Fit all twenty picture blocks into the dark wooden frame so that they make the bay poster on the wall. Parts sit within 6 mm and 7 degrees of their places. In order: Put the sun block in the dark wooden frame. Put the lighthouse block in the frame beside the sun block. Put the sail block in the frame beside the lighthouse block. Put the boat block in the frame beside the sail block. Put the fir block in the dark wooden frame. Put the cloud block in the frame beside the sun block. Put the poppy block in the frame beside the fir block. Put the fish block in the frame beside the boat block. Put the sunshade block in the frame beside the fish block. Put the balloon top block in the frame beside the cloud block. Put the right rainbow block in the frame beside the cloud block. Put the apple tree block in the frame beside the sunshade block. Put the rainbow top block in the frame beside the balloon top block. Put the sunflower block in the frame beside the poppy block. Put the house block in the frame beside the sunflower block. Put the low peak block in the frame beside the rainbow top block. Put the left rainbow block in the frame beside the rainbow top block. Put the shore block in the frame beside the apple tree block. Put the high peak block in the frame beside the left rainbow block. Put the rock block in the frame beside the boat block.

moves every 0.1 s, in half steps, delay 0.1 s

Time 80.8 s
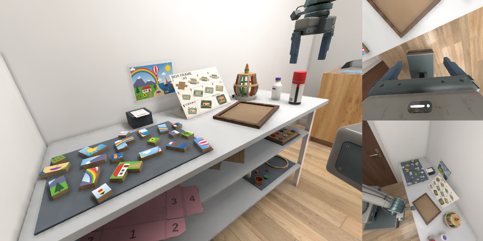C523 R610520398500600500597500523110e607407329

hold
B500500503
B500500510
B500500520
B500500531
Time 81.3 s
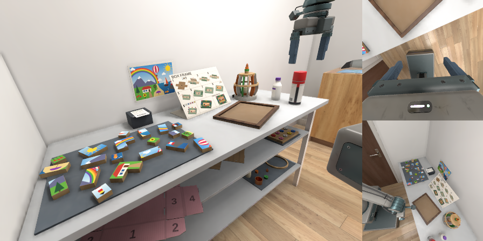C523 R609520398500600500597500524110e607407329

R498500500 B500500540
B500500548
B500500555
B500500562
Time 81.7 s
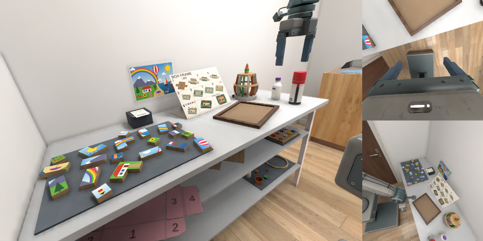C523 R593520395500600500593500536110e601407327

B500500568
R498500498 B500500573
B500500577
B500500580
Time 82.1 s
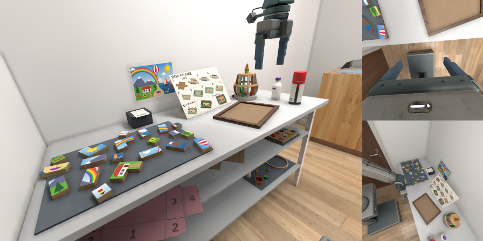C523 R569520387500600500584500555110e592407322

B500500581
B500500581
B500500581
B500500579
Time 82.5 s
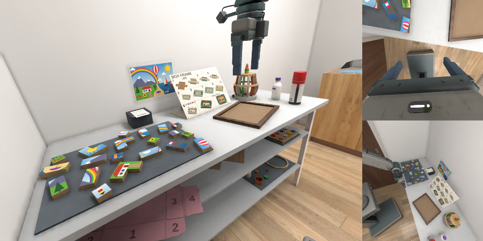C523 R544520371500600500568500574110e582407313

B500500575
B500500570
B500500565
B500500559
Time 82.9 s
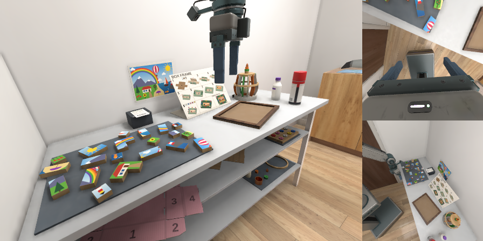C523 R526520351500600500550500587110e575407303

B500500551
R500500502 B500500542
B500500533
R502500502 B500500524
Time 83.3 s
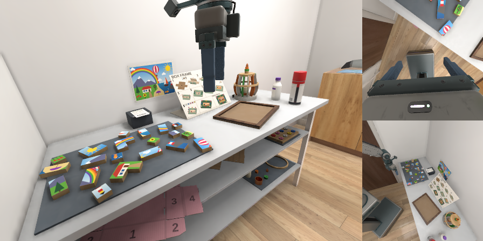C523 R517520338500600500538500593110e572407296

B500500514
R500498502 B501500504
R500500502 B509500494
R500500502 B522500484
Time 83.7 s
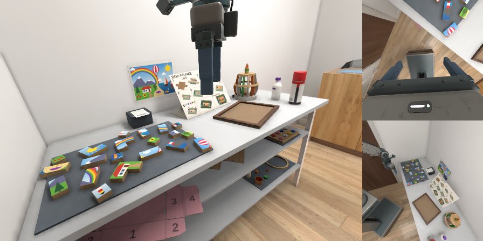C523 R514520333500600500533500594110e571407293

B537499473
B548498465
B555498461
B559498461
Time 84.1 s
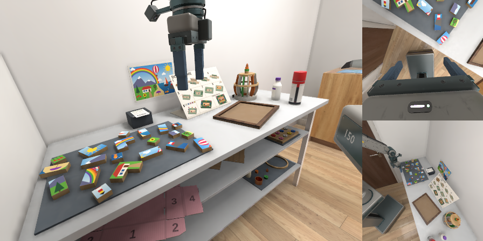C523 R503520348500600500541500591110e559407302

R500500502 B558498462
B553498464
B544499470
B532499479
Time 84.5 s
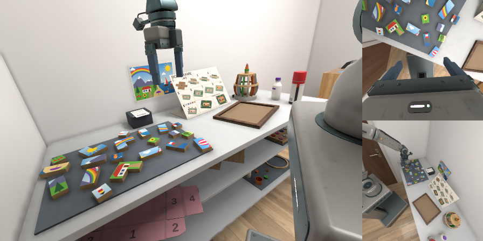C523 R490520368500600500550500587110e539407319

B518500488
R501498496
hold
hold
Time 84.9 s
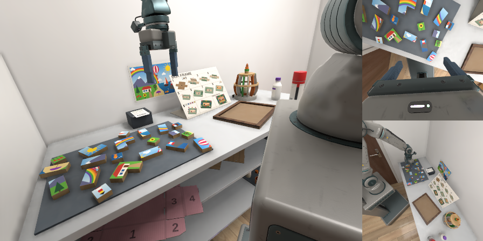C523 R486520377500600500554500584110e532407326

hold
hold
hold
hold
R500506500
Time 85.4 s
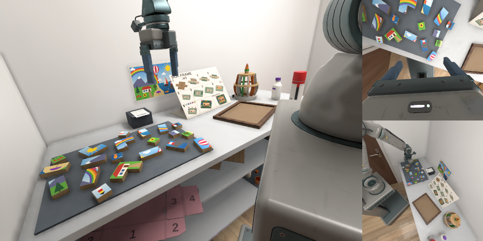C523 R486520377500600500554500584110e532407325

R500516500e500516500
R500528500e502530500
R500538500e502540500
R500546500e498542500
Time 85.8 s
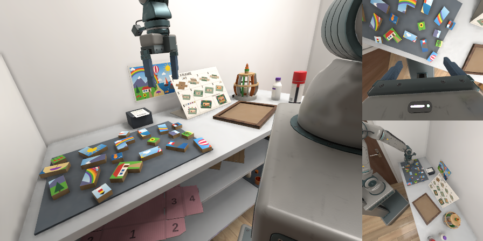C523 R486523377500600500554500584110e532410325

R500550500e494544503
R500544500e498542502
R500542500e498542500
R500540500e500540500
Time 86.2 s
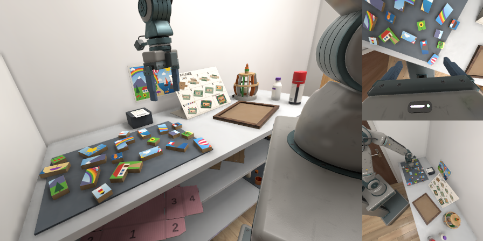C523 R486533377500600500554500584110e531419326

R500540500e500540500
R500540500e500540500
R500538500e502540500
R500540500e500540500
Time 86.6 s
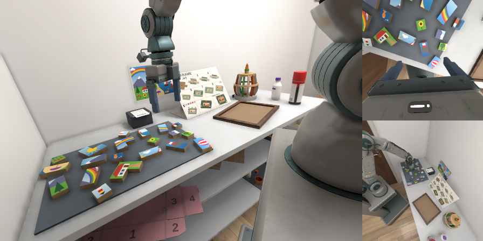C523 R486543377500600500554500584110e531428326

R500538500e502540500
R500540500e502540500
R500540500e500540498
R500540500e500540498
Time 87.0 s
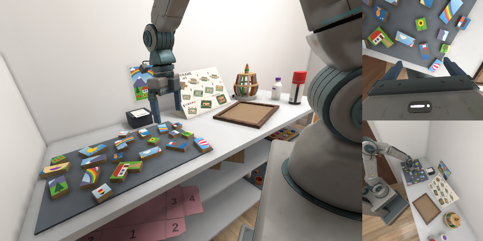C523 R486551377500600500554500584110e531437326

R500540500e502540500
R502536500e504540500
R500528500e507538495
R500516500e505524495
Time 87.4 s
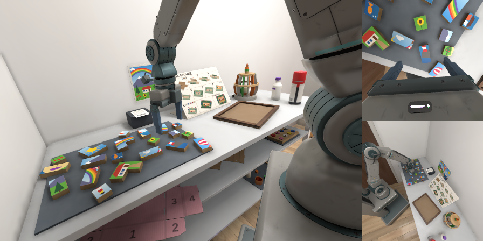C523 R486560377500600500554500584110e532446326

hold
hold
hold
hold
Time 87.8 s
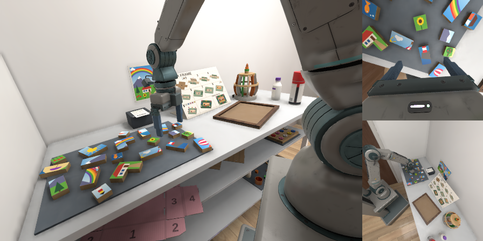C523 R486562377500600500554500584110e532449325

hold
R494502501500496500500
R486502502500490500500
R472504503500484500500
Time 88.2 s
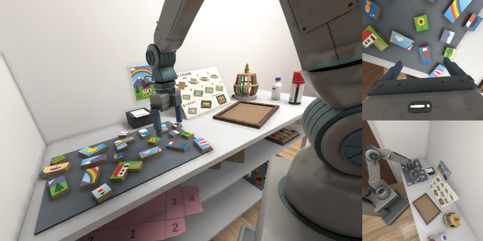C523 R485562377500600500552500586110e532449325

R462508505500476500500
R450510506500470500500
R444510507500466500460
R440510505500462500460
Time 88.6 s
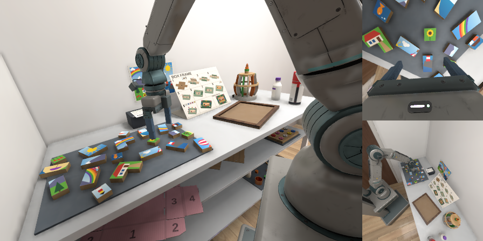C523 R478564378500600500538500593110e527452328

R440510507500462500460
R440510507500464502479
R438510508500464502500
R440510507500462500500
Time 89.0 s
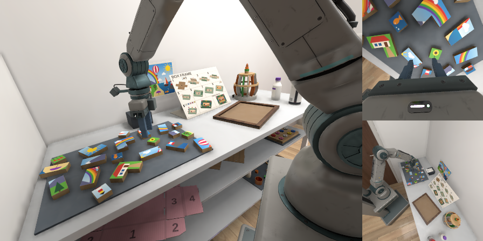C523 R463566379500600500507500600049e519457332

R440510507500462500500
R440510505500462502500
R440510505500464500500
R440510507500464500500
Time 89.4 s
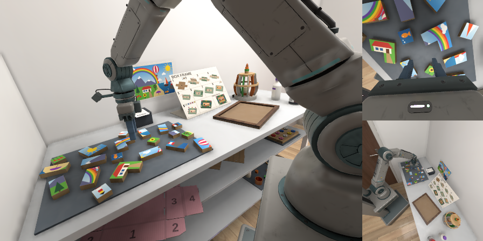C523 R450568381500600500478500597049e512463336

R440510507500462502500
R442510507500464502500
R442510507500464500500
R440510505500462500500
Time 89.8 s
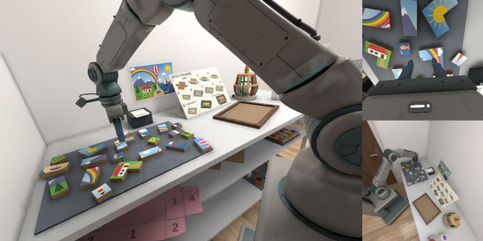C523 R438570382500600500455500589049e505471341

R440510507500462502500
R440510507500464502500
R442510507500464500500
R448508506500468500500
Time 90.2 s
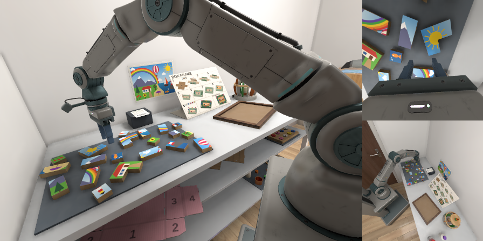C523 R425572384500600500431500573049e497481345

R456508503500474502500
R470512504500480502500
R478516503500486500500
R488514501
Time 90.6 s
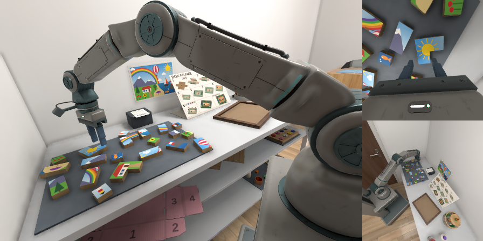C523 R415575385500600500417500556049e491491348

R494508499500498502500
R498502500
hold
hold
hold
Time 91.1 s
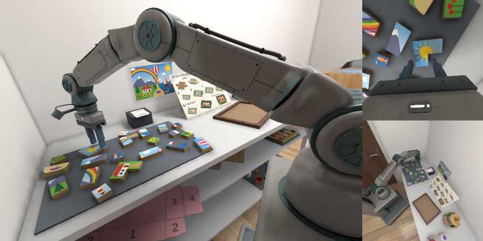C523 R414576385499600500416500554049e490494348

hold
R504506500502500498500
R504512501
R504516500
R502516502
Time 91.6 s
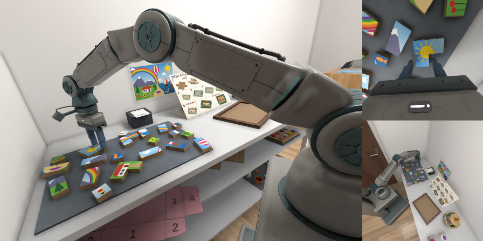C523 R414578385500600501416500554049e490494348

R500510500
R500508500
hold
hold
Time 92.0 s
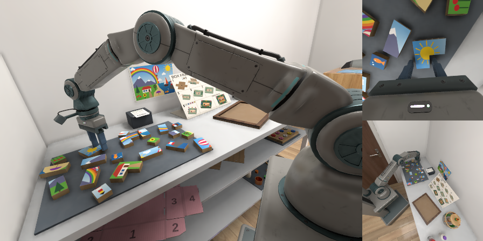C523 R415580385500600501416500554049e490495348

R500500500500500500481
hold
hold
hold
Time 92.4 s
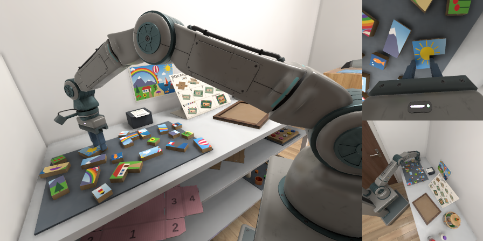C523 R414580385500600501416500554036e490495348

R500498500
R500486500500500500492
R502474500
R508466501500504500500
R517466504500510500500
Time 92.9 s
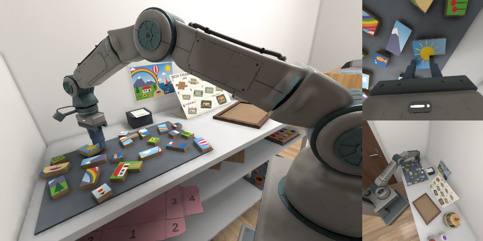C523 R415577385500600501416500555036e490494348

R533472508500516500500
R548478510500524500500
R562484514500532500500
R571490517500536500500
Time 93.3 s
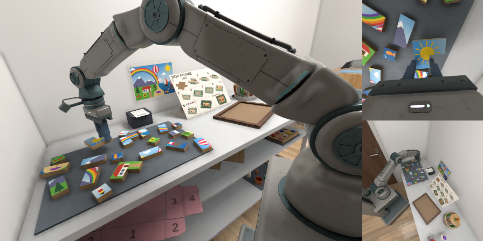C523 R423571387500600501425500567036e495486347

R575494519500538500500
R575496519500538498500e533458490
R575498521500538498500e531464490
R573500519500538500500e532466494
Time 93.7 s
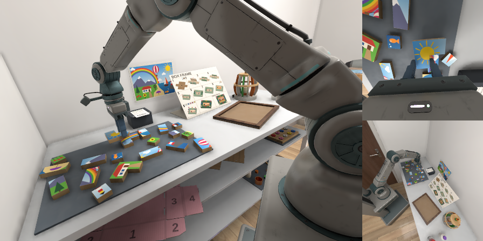C523 R439570391501600501447500585036e504475346

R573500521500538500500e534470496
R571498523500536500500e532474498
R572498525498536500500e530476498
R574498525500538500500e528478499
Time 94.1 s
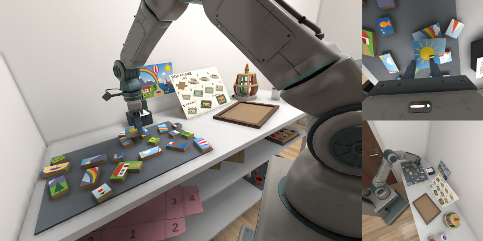C523 R455570396500600501473500596036e511468345

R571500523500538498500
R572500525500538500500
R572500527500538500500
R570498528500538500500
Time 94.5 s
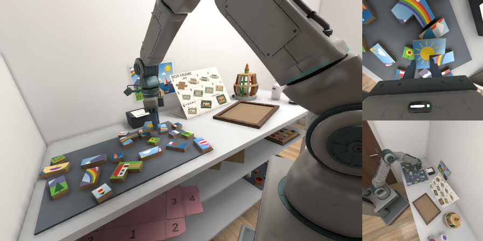C523 R469570401501600500499500600036e517464345

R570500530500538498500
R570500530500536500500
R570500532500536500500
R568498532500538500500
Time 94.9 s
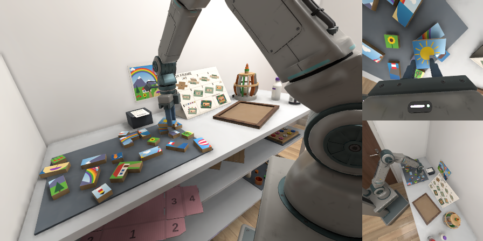C523 R487570408500600500530500595036e523461346

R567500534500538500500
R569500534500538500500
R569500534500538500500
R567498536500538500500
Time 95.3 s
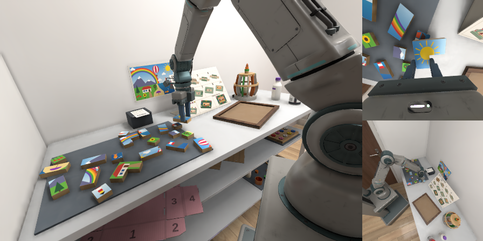C523 R502570415500600500557500582036e527460348

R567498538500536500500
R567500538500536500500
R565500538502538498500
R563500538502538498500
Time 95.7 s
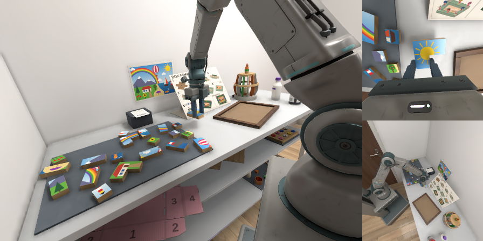C523 R517570423500600500578500563036e530461352

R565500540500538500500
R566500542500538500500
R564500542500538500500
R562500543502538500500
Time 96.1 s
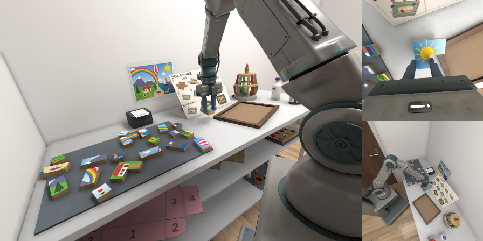C523 R531570432501600500593500538036e533463358

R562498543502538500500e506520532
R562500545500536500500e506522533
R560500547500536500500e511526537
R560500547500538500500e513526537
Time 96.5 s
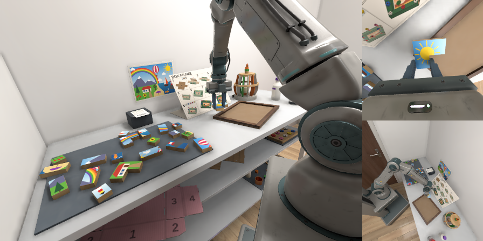C523 R542570440501600500599500514036e535467365

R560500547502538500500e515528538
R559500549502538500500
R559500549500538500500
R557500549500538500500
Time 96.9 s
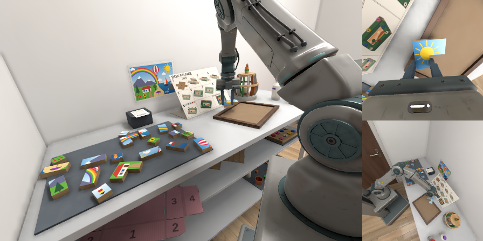C523 R556570451500600500599500485036e538474373

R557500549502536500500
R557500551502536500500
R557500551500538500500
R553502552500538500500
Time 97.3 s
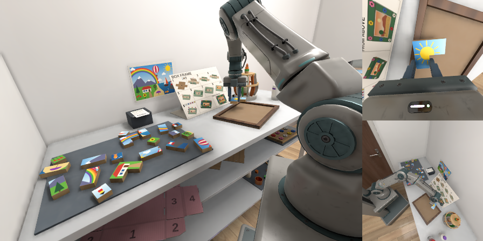C523 R568570462501600500591500457036e543482382

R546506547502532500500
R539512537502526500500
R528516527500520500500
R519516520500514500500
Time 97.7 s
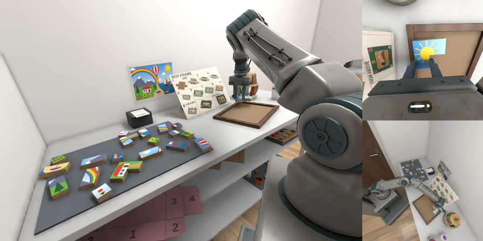C523 R579572472501600500577500436036e551493391

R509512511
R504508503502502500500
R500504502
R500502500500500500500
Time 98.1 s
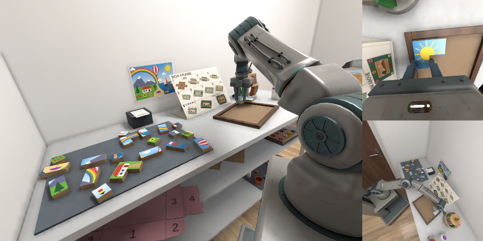C523 R581575475501600500573500431036e553497393

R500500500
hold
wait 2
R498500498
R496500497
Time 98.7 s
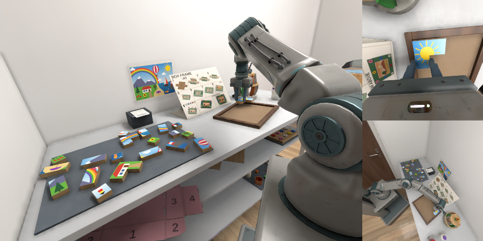C523 R581575475500600500573500431036e553497393

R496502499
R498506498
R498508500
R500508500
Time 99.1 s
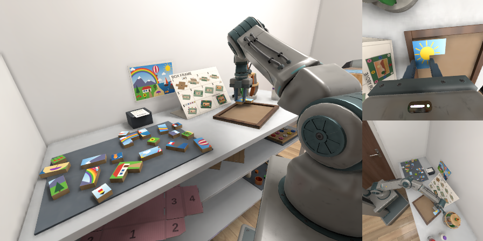C523 R581576475501600500573500431036e553497393

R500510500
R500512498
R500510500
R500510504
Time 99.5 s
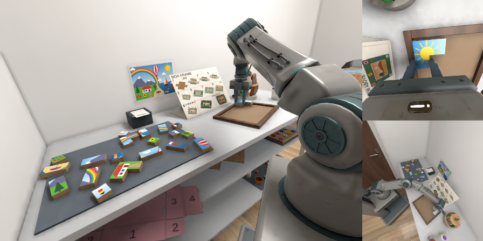C523 R580578475500600500573500431036e553498393

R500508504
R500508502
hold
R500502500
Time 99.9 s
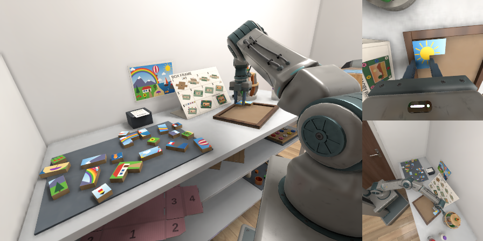C523 R580580475501600500573500431036e553499394

R500500500500500500510
R500500500500500500507
hold
hold
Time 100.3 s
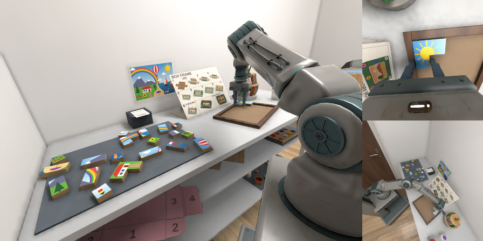C523 R580580475500600500573500431043e553499394

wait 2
R500488500
R498474498
R493468491500498500500
R484468482500494500500
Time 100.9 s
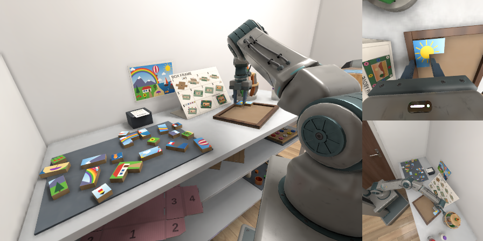C523 R580577475500600500573500431043e553498394

R468472466500490500500e464458472
R449478450500486500506
R436486435498480500500
R430490426498476500500
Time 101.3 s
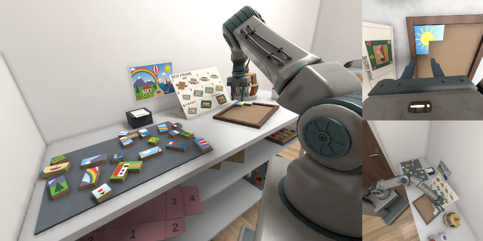C523 R573572468500600500577500437048e546489387

R426494421500476500500
R424496421500476500500
R426498421500476500500
R426500421498476500500
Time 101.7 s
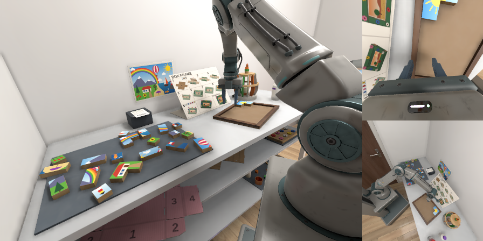C523 R560570453500600501586500450049e536475374

R424500421498476500500
R426500423500476498500e470464437
R426498423500476500500e474466437
R426498423500476500500
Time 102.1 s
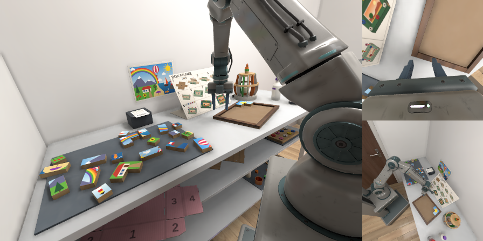C523 R543571436500600500594500467049e530465360

R426500423498476500500
R424500421498476500500
R426500421500476500500
R426500421500476500500
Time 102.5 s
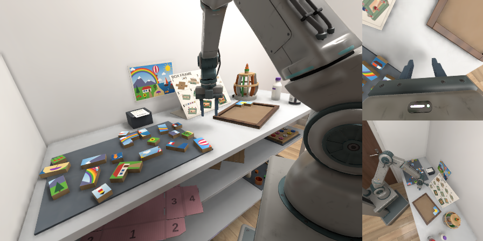C523 R527570419500600500599500485049e527459346

R424500421498476500500
R426500423498476500500
R426500423500476500500
R426500423500476500500
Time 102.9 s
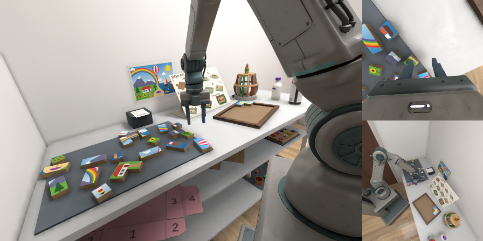C523 R510570401500600500600500503049e526454335

R424500421500476500500
R426500421500476500500
R426498421498476500500
R426498423498476500500
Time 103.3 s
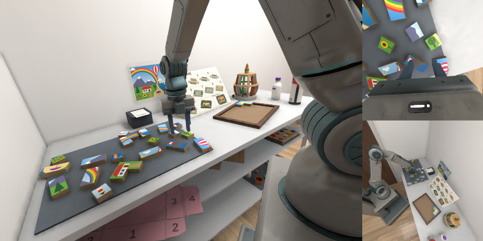C523 R492570382500600501597499524049e525452326

R424500423500476500500
R424500421500476500500
R426500421500476500500
R426500423500476502500e476510467
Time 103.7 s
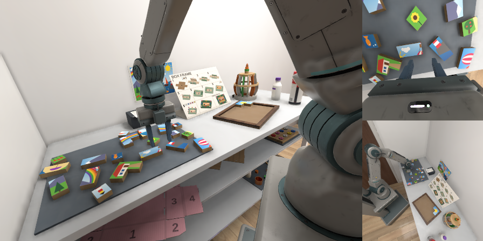C523 R475570365501600501591499541049e522453319

R426500421498476502500
R426500421498476500500
R426502423500476500500
R426504425500476500500
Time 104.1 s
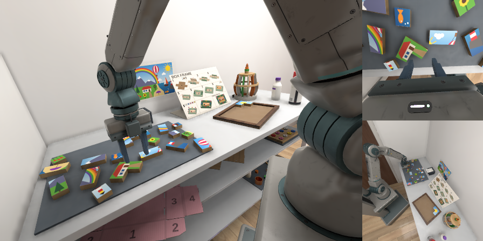C523 R461570350500600500583500555049e516455312

R435508432500480500500
R447512444500484500500
R463516458498486502500
R474518473498490502500
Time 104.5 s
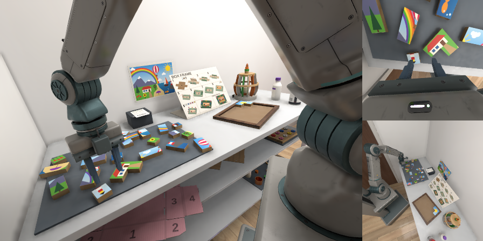C523 R445572333501600501572499569049e509460307

R486514486
R493510493500498500500
hold
hold
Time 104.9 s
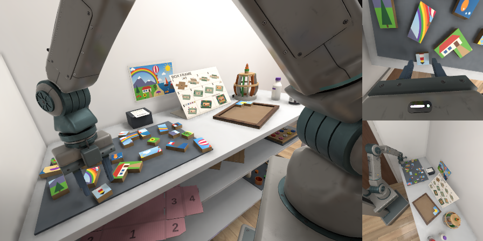C523 R441575329500600500569500572049e506462306

R500500502
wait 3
R502508500
R502516500
R500520500
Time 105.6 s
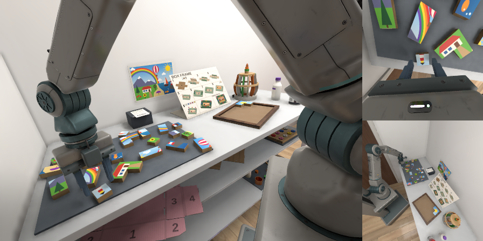C523 R441576329500600500569500573049e506462306

R500518500
R502514502
R500508502
R500504500
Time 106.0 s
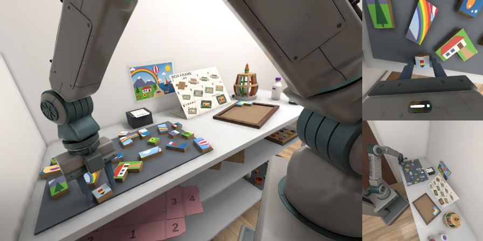C523 R441580329500600500569500573049e504464306

hold
R500500500500500500481
hold
hold
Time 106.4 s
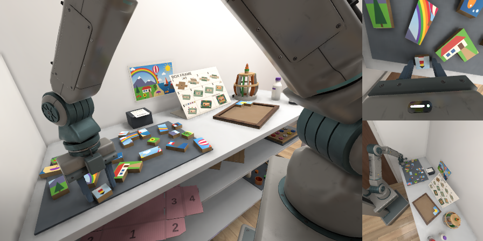C523 R441580329500600500569500573049e504464306

hold
R502496500
R502486500500500500492
R502476502500502500500
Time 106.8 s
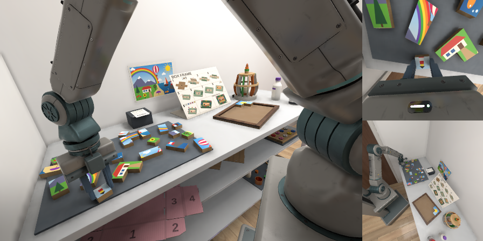C523 R441580329500600500569500573036e504464306

R507468505500504500500
R514466512500508500500
R529472525500516500500
R543480539500524500500
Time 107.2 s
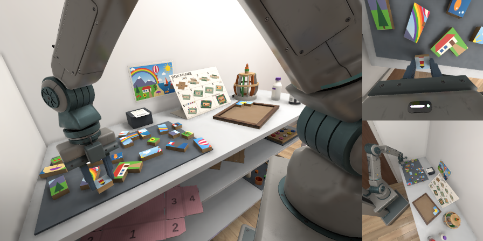C523 R443573331500600500572500569036e508461307

R555484550500532500500
R563490555500536498500
R566494558500536498500
R566498558500536500500e525484509
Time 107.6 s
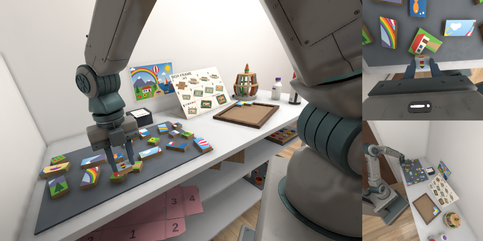C523 R456570342500600500587500550036e515456309

R566500558500538500500
R566500558500538500500
R568500560500538500500
R568498558502538500500
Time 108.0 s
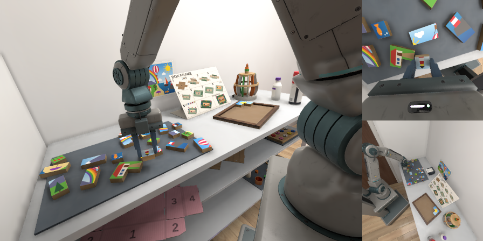C523 R470570355500600500597500523036e520453312

R565498556502536498500
R566500558500536498500
R566500558500538500500
R566500558500538500500
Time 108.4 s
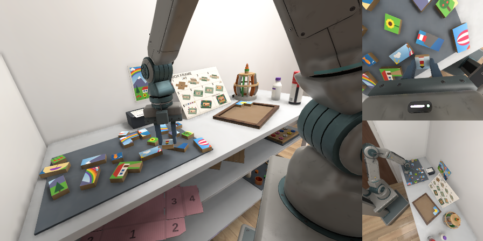C523 R483570366500600500600500499036e524451317

R566500558500536500500
R568500558500536500500
R568500558500538500500
R566500558500538498500
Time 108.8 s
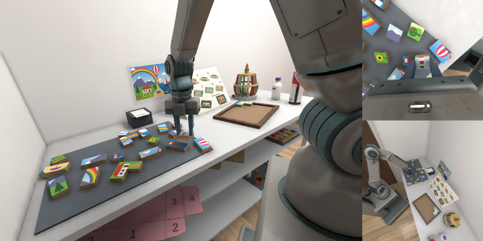C523 R500570380500600500594500467036e527451322

R566500558500538498500
R566500558502536500500
R566500558502536500500
R566500558500538500500
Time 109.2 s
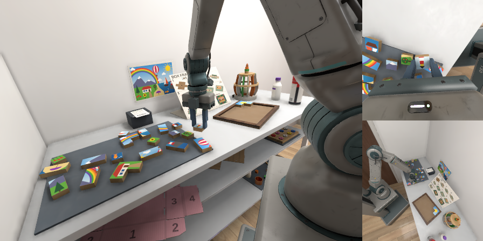C523 R514570393500600500581500442036e527452328

R566500558500538500500
R568500558502538500500e491518537
R566500558502536500500
R566500558500536500500
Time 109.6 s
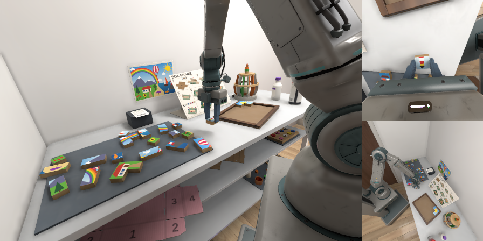C523 R529570405500600500561500421036e526455336

R568498558500538500500
R566500558500538500500
R566500558500536500500
R566500558500536500500
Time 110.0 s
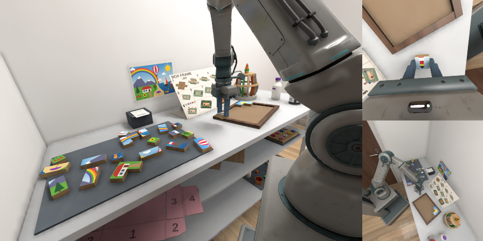C523 R543570418500600500536500407036e526460347

R565500556502538500500
R566500558502538498500
R566500558500536500500
R568500558500536500500
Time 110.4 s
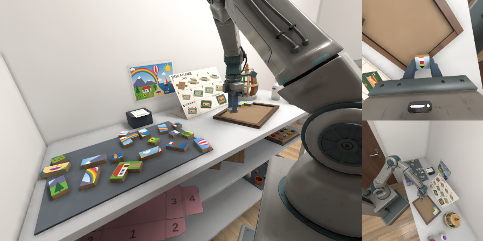C523 R558570431500600500509500400036e527466359

R568500558502538500500
R566500558502538500500
R566500558500536500500
R565500556500536500500
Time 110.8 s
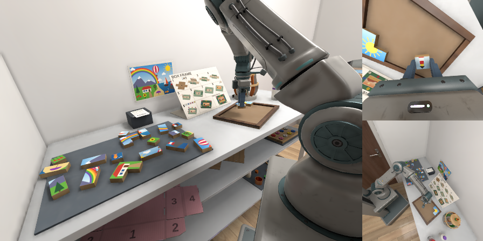C523 R571570442500600500483500401036e532475372

R565500556502536500500e533548552
R566500558502538500500
R566502558500538500500
R565502556500536500500
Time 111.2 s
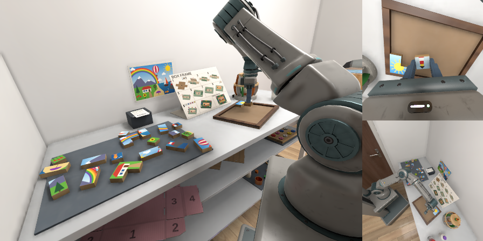C523 R585570455500600500457500410036e540485384

R557506549502532500500
R547512540502526500500
R534516528500518500500
R523518519500512500500
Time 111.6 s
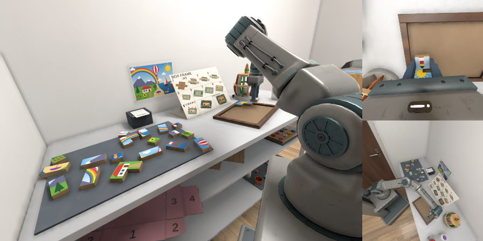C523 R599572466500600500435500424036e551496392

R511514511502508500500
R505508505
R502504502
hold
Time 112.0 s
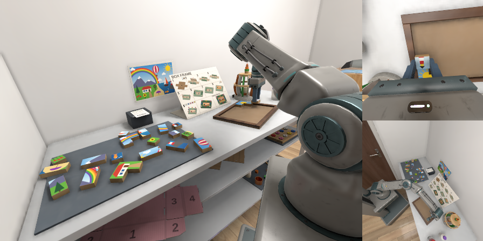C523 R601575468500600501431501428036e555500395

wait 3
R500502500
R502504500
R502508500
R500510500
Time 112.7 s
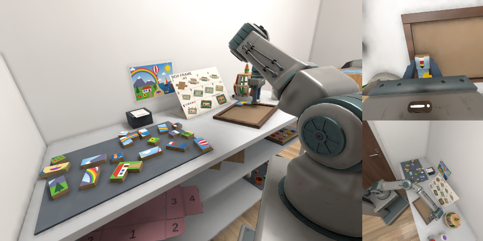C523 R601575469500600501431501427036e555500395

R500512500
R500510500
R500510502
R500510504
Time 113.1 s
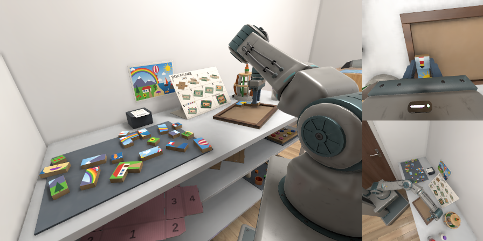C523 R601577469500600500431501427036e555501395

R500510504
R498508502
hold
R500502500
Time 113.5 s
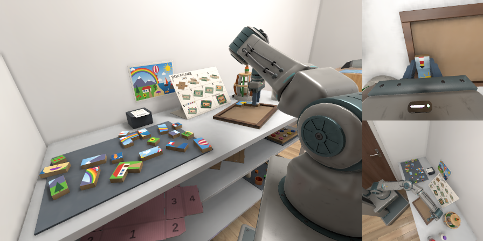C523 R601580469500600501431501427036e555503396

R500502500500500500510
R500502500498500500507
hold
hold
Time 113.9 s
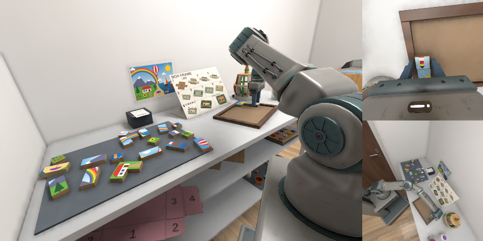C523 R601580469500600500431500427043e555503396

hold
hold
R500486500
R498474498
R491466493502498500500
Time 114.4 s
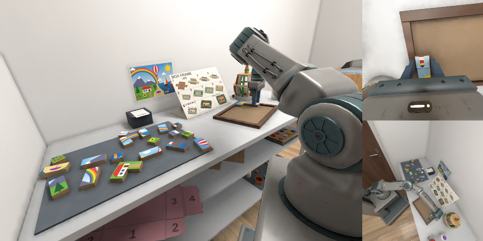C523 R601578469500600500431500427043e556503396

R478468487500492500500
R459472477500484500500e459468479
R441480467500476500506e442460471
R424484457500470500500e435452462
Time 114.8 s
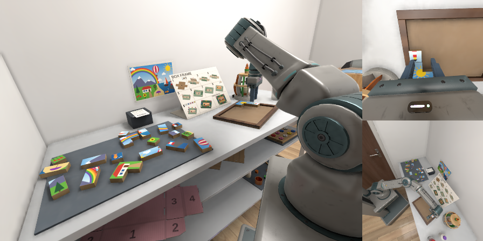C523 R596573467500600500436500423043e551497393

R413488450500466500500
R409494447500466500500
R407498447498464500500
R407500449498464500500
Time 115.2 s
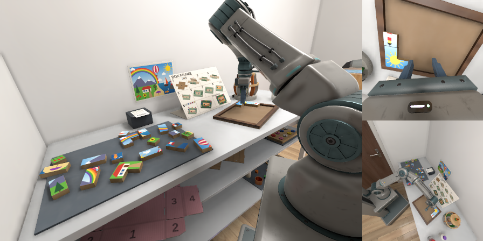C523 R576570455500600501459501409049e536486382

R407500451500464500500
R407498451500464500500
R407498451498464500500
R406500453498466500500e457476447
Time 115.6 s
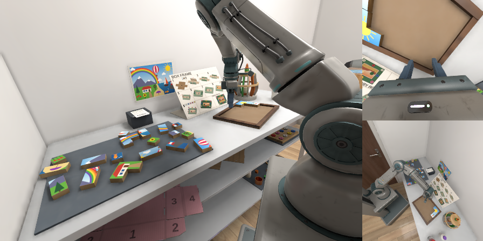C523 R555570444500600501486500401049e526477370

R406500453500466500500
R406500453500464500500
R406498455500464500500
R404500458500464500500
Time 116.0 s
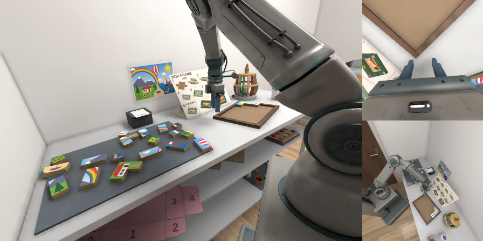C523 R535570434500600500513500401049e518471359

R402500456498464500500
R402500460500466500500
R402500460500464500500
R403500462500464500500
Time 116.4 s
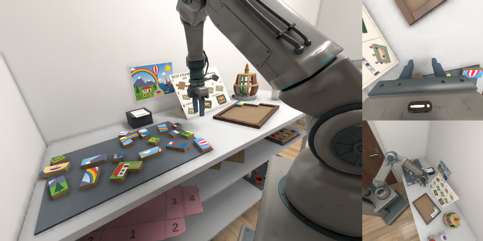C523 R513570425500600501540500408049e513468349

R401500464500464500500
R401500466500464500500
R399500466498464500500
R400500470498464500500
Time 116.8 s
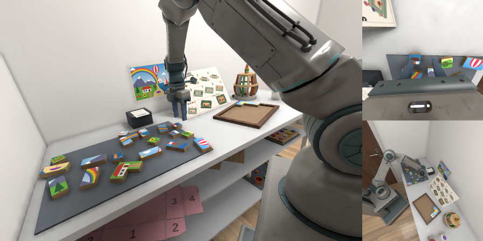C523 R491570417500600501563500423049e508468342

R398500472500466500500e468522482
R398500476500466500500
R397500479500464500500
R397500485500464502500
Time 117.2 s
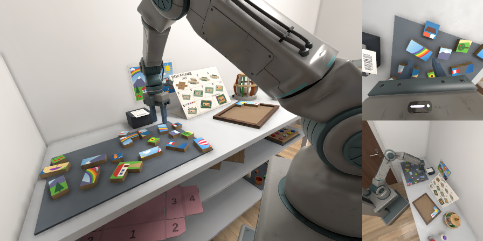C523 R469570411501600500582499442049e501473338

R396500489500464502500
R397502495500464500500
R397504501500466500500
R410510505500470502500
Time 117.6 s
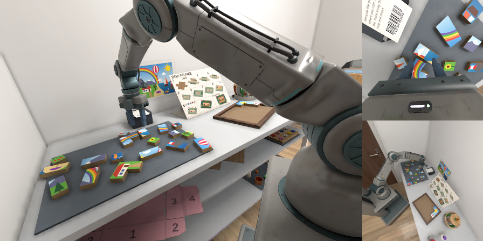C523 R446570409501600500594499467049e494482340

R427514509500474502500
R447516511500480502500
R465518510500488500500
R481514506500494500500
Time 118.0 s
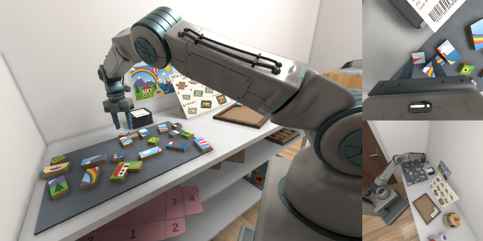C523 R431573411500600501599500484049e489494346

R492510503
R498504502
hold
R500500500
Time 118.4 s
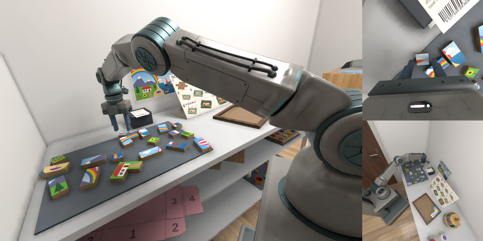C523 R429575411501600501599499485049e488499348

hold
R500500500500498500500
hold
hold
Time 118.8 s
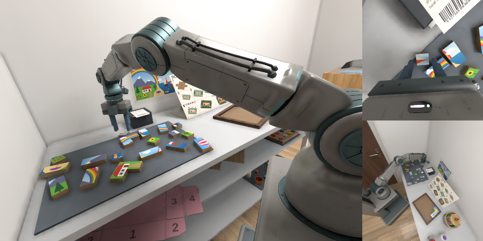C523 R429575412501600500599500486049e488499348

hold
R500508500
R500516500
R500522500
R500522500
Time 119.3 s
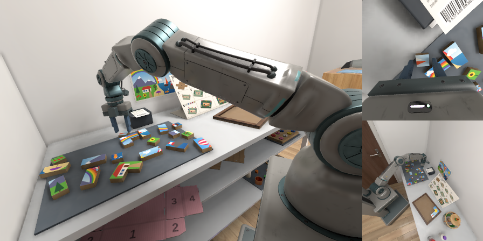C523 R429578412500600501599500486049e487499348

R500516500
R500510500
hold
hold
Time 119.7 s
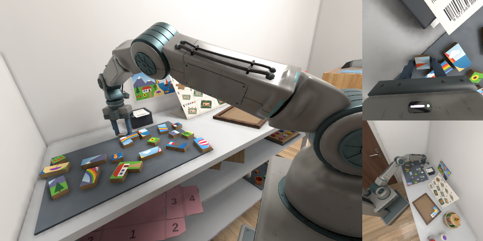C523 R429581412501600500599499486049e487501348

R500500500498500500481
hold
hold
hold
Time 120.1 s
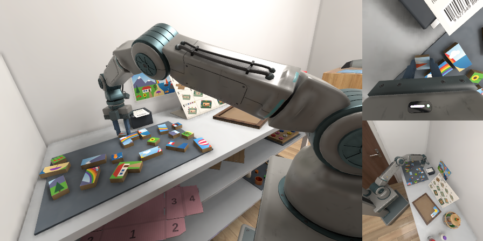C523 R429581412501600500599499486036e487501349

R500498500
R500486500500500500492
R502474500
R510466499502496502500
R520466500500492500500
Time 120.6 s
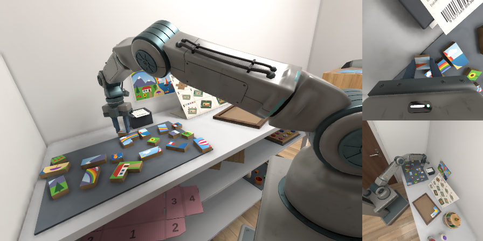C523 R430577412500600500599500486036e488500349

R538470499500484500500
R557480501500476500500
R573484503500470500500e530442484
R584488508500466498500
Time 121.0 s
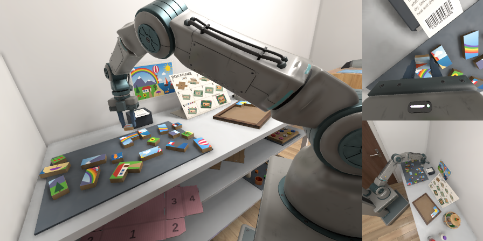C523 R439572411500600500600500501036e492490346

R588494511500464498500
R589496515500464500500
R587498517500464500500
R585500518500462500500
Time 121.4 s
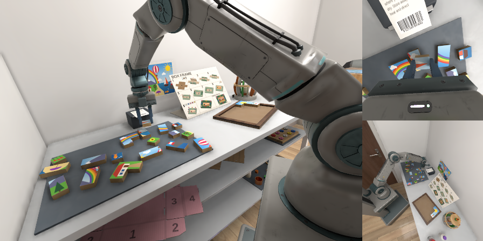C523 R459570414500600500596500528036e501478346

R585500520500462500500
R587500521500464500500
R588498523500464498500
R586498524500464498500
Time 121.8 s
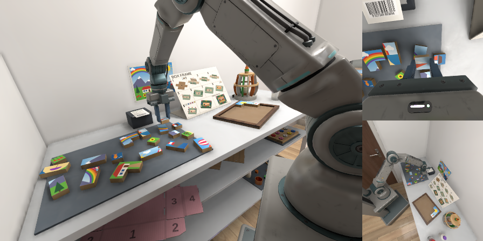C523 R477570419500600500584500554036e511470349

R584500524500464500500
R584500526500464500500
R584500528500464500500
R584500528500464500500
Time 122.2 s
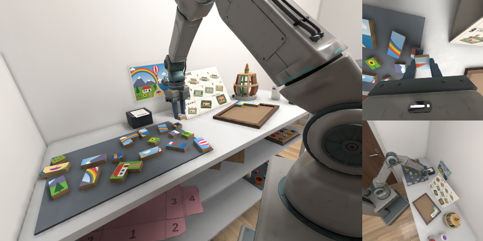C523 R496570424500600500566500575036e521466353

R584498528500462500500
R584498528500462498500
R582500528500464498500
R582500530500464500500
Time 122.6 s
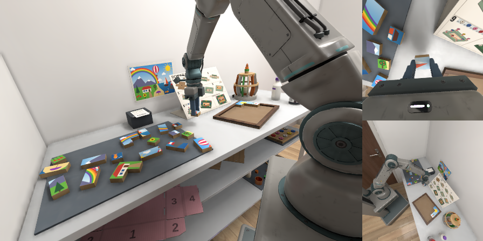C523 R512570429500600500546500589036e531464358

R582500530500464500500e539500521
R585500532500464500500e537502522
R583500532500462500500
R583500532500462500500
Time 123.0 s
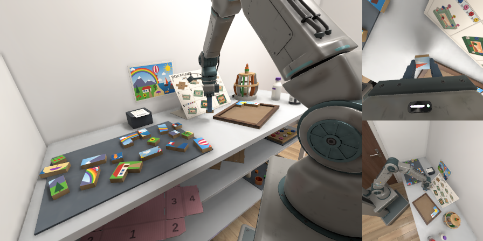C523 R533570437500600500517500599036e539464363

R582500530500464500500
R582500530502464500500
R583500532502464500500
R583500532500464500500
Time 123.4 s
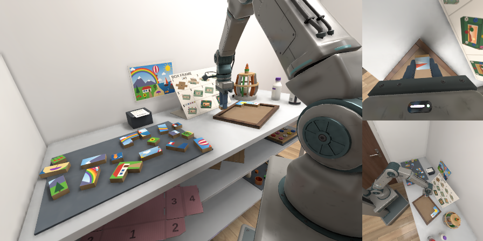C523 R548570443500600500492500600036e549465368

R581500534500462500500
R581500534500462500500
R581500532500464500500
R583500532502464500500
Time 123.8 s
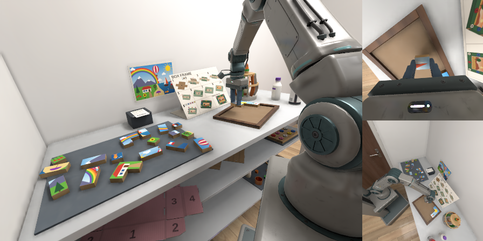C523 R569570451500600500461500592036e560469374

R583500534502464500500
R579502535500464500500
R570508530500468500500
R558514525502474500500
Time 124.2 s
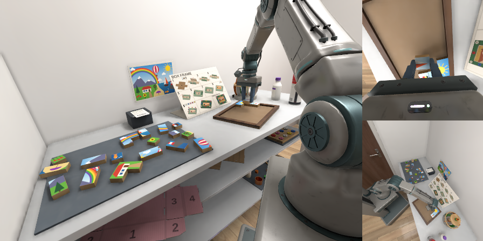C523 R586571458500600500438500578036e571474379

R542518517502480500500
R528518513500486500500
R515514506
R504510503500498500500
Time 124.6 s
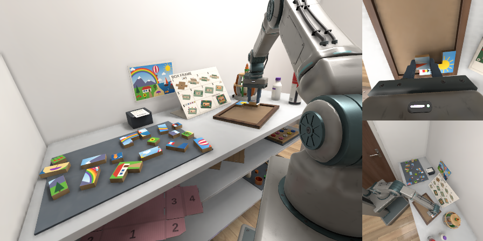C523 R595575462500600500428500569036e578480383

hold
hold
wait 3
R500502500
R500504498
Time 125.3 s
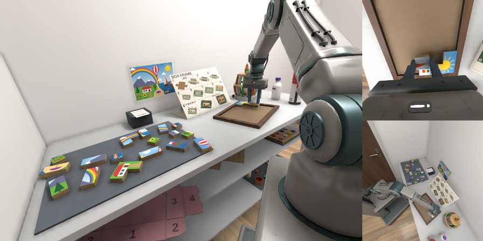C523 R595576462500600500428500569036e578481383

R500506498
R500508500
R500512500
R500512500
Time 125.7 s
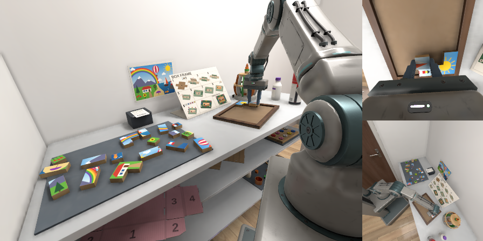C523 R595577462500600500428500569036e578481384

R500510500
R500510502
R500510504
R500508502
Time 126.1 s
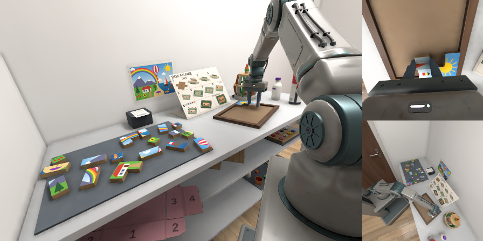C523 R595579462500600500428500569036e578483385

R500506500
hold
R500500500500500500510
R500500500500500500507
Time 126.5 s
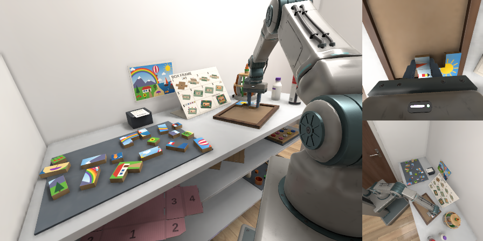C523 R595581462500600500428500569036e578483385

hold
hold
hold
hold
R500486500
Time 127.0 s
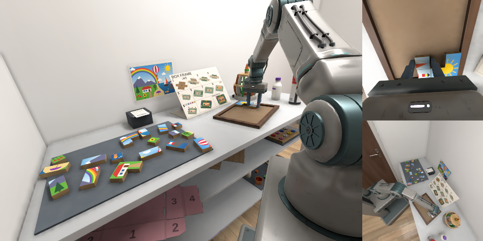C523 R595581462500600500428500569043e578483385

R498474498
R489466495
R477466491
R456470483500502500500
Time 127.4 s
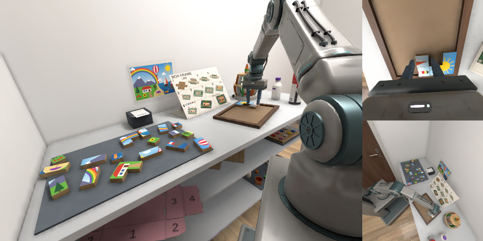C523 R594576462500600500428500569043e578481384

R437478476500506498506e457466479
R420484470500506498500e449464476
R409488467500506500500e450466472
R405494463500508500500
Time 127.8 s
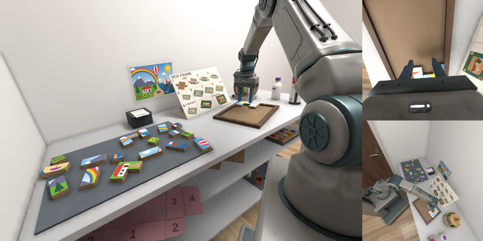C523 R581571457501600500430500571049e570474379

R403498462500508500500
R403498462500506500500
R405498463500506500500
R403500464498508500500
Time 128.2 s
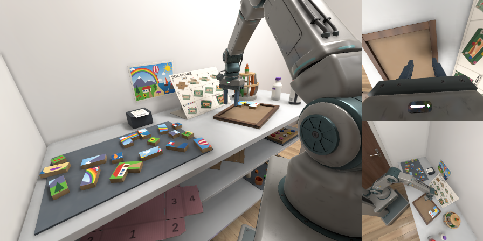C523 R560570449501600501434500575049e559468372

R403502464498508502500
R403500464500506502500
R405498462500506500500
R403500462500506500500
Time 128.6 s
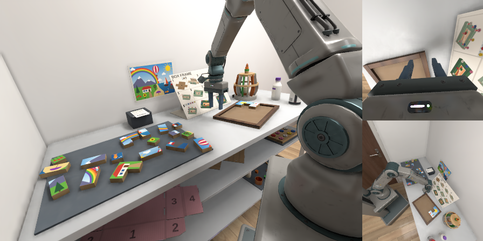C523 R539570441500600501438500578049e550464367

R403500464500508500500
R405500463500508500500
R405500462500506500500
R403500462500506500500
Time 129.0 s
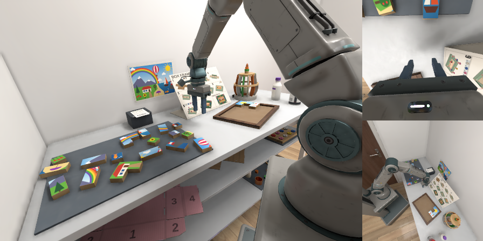C523 R515570432501600501443500582049e541463363

R405502463500506500500
R417508468498506500500
R430514474500506502500
R449518482500504502500
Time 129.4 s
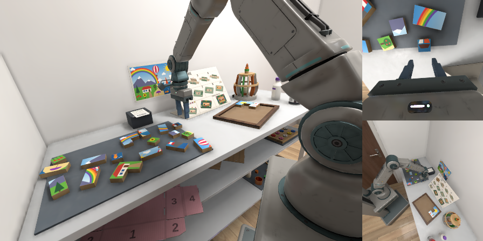C523 R495571424501600501447500585049e532465360

R466518486500502500500
R483514494
R492510497
hold
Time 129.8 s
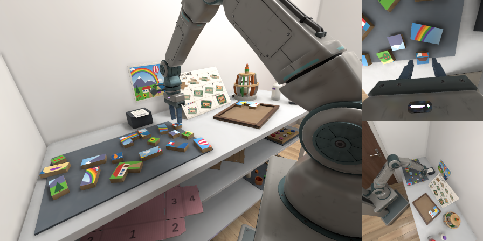C523 R489575422501600501448500585049e527467360

hold
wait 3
R500508500
R500518500500502500500
R500522498
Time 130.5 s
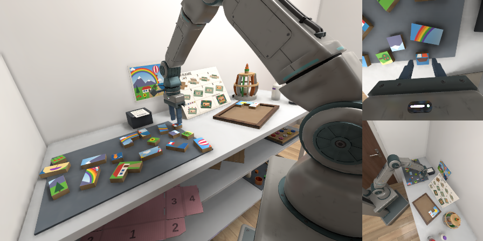C523 R489576422501600501448500585049e527467360

R500520498
R500516500
R500510500
R500504500
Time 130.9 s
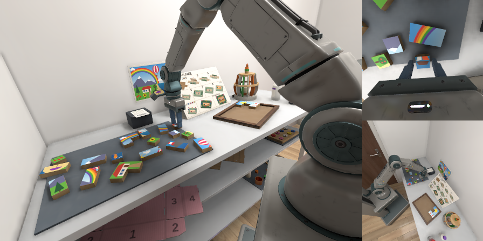C523 R489580422501600501449500586049e526469361

Re494502497
R500500500500500500481
hold
hold
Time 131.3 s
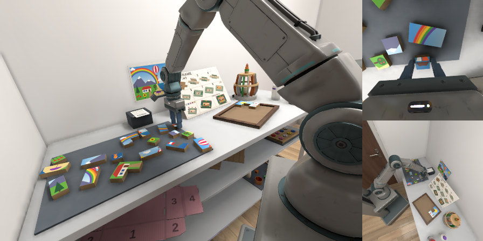C523 R489581422501600501449500586036e525469361

hold
R500498500500500500492
R500488500
R502474500
R510466503500504500500
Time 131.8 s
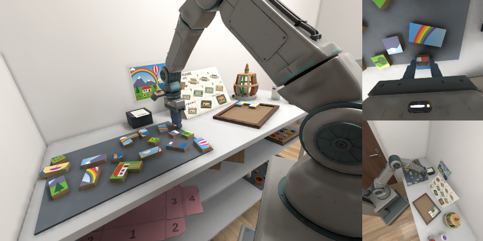C523 R489580422501600501449500586036e525469361

R525466507500508500500
R546472514500514500500
R567478520498522500500
R584484526498528500500
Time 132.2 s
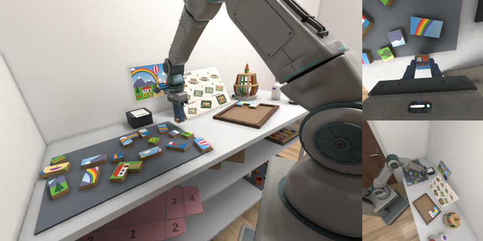C523 R494573423501600501454499589036e529465359

R598488530500532500500
R603494532500534500500
R605498531500534500500
R604500529500534498500
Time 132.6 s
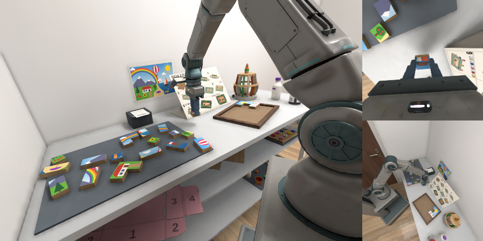C523 R515570430500600500476500597036e537463360

R604498529500534498500
R603500532500534500500
R603500532500534500500
R605500531502534500500
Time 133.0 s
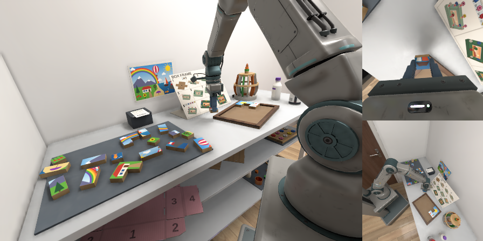C523 R534570435501600500499500600036e545463363

R605500531502534500500
R605500531500534500500
R602500530500534500500e526518529
R602500530500534498500
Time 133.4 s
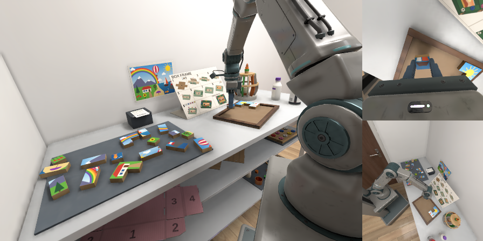C523 R560570443500600500528500596036e552465369

R603500532500534498500
R605502531500534500500
R600502530502532500500
R588508525502528500500
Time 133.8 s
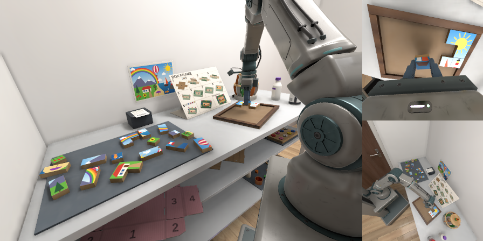C523 R580570449501600500549500587036e559471376

R573514521500524500500
R555518517500518500500
R536518512500512500500
R519514504
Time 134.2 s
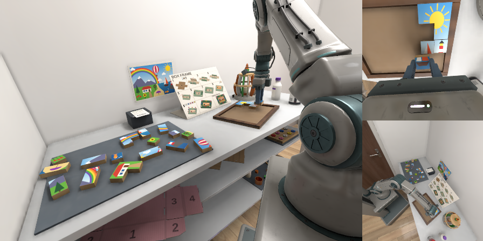C523 R598573454500600500566500575036e567477382

R508510501502504500500
R502504500
hold
hold
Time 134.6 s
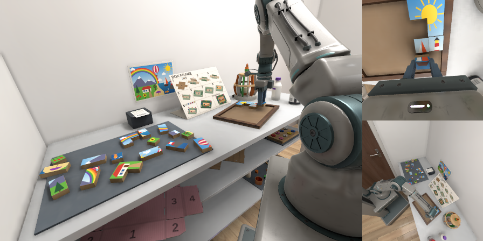C523 R602575455500600500569499572036e568479383

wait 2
R500502500
R500506502
R500508502
R500510500
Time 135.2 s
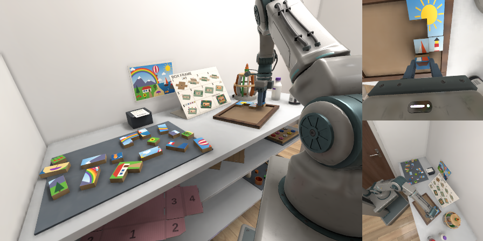C523 R602576455500600500569499572036e568479383

R500512500
R500512500
R498510500
R496510500
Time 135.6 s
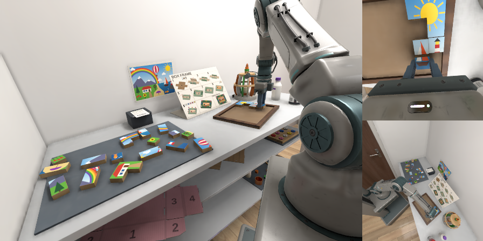C523 R602579456500600500569499572036e569480384

R496510502
R498508502
hold
R500502500
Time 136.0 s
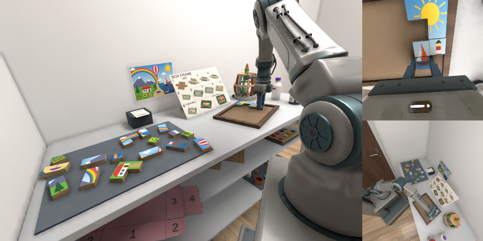C523 R602581456500600500569499572036e568481385

R500502500500500500510
R500500500498500500507
hold
hold
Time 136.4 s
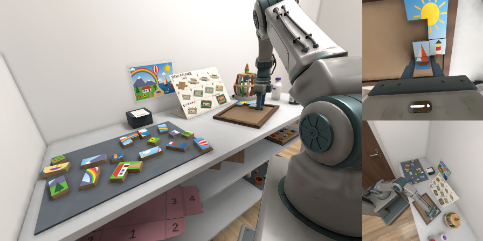C523 R602581456500600500569500572043e568482385

hold
hold
R500488500
R498474498
R489466493502496500500
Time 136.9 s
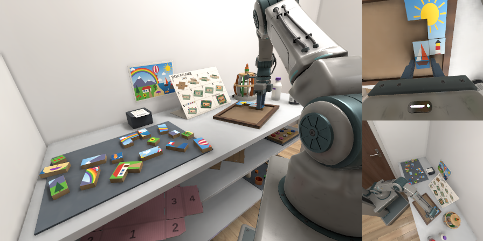C523 R602580456500600500569500572043e568481385

R478466487502494500500
R459470475500492500500
R441478465500488500540
R422484455500482502540
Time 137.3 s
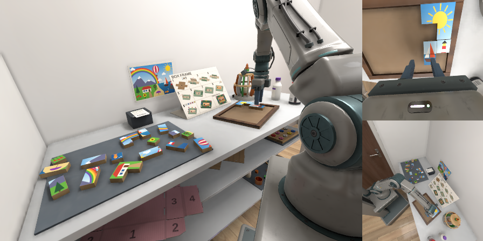C523 R597573453500600500566499575043e566475380

R411488447500480502532
R406494443500480502500
R404498443500480502500
R406500443500480502500
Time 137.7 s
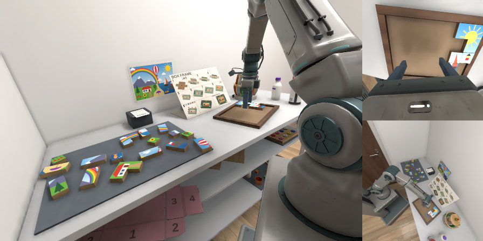C523 R578570442499600501555499584087e558465370

R406498443500480502500e466470452
R406498443500478502500e468474454
R404500443500478502500e472476457
R406500443500480502500
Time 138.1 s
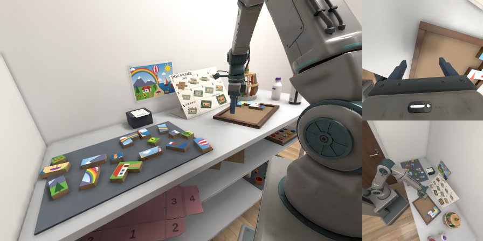C523 R555570428498600502539499592087e551458359

R406500443500480502500
R406500443500480504500
R406500443500480504500
R406500443500480502500
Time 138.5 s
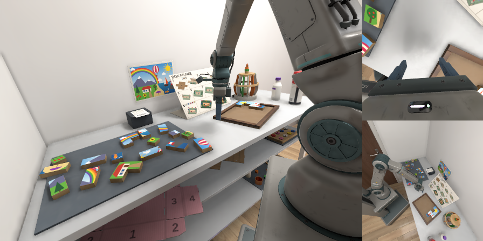C523 R534570415495600502524499597087e546454350

R404500443498478502500
R404500443498480502500
R406500445500480502500
R406498443500480502500
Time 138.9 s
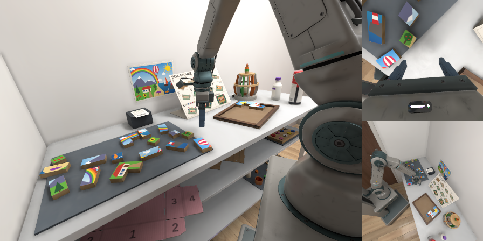C523 R513571403494600501509500600087e541452344

R406498443499480504500
R406500443499478504500
R406500443500478502500
R406500443500480502500
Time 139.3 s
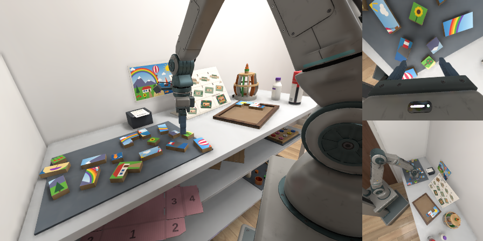C523 R493570391492600500493500600087e536452339

R406500443500480502500
R406500443498480502500
R406500443499480504500
R406500443499478504500
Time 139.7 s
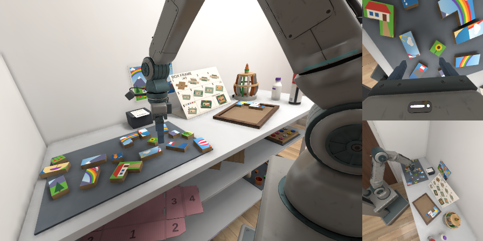C523 R472570378491600498478500597087e529454336

R406500443500478502500e454518486
R406500443500480502500e452520484
R406500441498480502500e454524488
R406500443499480504500
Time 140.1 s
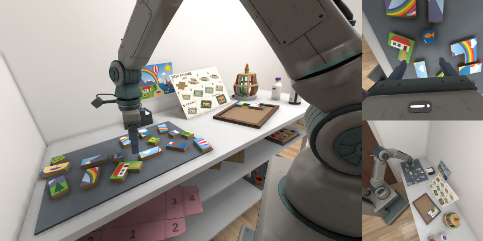C523 R454570367490599497464499593087e519457334

R406500443499480504500
R406498443498480502500
R406500443498480502500
R406502441498478502500
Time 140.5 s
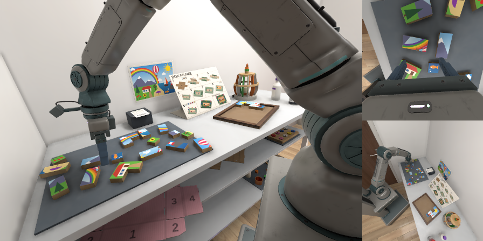C523 R431570353489599493449500586087e508464332

R410502445500480502500
R419508452500482502500
R434512458498486502500
R452516472498490502500
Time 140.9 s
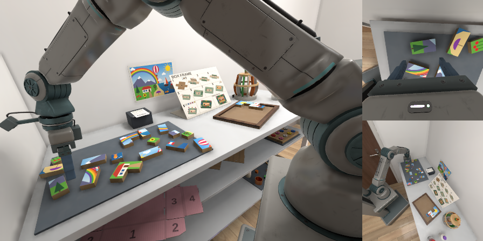C523 R412572341489599491437500577087e497474329

R467516480498492502500
R480514488
R492510497
hold
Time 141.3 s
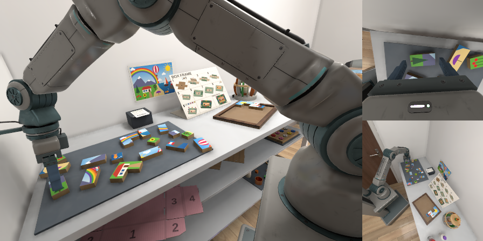C523 R406575337489599490433500574087e491481328

hold
hold
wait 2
R502508500
R502518500
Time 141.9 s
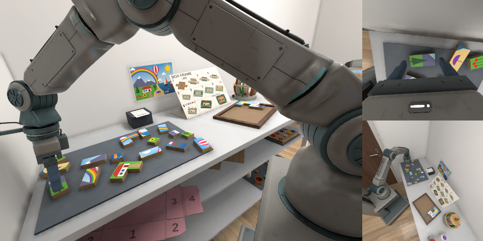C523 R406575338489599490433500574087e491481329

R502524500
R500522500502498502500
R500516500
R500510500500500500500
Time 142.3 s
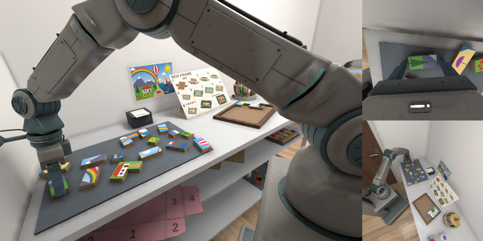C523 R406580337488599491433499574087e490482329

hold
hold
R500500500500500500481
R500500500
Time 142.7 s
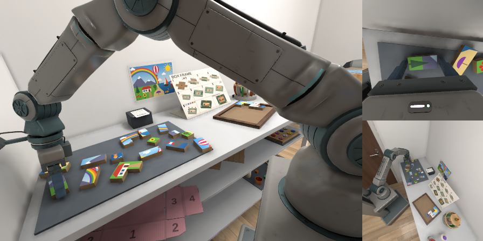C523 R406581337488599490433499574087e490483329

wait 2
R502498500500500500492
R502486500
R502474502
R509466505
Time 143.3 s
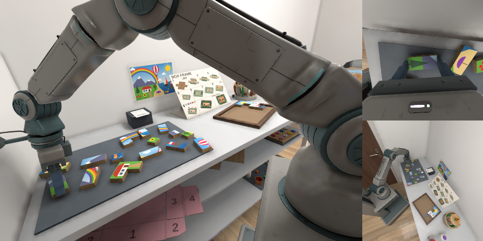C523 R406580337488599490433499574074e490482329

R522466511
R543470523
R563476535500498500500
R580484544
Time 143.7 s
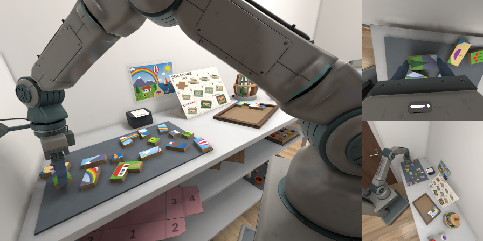C523 R409574339488599491433499574074e495476330

R591488551
R597492552
R597496552500498498500e556460515
R597500552e554466513
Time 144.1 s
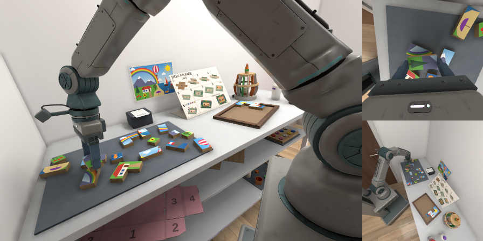C523 R427570349488599491432499574074e508465334

R597500554e554468515
R597498554e556472515
R595500553500498500500e554476513
R597500552
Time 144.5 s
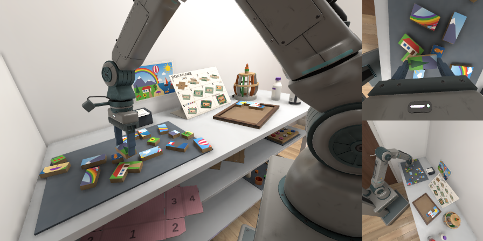C523 R451570362489599490432499573074e520458338

R597500552
R597500554500498498500
R597500554
R597500552
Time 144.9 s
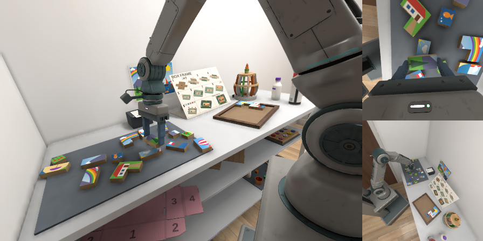C523 R473570374489599490431499572074e532454340

R595498553500498500500
R595500553
R597500554
R597500554
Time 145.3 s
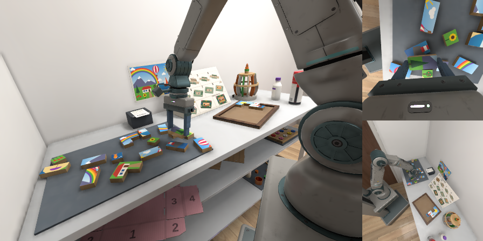C523 R491570384489599490430500571074e542452343

R597500554500498500500
R597500552
R597500552
R597500554
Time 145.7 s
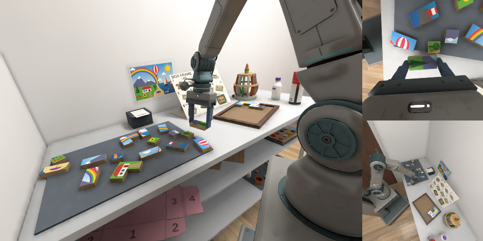C523 R513570396489599489429499570074e550451347

R597500554500498498500
R597500552
R597500552
R595500553
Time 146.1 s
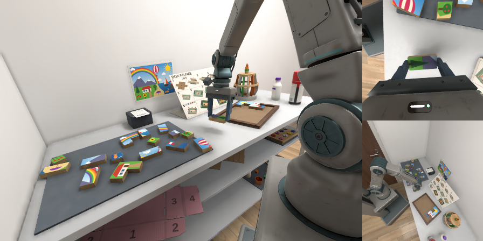C523 R534570408490599489428500570074e557453352

R595502553500498500500
R584510546
R569514538e518520532
R550516528
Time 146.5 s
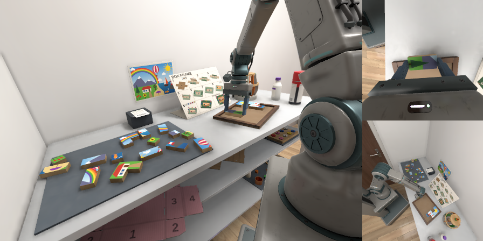C523 R557571420489599488428500569074e564457359

R532518518
R517516510
R509510505
R502504502502500500500
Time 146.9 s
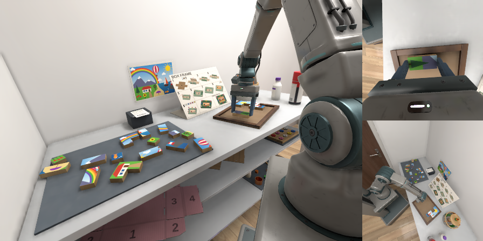C523 R565575424490599488428500569074e566460364

hold
hold
hold
hold
R500502500
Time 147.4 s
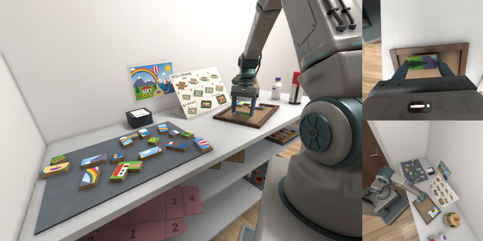C523 R565575425490599489428500569074e566460364

R500506502
R500508502
R500508500
R500510498
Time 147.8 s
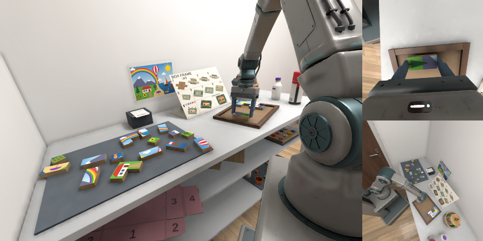C523 R565577425490599489428500569074e566461365

R500512500
R500512500
R498510498
R498508496
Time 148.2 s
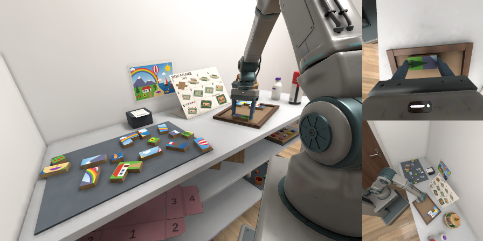C523 R565579425490599489428500569074e567462366

R498508498
R500506500
hold
R500500500500500500510
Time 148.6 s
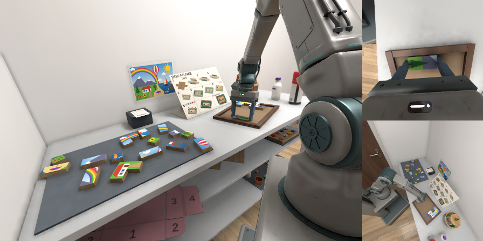C523 R565581424490599489427500569074e567462367

R500500500500500500507
hold
hold
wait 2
R500488500
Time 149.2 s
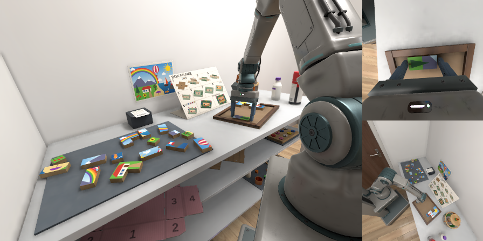C523 R565581424490599489428500569081e567462367

R498474498
R489466493
R476466487500502500500
R457472477502504498500
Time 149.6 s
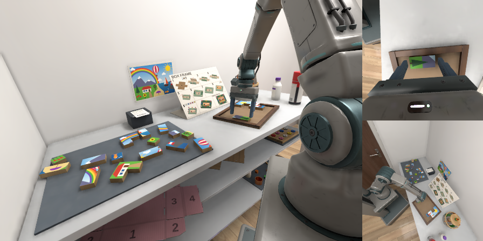C523 R563575424490599489428500569081e566460364

R439478465502506498468
R420484456502508498500
R409488449502510498500
R403492446503510496500
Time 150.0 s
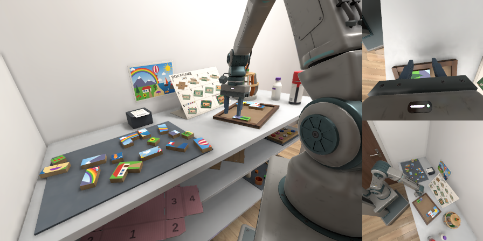C523 R549571415491599491431500573049e561455356

R403498446503510496500
R405500445502510498500
R405500447502510498500
R405500445502510498500
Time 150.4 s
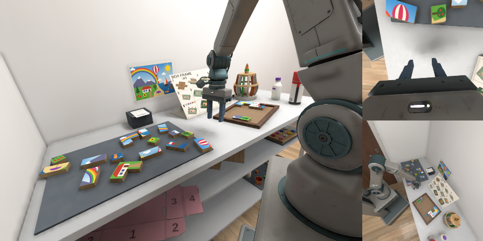C523 R528570404493600494437500578049e553451347

R403500446504508498500
R405500445503508496500
R403500446501510496500
R403500446501510496500
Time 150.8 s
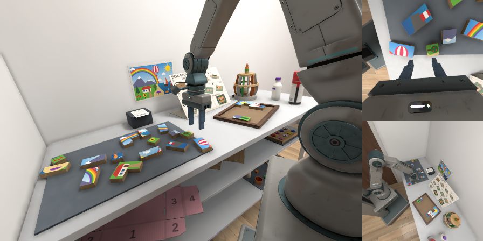C523 R509570393495600497442499581049e545450341

R405500445502510498500
R405500445502510498500
R407502449502510498500
R418508454502510498500
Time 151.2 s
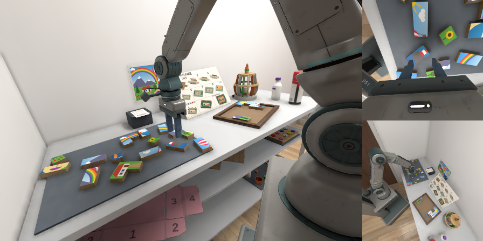C523 R485570380498600499449500586049e535451337

R433514462502508498500
R450516472502504498500
R465518480500502498500
R483514490500502500500
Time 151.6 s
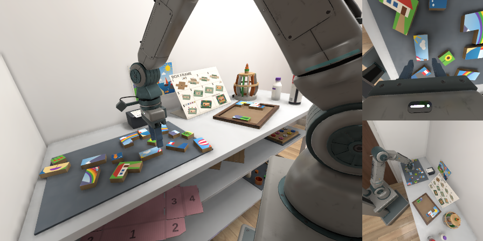C523 R472573372500600501453499588049e526455335

R494510497
hold
R500502500
R500500500
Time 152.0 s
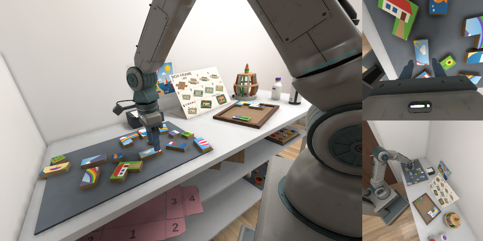C523 R470575371500600501454499589049e523456336

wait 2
R500510500
R500518500
R500522500
R502520500
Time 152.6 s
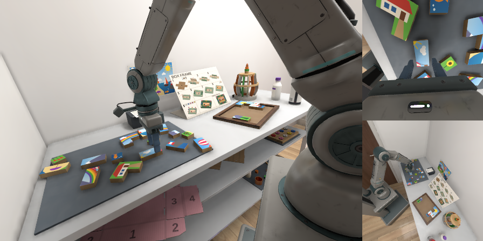C523 R470577371500600501454499589049e522457337

R500516500
R500510500
hold
hold
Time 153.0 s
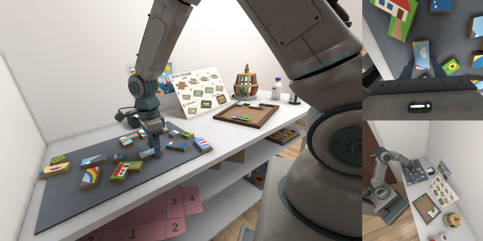C523 R470581371500600501454499589049e521458338

R500500500500500500481
hold
hold
hold
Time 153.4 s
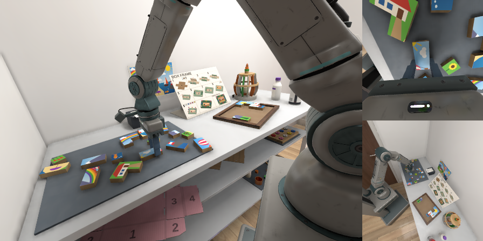C523 R470581371500600501454499589036e521458338

R500496500
R500486500500500500492
R500474502
R507468505500504500500
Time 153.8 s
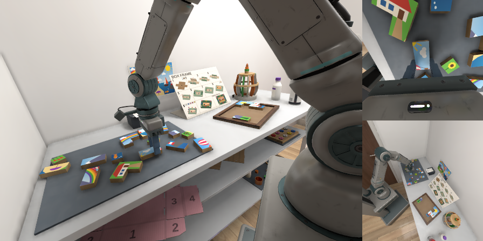C523 R470579371500600501454499589036e521458337

R513466510500510500500
R522470517500516500500
R531478526500522500500
R540484533500530500500e516490496
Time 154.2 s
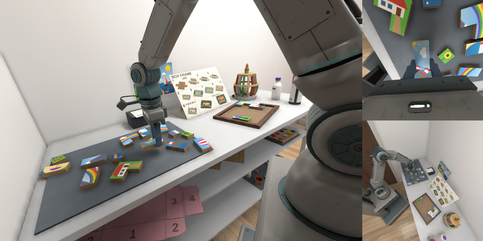C523 R474572374500600501462499593036e526455335

R547490538500536500500e514492498
R549494540500536500500e517496504
R552496542500536500500e515498508
R552498542500536500500
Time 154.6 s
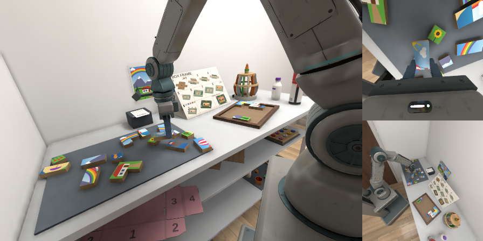C523 R484570383500600501488499599036e530453335

R552500542500538500500
R552500542500538498500
R550500542500536500500
R550500542500536500500
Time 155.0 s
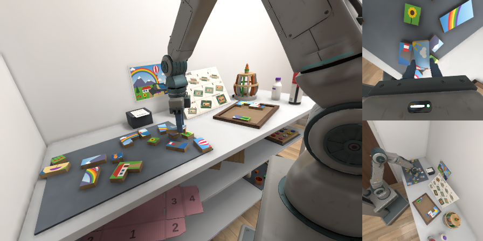C523 R495570392500600500516500599036e532453338

R552500542500536500500
R549500540500536500500
R549500540500536500500
R550500542500536500500
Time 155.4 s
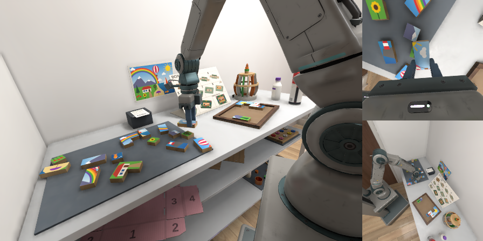C523 R506570401500600500543500590036e534453341

R552500542500538500500
R551500540500538498500
R551500540502536498500
R550500542502536500500
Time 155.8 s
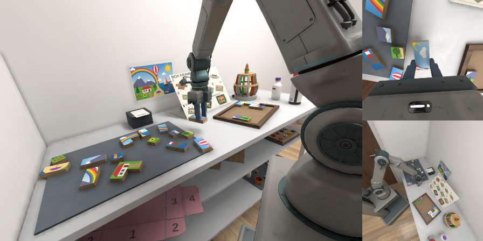C523 R516570409500600500564500577036e536454345

R550498542500536500500
R550498542500536500500
R551500540500536500500
R551500540500536500500
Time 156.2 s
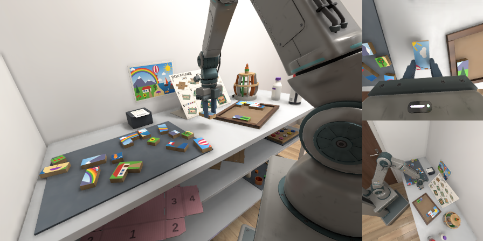C523 R529570419501600500584499554036e537456350

R552500542500536500500
R550500542500536500500
R550500542502538500500
R549500540502538500500
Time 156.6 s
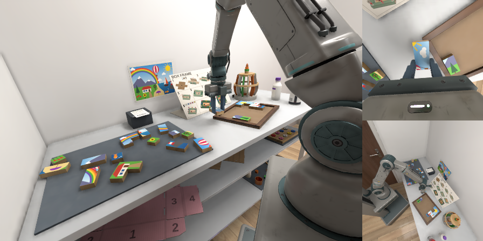C523 R540570428500600500596500528036e538459356

R549500540500536500500
R552500542500536500500
R552500542500536500500
R551498540502536500500e502526532
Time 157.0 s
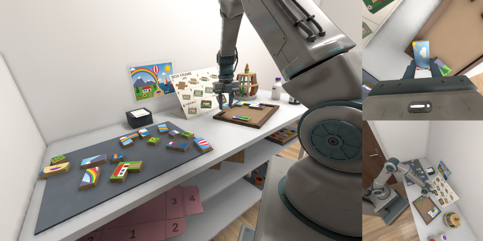C523 R551570437500600500600500500036e539464363

R549500540500536500500
R547500540500536500500
R550500542502536500500
R552500542502536500500
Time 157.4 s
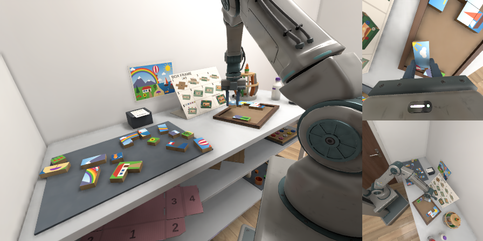C523 R562570446500600500596500473036e541470370

R552500542500536500500
R552502542500536500500
R549502540500536500500
R543508535500532500500
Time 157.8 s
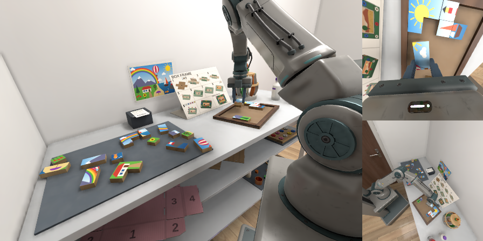C523 R573570455500600500585500447036e544477378

R534514528502526500500
R527518521502520500500
R520518514500514500500
R511514509
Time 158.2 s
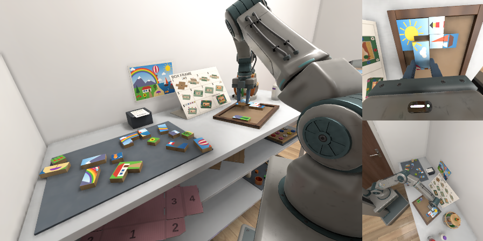C523 R580574461500600500574500433036e548483384

R502508504500502500500
R500504500
hold
hold
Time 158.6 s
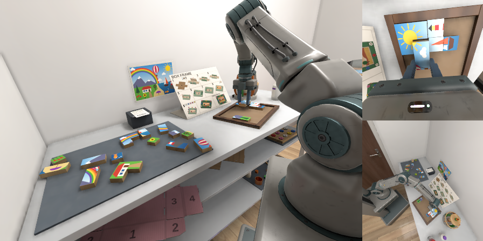C523 R581576462500600500572500431036e549485386

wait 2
R500500500
R500504498
R498508498
R498510500
R500512500
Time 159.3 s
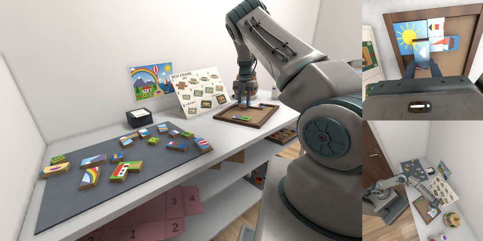C523 R581577461500600500573500431036e549486386

R500512500
R500510500
R502510502
R502510504
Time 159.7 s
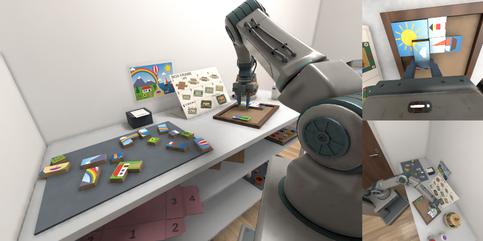C523 R581579462500600500573500431036e549487387

R502508502
R500504500
hold
R500500500500500500510
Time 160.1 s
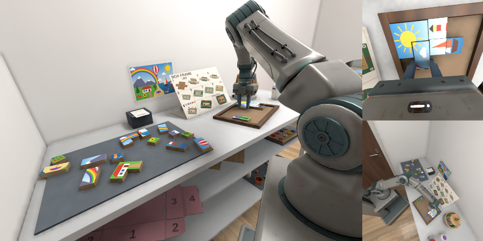C523 R581581462500600500573500431036e549488387

R500500500500500500507
hold
hold
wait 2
R500486500
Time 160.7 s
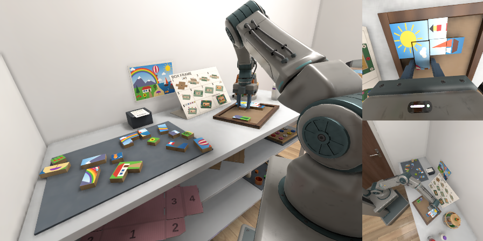C523 R581581462500600500573500431043e549488388

R498474498
R489466495502498500500
R476466489502494498500
R457470479502490498500
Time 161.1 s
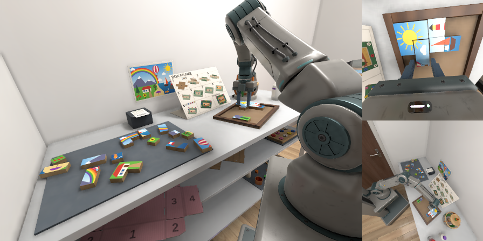C523 R581577462500600500573500431043e549485386

R438478471503484496506
R419484464505480495500
R406488457507476495500
R402492454507476495500e444460438
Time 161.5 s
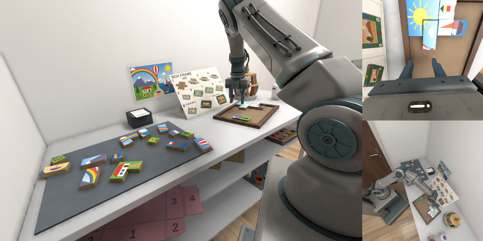C523 R567571456503600503580500440049e541477377

R402496454507476495500
R402498456507476495500
R402498456507476495500
R400500456508476497500
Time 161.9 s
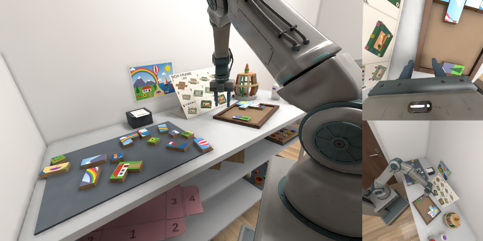C523 R546570446505599510590500456049e530469364

R400500454508476497500
R402500454508476497500
R400500456510474497500
R400498456510474499500
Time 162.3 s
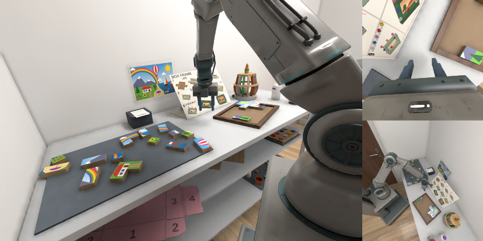C523 R524570436505598518596499473049e523464352

R400498456508476499500
R400500456508476499500
R400500456508476499500
R400500454508476501500
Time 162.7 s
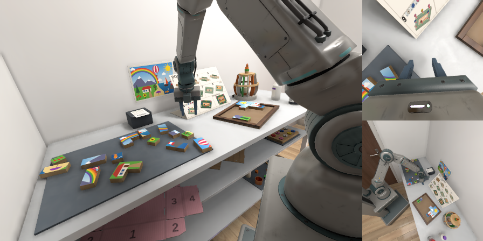C523 R502570426503597525600499492049e517462341

R400500454510476501500
R400500454510476501500
R398498454508474501500
R398498456508474503500e469510464
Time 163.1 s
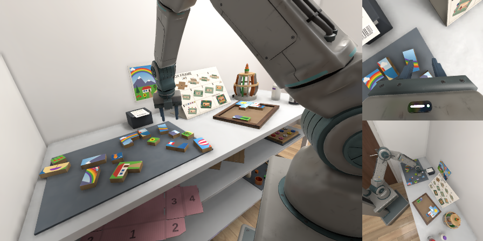C523 R480570416497595532599499511049e511463332

R398500456508476503500
R398500454508476503500
R398498454508476503500
R400498454508476503500
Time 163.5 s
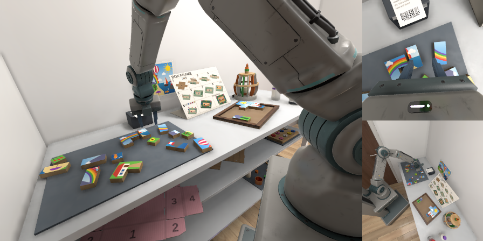C523 R457570406489592537596500529049e504465325

R398500454509476505500
R398500454509474505500
R397498452509474505500
R397498452507476505500
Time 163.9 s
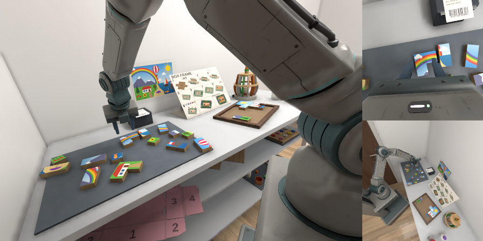C523 R435569396479589540588500547049e498470319

R398498454507476505500
R398500454507476507500
R397500452507474507500
R397500452507474507500
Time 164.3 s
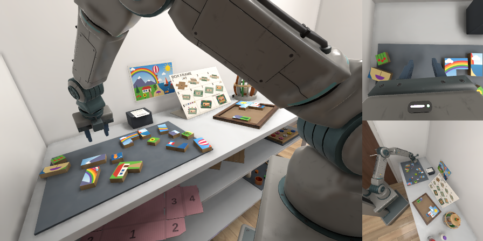C523 R412569386469586540578500562049e492476316

R402502454507476507500
R412506457507478507500
R427512465505482505500
R446516474502488504500
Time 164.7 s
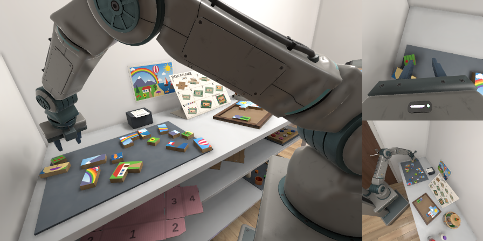C523 R393569377459583538567500574049e485485315

R464516484502492504500
R481512492
R492510497500498502500
hold
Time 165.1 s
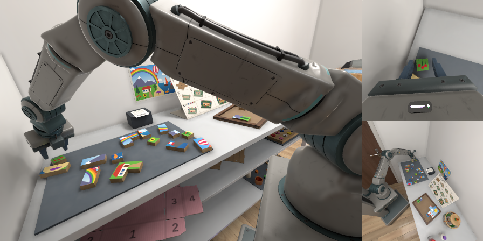C523 R382573372454581536561499579049e482491315

hold
hold
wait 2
R502508500
R502518500
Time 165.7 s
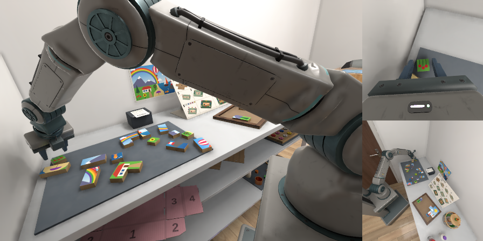C523 R382574372453581536560500580049e482491315

R500522500
R500520500
R500514500
R500508500
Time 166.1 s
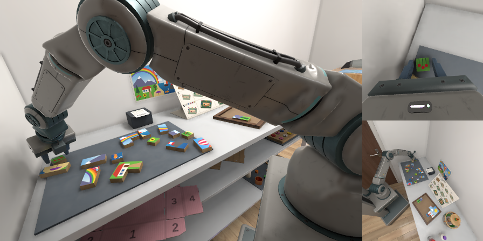C523 R382578372453581536560500580049e481493315

hold
hold
R500500500500498500481
hold
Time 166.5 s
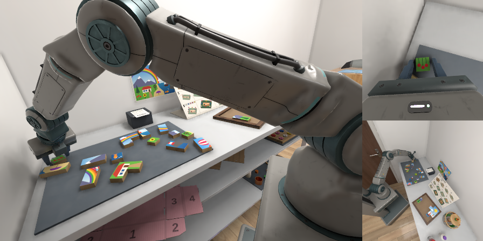C523 R382579372453581536560500580049e480494315

hold
hold
R502498500
R502488500500500500492
R502474500500502500500
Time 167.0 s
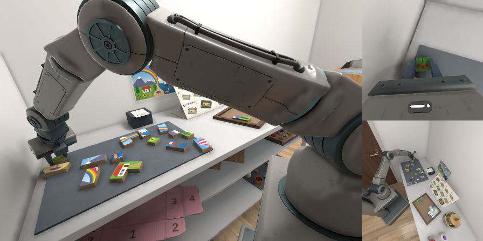C523 R382579372453581536560500580036e480493316

R508466503500504500500
R517466506500508500500
R534474512500516500500
R550480514500524500500
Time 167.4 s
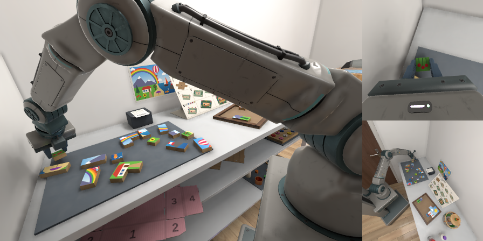C523 R384573372454581537562500578035e482489314

R565486518500532498500
R575488521500536498500
R579494522500538500500
R579496522500538500500
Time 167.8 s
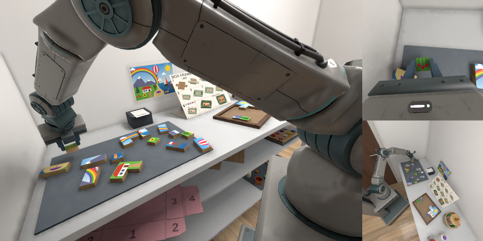C523 R397569376463581546578500563035e485484306

R579500522500538498500
R581500522500538498500
R581500522502536500500
R579500520502536500500
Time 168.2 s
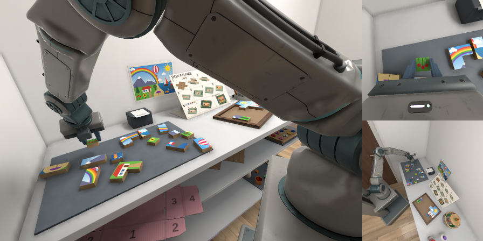C523 R415569381478581554593500538035e488482298

R579500520500538500500e500508470
R579500520500538500500
R581500518500538498500
R581500518500538498500
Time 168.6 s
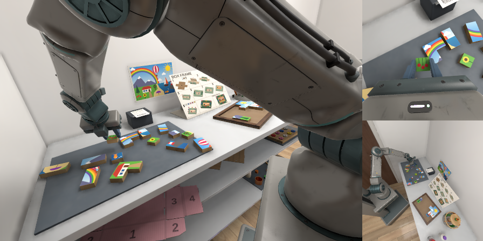C523 R432569385493581559599500511035e488483291

R581500518500536500500
R581500520500536500500
R581500518500538500500
R579502518500538498500
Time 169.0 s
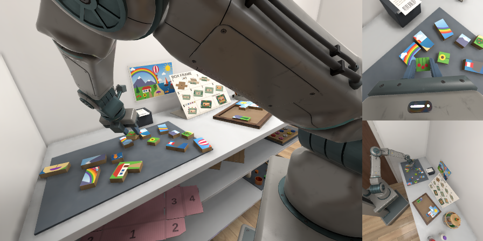C523 R450569389510581558599500483035e488483289

R579500516500538498500
R581500518500538500500
R581500516500536500500
R579500516500536500500
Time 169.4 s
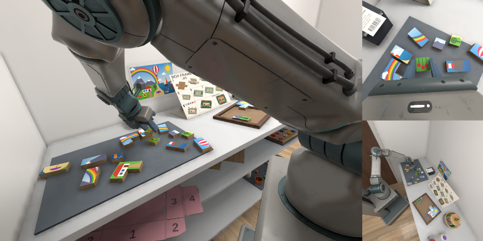C523 R468569393526581553589500455035e487485290

R579500516500538500500
R581500516500538498500
R579500516500536498500
R578498514500536500500
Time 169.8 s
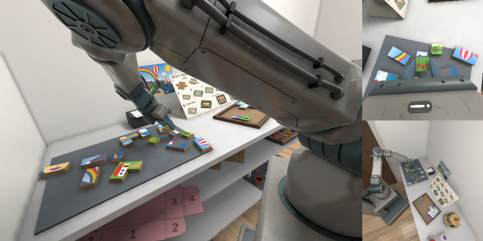C523 R485569397540581543573500432035e485486294

R578498514500538500500
R578500514500538500500
R576502515500536500500
R576500515500536500500
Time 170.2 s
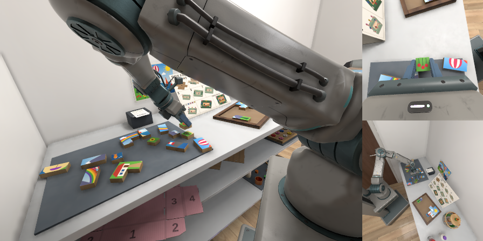C523 R500569400549581532554500416035e484487301

R576498515500538500500e492514547
R576500515500538500500
R576500513500536500500
R576498513500536500500
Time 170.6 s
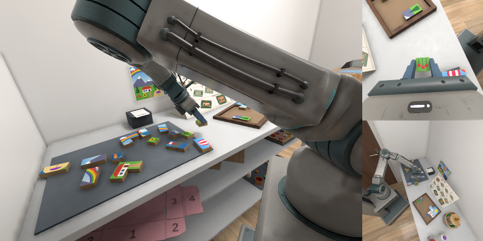C523 R517569403556581517529500404035e482490312

R574500513500536500500
R574500515500536500500
R574500515500538500500
R574500513500538500500
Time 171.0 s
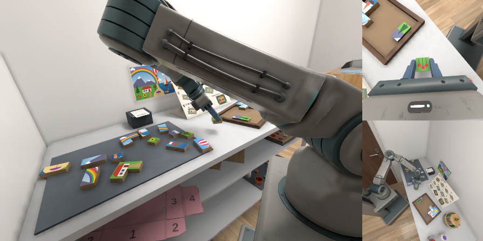C523 R536569406558581499498500400035e483492325

R574500513500536498500
R574500513500536500500
R572500515500536500500
R572500515500536500500
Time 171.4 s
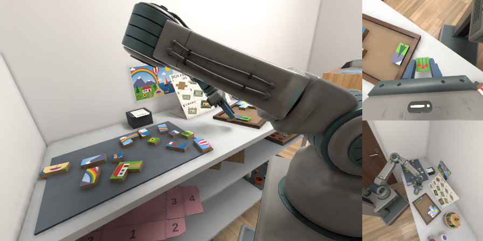C523 R550569408557581484473500404035e487494342

R572500513500536500500
R572502513500536500500
R562508512500532500500
R552512510500526500500
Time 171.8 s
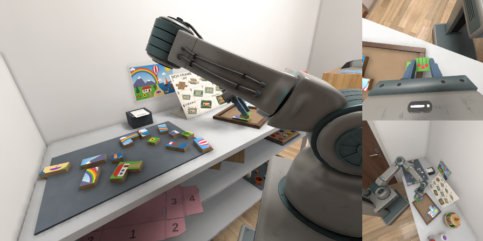C523 R568569412549581467444500417035e495497358

R537516507502518500500
R525518505502512500500
R512514502500508500500
R506510501
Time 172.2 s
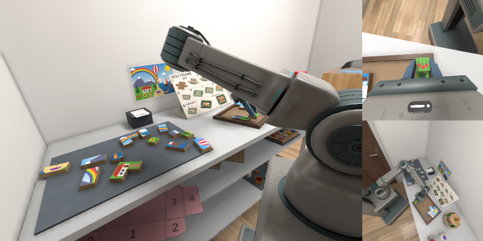C523 R577572414543581461432501426035e501501368

hold
hold
hold
hold
hold
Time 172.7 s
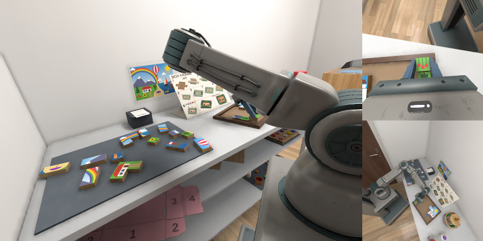C523 R577574414542581460431500427035e502502369

R500500500
R498504502
R498506502
R500508500
R500508500
R498508500
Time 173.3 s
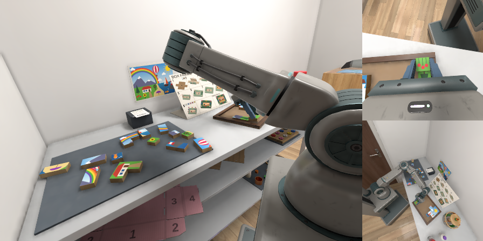C523 R577575414543581460431500427035e501502370

R498508502e494514503
R500508502e496512502
R500508500
R498508498
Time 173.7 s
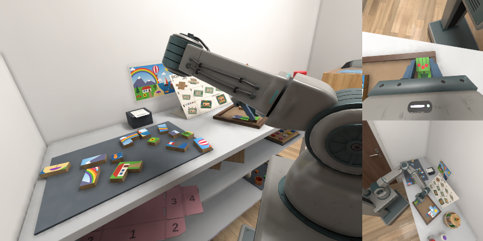C523 R577577414543581460431500427035e501504370

R498508496
hold
R500500500500500500510
R500500500500500500507
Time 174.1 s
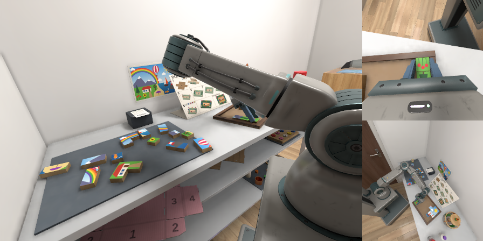C523 R577578414543581460431500427035e501505370

R500500500
hold
hold
hold
R500488500
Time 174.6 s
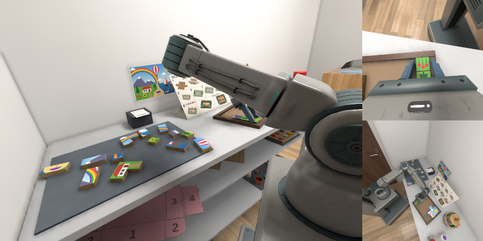C523 R577578414543581460431500427042e501505370

R498476500
R489468495500498500500
R477468491502494502500
R454474486504488503500
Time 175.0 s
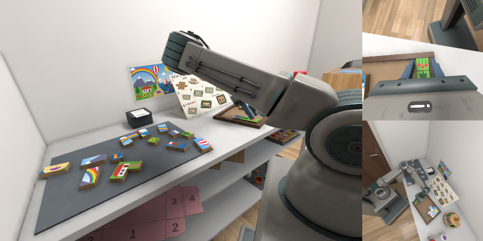C523 R576575414543581460431500427042e500502368

R435482480505484507507
R414488472507480509500
R401492468507478509500
R395496465507476511500
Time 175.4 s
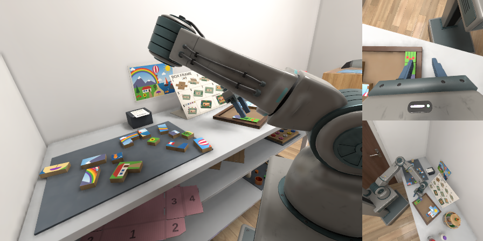C523 R565570410543584467439500421049e494495355

R395500467508474513500e472472407
R397500466506474513500
R395502467505476511500
R395502465503476512500
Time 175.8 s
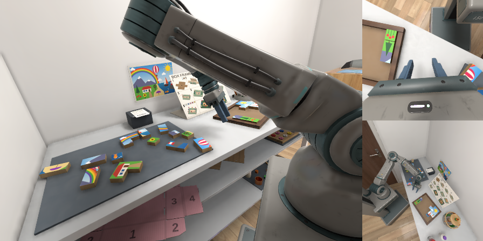C523 R542569403540589480455501411049e487488334

R395502465504476514500
R395500467504476516500
R395500465504476514500
R393502465502474514500
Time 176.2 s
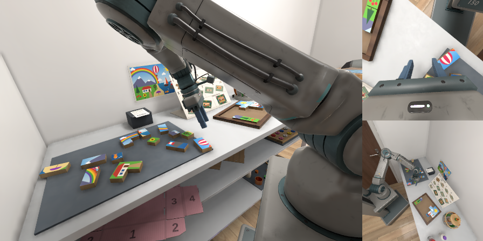C523 R516570394533594492475501403049e487483317

R393502465502474514500
R395500465502476514500e504494453
R393500463500476514500e503496459
R395502463500474514500e504496467
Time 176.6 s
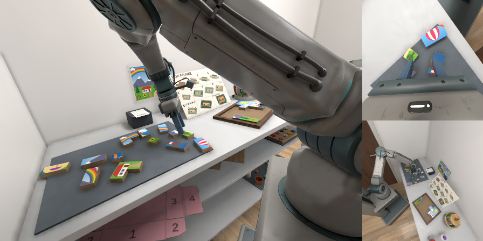C523 R493570387525597499493501400049e488481305

R395500463500474516500e503498473
R393500463498476514500
R393502463498476514500
R394502461496474515500
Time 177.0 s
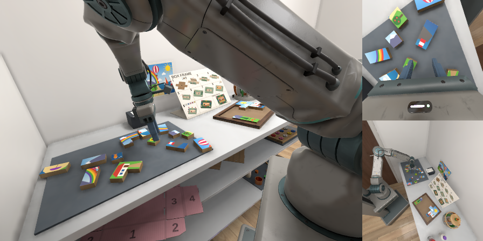C523 R469570378514599502513500401049e488481299

R397502463496476515500
R409508469498480512500
R424514473497482510500
R445516479497486508500
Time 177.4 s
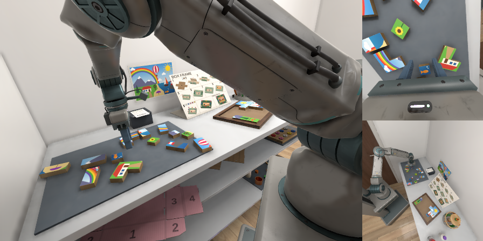C523 R447571370504600502530500405049e487482298

R462518487497492506500
R481514492498496502500
R492510499500498502500
hold
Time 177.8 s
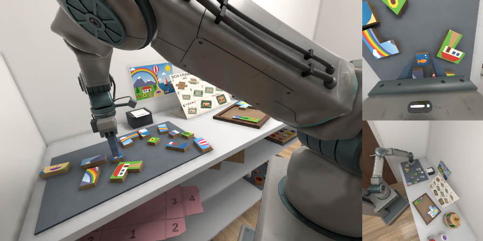C523 R438574367500600500537500407049e485485299

R500502500500500500500
hold
hold
hold
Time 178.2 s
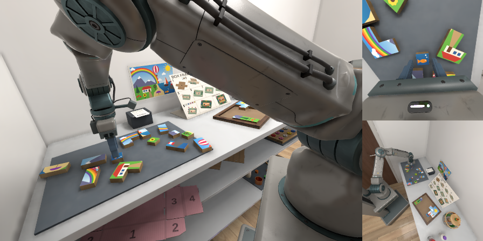C523 R438575367500600500537500407049e485485299

R500508500
R500518500
R500522500e492514499
R502522500e492514497
R502516500
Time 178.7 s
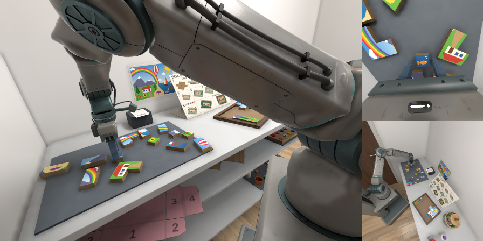C523 R437578367500600500537500407049e484487299

R500508500
R500504500
hold
hold
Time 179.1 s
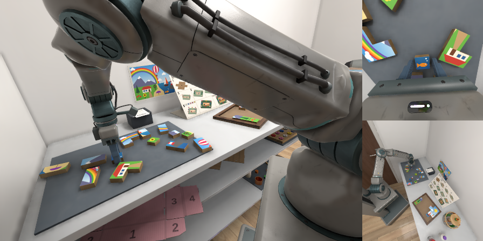C523 R438581367500600500537500407049e483488299

R500500500500500500481
hold
hold
hold
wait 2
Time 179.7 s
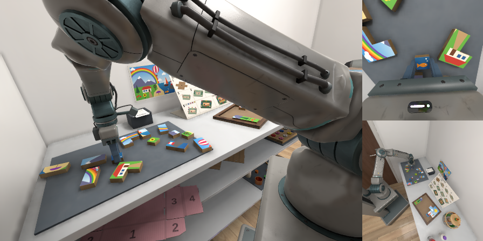C523 R438581367500600500537500407036e483488299

R500496500
R500486500500500500492
R502474502500498500500
R511468505500496500500
R522466511500492500500
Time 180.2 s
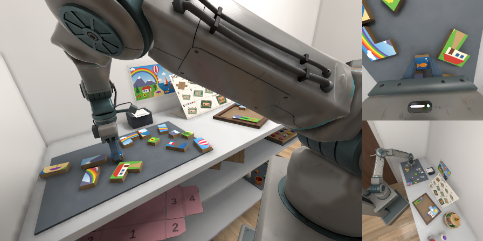C523 R438578367500600500538500407036e484487299

R543470521500486500500
R562476531500480500500
R582484540500474500500
R592490545500470500500e530460529
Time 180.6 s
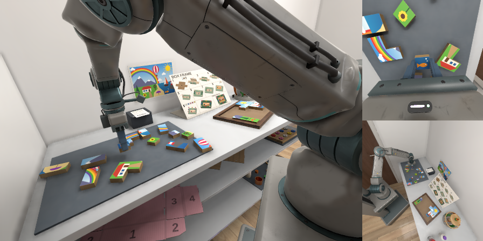C523 R447572371500600500547500412036e489480301

R599494548500468498500e530464533
R596496546500466498500e533466538
R598498546500466500500e533466542
R599500548500468500500
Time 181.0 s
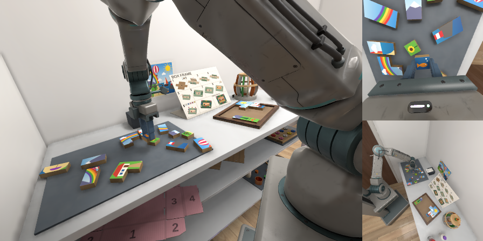C523 R467570381500600500567500426036e496471308

R599500548500468498500
R596500546500468498500
R596498546500468500500
R597500548500468500500
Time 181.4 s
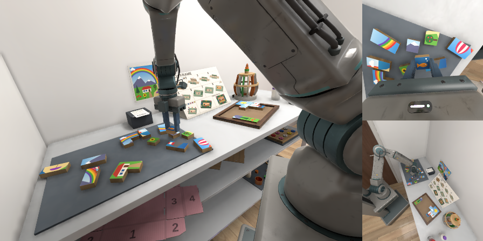C523 R489570391500600500583500444036e504464319

R599500548500466500500
R596500546500466500500e536488548
R598498546500468500500e534492548
R596500546500468498500
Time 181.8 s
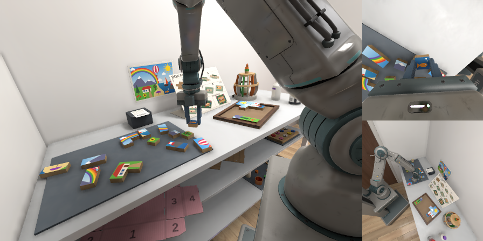C523 R510570402500600499594500467036e513461330

R597500548502468500500
R597500548502466500500
R598498546500466500500
R598500546500468500500
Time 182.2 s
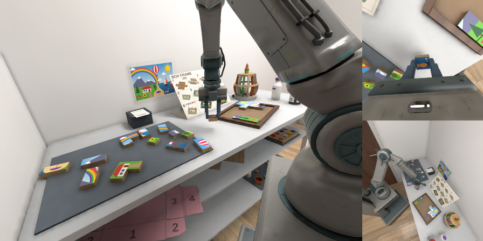C523 R529570411500600500599500488036e521459342

R599500548500468500500
R597500548500468498500e539512552
R596500546502468498500e538514550
R596500546502466500500e545516551
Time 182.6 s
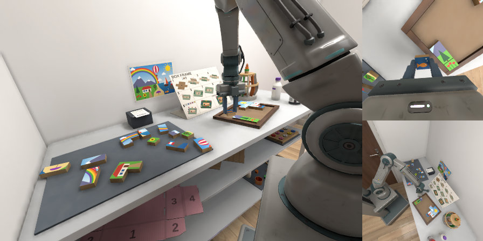C523 R551570421500600499599500513036e531461354

R598498546500466500500e551518552
R598500546500468500500e553520552
R596500546500468500500e555524550
R597500548502468500500e556526547
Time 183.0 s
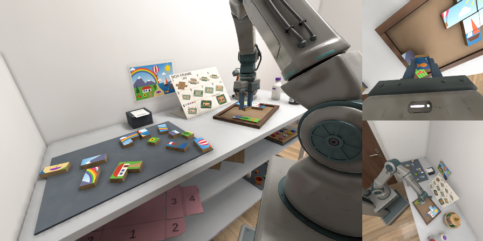C523 R572570431501600499593500537036e542465366

R596502546502468500500
R594504545500468500500
R586508540500472500500
R571512534502476500500
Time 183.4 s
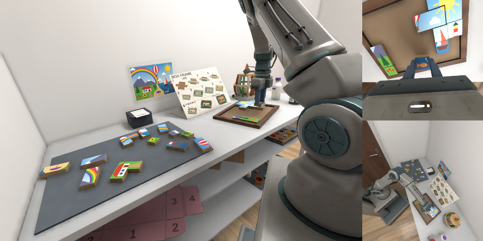C523 R596571443500600499579500561036e555472376

R549516524502482500500
R532518516502488500500
R517516510
R508510503500498500500
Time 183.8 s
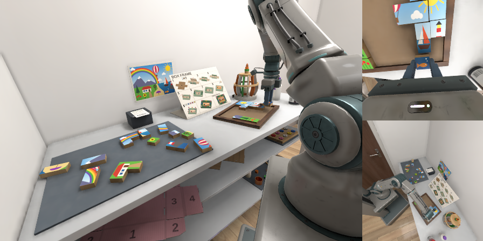C523 R607574448500600500570500571036e564477382

hold
R500500500
hold
hold
hold
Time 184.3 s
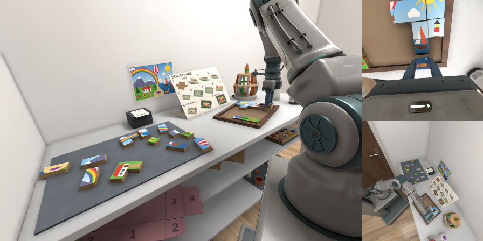C523 R609575449500600500569500572036e565479383

R500502500
R500506500
R500508500
R500508500
R500508500
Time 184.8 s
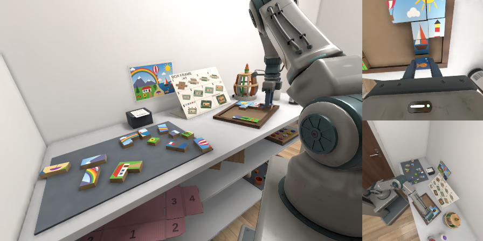C523 R609577449500600500569500572036e565479383

R498508500
R498508500
R498506500
R500508500
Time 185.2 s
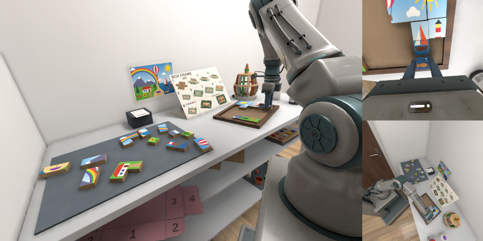C523 R608578449500600500569500572036e565480384

R500508500
R500508500
R500508500
hold
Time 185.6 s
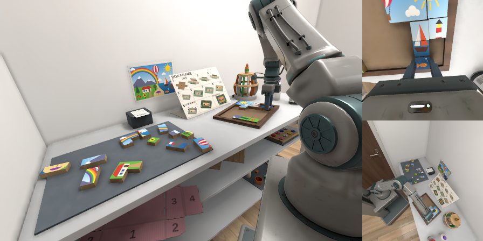C523 R608580449500600500569500572036e565481384

hold
hold
R500500500500500500510
R500500500500500500507
hold
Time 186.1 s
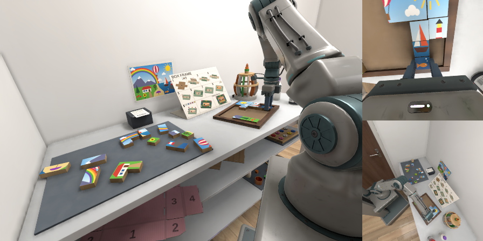C523 R608581449500600500569500572036e565481385

hold
hold
hold
R500486500
R498474498
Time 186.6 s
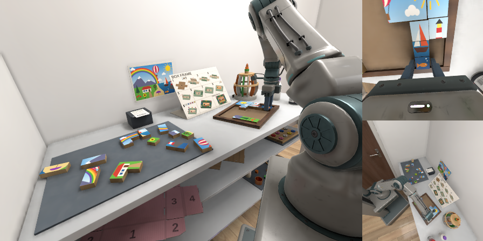C523 R608581449500600500569500572043e565481385

R487466496500498500500
R475466491500496500500
R455472481502494500500e467470474
R434478472502492500506
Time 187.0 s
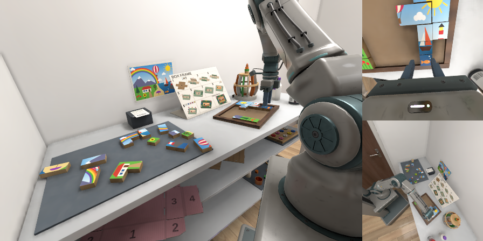C523 R605573448500600500568500574043e563477381

R415484464500488502500
R402488460500486502500
R398492456500486502500
R396496457500486502500
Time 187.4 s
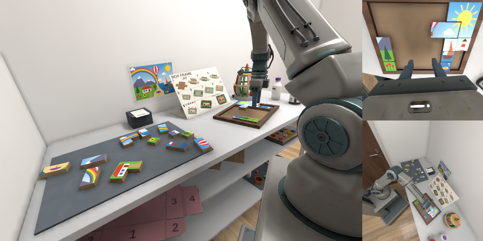C523 R585570440499600501561499580049e554468372

R398500456500486502500
R396500457500486502500
R396498457500486502500
R398500456500486502500e464480456
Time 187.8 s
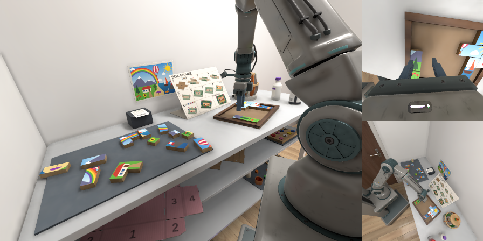C523 R565570431498600502553499585049e546461361

R398500456500486502500e465484458
R396500457500486502500
R396500457500486502500
R396500457500486504500
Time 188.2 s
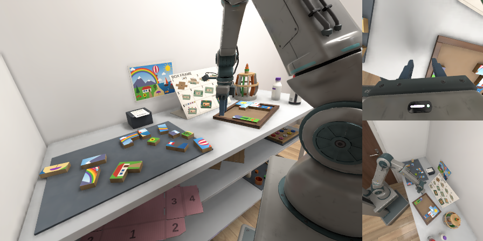C523 R543570422497600502543499590049e539457352

R396500457500486504500
R398500458500486502500
R398500456500486502500
R398498456500486502500
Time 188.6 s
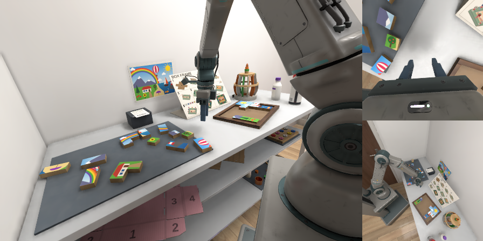C523 R520570412495600502533500594049e533455344

R396498457500486502500
R396500459500486504500e465506474
R398502456500486504500e463508476
R396500457500486502500
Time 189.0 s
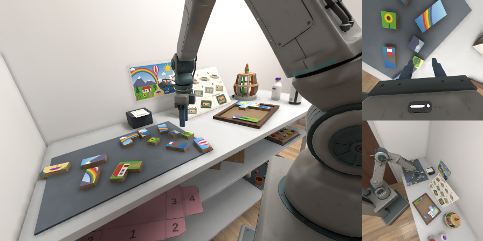C523 R497570403493600502523500597049e527455339

R396500457500486502500
R398500456500486502500
R398500454500484504500
R396500457500484504500
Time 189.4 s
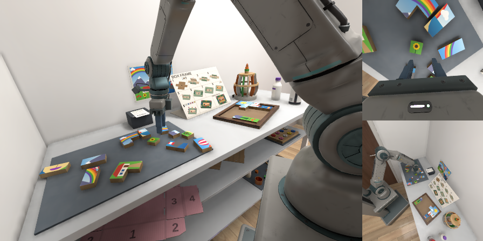C523 R475570393491600502513499599049e518458334

R398500456500486502500
R398500456500486502500
R398500456500486504500
R398500456499486504500
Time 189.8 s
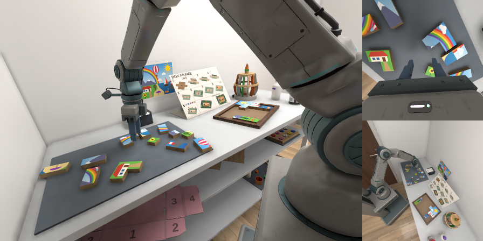C523 R449570382489599501500499600049e510463331

R396500455498486502500e452538484
R396500457500486502500
R398500456500486504500
R398500458500486504500
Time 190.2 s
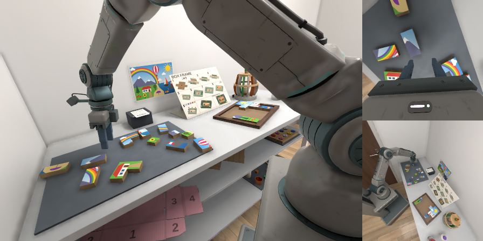C523 R426570373488599499489499599049e499471328

R398500456500486504500
R400504456498486502500
R413508463498488502500
R426514469500490502500
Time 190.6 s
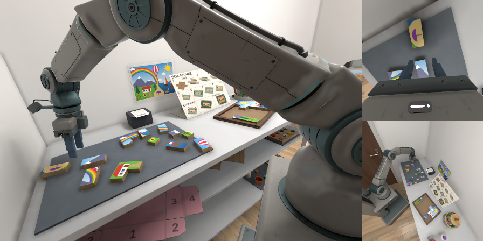C523 R407570364486599498480500598049e489483327

R445514477500492504500
R464516486500494502500
R481512494
R492510497
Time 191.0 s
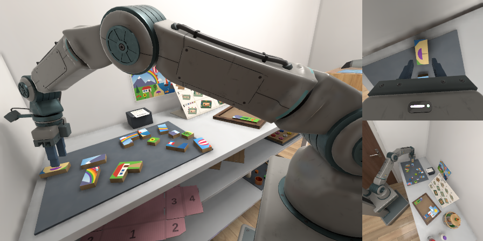C523 R394574359486599497474499596049e482495328

R498504498
hold
hold
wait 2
R500508500
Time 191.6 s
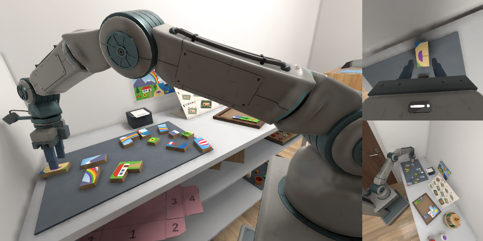C523 R393575359486599497474499597049e481497328

R500516500
R500520500
R500520500
R500514500
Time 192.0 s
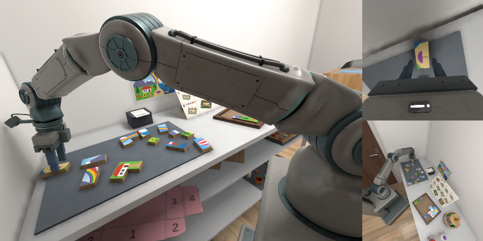C523 R393578359485599497474499596049e480498328

R500508500
hold
hold
R500500500500500502481
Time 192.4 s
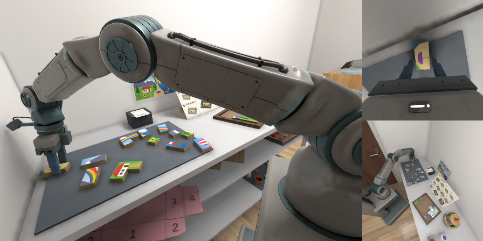C523 R393580359486599497474499596049e480499328

hold
hold
hold
R502498502500500500492
R502488502
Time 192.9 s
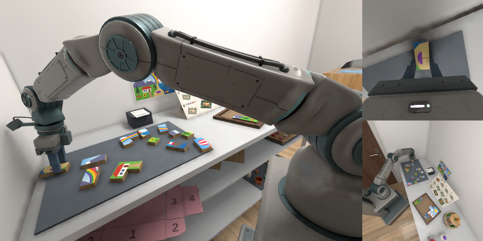C523 R393580359485599497474499596036e480498328

R502476502
R510468503500504500500
R523466509500510500500
R545470519500516500500
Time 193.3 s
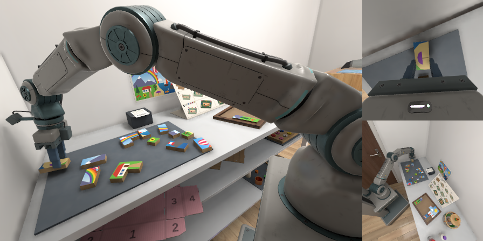C523 R394576359485599497475499597036e482495327

R564480526500524498500e533440488
R583486534498532498500e540434485
R595490537498536500500
R602494540500538500500
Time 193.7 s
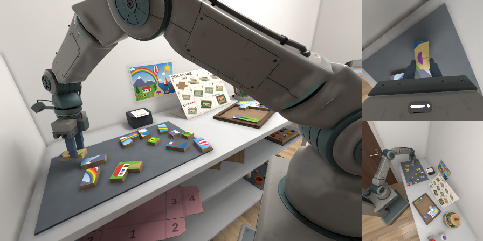C523 R410571365484599500496500600036e489482325

R602498540502538498500
R602500542500538498500
R602498542500538500500
R602498542500538500500
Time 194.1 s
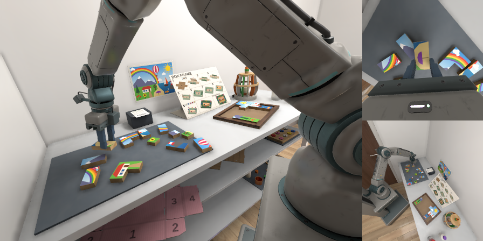C523 R432570374485599504525500597036e500470324

R602500540500536498500
R602500540500536498500
R602500540500538500500
R604500539500538500500
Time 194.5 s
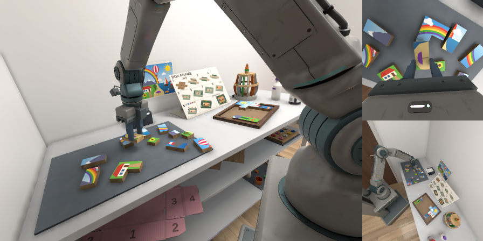C523 R455570383487599508551500586036e509462325

R604500541500538498500e530482500
R602498540500538498500e526484501
R601500538500538498500e527484505
R602500540500538500500e528486511
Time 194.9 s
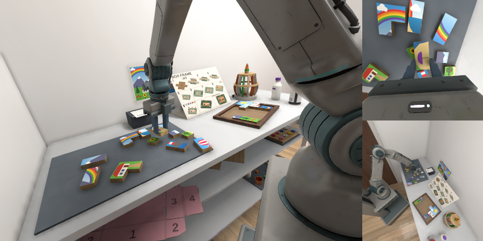C523 R477570392490599511573500568036e516457325

R602500542500538500500e526488513
R602498540500538500500e524490513
R604500539500538498500
R604500539500536498500
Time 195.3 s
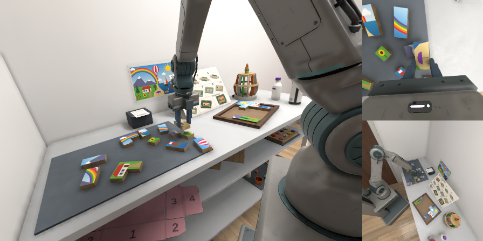C523 R500570400493599514590500544036e522454328

R602500540502536500500
R602500540502538500500
R602498540500538500500
R604500539500538498500
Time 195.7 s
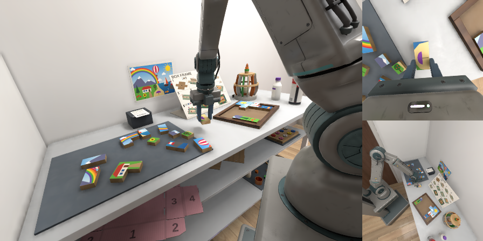C523 R522570409497599516599500517036e527454333

R603500537500538498500
R601500538500538500500
R604500539500538500500e507516543
R604500539500538500500e506518548
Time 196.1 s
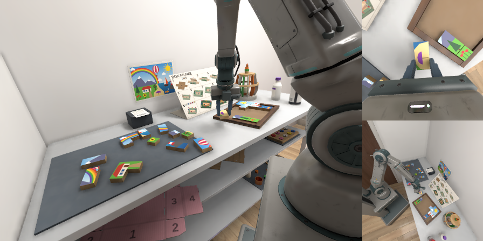C523 R545570417502599515599500488036e530455341

R601500538500536500500e508520549
R602498540500536500500
R604500539502538500500
R603500537502538498500
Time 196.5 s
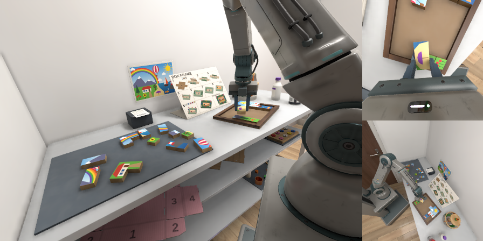C523 R565570425505599514593500464036e532460352

R599502536500536498500
R589506533500532500500
R574512527500528500500
R553514520502520500500
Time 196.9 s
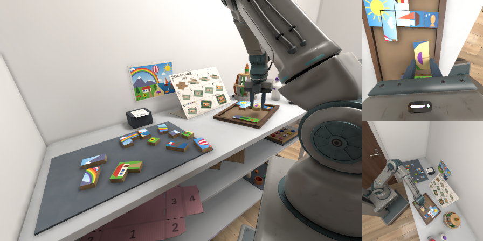C523 R586571433509599512580500440036e537466365

R536516514502512500500
R521512507500508500500
R506508503
R500504500
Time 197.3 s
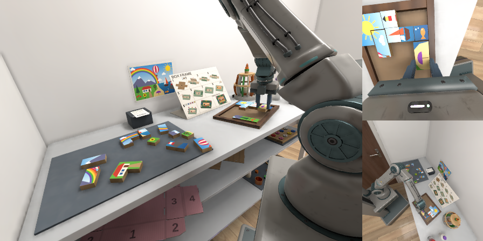C523 R595574436511599511572500431036e540471372

hold
hold
R500500500
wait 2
R500502500
R500506498
R500508498
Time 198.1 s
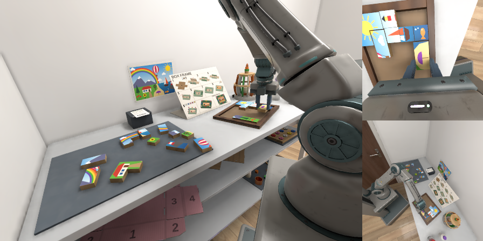C523 R595575436511599511572500431036e540471372

R500510500
R500510500
R500510500
R500510500
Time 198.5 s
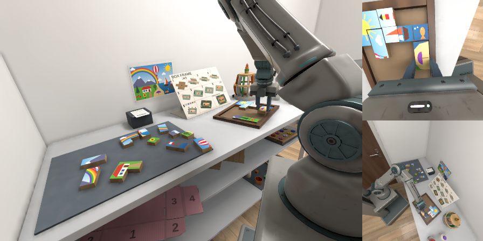C523 R595577436511599511572500431036e540472373

R502512502
R504510500
R504506500
R502504500
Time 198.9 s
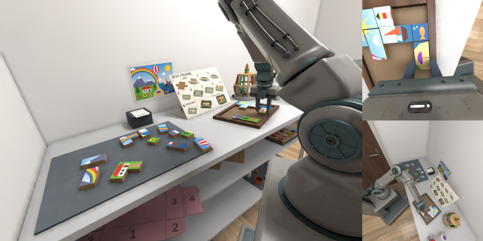C523 R596579436511599511572500431036e541473374

hold
R500500500500500500510
R500500500500500500507
hold
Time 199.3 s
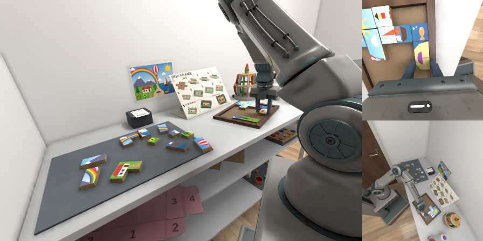C523 R596580436511599511572500431039e541473374

hold
hold
hold
R500488500
R498474498
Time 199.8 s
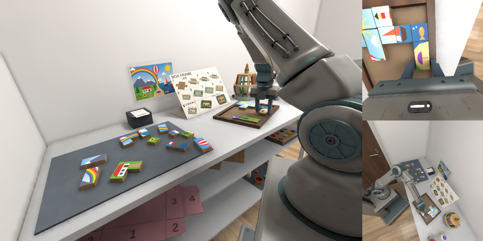C523 R596580436511599511572500431043e541474374

R491468493500496500500e492484481
R480470484500492502500e489478473
R462474472498486502500
R446480458498480502506
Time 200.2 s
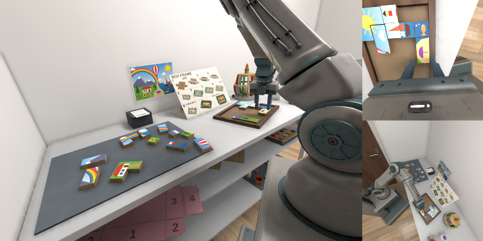C523 R593573434510599511575500434043e539470370

R431486448498474502500
R422490439496470502500
R415496436494468501500
R415498434494468501500
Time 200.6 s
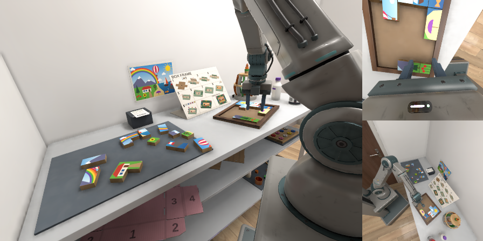C523 R577570422506599511587500451049e536461357

R415500434494468503500
R417500436496468502500e494472436
R417500436494468501500
R417500434494468501500
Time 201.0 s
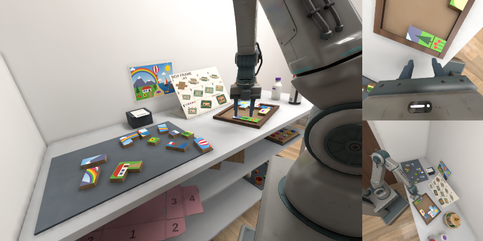C523 R559570407503600509596500474049e535454343

R417500434494468503500
R415500434496468500500
R415500436496468500500
R417500436494468501500
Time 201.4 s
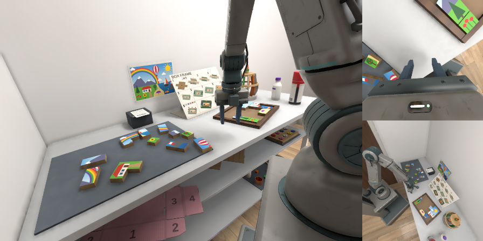C523 R540571393501600506600499498049e536449330

R419500435494468501500
R419502435494468499500
R428508442496472499500
R440514453496478500500
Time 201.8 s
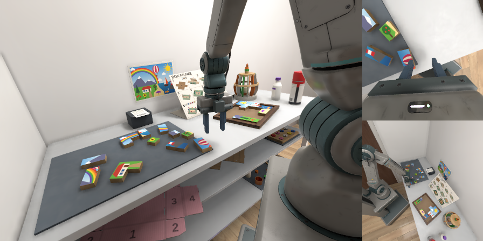C523 R523571379500600502598499522049e537447322

R458516467496484500500e477506491
R471518477498490500500
R484514488500494500500
R493510495
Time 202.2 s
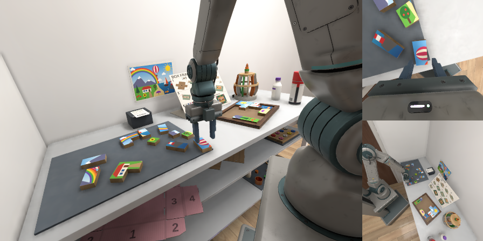C523 R515574373500600500595499532049e533448319

hold
hold
hold
hold
hold
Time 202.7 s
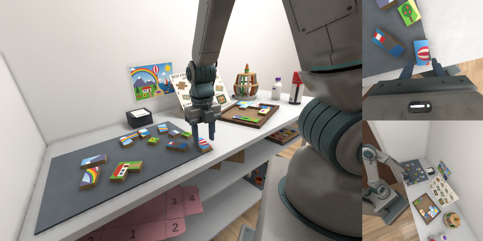C523 R514575372500600500594499533049e531448319

R500508500
R500516500
R500520502
R502518500
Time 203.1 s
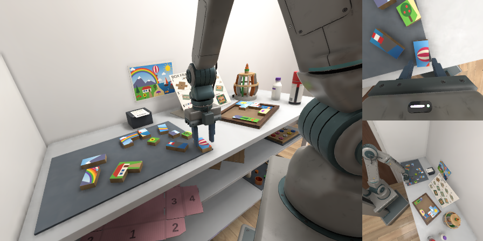C523 R514578372500600500594500533049e530449320

R502514500
R500508500
hold
hold
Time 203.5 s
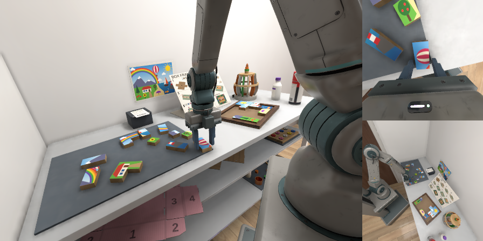C523 R514580372500600500594500533049e528450322

R500500500498500502481
hold
R500500500500500500500
hold
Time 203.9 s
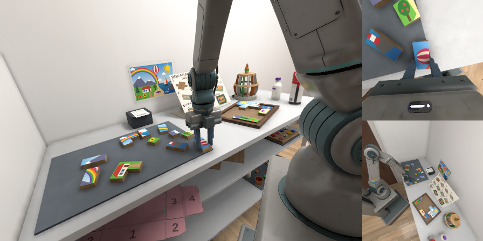C523 R514580372499600500594501533036e528450323

R500498500500500500492
R500488500
R500474502
R505468509500502500500
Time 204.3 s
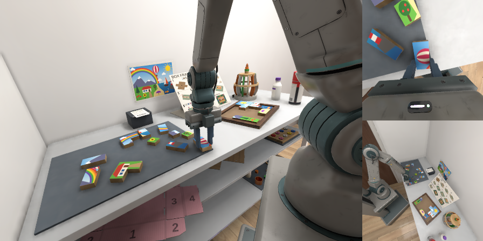C523 R514579372500600500594500533036e529450322

R515468520500508500500
R523472539500514500500
R533478558500520500500
R546486575500526498500
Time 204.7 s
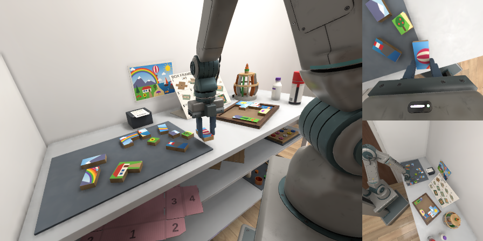C523 R517572377499600500596501528036e533448321

R553490586500530498500
R554496592500532500500e468526554
R554498592502532500500
R554500592502532500500
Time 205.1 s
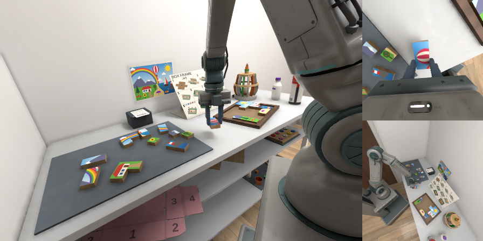C523 R529570397500600499600500503036e529452331

R556500590502532500500
R556500590500532500500
R554500590500532500500
R554500592502532500500
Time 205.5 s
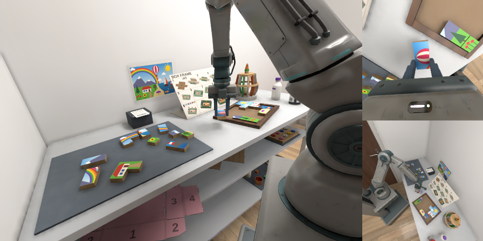C523 R541570417500600499598500479036e525459345

R554500592502532500500e497548573
R556500590500532500500e503552574
R556502590500532500500e513554573
R554500590502532500500e521556572
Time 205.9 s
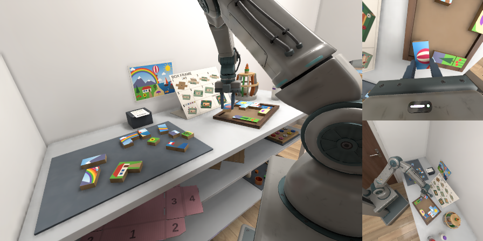C523 R553570437500600499589500455036e525470362

R551502588502532500500e527556569
R546508577500528500500e528554563
R540512564500522500500e529550553
R528514547502516500500e523538537
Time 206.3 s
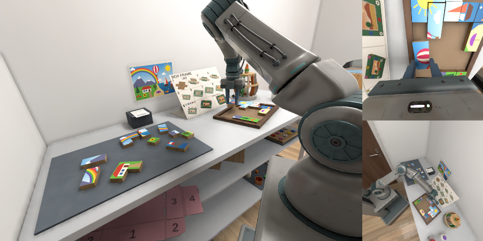C523 R564571455500600499577499437036e530482377

R518516532502512500500e515528526
R510512517e508518515
R505510507
hold
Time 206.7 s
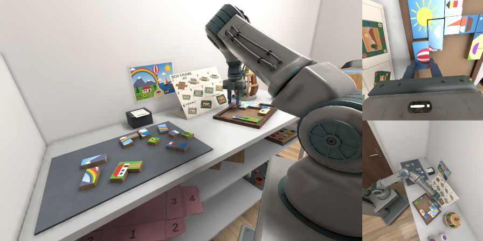C523 R567574461500600500572500431036e534489384

hold
R500500500
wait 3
R500504498
R500508498500502500500
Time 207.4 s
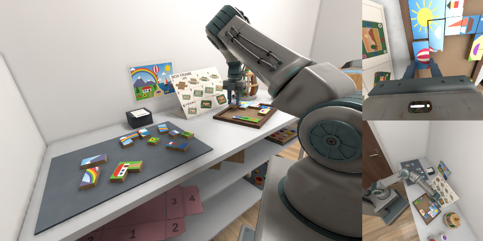C523 R567575461500600500573500431036e534490384

R500510500
R500508500
R500508500
R500506500
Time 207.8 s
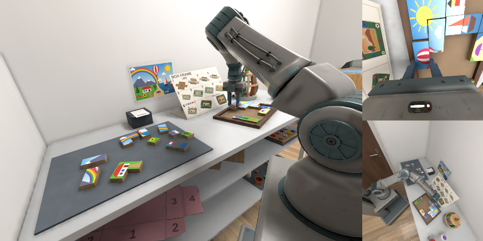C523 R567577461500600500572500431036e534490385

R500506500
R502508500
R502508502
R502508504
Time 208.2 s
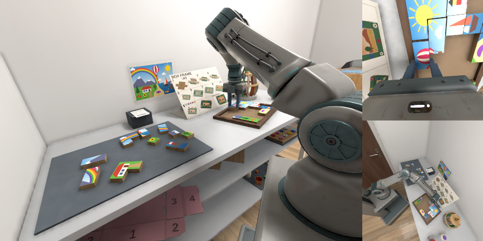C523 R568579461500600500572500431036e534491385

R502508502
R500506500
R500502500
R500502500500500500510
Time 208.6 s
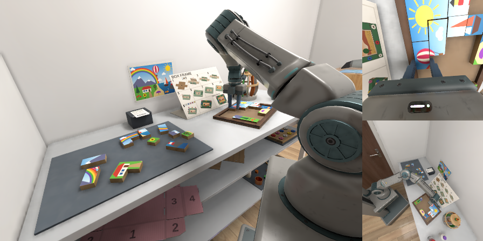C523 R568580462500600500572500431036e534492386

R500500500500500500507
R500500500
hold
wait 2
R500488500
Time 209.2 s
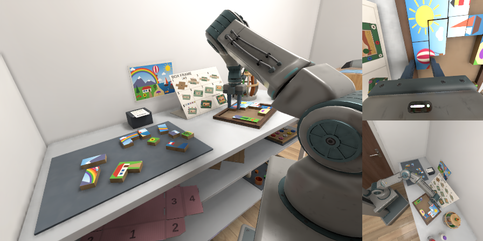C523 R568580462500600500572500431043e534492386

R498474498
R491466491500498500500
R482468484500496500500
R466474470500492500500
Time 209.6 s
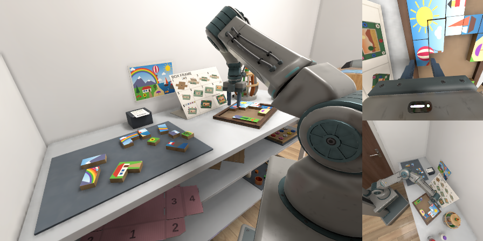C523 R568577461500600500572500431043e534490384

R448478456500490500506
R432484442500486500500
R423490435498484500500e450460440
R421494431498484500500
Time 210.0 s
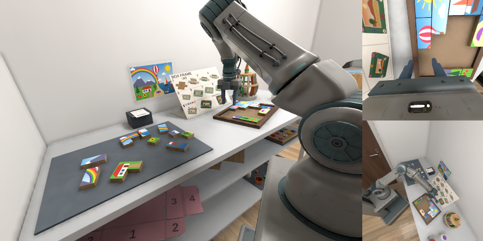C523 R557571452500600500578500437049e527481375

R419498432500484498500
R419498430500484500500
R419500430500484500500
R421500431500484500500
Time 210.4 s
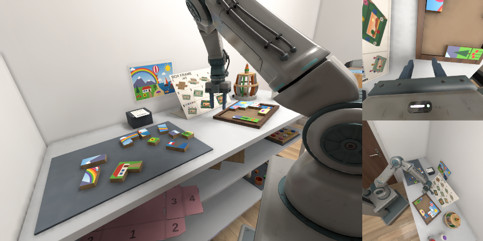C523 R541570439501600500584500446049e518473360

R419500432498482500500e472478437
R419500432498482500500
R419500430500484500500
R421498429500484500500
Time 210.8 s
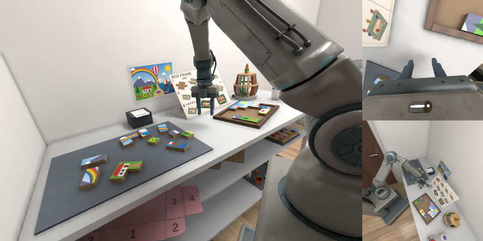C523 R521570422500600500591500459049e513467346

R421500431498484500500
R419500432498484500500
R419500430500484500500e485492443
R419500430500484500500e485494443
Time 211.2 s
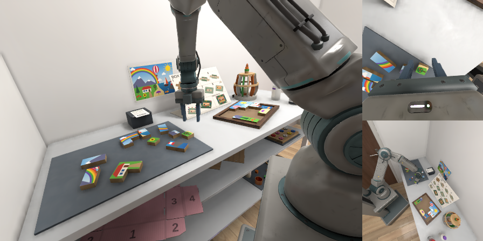C523 R504570407500600500595500470049e510463333

R419500432500484500500e488496449
R421500431500484500500e490498453
R421500431500482500500e490500455
R419500432500482500500e489502457
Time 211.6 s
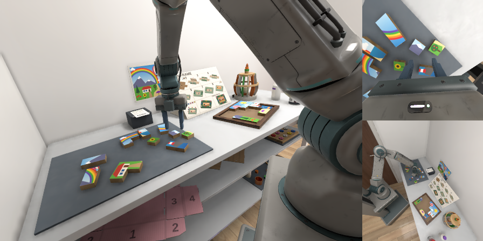C523 R486570391501600500598499482049e508462321

R419500432498484502500e487504459
R419500430498484502500
R421500429500484500500
R421500431500484500500
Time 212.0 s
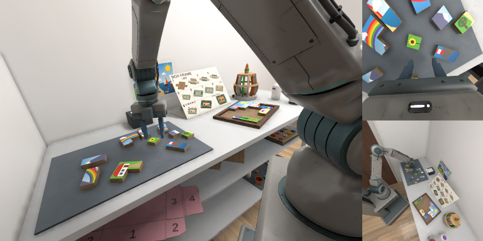C523 R470570378500600500600500493049e505463312

R421500431500484500500
R419500432500484500500
R419500430498482500500
R421500431498482500500e476526469
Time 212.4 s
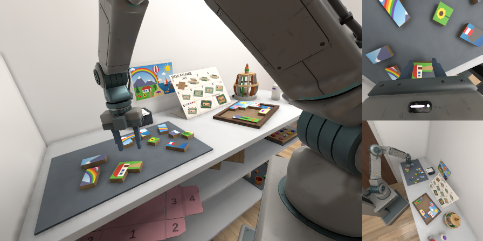C523 R450570361501600501600499507049e501466305

R423504433500484502500
R430508440500486502500
R443512451500488500500
R459518465500492500500
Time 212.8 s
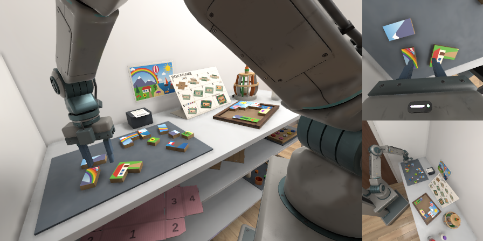C523 R434571346500600500598500519049e496472298

R471518475500494502500
R484514488
R493510495
hold
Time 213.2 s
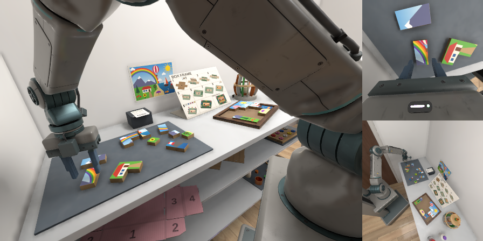C523 R427574341500600500597500524049e492476297

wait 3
R500500500
hold
hold
R500508500
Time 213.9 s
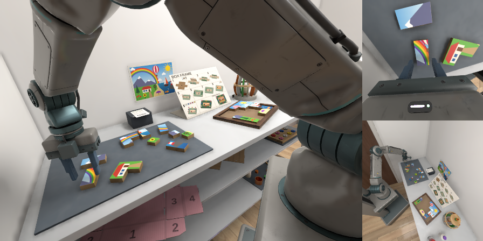C523 R427575340500600500597500524049e492476297

R500518500
R500522500
R500520500
R500514500
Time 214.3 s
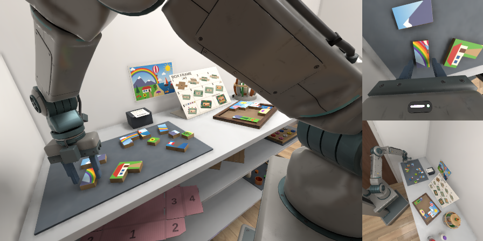C523 R427578340500600500597500524049e491478297

R500510500
hold
hold
R500500500500500500481
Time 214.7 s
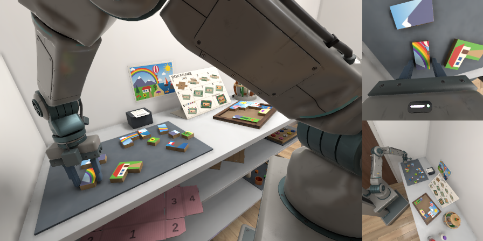C523 R427581340500600500597500524049e490479297

hold
hold
hold
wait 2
R500496500
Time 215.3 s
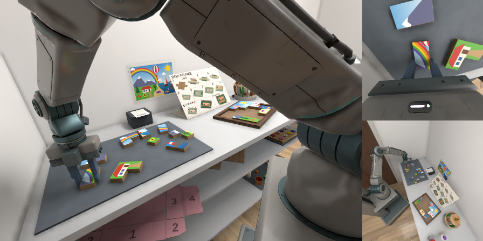C523 R427581340500600500597500524036e490479297

R500486500498500500492
R502474502
R511468507
R520466514500498500500
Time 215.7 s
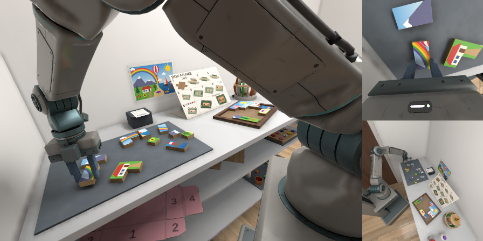C523 R427577341500600500597500524036e491477297

R538470528502496498500e523474503
R558476541502494498500e527468509
R573484551500492500500e533462520
R584488560500492500500e538460530
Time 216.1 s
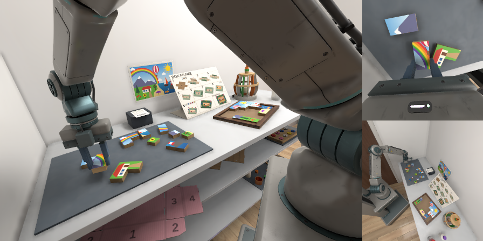C523 R435572346500600500596499527036e496471299

R589494564500490500500e536464534
R588496562500490500500e534470534
R588498562500492500500
R588500562500492498500
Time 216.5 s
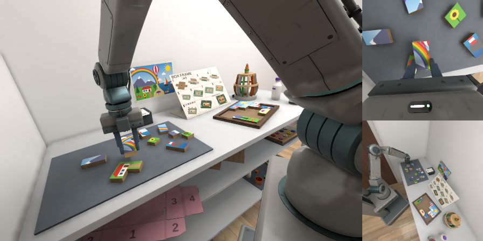C523 R453570359500600500594500534036e504463306

R588500562500490498500
R586500562500490500500
R588498562502492500500
R588498562502492500500
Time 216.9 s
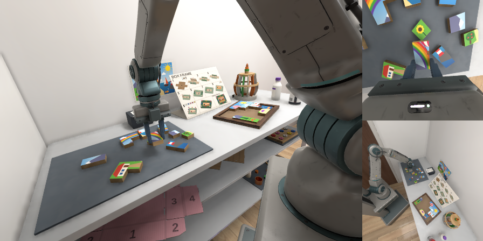C523 R475570374500600500591500541036e512458315

R586500562500490500500e523490537
R589500564500490500500e521494538
R588500562500492498500
R588500562500492498500
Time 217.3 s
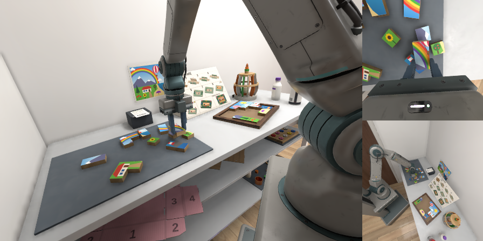C523 R495570388500600500588500547036e518456323

R586500562500490500500
R588498562502490500500
R588498562502490500500
R586500562500490500500
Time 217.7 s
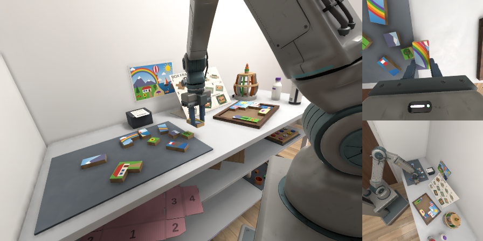C523 R514570401500600500585500553036e523455333

R588500562500492500500
R588500562500492498500e516512548
R588500562502490498500e516516550
R588500562500490500500e523516554
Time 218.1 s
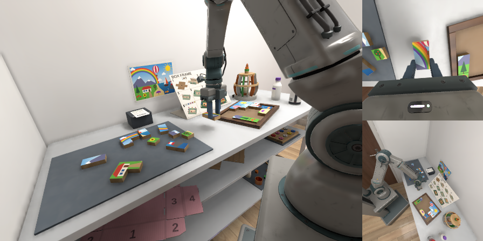C523 R533570415501600499581500559036e528457344

R588500562500492500500
R586500562502492500500
R586500560502490500500
R588500562500490500500
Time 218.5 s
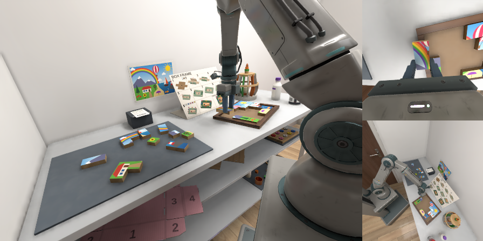C523 R552570428500600500576500565036e534461356

R588502562500492500500
R586504560500492500500
R577506553502492500500e532534548
R562514545502494500500
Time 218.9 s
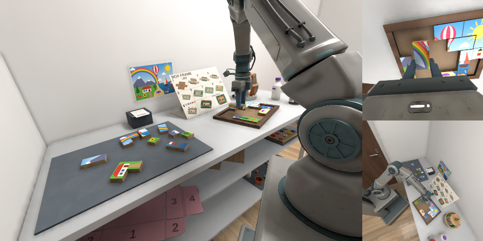C523 R572571441500600499572500570036e543467369

R544518531502494500500
R531518520
R516514512
R507508505
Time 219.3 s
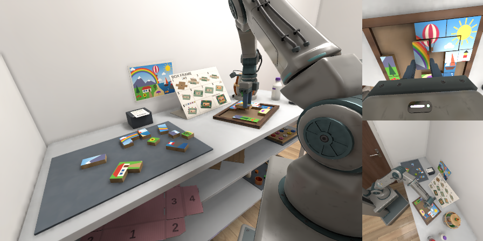C523 R580574448500600500569500572036e548473376

R502504502
hold
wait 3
R500502498
R502504498
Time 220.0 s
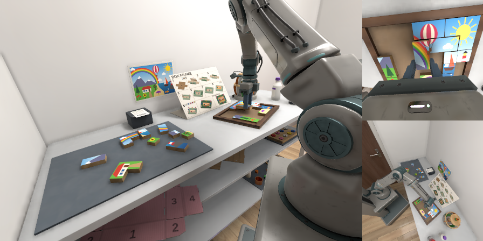C523 R581575448500600500569499572036e548474378

R502508498
R500510500
R500510500
R500510500
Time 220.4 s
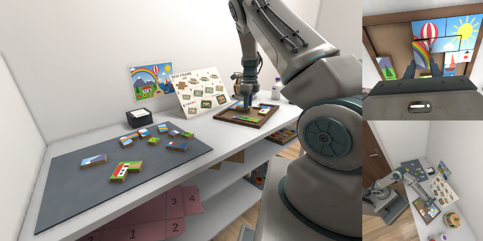C523 R581577448500600500569500572036e549475378

R500512502
R500512504
R500510504
R500506502
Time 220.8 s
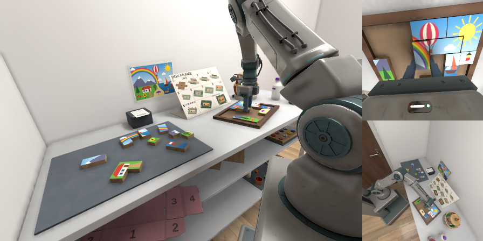C523 R581580448500600500569500572036e549476379

R500504502
hold
R500502500500500500510
R500500500500500500507
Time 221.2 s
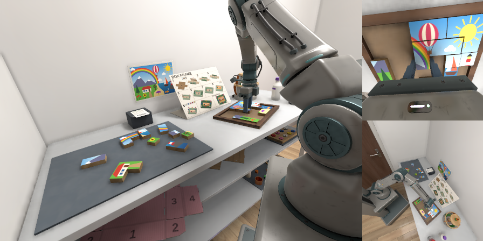C523 R581581449500600500569500572036e549477380

hold
hold
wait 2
R500488500
R498474498
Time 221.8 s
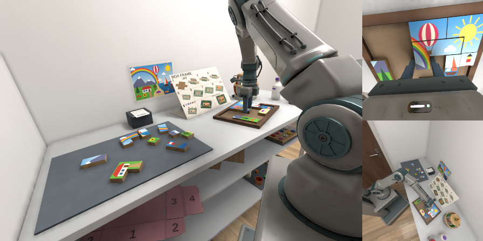C523 R581581449500600500569500572043e549477380

R489466493
R478466487
R458470473
R441478461498502500506
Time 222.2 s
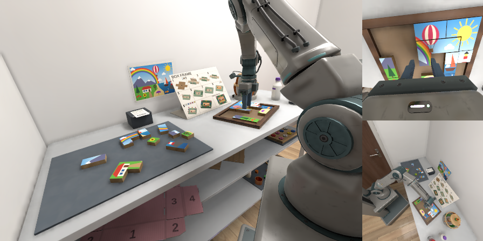C523 R579574447500600501569499572043e548473376

R423484451
R412490444500502500500e453468445
R408494441500504500500
R408498441
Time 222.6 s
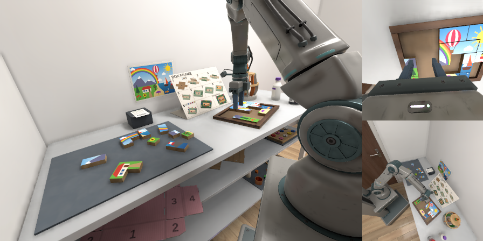C523 R563571437500600500570500571049e540466366

R408498441500502500500
R406500441500502500500
R408500441498504500500
R408500441
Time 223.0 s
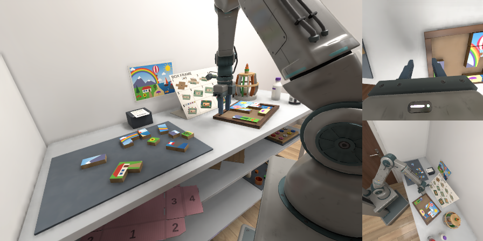C523 R543570424500600501572499570049e532460353

R408500439500502500500
R408500441500502500500e470490449
R408500441498504500500e468494452
R408502443
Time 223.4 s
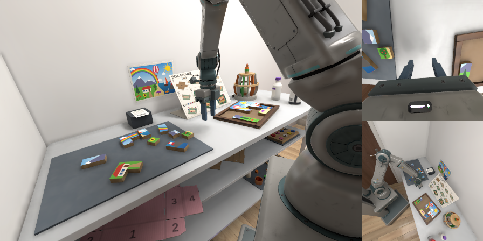C523 R523570411501600500573499568049e526457342

R419508450500502502500
R434514458
R452518470500502500500
R467518478
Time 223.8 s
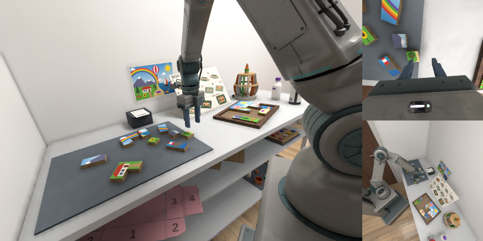C523 R507572401500600500574500567049e521457334

R482514488
R493508495
R498504500
hold
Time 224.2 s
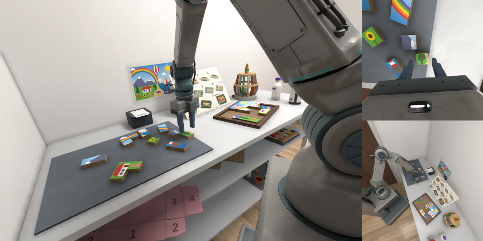C523 R500575397500600500575499566049e518458333

hold
hold
hold
R500510500
R500520500
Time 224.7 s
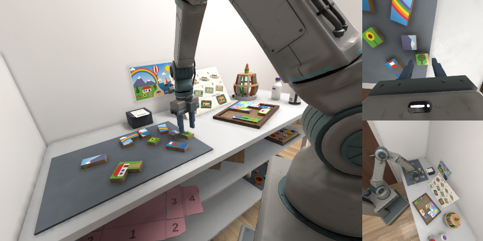C523 R500575397500600500575500566049e518458333

R500524500
R500520500
R500514500
R502510500
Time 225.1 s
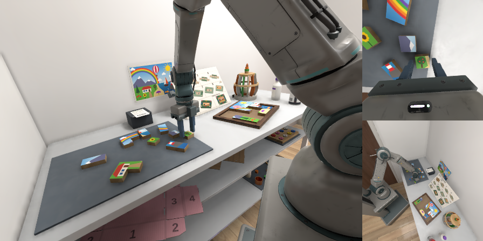C523 R500580397500600500575500566049e516460335

hold
hold
R498500500500500500481
hold
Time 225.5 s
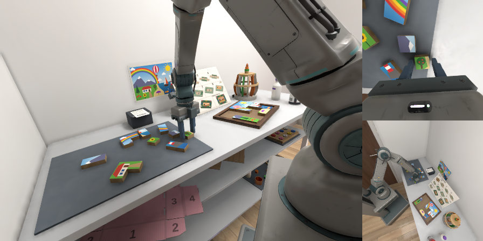C523 R500581397500600500575500566049e516460336

R500500500
hold
R500498500
R500486500500500500492
R502474502
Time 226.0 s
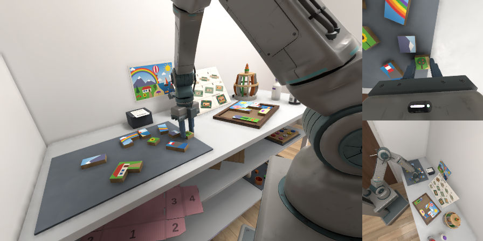C523 R500581397500600500575500566036e516461336

R511466505
R522466511
R539470521
R556478529500498500500e521492509
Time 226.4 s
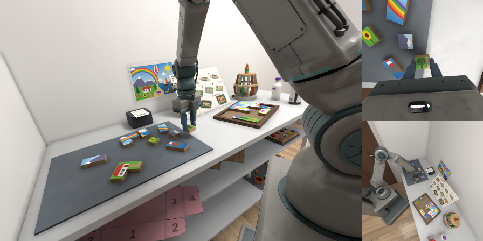C523 R504574399500600500575500566036e519458334

R573484537
R584490542500498500500
R590494545
R590498545500498498500
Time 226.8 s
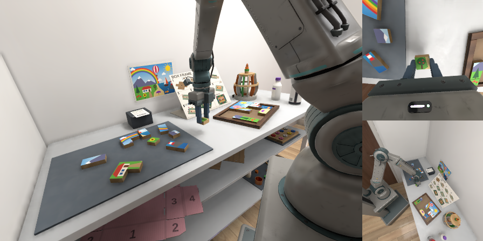C523 R520571407500600500574500567036e525456338

R588500545500496498500
R589500547
R590500545500498500500
R590500545500498500500
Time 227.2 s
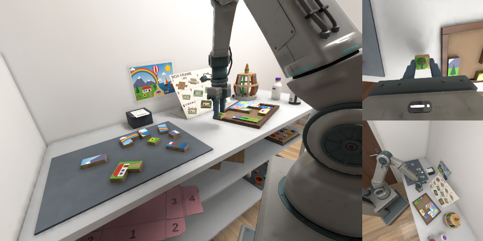C523 R540570417501600500573500569036e531457347

R588500545502498500500e524516543
R588500545502498500500
R588498545500496500500
R590500545
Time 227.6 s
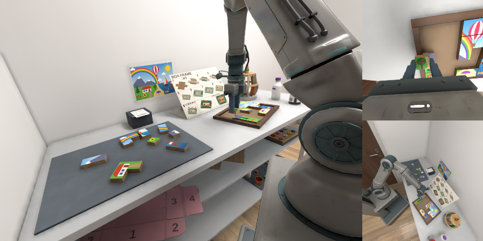C523 R559570427500600500571500570036e537460357

R588502545500498500500
R586504544502498498500
R577508539502498498500
R564512532500498500500
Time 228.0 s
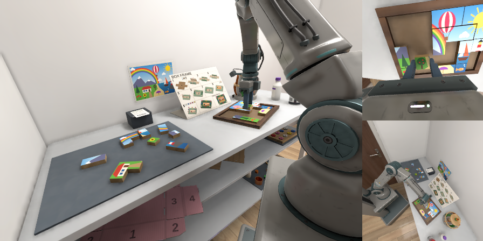C523 R576571436501600500570500571036e546465367

R547516524
R530518516
R515514508
R506510503
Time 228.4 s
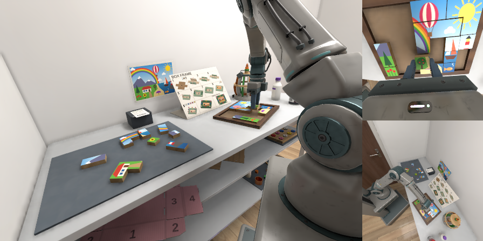C523 R588574441500600499569500572036e552471374

hold
R500502500
R500500500
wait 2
R500502500
R502506498500498500500e494504503
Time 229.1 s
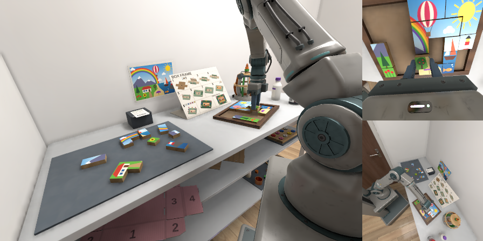C523 R588575442501600500569500572036e552471375

R502508498
R500510500
R500510500
R500510500
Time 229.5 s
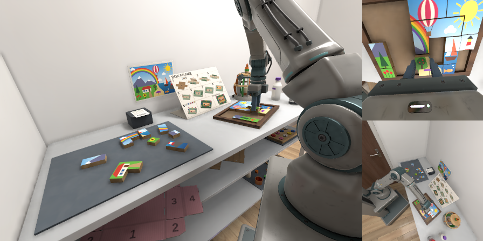C523 R588577441501600500569500573036e551472376

R500510500
R502512502
R502510502
R500508502
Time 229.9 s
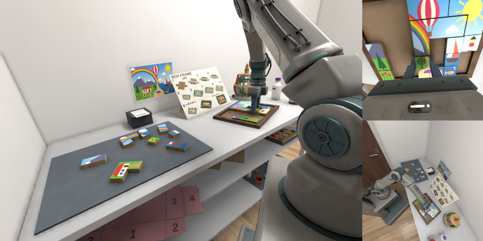C523 R588579441501600500569500573036e552473377

R500506500
hold
R500500500500500500510
R500500500500500500507
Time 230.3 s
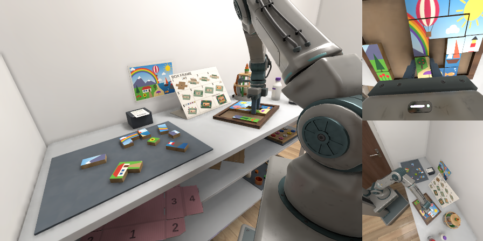C523 R589581442501600500569500573036e552474378

hold
hold
hold
hold
R498486500
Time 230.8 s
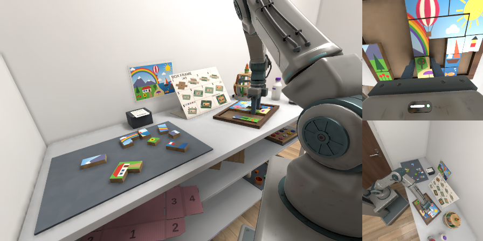C523 R589581442501600500569500573043e552474378

R498472500
R490466497502498500500
R475466495500494500500
R454470490500488500500
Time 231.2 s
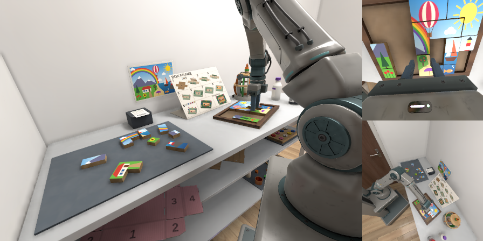C523 R587575441501600500568499573043e551472375

R434478486500482500540
R413486479500478500540
R399490478500474500540
R394494477500472500513
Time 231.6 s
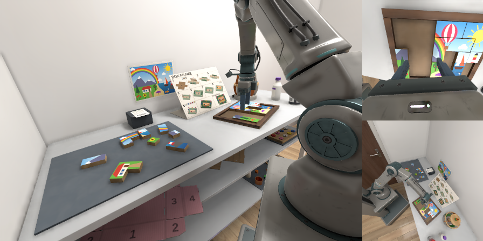C523 R571571438500600500557499582082e546466369

R394496475498472500500e458488467
R394498477500474500500
R392500477500474500500
R394500477500472500500
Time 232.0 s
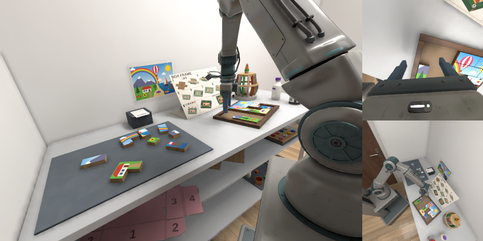C523 R551570433501600500541499591087e537463361

R394500477500472500500
R394500477500474500500
R394500477498474500500
R394500477498472500500
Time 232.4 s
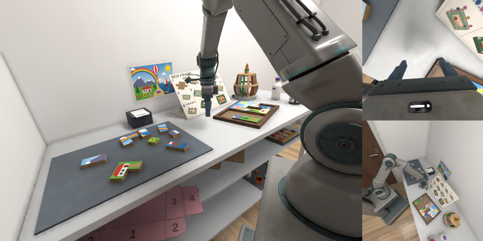C523 R527570428501600501521499598087e530462355

R394500477500472502500
R394500475500472502500
R396500477500472500500e460514485
R394502477500474500500e456518487
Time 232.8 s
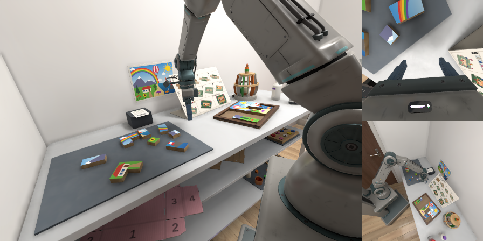C523 R501570423501600500497500600087e523464352

R396504477500474500500e461520491
R409508481500476502500e465520494
R425514483500480502500e469522498
R446516489500486500500e476518501
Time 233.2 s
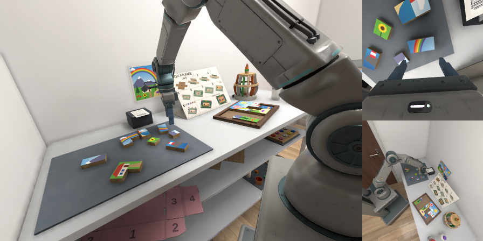C523 R482571418501600500480500598087e514468350

R463518493500492500500
R479514497500496500500
R494510497500498500500
R498504500
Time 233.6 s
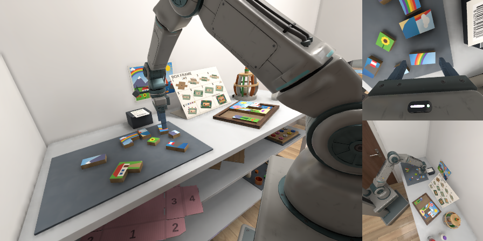C523 R473575417501600500473500596087e510472350

hold
R500500500
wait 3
R502508500
R502516500
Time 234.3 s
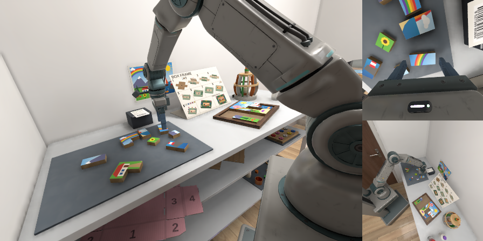C523 R473575416501600500473500596087e510472350

R500520500
R500518500
R500514500
R500508500
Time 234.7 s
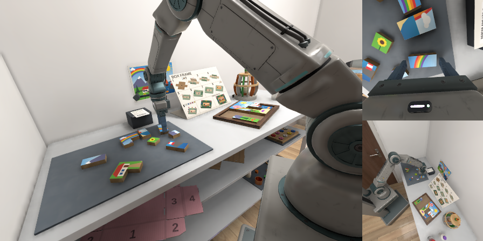C523 R473579416501600500473500596087e509473351

hold
hold
R500500500500500502481
hold
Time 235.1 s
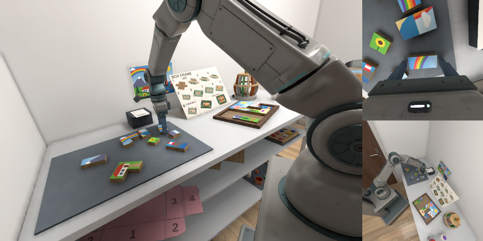C523 R473580416501600500473500596087e509474352

hold
hold
hold
hold
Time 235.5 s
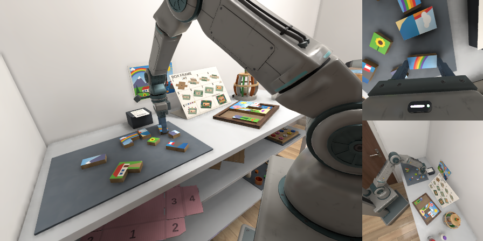C523 R473580416500600500473499596074e509474352

R500496500
R500486500500500500492
R502474500
R506468501500504500500
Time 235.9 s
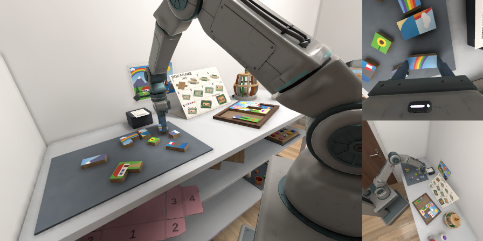C523 R473579416500600501473499596074e509473351

R511468505500510498500
R519474508500516498500
R530480510500524500500
R540486515500532500500
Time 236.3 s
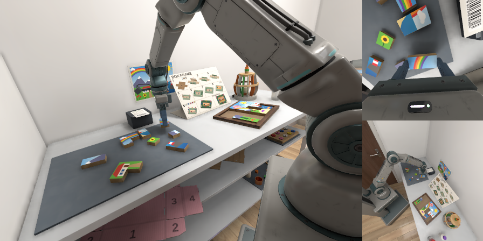C523 R476572418500600501482500598074e511470350

R544490517500536500500
R547494518500538500500
R547498518500538500500
R547500518500538500500
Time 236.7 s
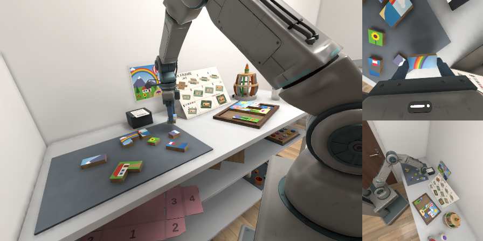C523 R486570421500600501509499600074e514468350

R546500516500538500500
R546500516500538500500
R544500517500536500500e500502504
R547500518500536500500
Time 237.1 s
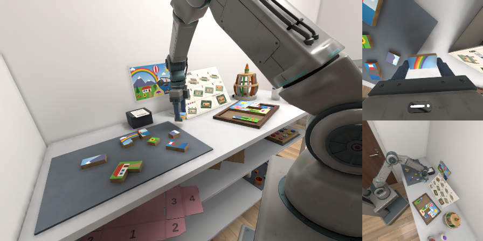C523 R496570425500600501537499593074e516467351

R546500516500538500500
R549500518500538498500
R546500516500538498500
R547500518500538500500
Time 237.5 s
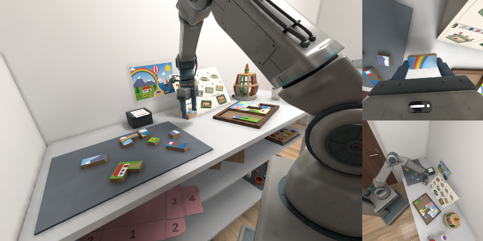C523 R506570429501600500562499578074e517468353

R544498517500538500500
R544498517500538500500
R546500516500538500500
R549500518500538500500
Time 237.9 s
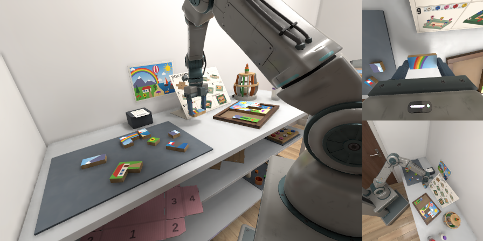C523 R516570433501600500582499557074e519469355

R546500516500536500500
R547500518500538500500
R547500518500538500500
R547500518500538500500e502512514
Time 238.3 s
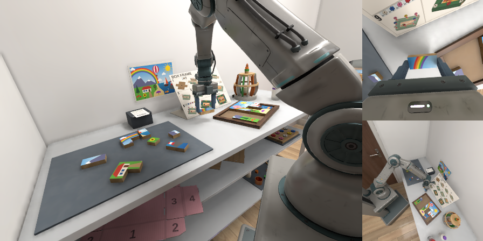C523 R525570436500600500594500535074e520470359

R544500517500538500500e500514516
R544500517500536500500e504512518
R547500518500536500500
R546500516500538500500
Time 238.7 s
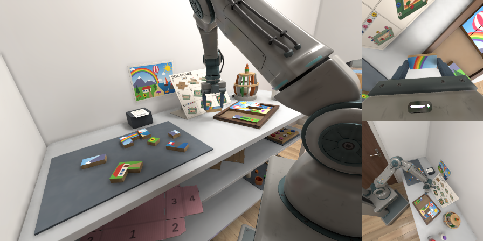C523 R537570440500600500600500503074e521472362

R546500516500538500500
R546498516500538500500
R547498518500538500500
R547500518500538500500
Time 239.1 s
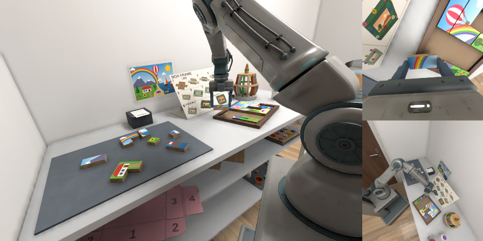C523 R546570444500600499597500478074e523475367

R547502518502538500500
R546500516502538500500
R544502515500536500500
R540506515500532500500
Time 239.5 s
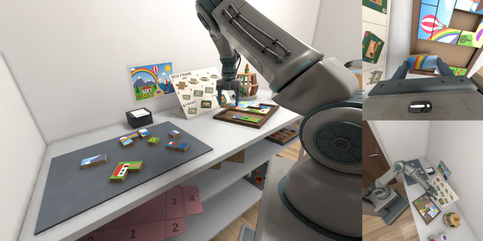C523 R556570447500600500587500450074e526478371

R534510514500526500500e505522522
R525516509500520500500
R515518506500514500500
R508512503
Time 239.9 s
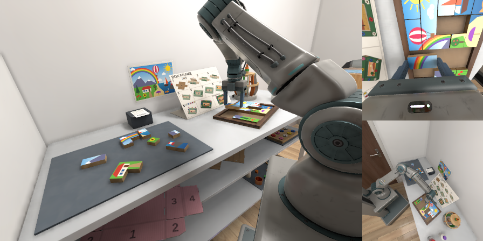C523 R563573450500600500575500434074e528482376

R502508502500502500500
R500504500
hold
hold
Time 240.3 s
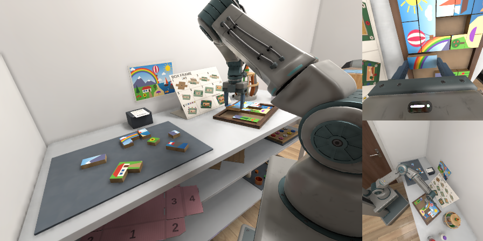C523 R564575451500600500572500431074e528484377

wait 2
R500502498
R500506498
R500508498
R500510500
R500510500
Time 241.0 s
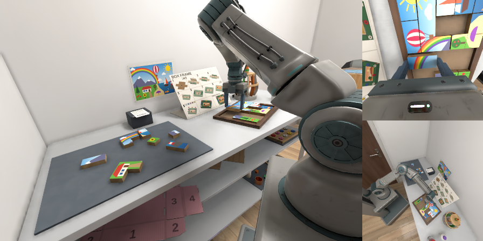C523 R564576450500600500573500431074e528484377

R500510500
R500510500
R500510504
R501510506
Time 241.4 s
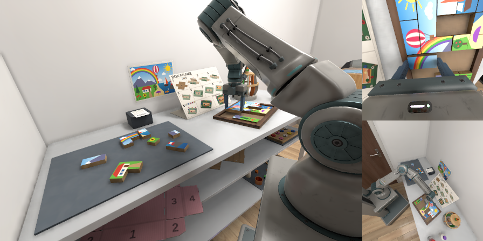C523 R564578450500600500573500431074e528485378

R500508504
R500504500
R500502500
R500500500500502500510
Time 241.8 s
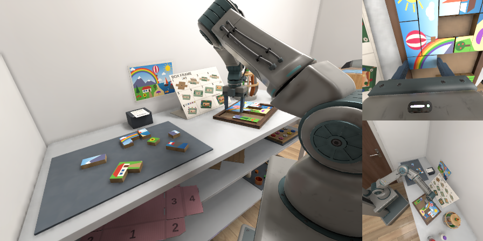C523 R565580451500600500573500431074e528486379

R500500500500502500507
hold
hold
hold
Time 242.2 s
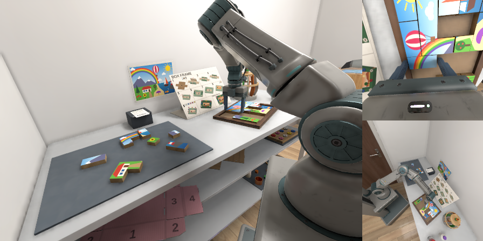C523 R565580451500600500572500431081e528486379

hold
R500486500
R498474498
R489468493500498500500
R478468487
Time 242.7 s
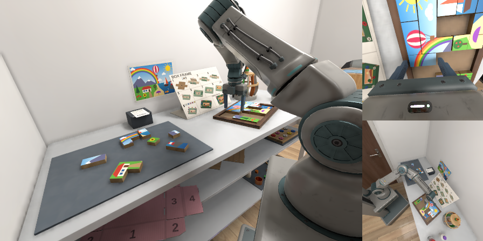C523 R564576451500600500572500431081e528485378

R461472477500496498500
R443480465500494500468
R426486453500494500500e457474447
R417490446500492500500
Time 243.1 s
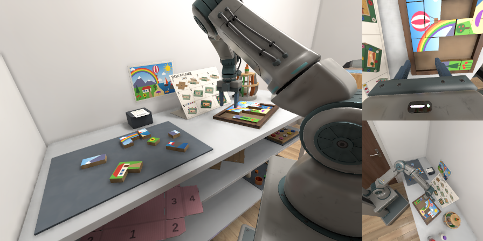C523 R556572446500600500574500433065e524479371

R408494445500490500500
R410498445500492500500
R410500445498492500500
R410500445498492500500
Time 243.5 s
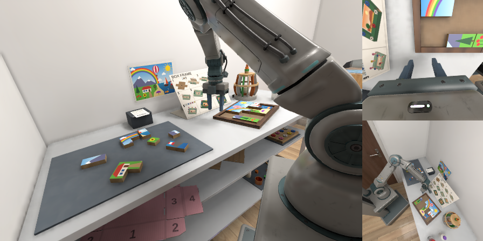C523 R534570433500600500579500438049e515473358

R410500445500492500500e464488440
R410498443500492500500e466490440
R410500443500492500500e473492443
R410500445500492500500e475494445
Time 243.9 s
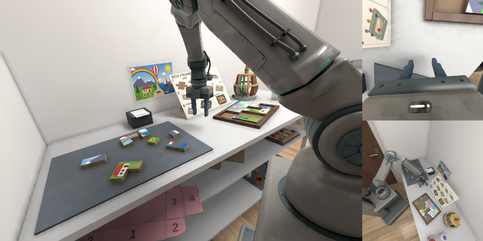C523 R517570422500600500582500442049e508470344

R410500445498492500500e477496446
R410500445498492500500e480498450
R410500445500492500500e480500450
R408500443500490500500e480502450
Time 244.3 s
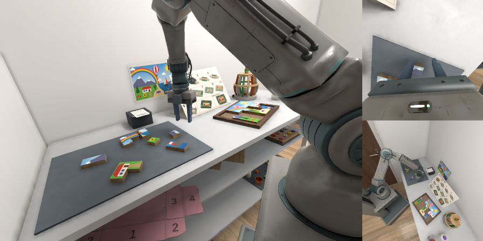C523 R495570408501600500586499448049e503469333

R408502443500490502500e480506454
R413504446500492502500
R424508453500494500500
R437512460498494500500
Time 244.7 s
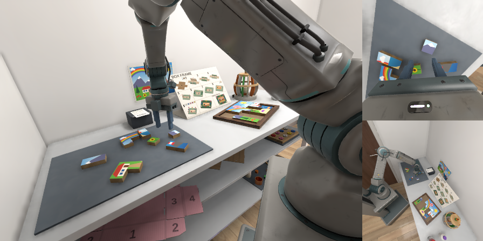C523 R476571396500600500589500454049e498470322

R454516469
R469518482500496500500
R483516490
R491510495
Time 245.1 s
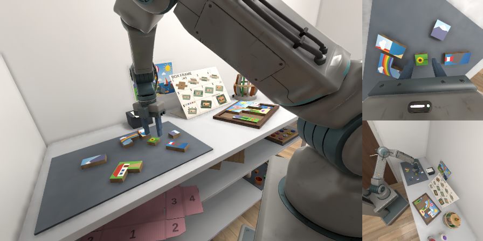C523 R467574390501600500590499457049e495473318

hold
hold
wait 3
R500508500
R500518500500502502500
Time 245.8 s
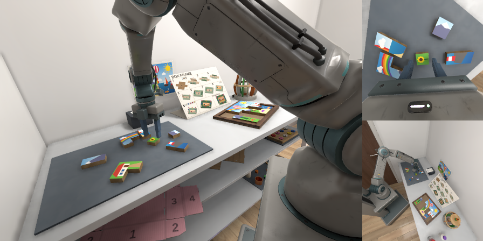C523 R466575390500600500590500457049e494474318

R500522502
R502518502
R500514500
R500508498
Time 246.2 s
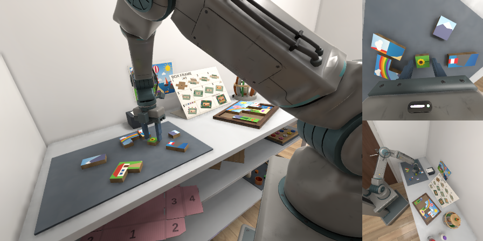C523 R466579390500600500590500456049e493475319

R500504500
hold
hold
R500498500500500500481
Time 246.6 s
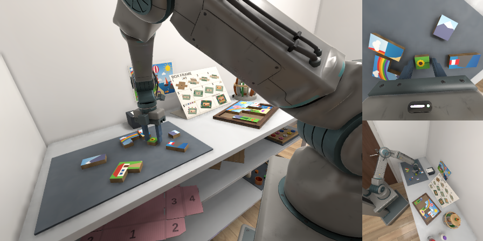C523 R466580390500600500590500456049e493476320

hold
R500500500
hold
R500498500500500500492
R500486500
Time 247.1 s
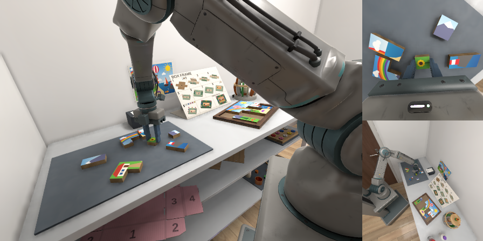C523 R466580390500600500590500456036e493476320

R502474500
R512470502e509488491
R525470507500502500500
R546472512500504500500
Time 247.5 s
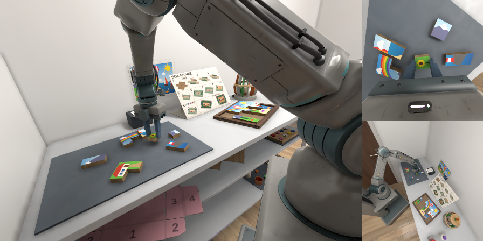C523 R468575391500600500590500456036e494474318

R567478520500506500500
R588486525500506500500
R602492528500508498500
R606494529500508498500
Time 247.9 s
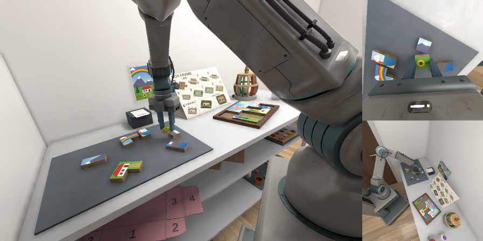C523 R484571395499600500588501452036e500468320

R606496529500508500500
R606498529500508500500e528486533
R607500531500508498500
R605500531500508498500
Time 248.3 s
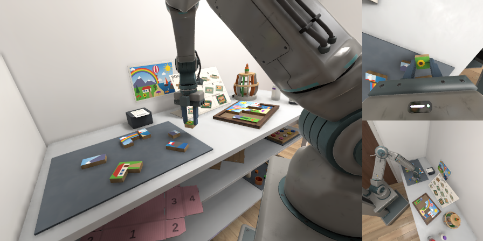C523 R507570401499600500585500447036e508463327

R606500529500508500500
R606500529500508500500
R606500529500508500500
R607500531500508500500
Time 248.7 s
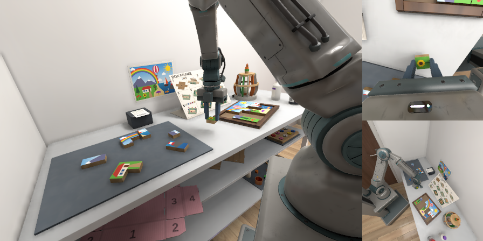C523 R528570407500600500582500442036e515461336

R606500529500510498500e526506549
R606500529500510498500e526510549
R606500529502508500500e533510552
R607500531500508500500
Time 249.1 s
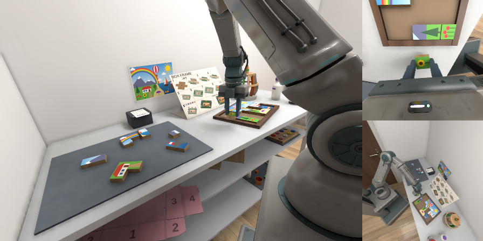C523 R554570414500600500577500436036e522462347

R602502530500508498500
R590506525500506498500
R577512519502506500500
R556516515
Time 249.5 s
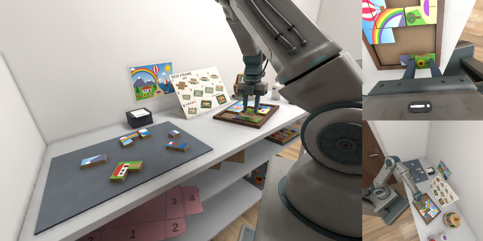C523 R575571420500600499574500432036e530465359

R538516511500502500500
R519512506
R508508503
R502504500
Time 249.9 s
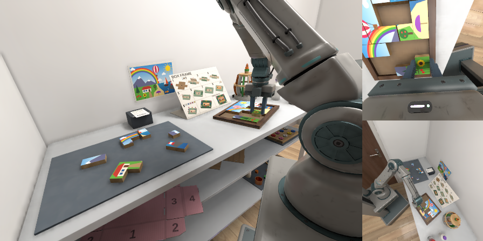C523 R582575422500600500573500431036e534468366

R500502500
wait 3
R500502500
R498506500
R498508500
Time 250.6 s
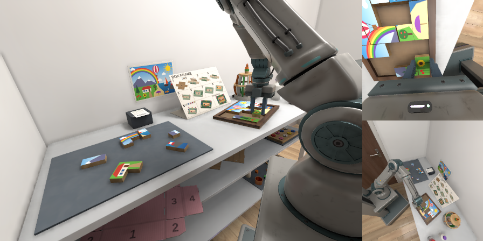C523 R582575422500600500573500431036e535468366

R500510500
R500510500
R500510500
R500510498
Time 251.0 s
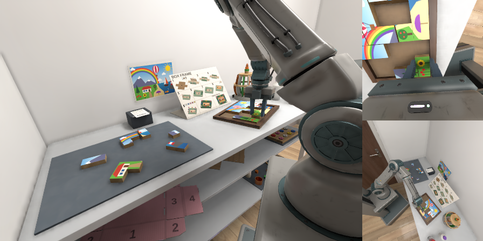C523 R582577422500600500573500431036e535469367

R500510496
R500510496
R500508496
R500506498
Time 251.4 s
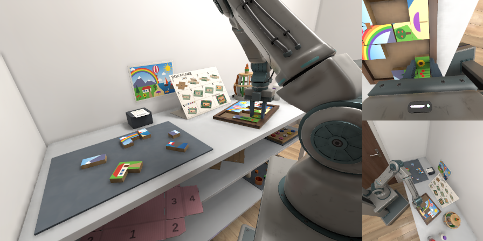C523 R582580422500600500573500431036e535470368

hold
R502500500500500500510
R502500500500500500507
hold
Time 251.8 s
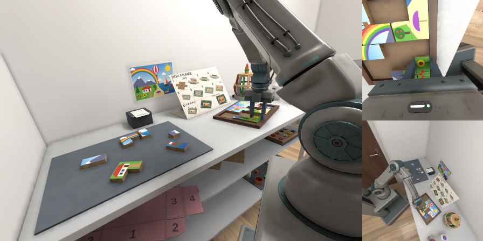C523 R582580421500600500573500431042e535470368

hold
hold
hold
R500488500
R498474500
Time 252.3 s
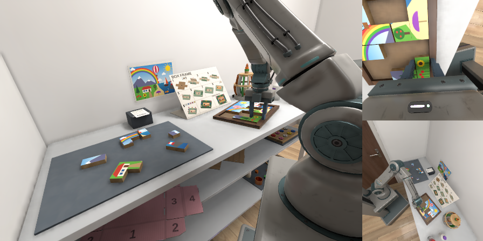C523 R582580421500600500573500431043e535470368

R489468495
R476468489500498500500
R455472477500494500500e474478457
R435480466500490500540
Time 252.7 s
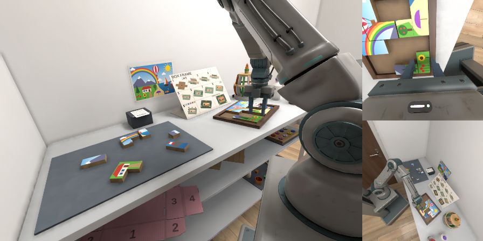C523 R581575421500600500573500431043e534466363

R418486456500486500540
R407490449500486500535
R403494448500486500500
R401498448500484500500
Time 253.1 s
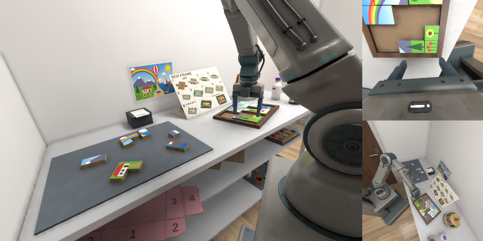C523 R566571413500600500578500438087e528460349

R401500448498484500500e473484433
R401500448498486500500e474488435
R401500448500486500500e480490438
R403500448500484500500
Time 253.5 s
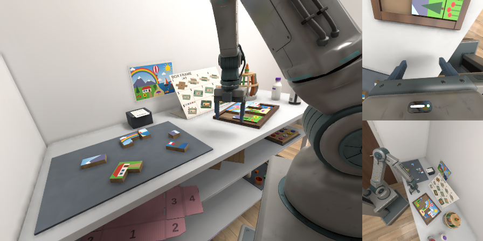C523 R541570400500600500586500448087e522456334

R401500448500484500500
R401500448498486500500
R401500448498486502500
R401500448500484502500
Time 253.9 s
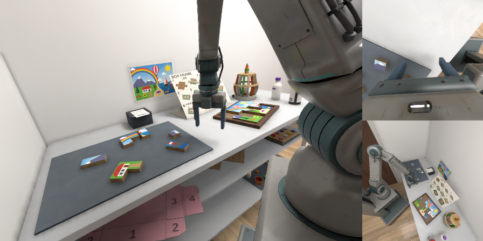C523 R519570388501600500591499458087e519455321

R403500446500484500500e480506452
R403500446500484500500e476512455
R401500448500484500500e477512459
R401500448500486502500e477514463
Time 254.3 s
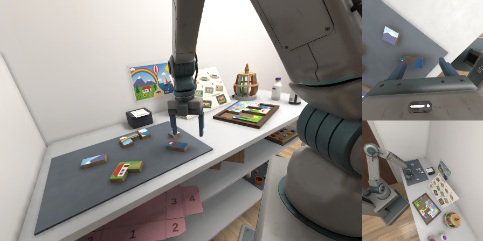C523 R498570377501600500595500469087e515456311

R401500448498486502500e475518465
R401500448498484500500
R401500448500484500500
R405502449500486502500
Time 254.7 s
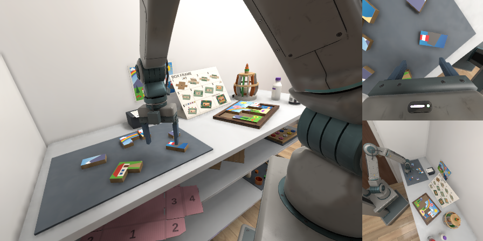C523 R476570365500600500598500480087e509460303

R416508456500488502500
R429514463500488500500
R448518472500492500500
R466518482498494502500
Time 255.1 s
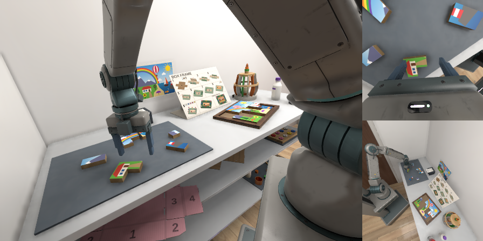C523 R459572356500600500599500489087e503465298

R483514490
R494510497
R498504500500500500500
hold
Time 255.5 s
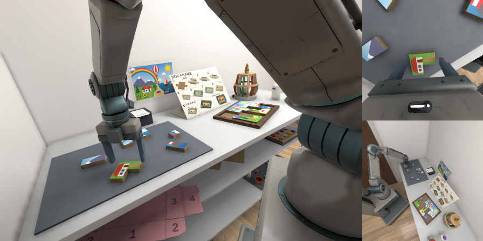C523 R452575353500600500600500493087e500468297

R500500500
hold
hold
R500506500
R500514500
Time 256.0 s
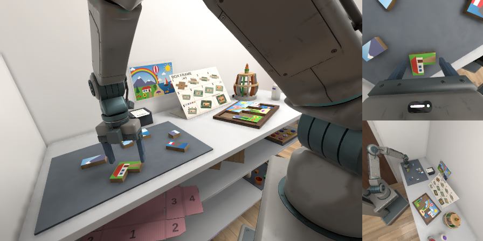C523 R452575353500600500600500493087e500468297

R500520500
R500518500
R500514500
R500508500
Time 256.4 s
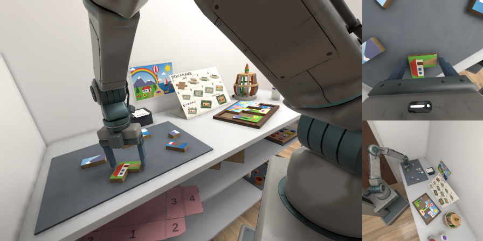C523 R452579353500600500600500493087e498469298

hold
hold
R500500500500500500481
hold
hold
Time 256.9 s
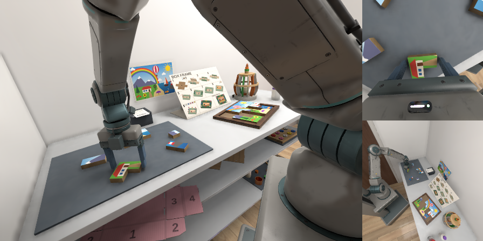C523 R452580353500600500600500493087e498470298

hold
R500498500
R500488500500500500492e503498492
R502476502
R511468507
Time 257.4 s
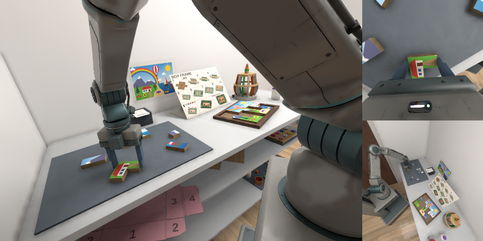C523 R452579353500600500600500493074e498470297

R522466515500502500500
R541472525500506500500
R561480535500510500500
R576486547500512500500
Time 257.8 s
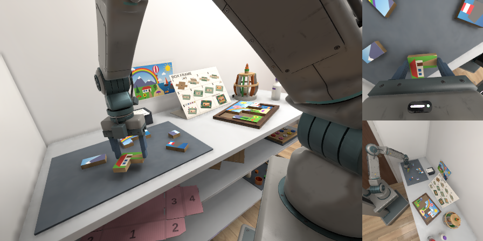C523 R457573356500600500600500491074e503465298

R587490554500514498500
R594494555500514498500e524480527
R594496557500514500500e522482530
R594498557500514500500
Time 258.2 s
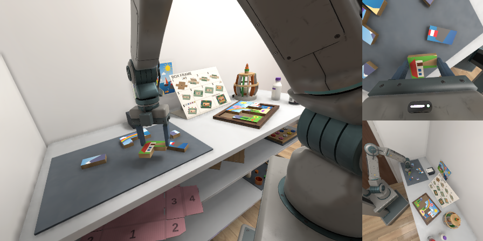C523 R475570367500600499598500481074e509460304

R594500557500514500500
R594500555502514498500
R592500555502514498500
R592500557500514500500
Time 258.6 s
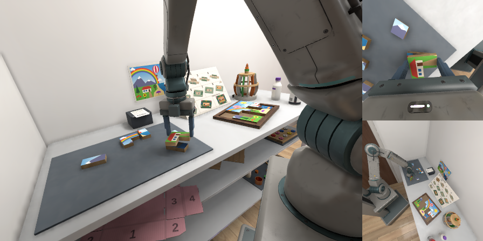C523 R496570379500600500596500471074e514457313

R594500557500514500500e512500547
R594498557500514500500e508502545
R592500555500514498500
R594500557500514498500
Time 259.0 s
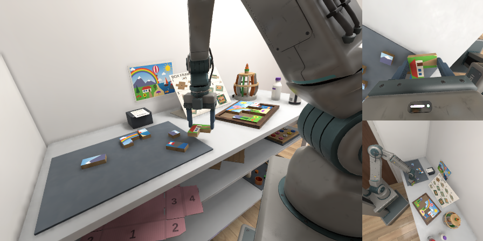C523 R516570391500600500592500461074e517456323

R594500557500514500500
R594500555502514500500
R592500555502514500500
R592498555500514500500
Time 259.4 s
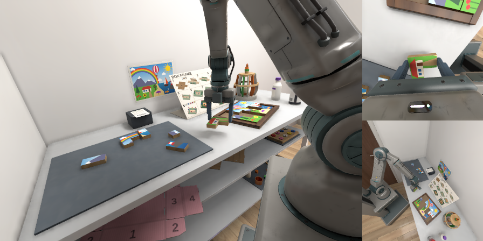C523 R537570403500600500587500451074e520458336

R594500557500514500500e516524566
R594500557500514500500e519526568
R592500555500514498500e525526567
R594500555500514498500e531528569
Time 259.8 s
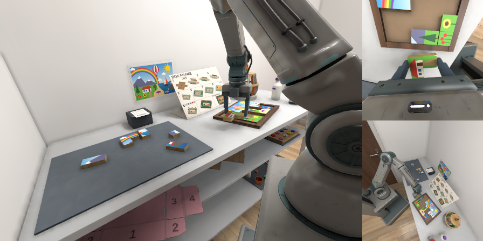C523 R557570416500600499581500442074e524462351

R592502555502514500500e532532566
R581506548502512500500
R565512538500510500500
R548516528500506500500
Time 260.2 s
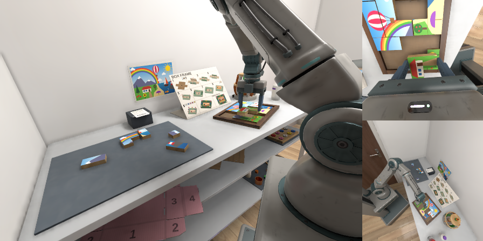C523 R577571427500600499575500434074e531469365

R533516520502504500500
R517512510
R507508505500502500500
R502504502
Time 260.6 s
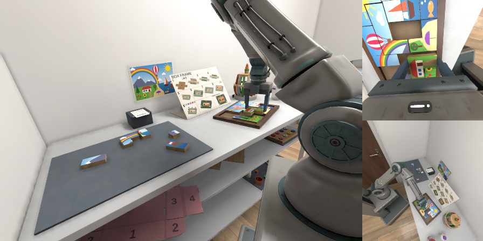C523 R585574432500600500573500431074e536473372

hold
hold
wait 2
R500502500
R500506498
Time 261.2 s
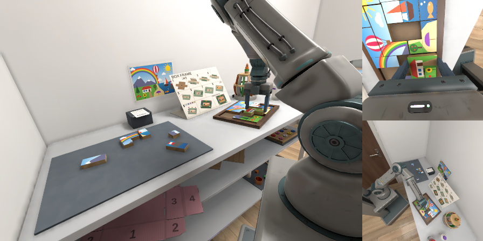C523 R585575432500600500572500431074e536474372

R500508498
R500508500
R500510500
R500512500
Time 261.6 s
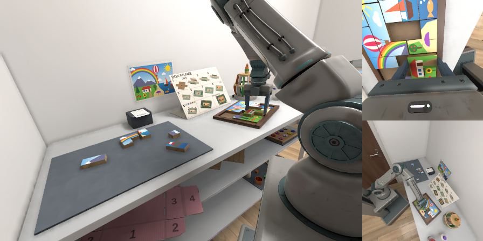C523 R585576432500600500572500431074e536474373

R500510500
R502510498
R503510496
R504508498
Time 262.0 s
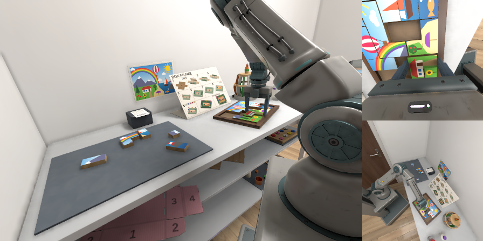C523 R585579432500600500572500431074e536475374

R502504500
R500502500
R500502500500500500510
R500502500500500500507
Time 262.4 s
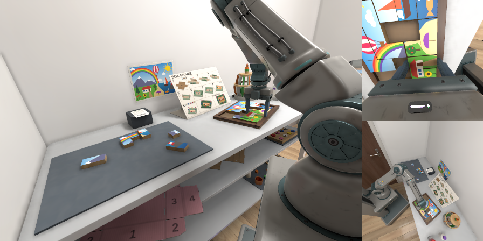C523 R585580431500600500572500431074e536476374

hold
hold
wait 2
R500486500
R498474498
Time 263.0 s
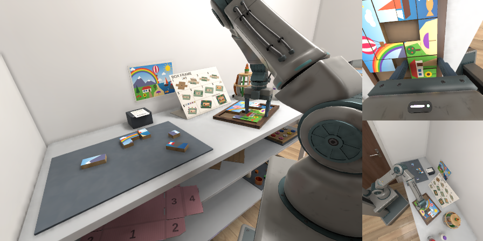C523 R585580431500600500572500431081e536476375

R489468495
R477468493
R456472487500502500500
R435480480500504498468e457484461
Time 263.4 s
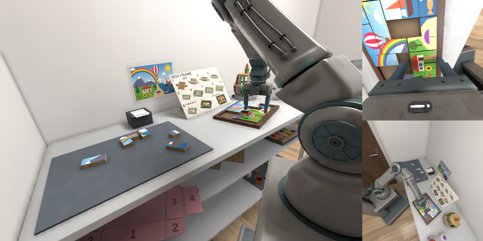C523 R583574431500600500572500431081e535472371

R416486474500504500500e448484452
R404490472500504500500
R400494470500506500500
R399498468500506500500
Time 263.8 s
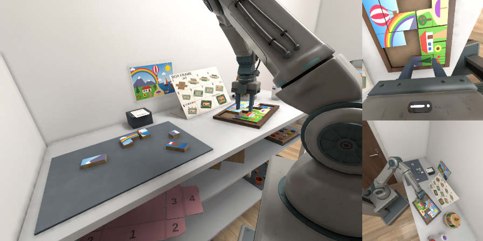C523 R566571425500600500570500429049e525468360

R399500468498504500500
R400500470498504500500
R400500470500506500500
R400500470500506502500e459502449
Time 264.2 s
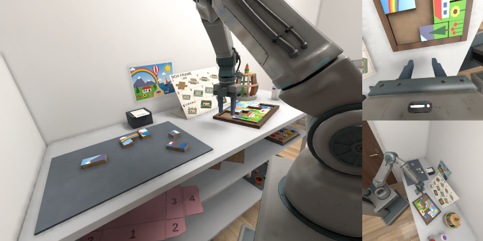C523 R543570419500600499567499426049e516466348

R399500468500504502500
R399500468500504500500
R399500468500504500500
R400500470500504500500
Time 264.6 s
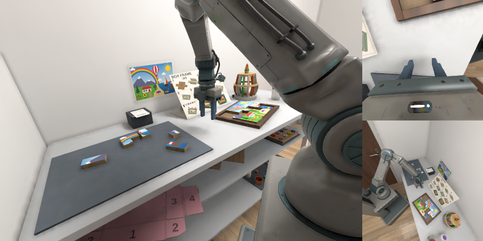C523 R521570412500600500564500423049e507467337

R400500470500504502500
R402504470498506502500
R412508473e466522468
R429514479500504500500
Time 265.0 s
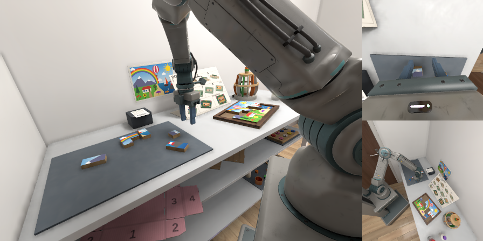C523 R499570405500600500561500421049e501469328

R448516484
R465518490
R481514494
R494510497
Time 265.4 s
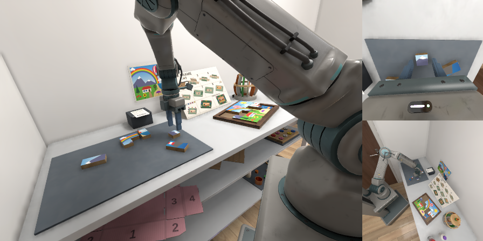C523 R487574402500600500560500420049e495474324

R498506498
R500502500
hold
hold
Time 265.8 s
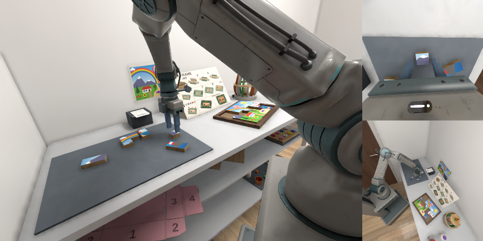C523 R486575401500600500560500420049e495475324

hold
R500508500500502500500
R500514502
R500518502
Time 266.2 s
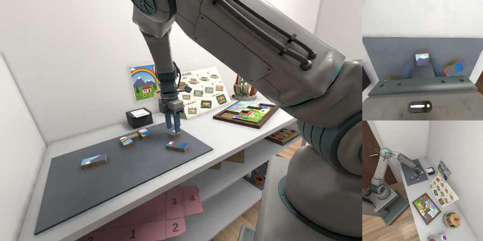C523 R486576401500600500559500420049e494475324

R502516502
R502512500
R500508500
hold
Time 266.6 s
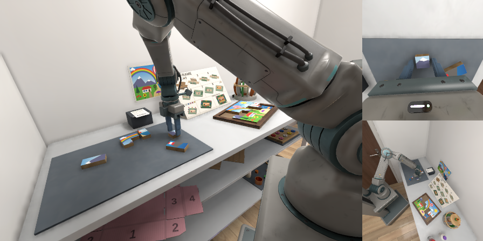C523 R486579401500600500559500419049e494476326

hold
R500500500500500500481
hold
hold
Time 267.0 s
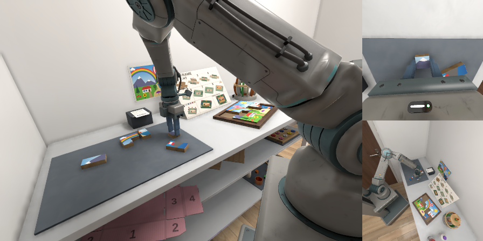C523 R486580402500600500559500419036e493477326

hold
R500498500500500500492
R500488500
R502476500
R508468503500496500500
R515468508500490500500
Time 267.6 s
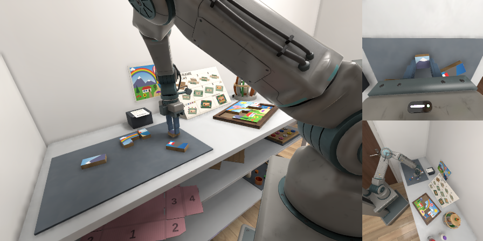C523 R486578401500600500559500419036e494475325

R530474514500484500500
R543480519500476500500
R556486525500468500500
R564490528500464500500
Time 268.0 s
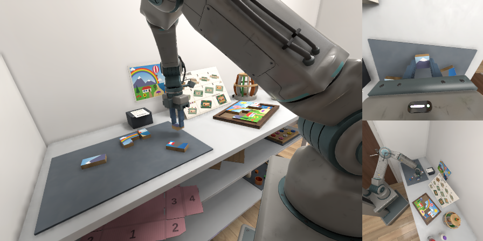C523 R492571404500600500569500427036e499471327

R568494530500462500500e529486535
R568498530500462500500
R566500530500462498500
R568500532500462498500
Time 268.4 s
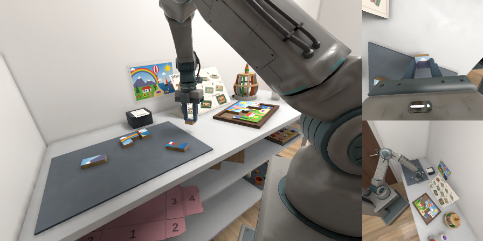C523 R505570410499600500584500446036e506467335

R566500530500462500500
R568500530500462500500
R568500530500462500500
R566498530500462500500
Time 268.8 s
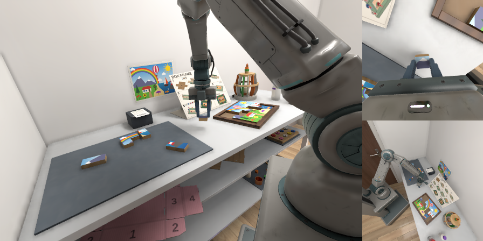C523 R522570417500600499597500476036e514465343

R566498532500462500500
R566500530502462500500
R568500530502462500500
R568500530500462500500e532504534
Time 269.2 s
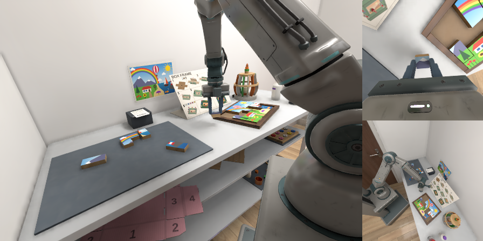C523 R536570424500600500600500505036e522464351

R568500530500462500500
R566500530500462500500
R568498530502462500500
R568500530502462498500
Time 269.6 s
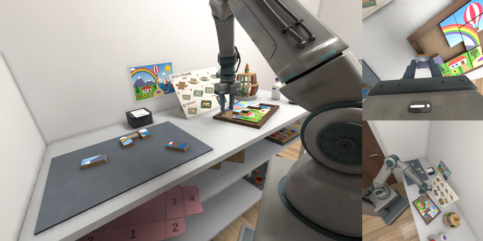C523 R551570430500600500594500534036e530465359

R566500530500462498500
R564502530500464500500
R560506527500468500500
R549510520500472500500
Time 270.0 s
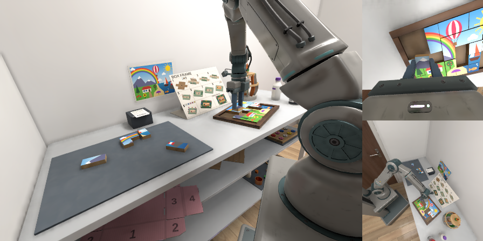C523 R566570437501600500581500559036e539466366

R534514516500480500500
R524516511502488500500
R511514507502492500500
R504508501
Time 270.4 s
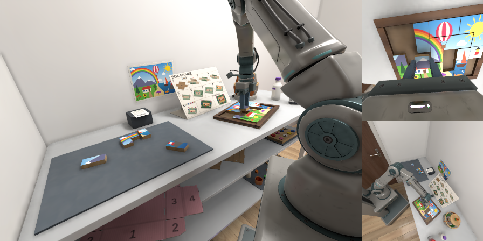C523 R574573441501600500570500571036e545469371

hold
hold
R500500500
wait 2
R500502500
R498506500
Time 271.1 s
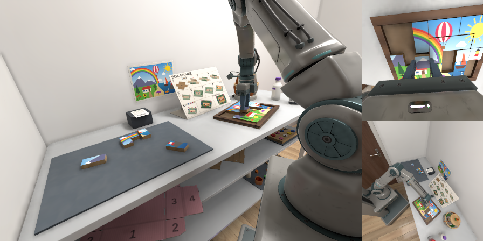C523 R575574441501600501569499572036e545469372

R498510500
R500510500
R500510500
R500512500
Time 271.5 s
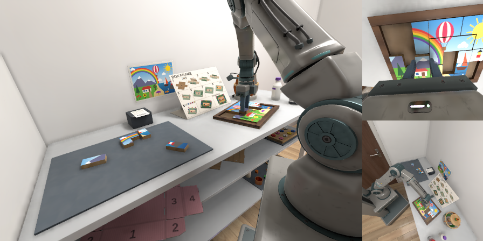C523 R575576441501600500569499572036e545470373

R500512500e495510507
R502508502
R502504504
hold
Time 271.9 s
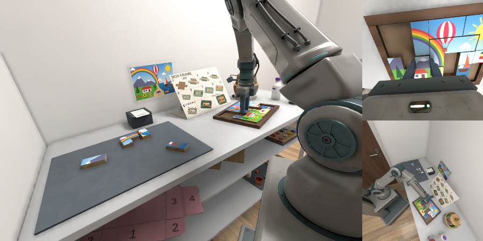C523 R575579441501600500569499572036e545472374

R500502500498500500510
R500500500498500500505
R500500500
hold
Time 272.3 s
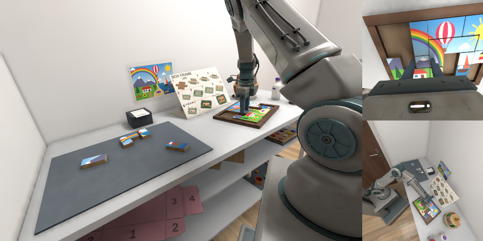C523 R575579442501600500569500572041e545472374

hold
hold
R500488500
R498476498
R489470495
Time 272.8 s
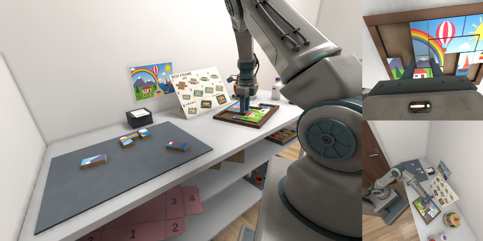C523 R575579442500600499569500572041e545472374

R477472491
R456476483500502500500
R435482476500504500508
R413488468500504500500
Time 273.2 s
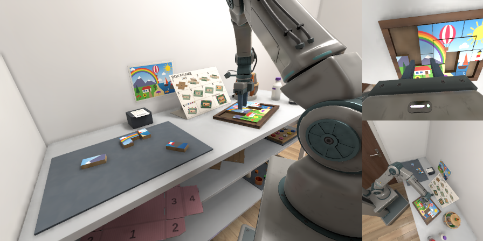C523 R571573440501600500569500572041e543468369

R403494462500504500500
R398496460500506500500e452484456
R396498461500506500500e452488458
R396500461500506500500e457492459
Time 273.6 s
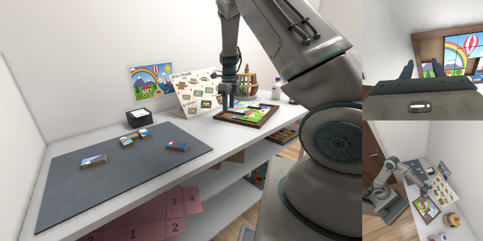C523 R549570432501600500572500569049e534464360

R399500462e461494459
R398500460500504500500
R396500461500506500500
R396500461498506502500
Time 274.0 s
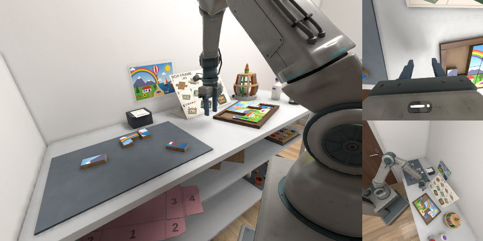C523 R530570425501600500574499567049e524462350

R397500463498506502500
R397500463
R396500461500504500500
R398500460500506500500e457514465
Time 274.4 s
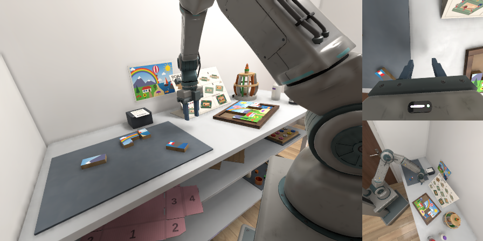C523 R507570416500600500577500563049e517463343

R398500460500506500500e455518465
R396500461500504500500
R397500463500504500500
R399500462500506502500
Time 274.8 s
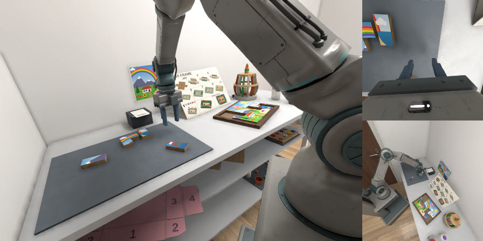C523 R481570406501600500580499560049e508466335

R398500460500506502500
R398500460500504500500
R399504462500504500500
R411510467500504500500
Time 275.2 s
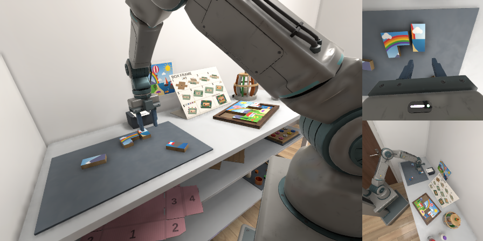C523 R462570399500600500582499557049e499472330

R428514473500504502500
R447516480e473528491
R464518486498502500500
R479514493
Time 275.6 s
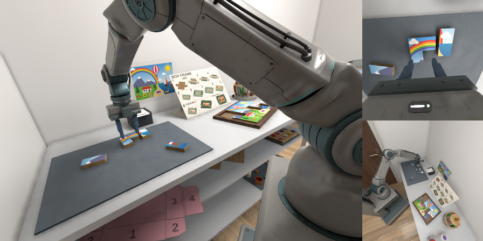C523 R444572392500600501584499555049e492479328

R492510497
hold
R500502500
hold
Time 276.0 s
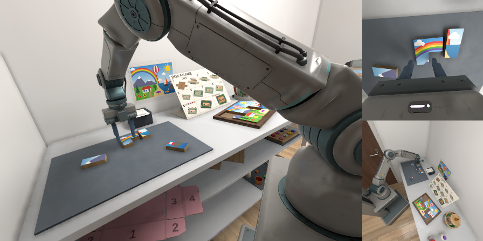C523 R440575391501600500584500554049e490482328

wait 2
R500508500
R500516502
R500520502
R500518500
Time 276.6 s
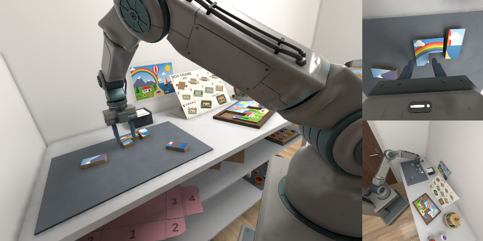C523 R440577391501600500584500554049e490482328

R500512500
R500508500
hold
hold
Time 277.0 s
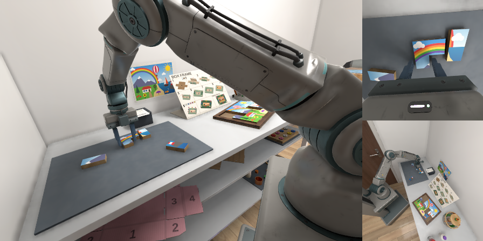C523 R440580391501600500584500554049e489484329

R500500500502500500481
hold
hold
hold
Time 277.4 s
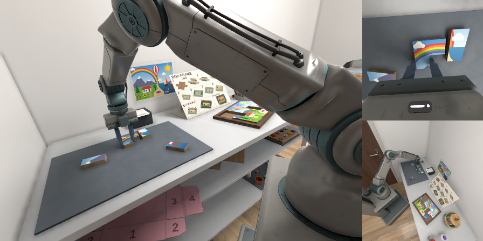C523 R440580391501600501584499554036e489484328

R500498500
R500486500500500502492
R502474502
R511468505
R521468509500498500500
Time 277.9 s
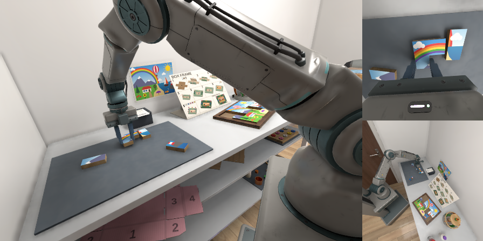C523 R440577391500600501584500554036e490482328

R542472517
R561478523500496498500
R578486531500494498500
R591490535500494500500
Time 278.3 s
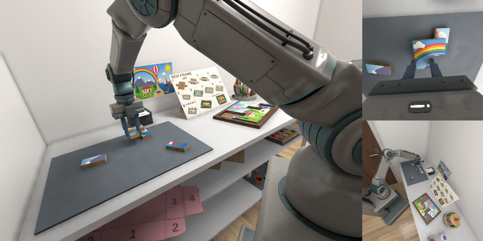C523 R448572394500600501583500556036e495476329

R597494536500496500500e536470516
R595496537500496500500e532474516
R595500537500494498500
R597500536500494498500
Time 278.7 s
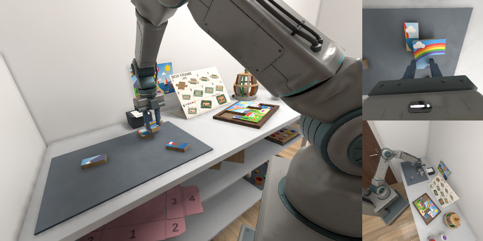C523 R469570402500600500581500559036e503469332

R595500537500494500500
R593498537500494500500
R595498537500494500500
R595500537500494500500
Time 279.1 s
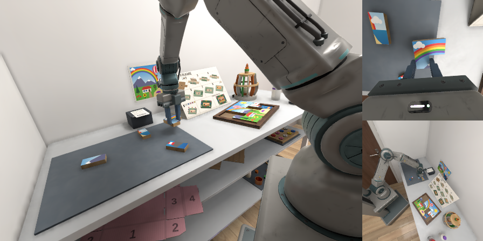C523 R487570409500600500578500562036e511464339

R595500537500494500500
R595500537e530496527
R595498537500496498500
R595500537500494498500
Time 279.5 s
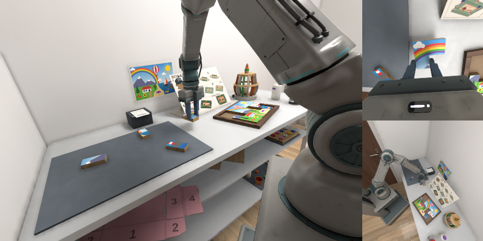C523 R511570418500600500575500566036e519462345

R595500537502494500500
R595500537502494500500
R595498537500494500500
R593502535500494500500
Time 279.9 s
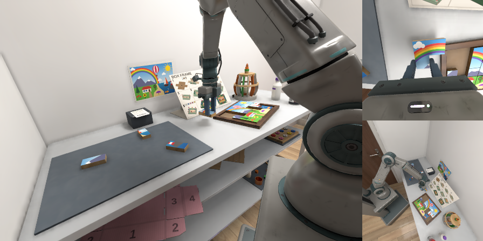C523 R529570425500600500573500569036e527462353

R582506530
R568512526500496498500
R549516520
R534516514
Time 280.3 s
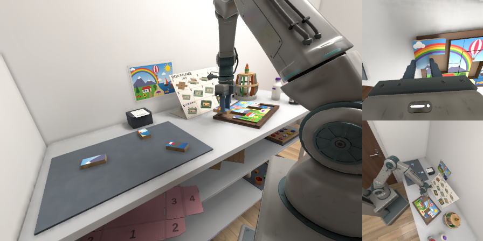C523 R548571432500600500570500571036e534464361

R517512508e501508512
R508510503e497506506
Re498502502
hold
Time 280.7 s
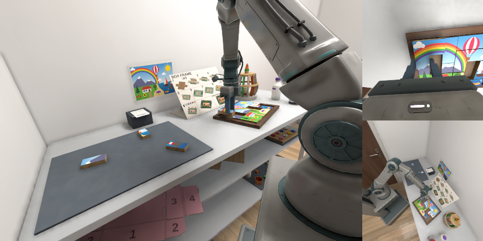C523 R555575434501600500569500572036e535466364

hold
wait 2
R498502500500498502500
R498504500
R500506498502500500500
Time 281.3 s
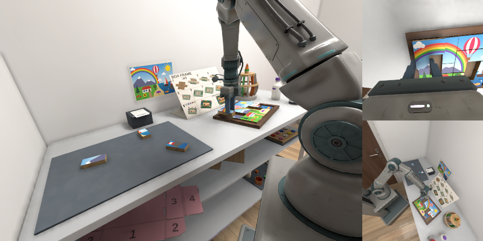C523 R555575434501600500569500572036e536466364

R500508498
R500508500
R502508500
R504508500
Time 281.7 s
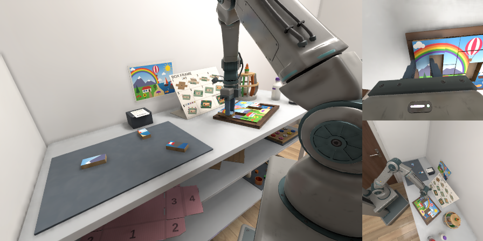C523 R554576434501600501569499572036e535467365

R502508500
R502508500
R500508500
R500508500
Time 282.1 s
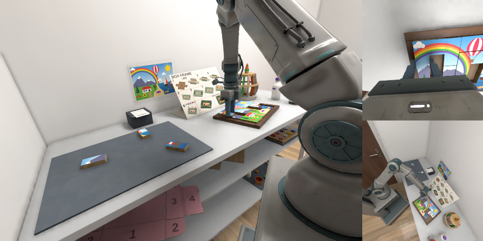C523 R555579434500600501569499572036e536467366

R500506500
R500504500
R500502500
hold
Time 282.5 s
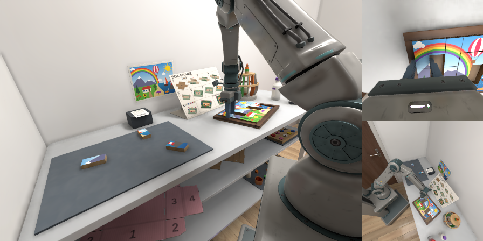C523 R555580434501600501569499572036e535468366

hold
R500500500500500500510
R500500500500500500507
hold
hold
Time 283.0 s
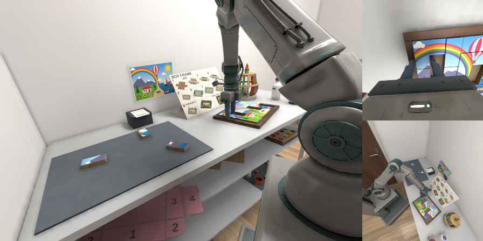C523 R555580434501600501569499572043e535468366

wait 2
R500486500
R498474498
R489468495
R477468493500502500500
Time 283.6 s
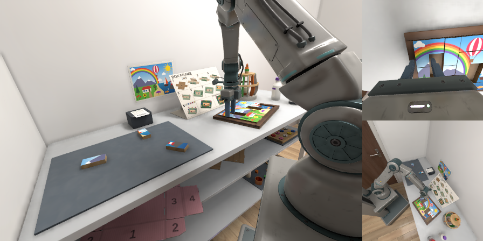C523 R555577434501600501569499572043e536467365

R454472490500504500500
R434480484500506500506
R413486479498506500500e460496467
R402490476498508500500e453500466
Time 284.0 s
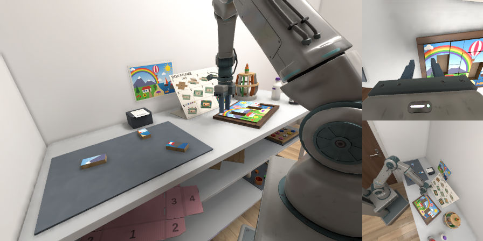C523 R545572432501600501571499571048e532464359

R396496475500508500500e456500467
R396498475500508500500e458502469
R396500475500508500500e458506471
R396500475500508500500e458510471
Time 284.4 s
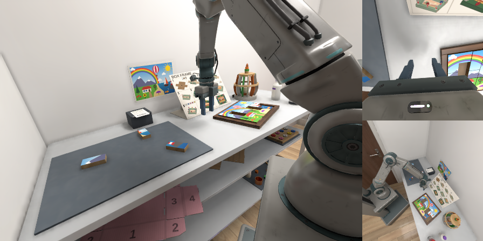C523 R523570426501600500575499566049e523464352

R396500475500510502500e458512473
R396500475500510502500
R396500475500508500500
R396500473500508500500
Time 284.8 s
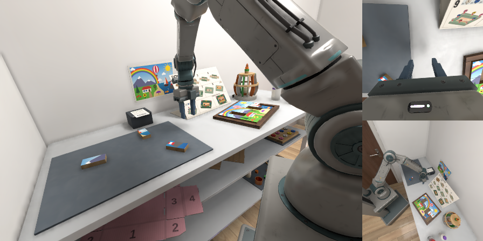C523 R503570422500600500579499561049e513467346

R396500475500508500500
R396500475500508502500
R396502475500508502500
R398504474498508500500
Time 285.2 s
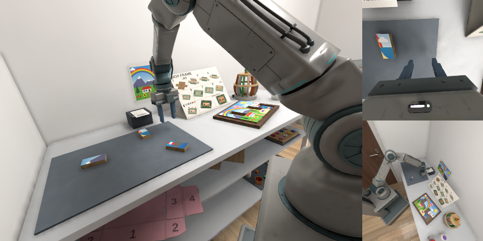C523 R477570415500600501583499556049e504472341

R410508477498506500500
R427514481500506502500e465534490
R446516487
R463518493500502500500
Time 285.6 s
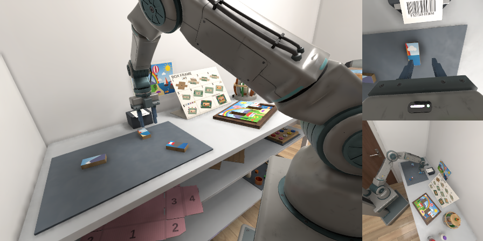C523 R458572410500600500586500551049e496479339

R479514497500502500500
R492510497
R498504498
hold
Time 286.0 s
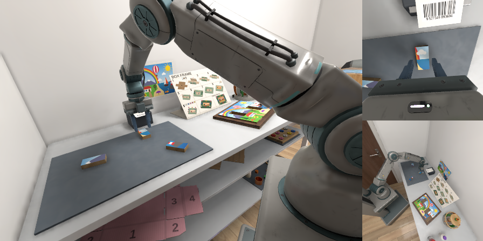C523 R452575409500600500587500550049e493483338

hold
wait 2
R502508502
R502514502
R500518502
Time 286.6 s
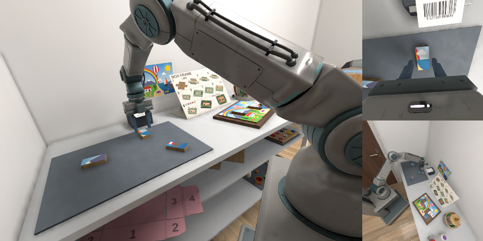C523 R452575409500600500587500550049e493483339

R500518502
R500514500
R500508500
hold
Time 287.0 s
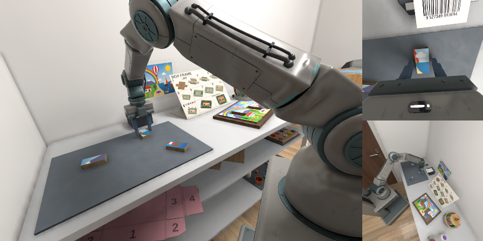C523 R453579410500600500587500550049e492484340

hold
R500500500500500500481
hold
hold
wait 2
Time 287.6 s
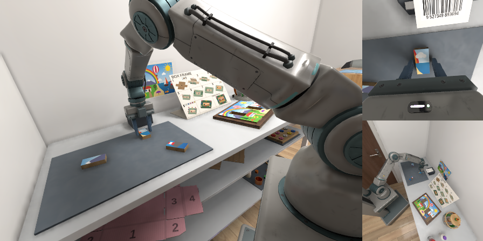C523 R453580409500600500587500550049e492485340

hold
R500496500
R500486500500500500492
R502474500
R512468502
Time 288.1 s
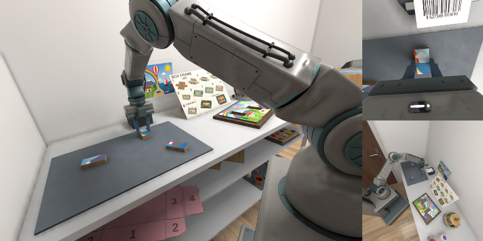C523 R453579409500600500587500550036e492484339

R525470507500498500500
R546474516500496500500
R567480522500496500500
R588486527500496500500
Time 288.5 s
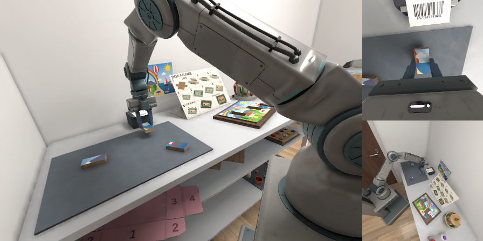C523 R458572411500600500586500551036e496479339

R602490530500494500500
R607494533500494500500e537472520
R605498533500494498500e535480522
R605500531500494498500e537482526
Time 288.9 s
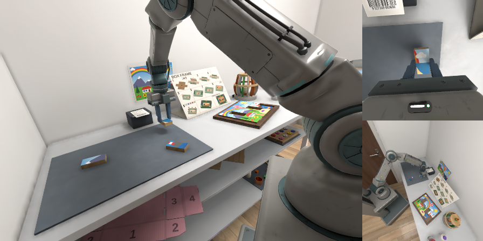C523 R476570417500600500584500554036e505472343

R607500533500494500500e540482527
R607498533500494500500e540484529
R607500533500494498500e540490529
R605498533500494500500e542492531
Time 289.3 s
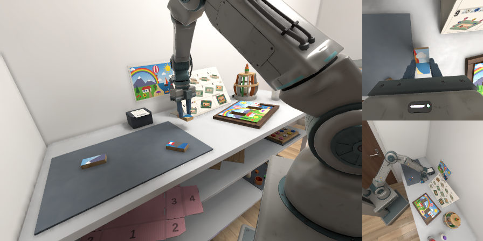C523 R502570425500600500581500558036e513468349

R605500533500494500500
R607500533500494500500
R607500531500494500500
R605498531500494500500
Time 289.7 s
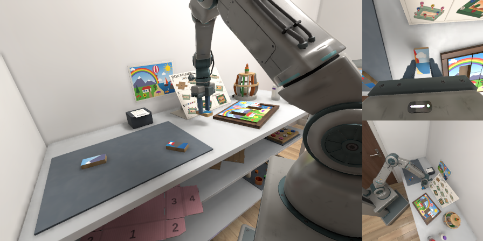C523 R523570431500600500579500562036e523467356

R605498533500494498500
R605500533500494498500
R607500533502494500500
R607500533502494500500e543514537
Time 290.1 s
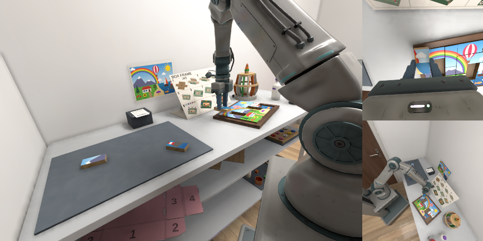C523 R549570439500600499575500566036e533468364

R605500531500494500500
R605500531500494500500
R605502531500494500500
R590506529500494500500
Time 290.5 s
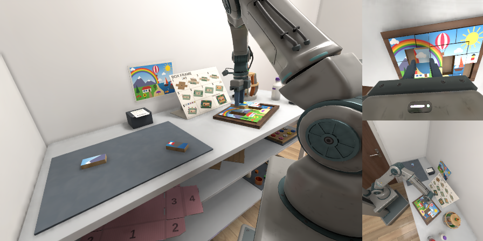C523 R572570446500600500572500569036e544471373

R573512523
R554514515502496498500
R538514511
R521512507
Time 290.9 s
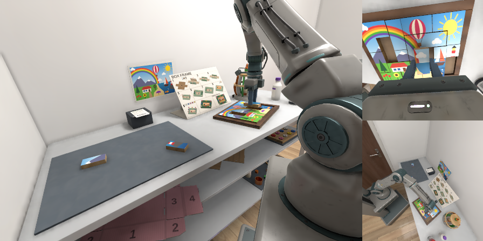C523 R589572451501600500569500572036e553476380

R508508503
R500504500
hold
R500500500
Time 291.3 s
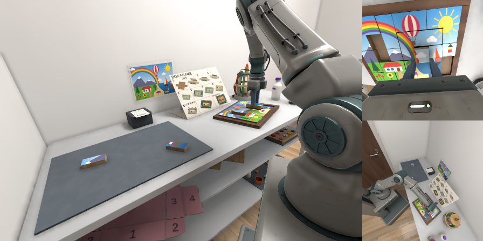C523 R592574452501600500569499572036e555478381

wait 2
R500500500
R500504500500500502500
R500508500
R500510500
R500512500
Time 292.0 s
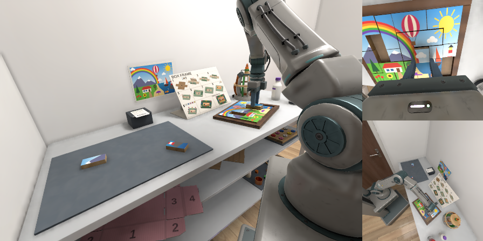C523 R592575452500600500569500572036e555478382

R500512500
R500510500
R500508500
R500506500
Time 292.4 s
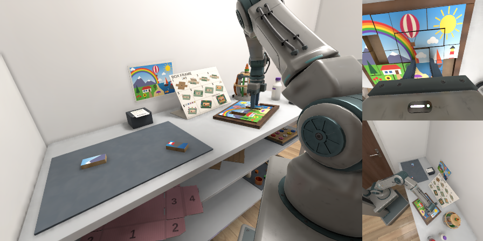C523 R592578452500600500569500572036e555479382

hold
R500500500500500500510
R500498500500500500505
hold
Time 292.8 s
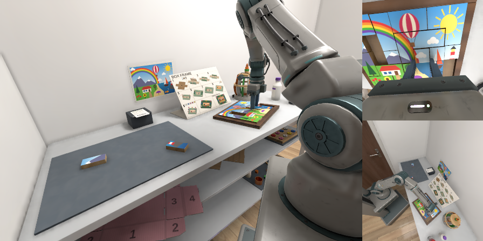C523 R592579452500600500569500572045e555479383

hold
hold
hold
R500490500
R498478498
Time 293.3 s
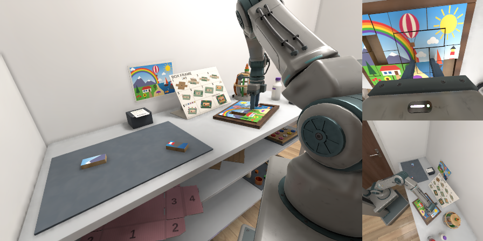C523 R592579452500600500569500572041e555479383

R489470493e484486488
R476472489500502500500e478482483
R455476479500504500500
R439482467500506500540
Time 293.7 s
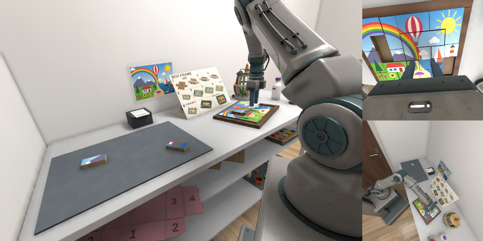C523 R589573451500600500569500572041e553476380

R418488458500506500540
R406494453498506500531
R401496452498508500500
R401498450500508500500
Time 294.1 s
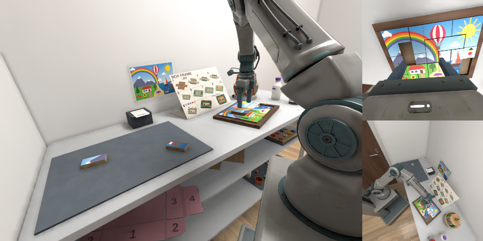C523 R572570442500600500573500569087e544469371

R401500450500508500500e449478448
R401500450500508500500
R399500450498508500500
R401498450498508500500
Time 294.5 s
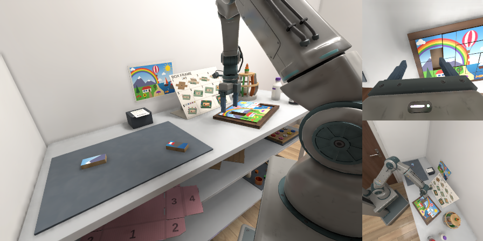C523 R551570432500600501577499564087e533464359

R401500450500506500500
R401500450500506500500
R401500450500508500500
R401500452500508500500e460498455
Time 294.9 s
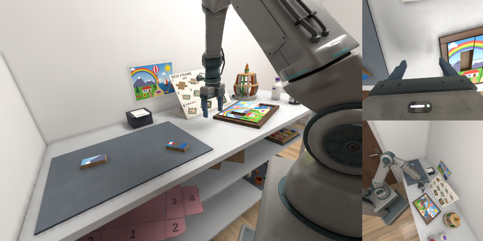C523 R532570422500600500580499560087e526461349

R401500450498508500500
R401500450498508500500
R401500452500508502500
R401500450500506502500
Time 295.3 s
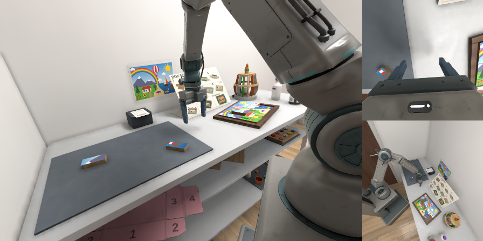C523 R507570410501600500584499554087e518460339

R401500450500506500500
R401500452500508500500
R401500450500508500500e461518463
R401500450498508500500e459520463
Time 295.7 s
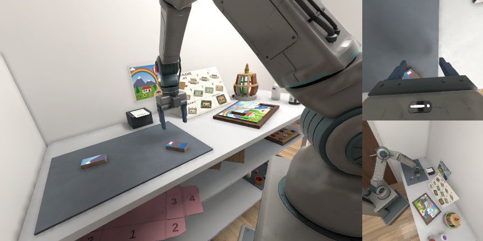C523 R488570400501600500586499550087e511462331

R401500450500508502500e462522466
R401500452500508502500e464524468
R401500450500506500500
R401500450500506500500
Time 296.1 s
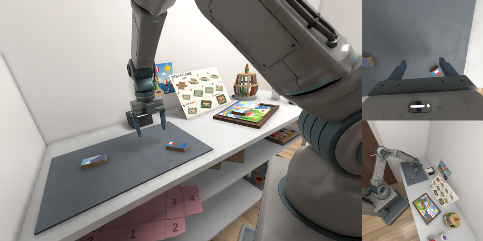C523 R466570389500600500589500545087e502467322

R403500450500508502500
R401500450500508502500
R401502450498508500500
R403504452498508500500
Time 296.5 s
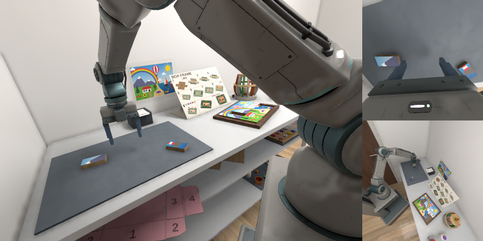C523 R442570377500600501592500539087e494474317

R416508458500506500500
R431514464500504500500e466544486
R448518474500504502500
R466518484
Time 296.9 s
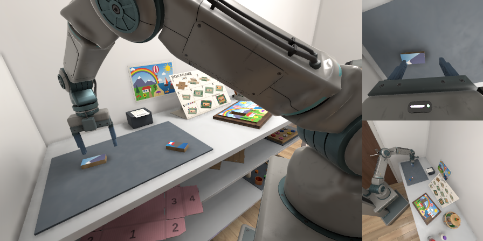C523 R423572367501600500594499534087e486484314

R481514490
R492510497
hold
hold
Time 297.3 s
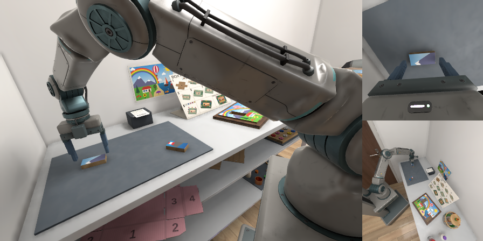C523 R418575365500600500594500533087e483488313

hold
hold
R500500500
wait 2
R500508500
R500514500
R500518500
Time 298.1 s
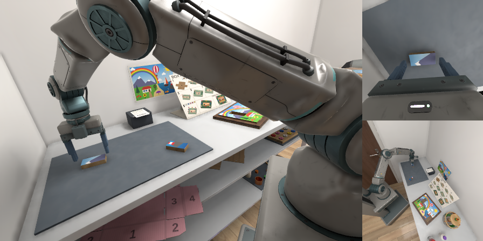C523 R418576365500600500594500533087e483488313

R500516500
R500512500
R502508500
hold
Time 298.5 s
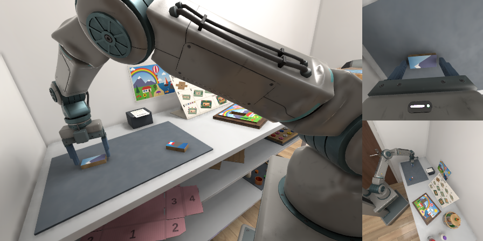C523 R418579365500600500594500533087e482489314

hold
R500500500500502500481
hold
hold
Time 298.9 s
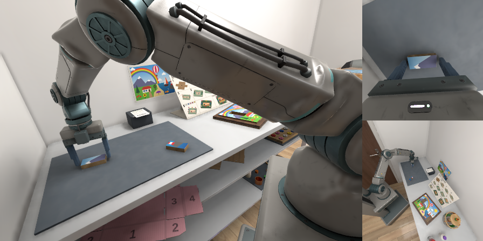C523 R418580365500600500594500533087e482489313

hold
R500498500
R500486500500500500492
R500474502
R511468505
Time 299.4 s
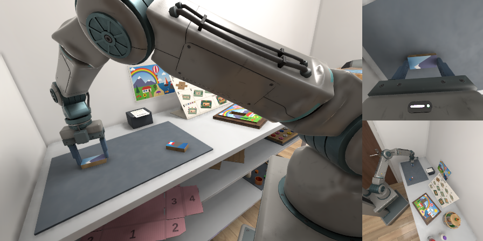C523 R418579365500600500595500532074e483489313

R524470511500504500500
R543474521500510500500
R560480531500514500500
R577486539500516500500
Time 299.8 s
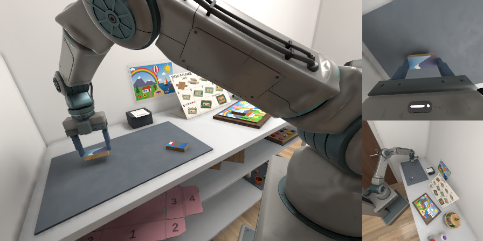C523 R422573367500600500595500530074e486484313

R590490545500520498500e531462504
R597494548500520498500e529466508
R597498548500520500500e530468512
R597498548500522500500
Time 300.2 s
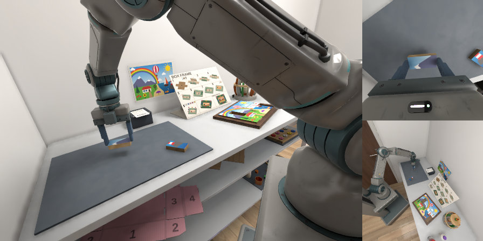C523 R442570377500600500599500516074e493475315

R596498546500520498500
R595500549500520498500
R595500549500520500500
R597500548500520500500
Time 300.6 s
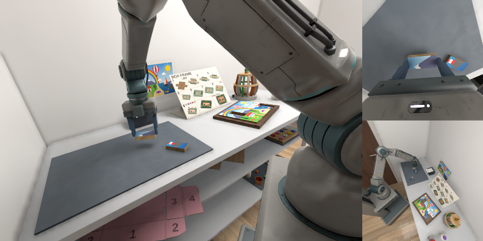C523 R463570387500600500600500500074e499469319

R596498546500522500500e521486526
R594500547500522498500
R594500547500520498500
R597500548500520500500
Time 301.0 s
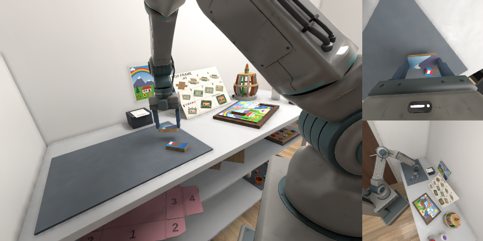C523 R484570398500600500599500484074e505465326

R597498548500520500500
R597500548500520500500
R595500549502520500500e517504540
R596500546502522498500
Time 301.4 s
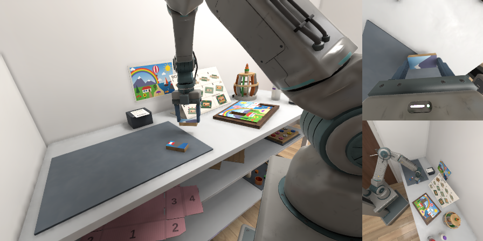C523 R503570407500600499596500471074e510464335

R594500547500522498500
R597498548500520500500
R597500548500520500500
R594500547500520500500
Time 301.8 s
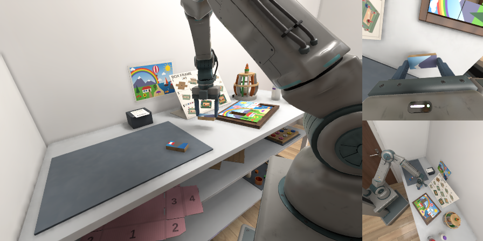C523 R526570419500600500589500454074e514465345

R594500547500520500500e523518556
R596500546500520500500e523522556
R593500547500520500500
R582506542502518500500
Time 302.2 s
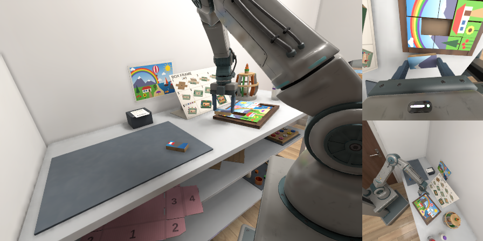C523 R547570429500600499581500441074e520469357

R569510534502514500500
R549514524500510498500
R534516516500508498500
R517514510
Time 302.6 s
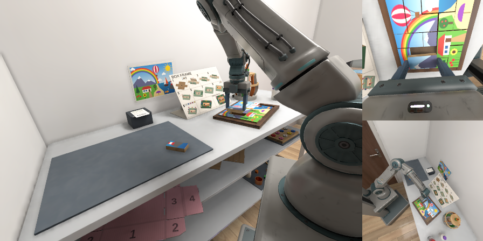C523 R563572436500600499574500432074e526474367

R509508505
hold
hold
hold
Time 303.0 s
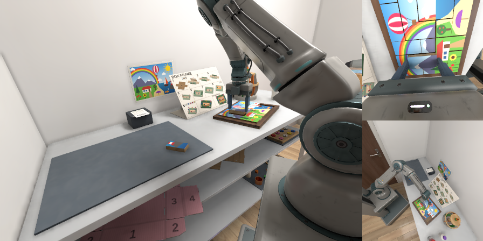C523 R565574438501600500573499431074e527475369

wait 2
R498502498
R496506500500502502500
R496508500
R500510500
R500510500
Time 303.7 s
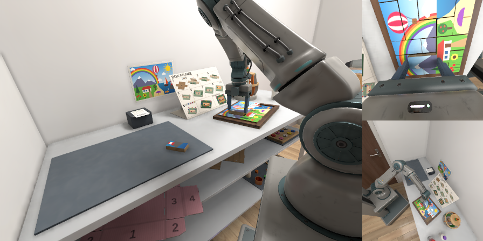C523 R565576438500600500572500431074e527476370

R500510500
R500510500
R502510498
hold
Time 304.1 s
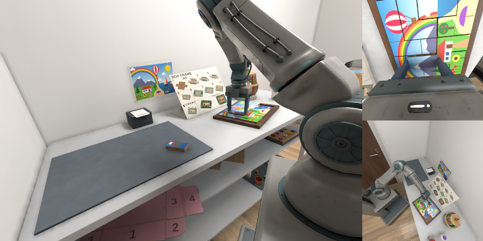C523 R565578438500600500572500431074e527477371

R500502500
hold
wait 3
R500500500500500500510
R500500500500500500505
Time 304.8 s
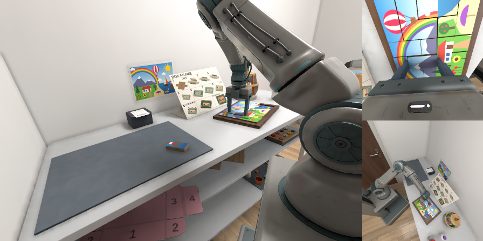C523 R565579438500600500572500431074e527477371

hold
hold
hold
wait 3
R500488500
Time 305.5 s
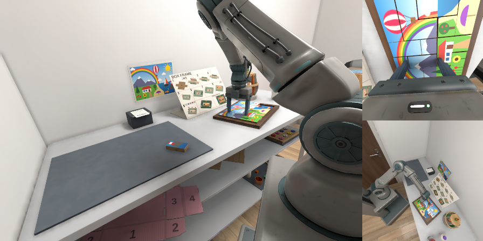C523 R565579438500600500572500431079e527477371

R500476498
R491470491500498500500
R480472482
R462476470500496498500
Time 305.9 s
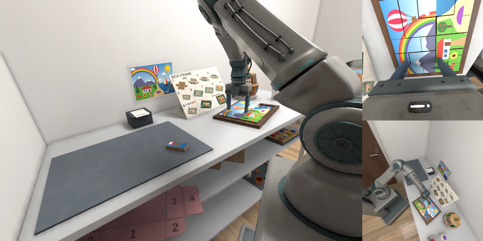C523 R563574436500600500573500431079e527475369

R444482457500494500508e470474449
R428490442500492500500
R419494433500490500500
R415496430500490500500
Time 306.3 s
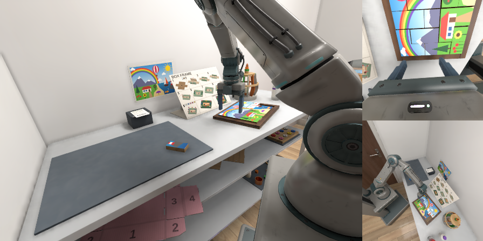C523 R550571426500600500576500435087e521469358

R413498430500490500500
R413500430498490500500e475480429
R415500430498490500500
R415500432500490500500
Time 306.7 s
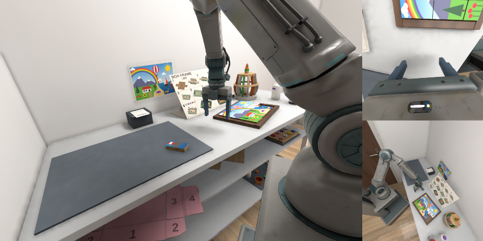C523 R531570411500600500581500441087e516462341

R415500432500490500500
R413500430498490500500
R415500430498490500500e488492437
R415500430500490502500e488496439
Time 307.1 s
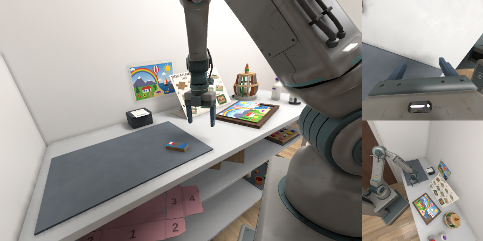C523 R515570397500600500585500447087e513459327

R415502432500490502500
R426508441500490500500
R439514451500492500500
R455518463
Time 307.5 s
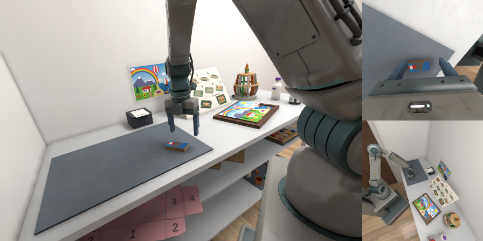C523 R495572382500600500589500454087e511459314

R469518476498496500500
R482514486
R493508495
R500504498
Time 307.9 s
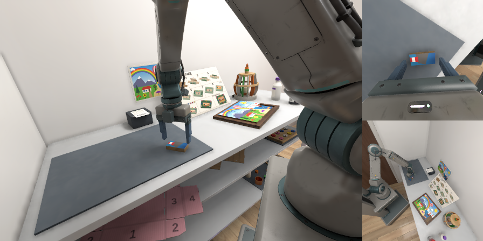C523 R490575377500600500590500456087e508460312

R500502500
hold
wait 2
R500508502
R500516502
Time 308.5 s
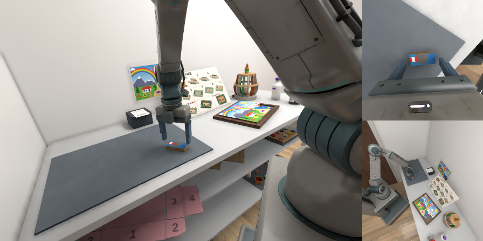C523 R489575377500600500590500456087e508461312

R500518502
R502518500
R502514500
R500508500
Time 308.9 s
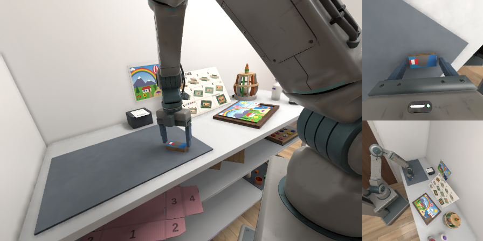C523 R490579377500600500590500456087e506462313

hold
hold
R500500500500500500481
hold
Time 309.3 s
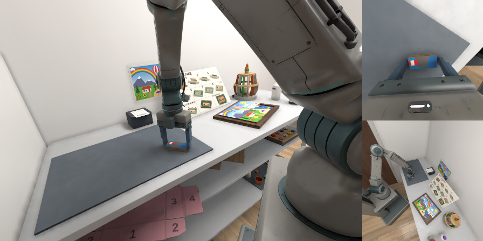C523 R490580377500600500590500456087e506463314

hold
hold
R500498500500500500492
R500488500
R502476502
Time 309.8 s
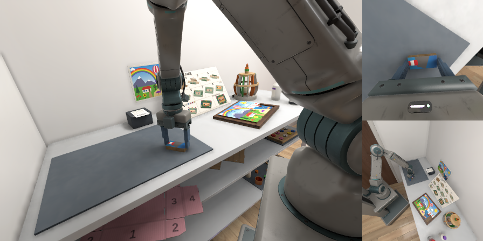C523 R489580377500600500590500456074e506462314

R511468507
R522466513
R542472529500502500500
R560480541500506500500e517490522
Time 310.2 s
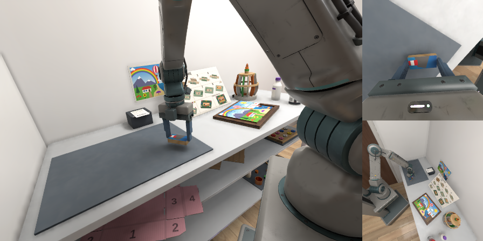C523 R493573379500600500590500456074e510459313

R577486553500506500500e514494534
R588492560500506500500
R593496563500508500500
R593498563500508498500
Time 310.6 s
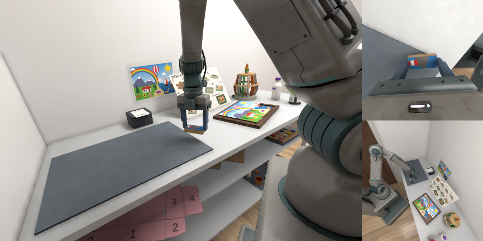C523 R510571391499600499587500451074e514458320

R593498563502506498500
R593500563502506500500
R594500563500506500500e514514565
R593500563500508500500e512520567
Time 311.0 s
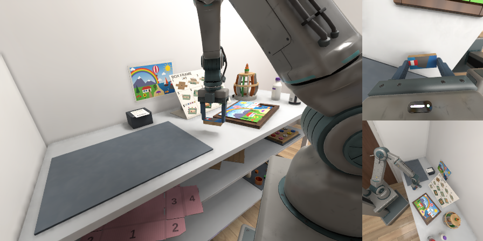C523 R531570405500600500585500447074e518458334

R593500563500508500500
R594500563500506498500
R593500563502506498500
R593500563502506500500
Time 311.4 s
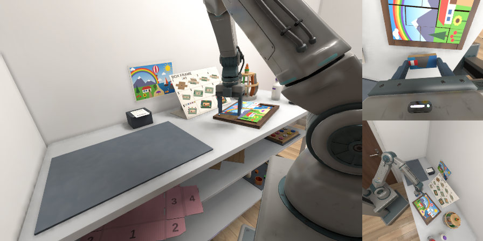C523 R551570419500600499582499443074e522463349

R594500563500506500500
R593500563500508500500e537536570
R593500563502508500500e539538568
R593500563502506500500
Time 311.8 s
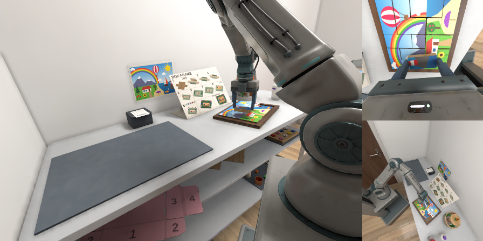C523 R572570432500600499579499438074e530469365

R593500563500506500500
R592500561500506500500
R592500561502506500500
R590502561502508500500
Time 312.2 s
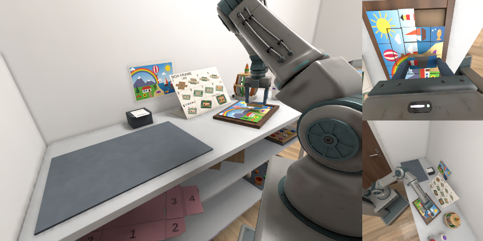C523 R592570446500600499576499435074e542478379

R581506554
R566510544500504500500e551550538
R546514533500504498500
R531516522
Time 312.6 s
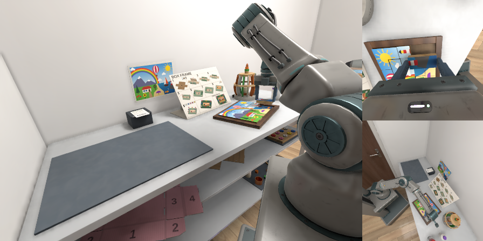C523 R608572457500600499573499431074e555489389

R518512512502502500500
R509508505
hold
hold
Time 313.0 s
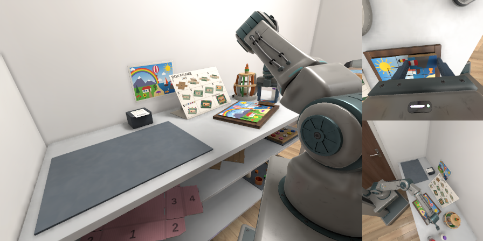C523 R612575460500600500572499431074e559494392

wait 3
R500502500
R500506500
R500508500
R500508500
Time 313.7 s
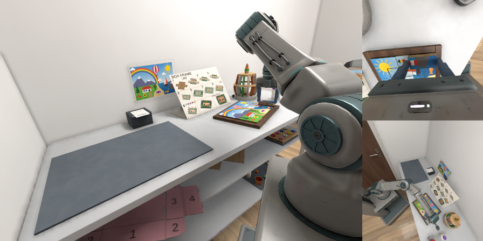C523 R612575460500600500572499431074e559494392

R500508498
R498508498
R496506499
R498506500
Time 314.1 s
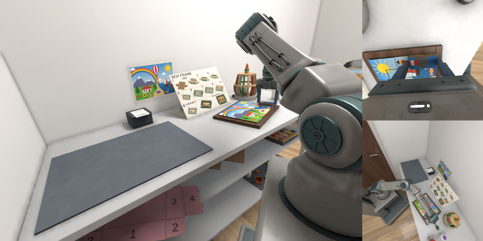C523 R612577460500600500572499431074e559495393

R500508500
R500508498
hold
hold
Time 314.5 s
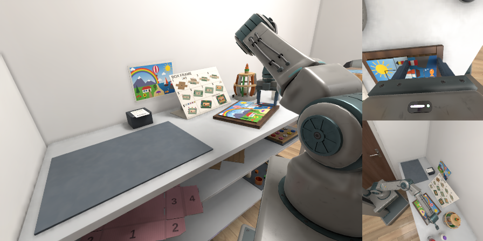C523 R611579459500600500572499431074e559495393

hold
R500500500500500500510
R500500500500500500505
hold
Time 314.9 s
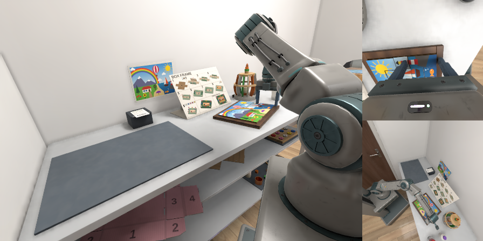C523 R611579459500600500572499431084e559495393

hold
hold
hold
R500488500
R500474498
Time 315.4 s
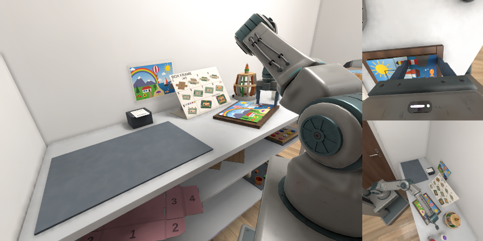C523 R611579459500600500572499431079e559495393

R497454492
R494438483500500500512
R490426465
R485424447
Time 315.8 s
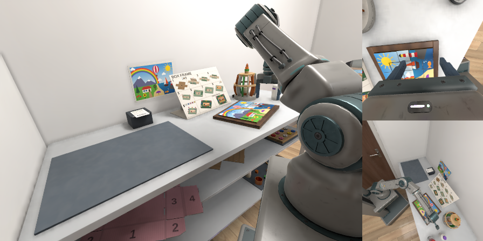C523 R611568457501600500572499431091e558490390

R482428434e463434448
R479436428
R480452436
R485466447
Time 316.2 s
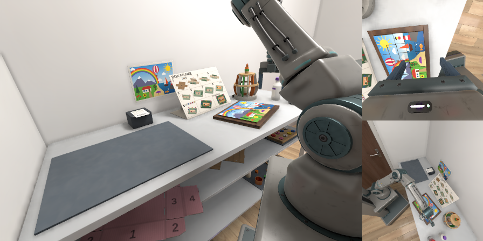C523 R606553442500600500572500431091e551475379

R491480463
R493488479
R497494492
hold
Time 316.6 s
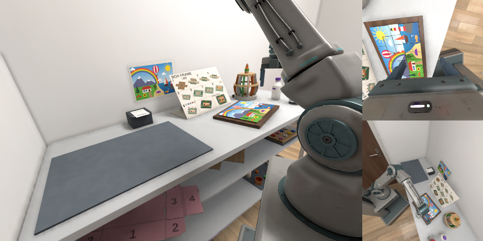C523 R604549435500600500572500431091e548468371

R500500500
hold
hold
hold
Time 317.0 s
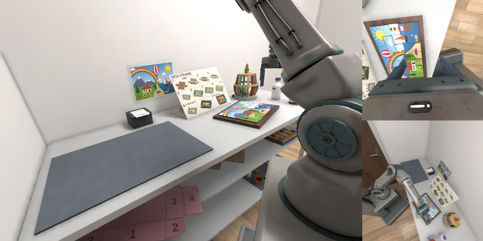C523 R604549435500600500572499431091e548468371

hold
hold
hold
hold
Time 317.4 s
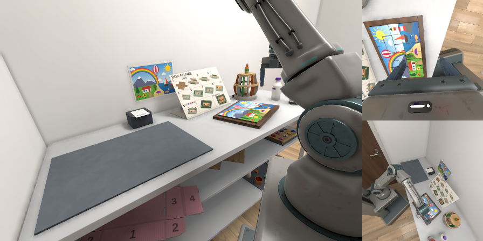C523 R604549435500600500572499431091e548468371

done
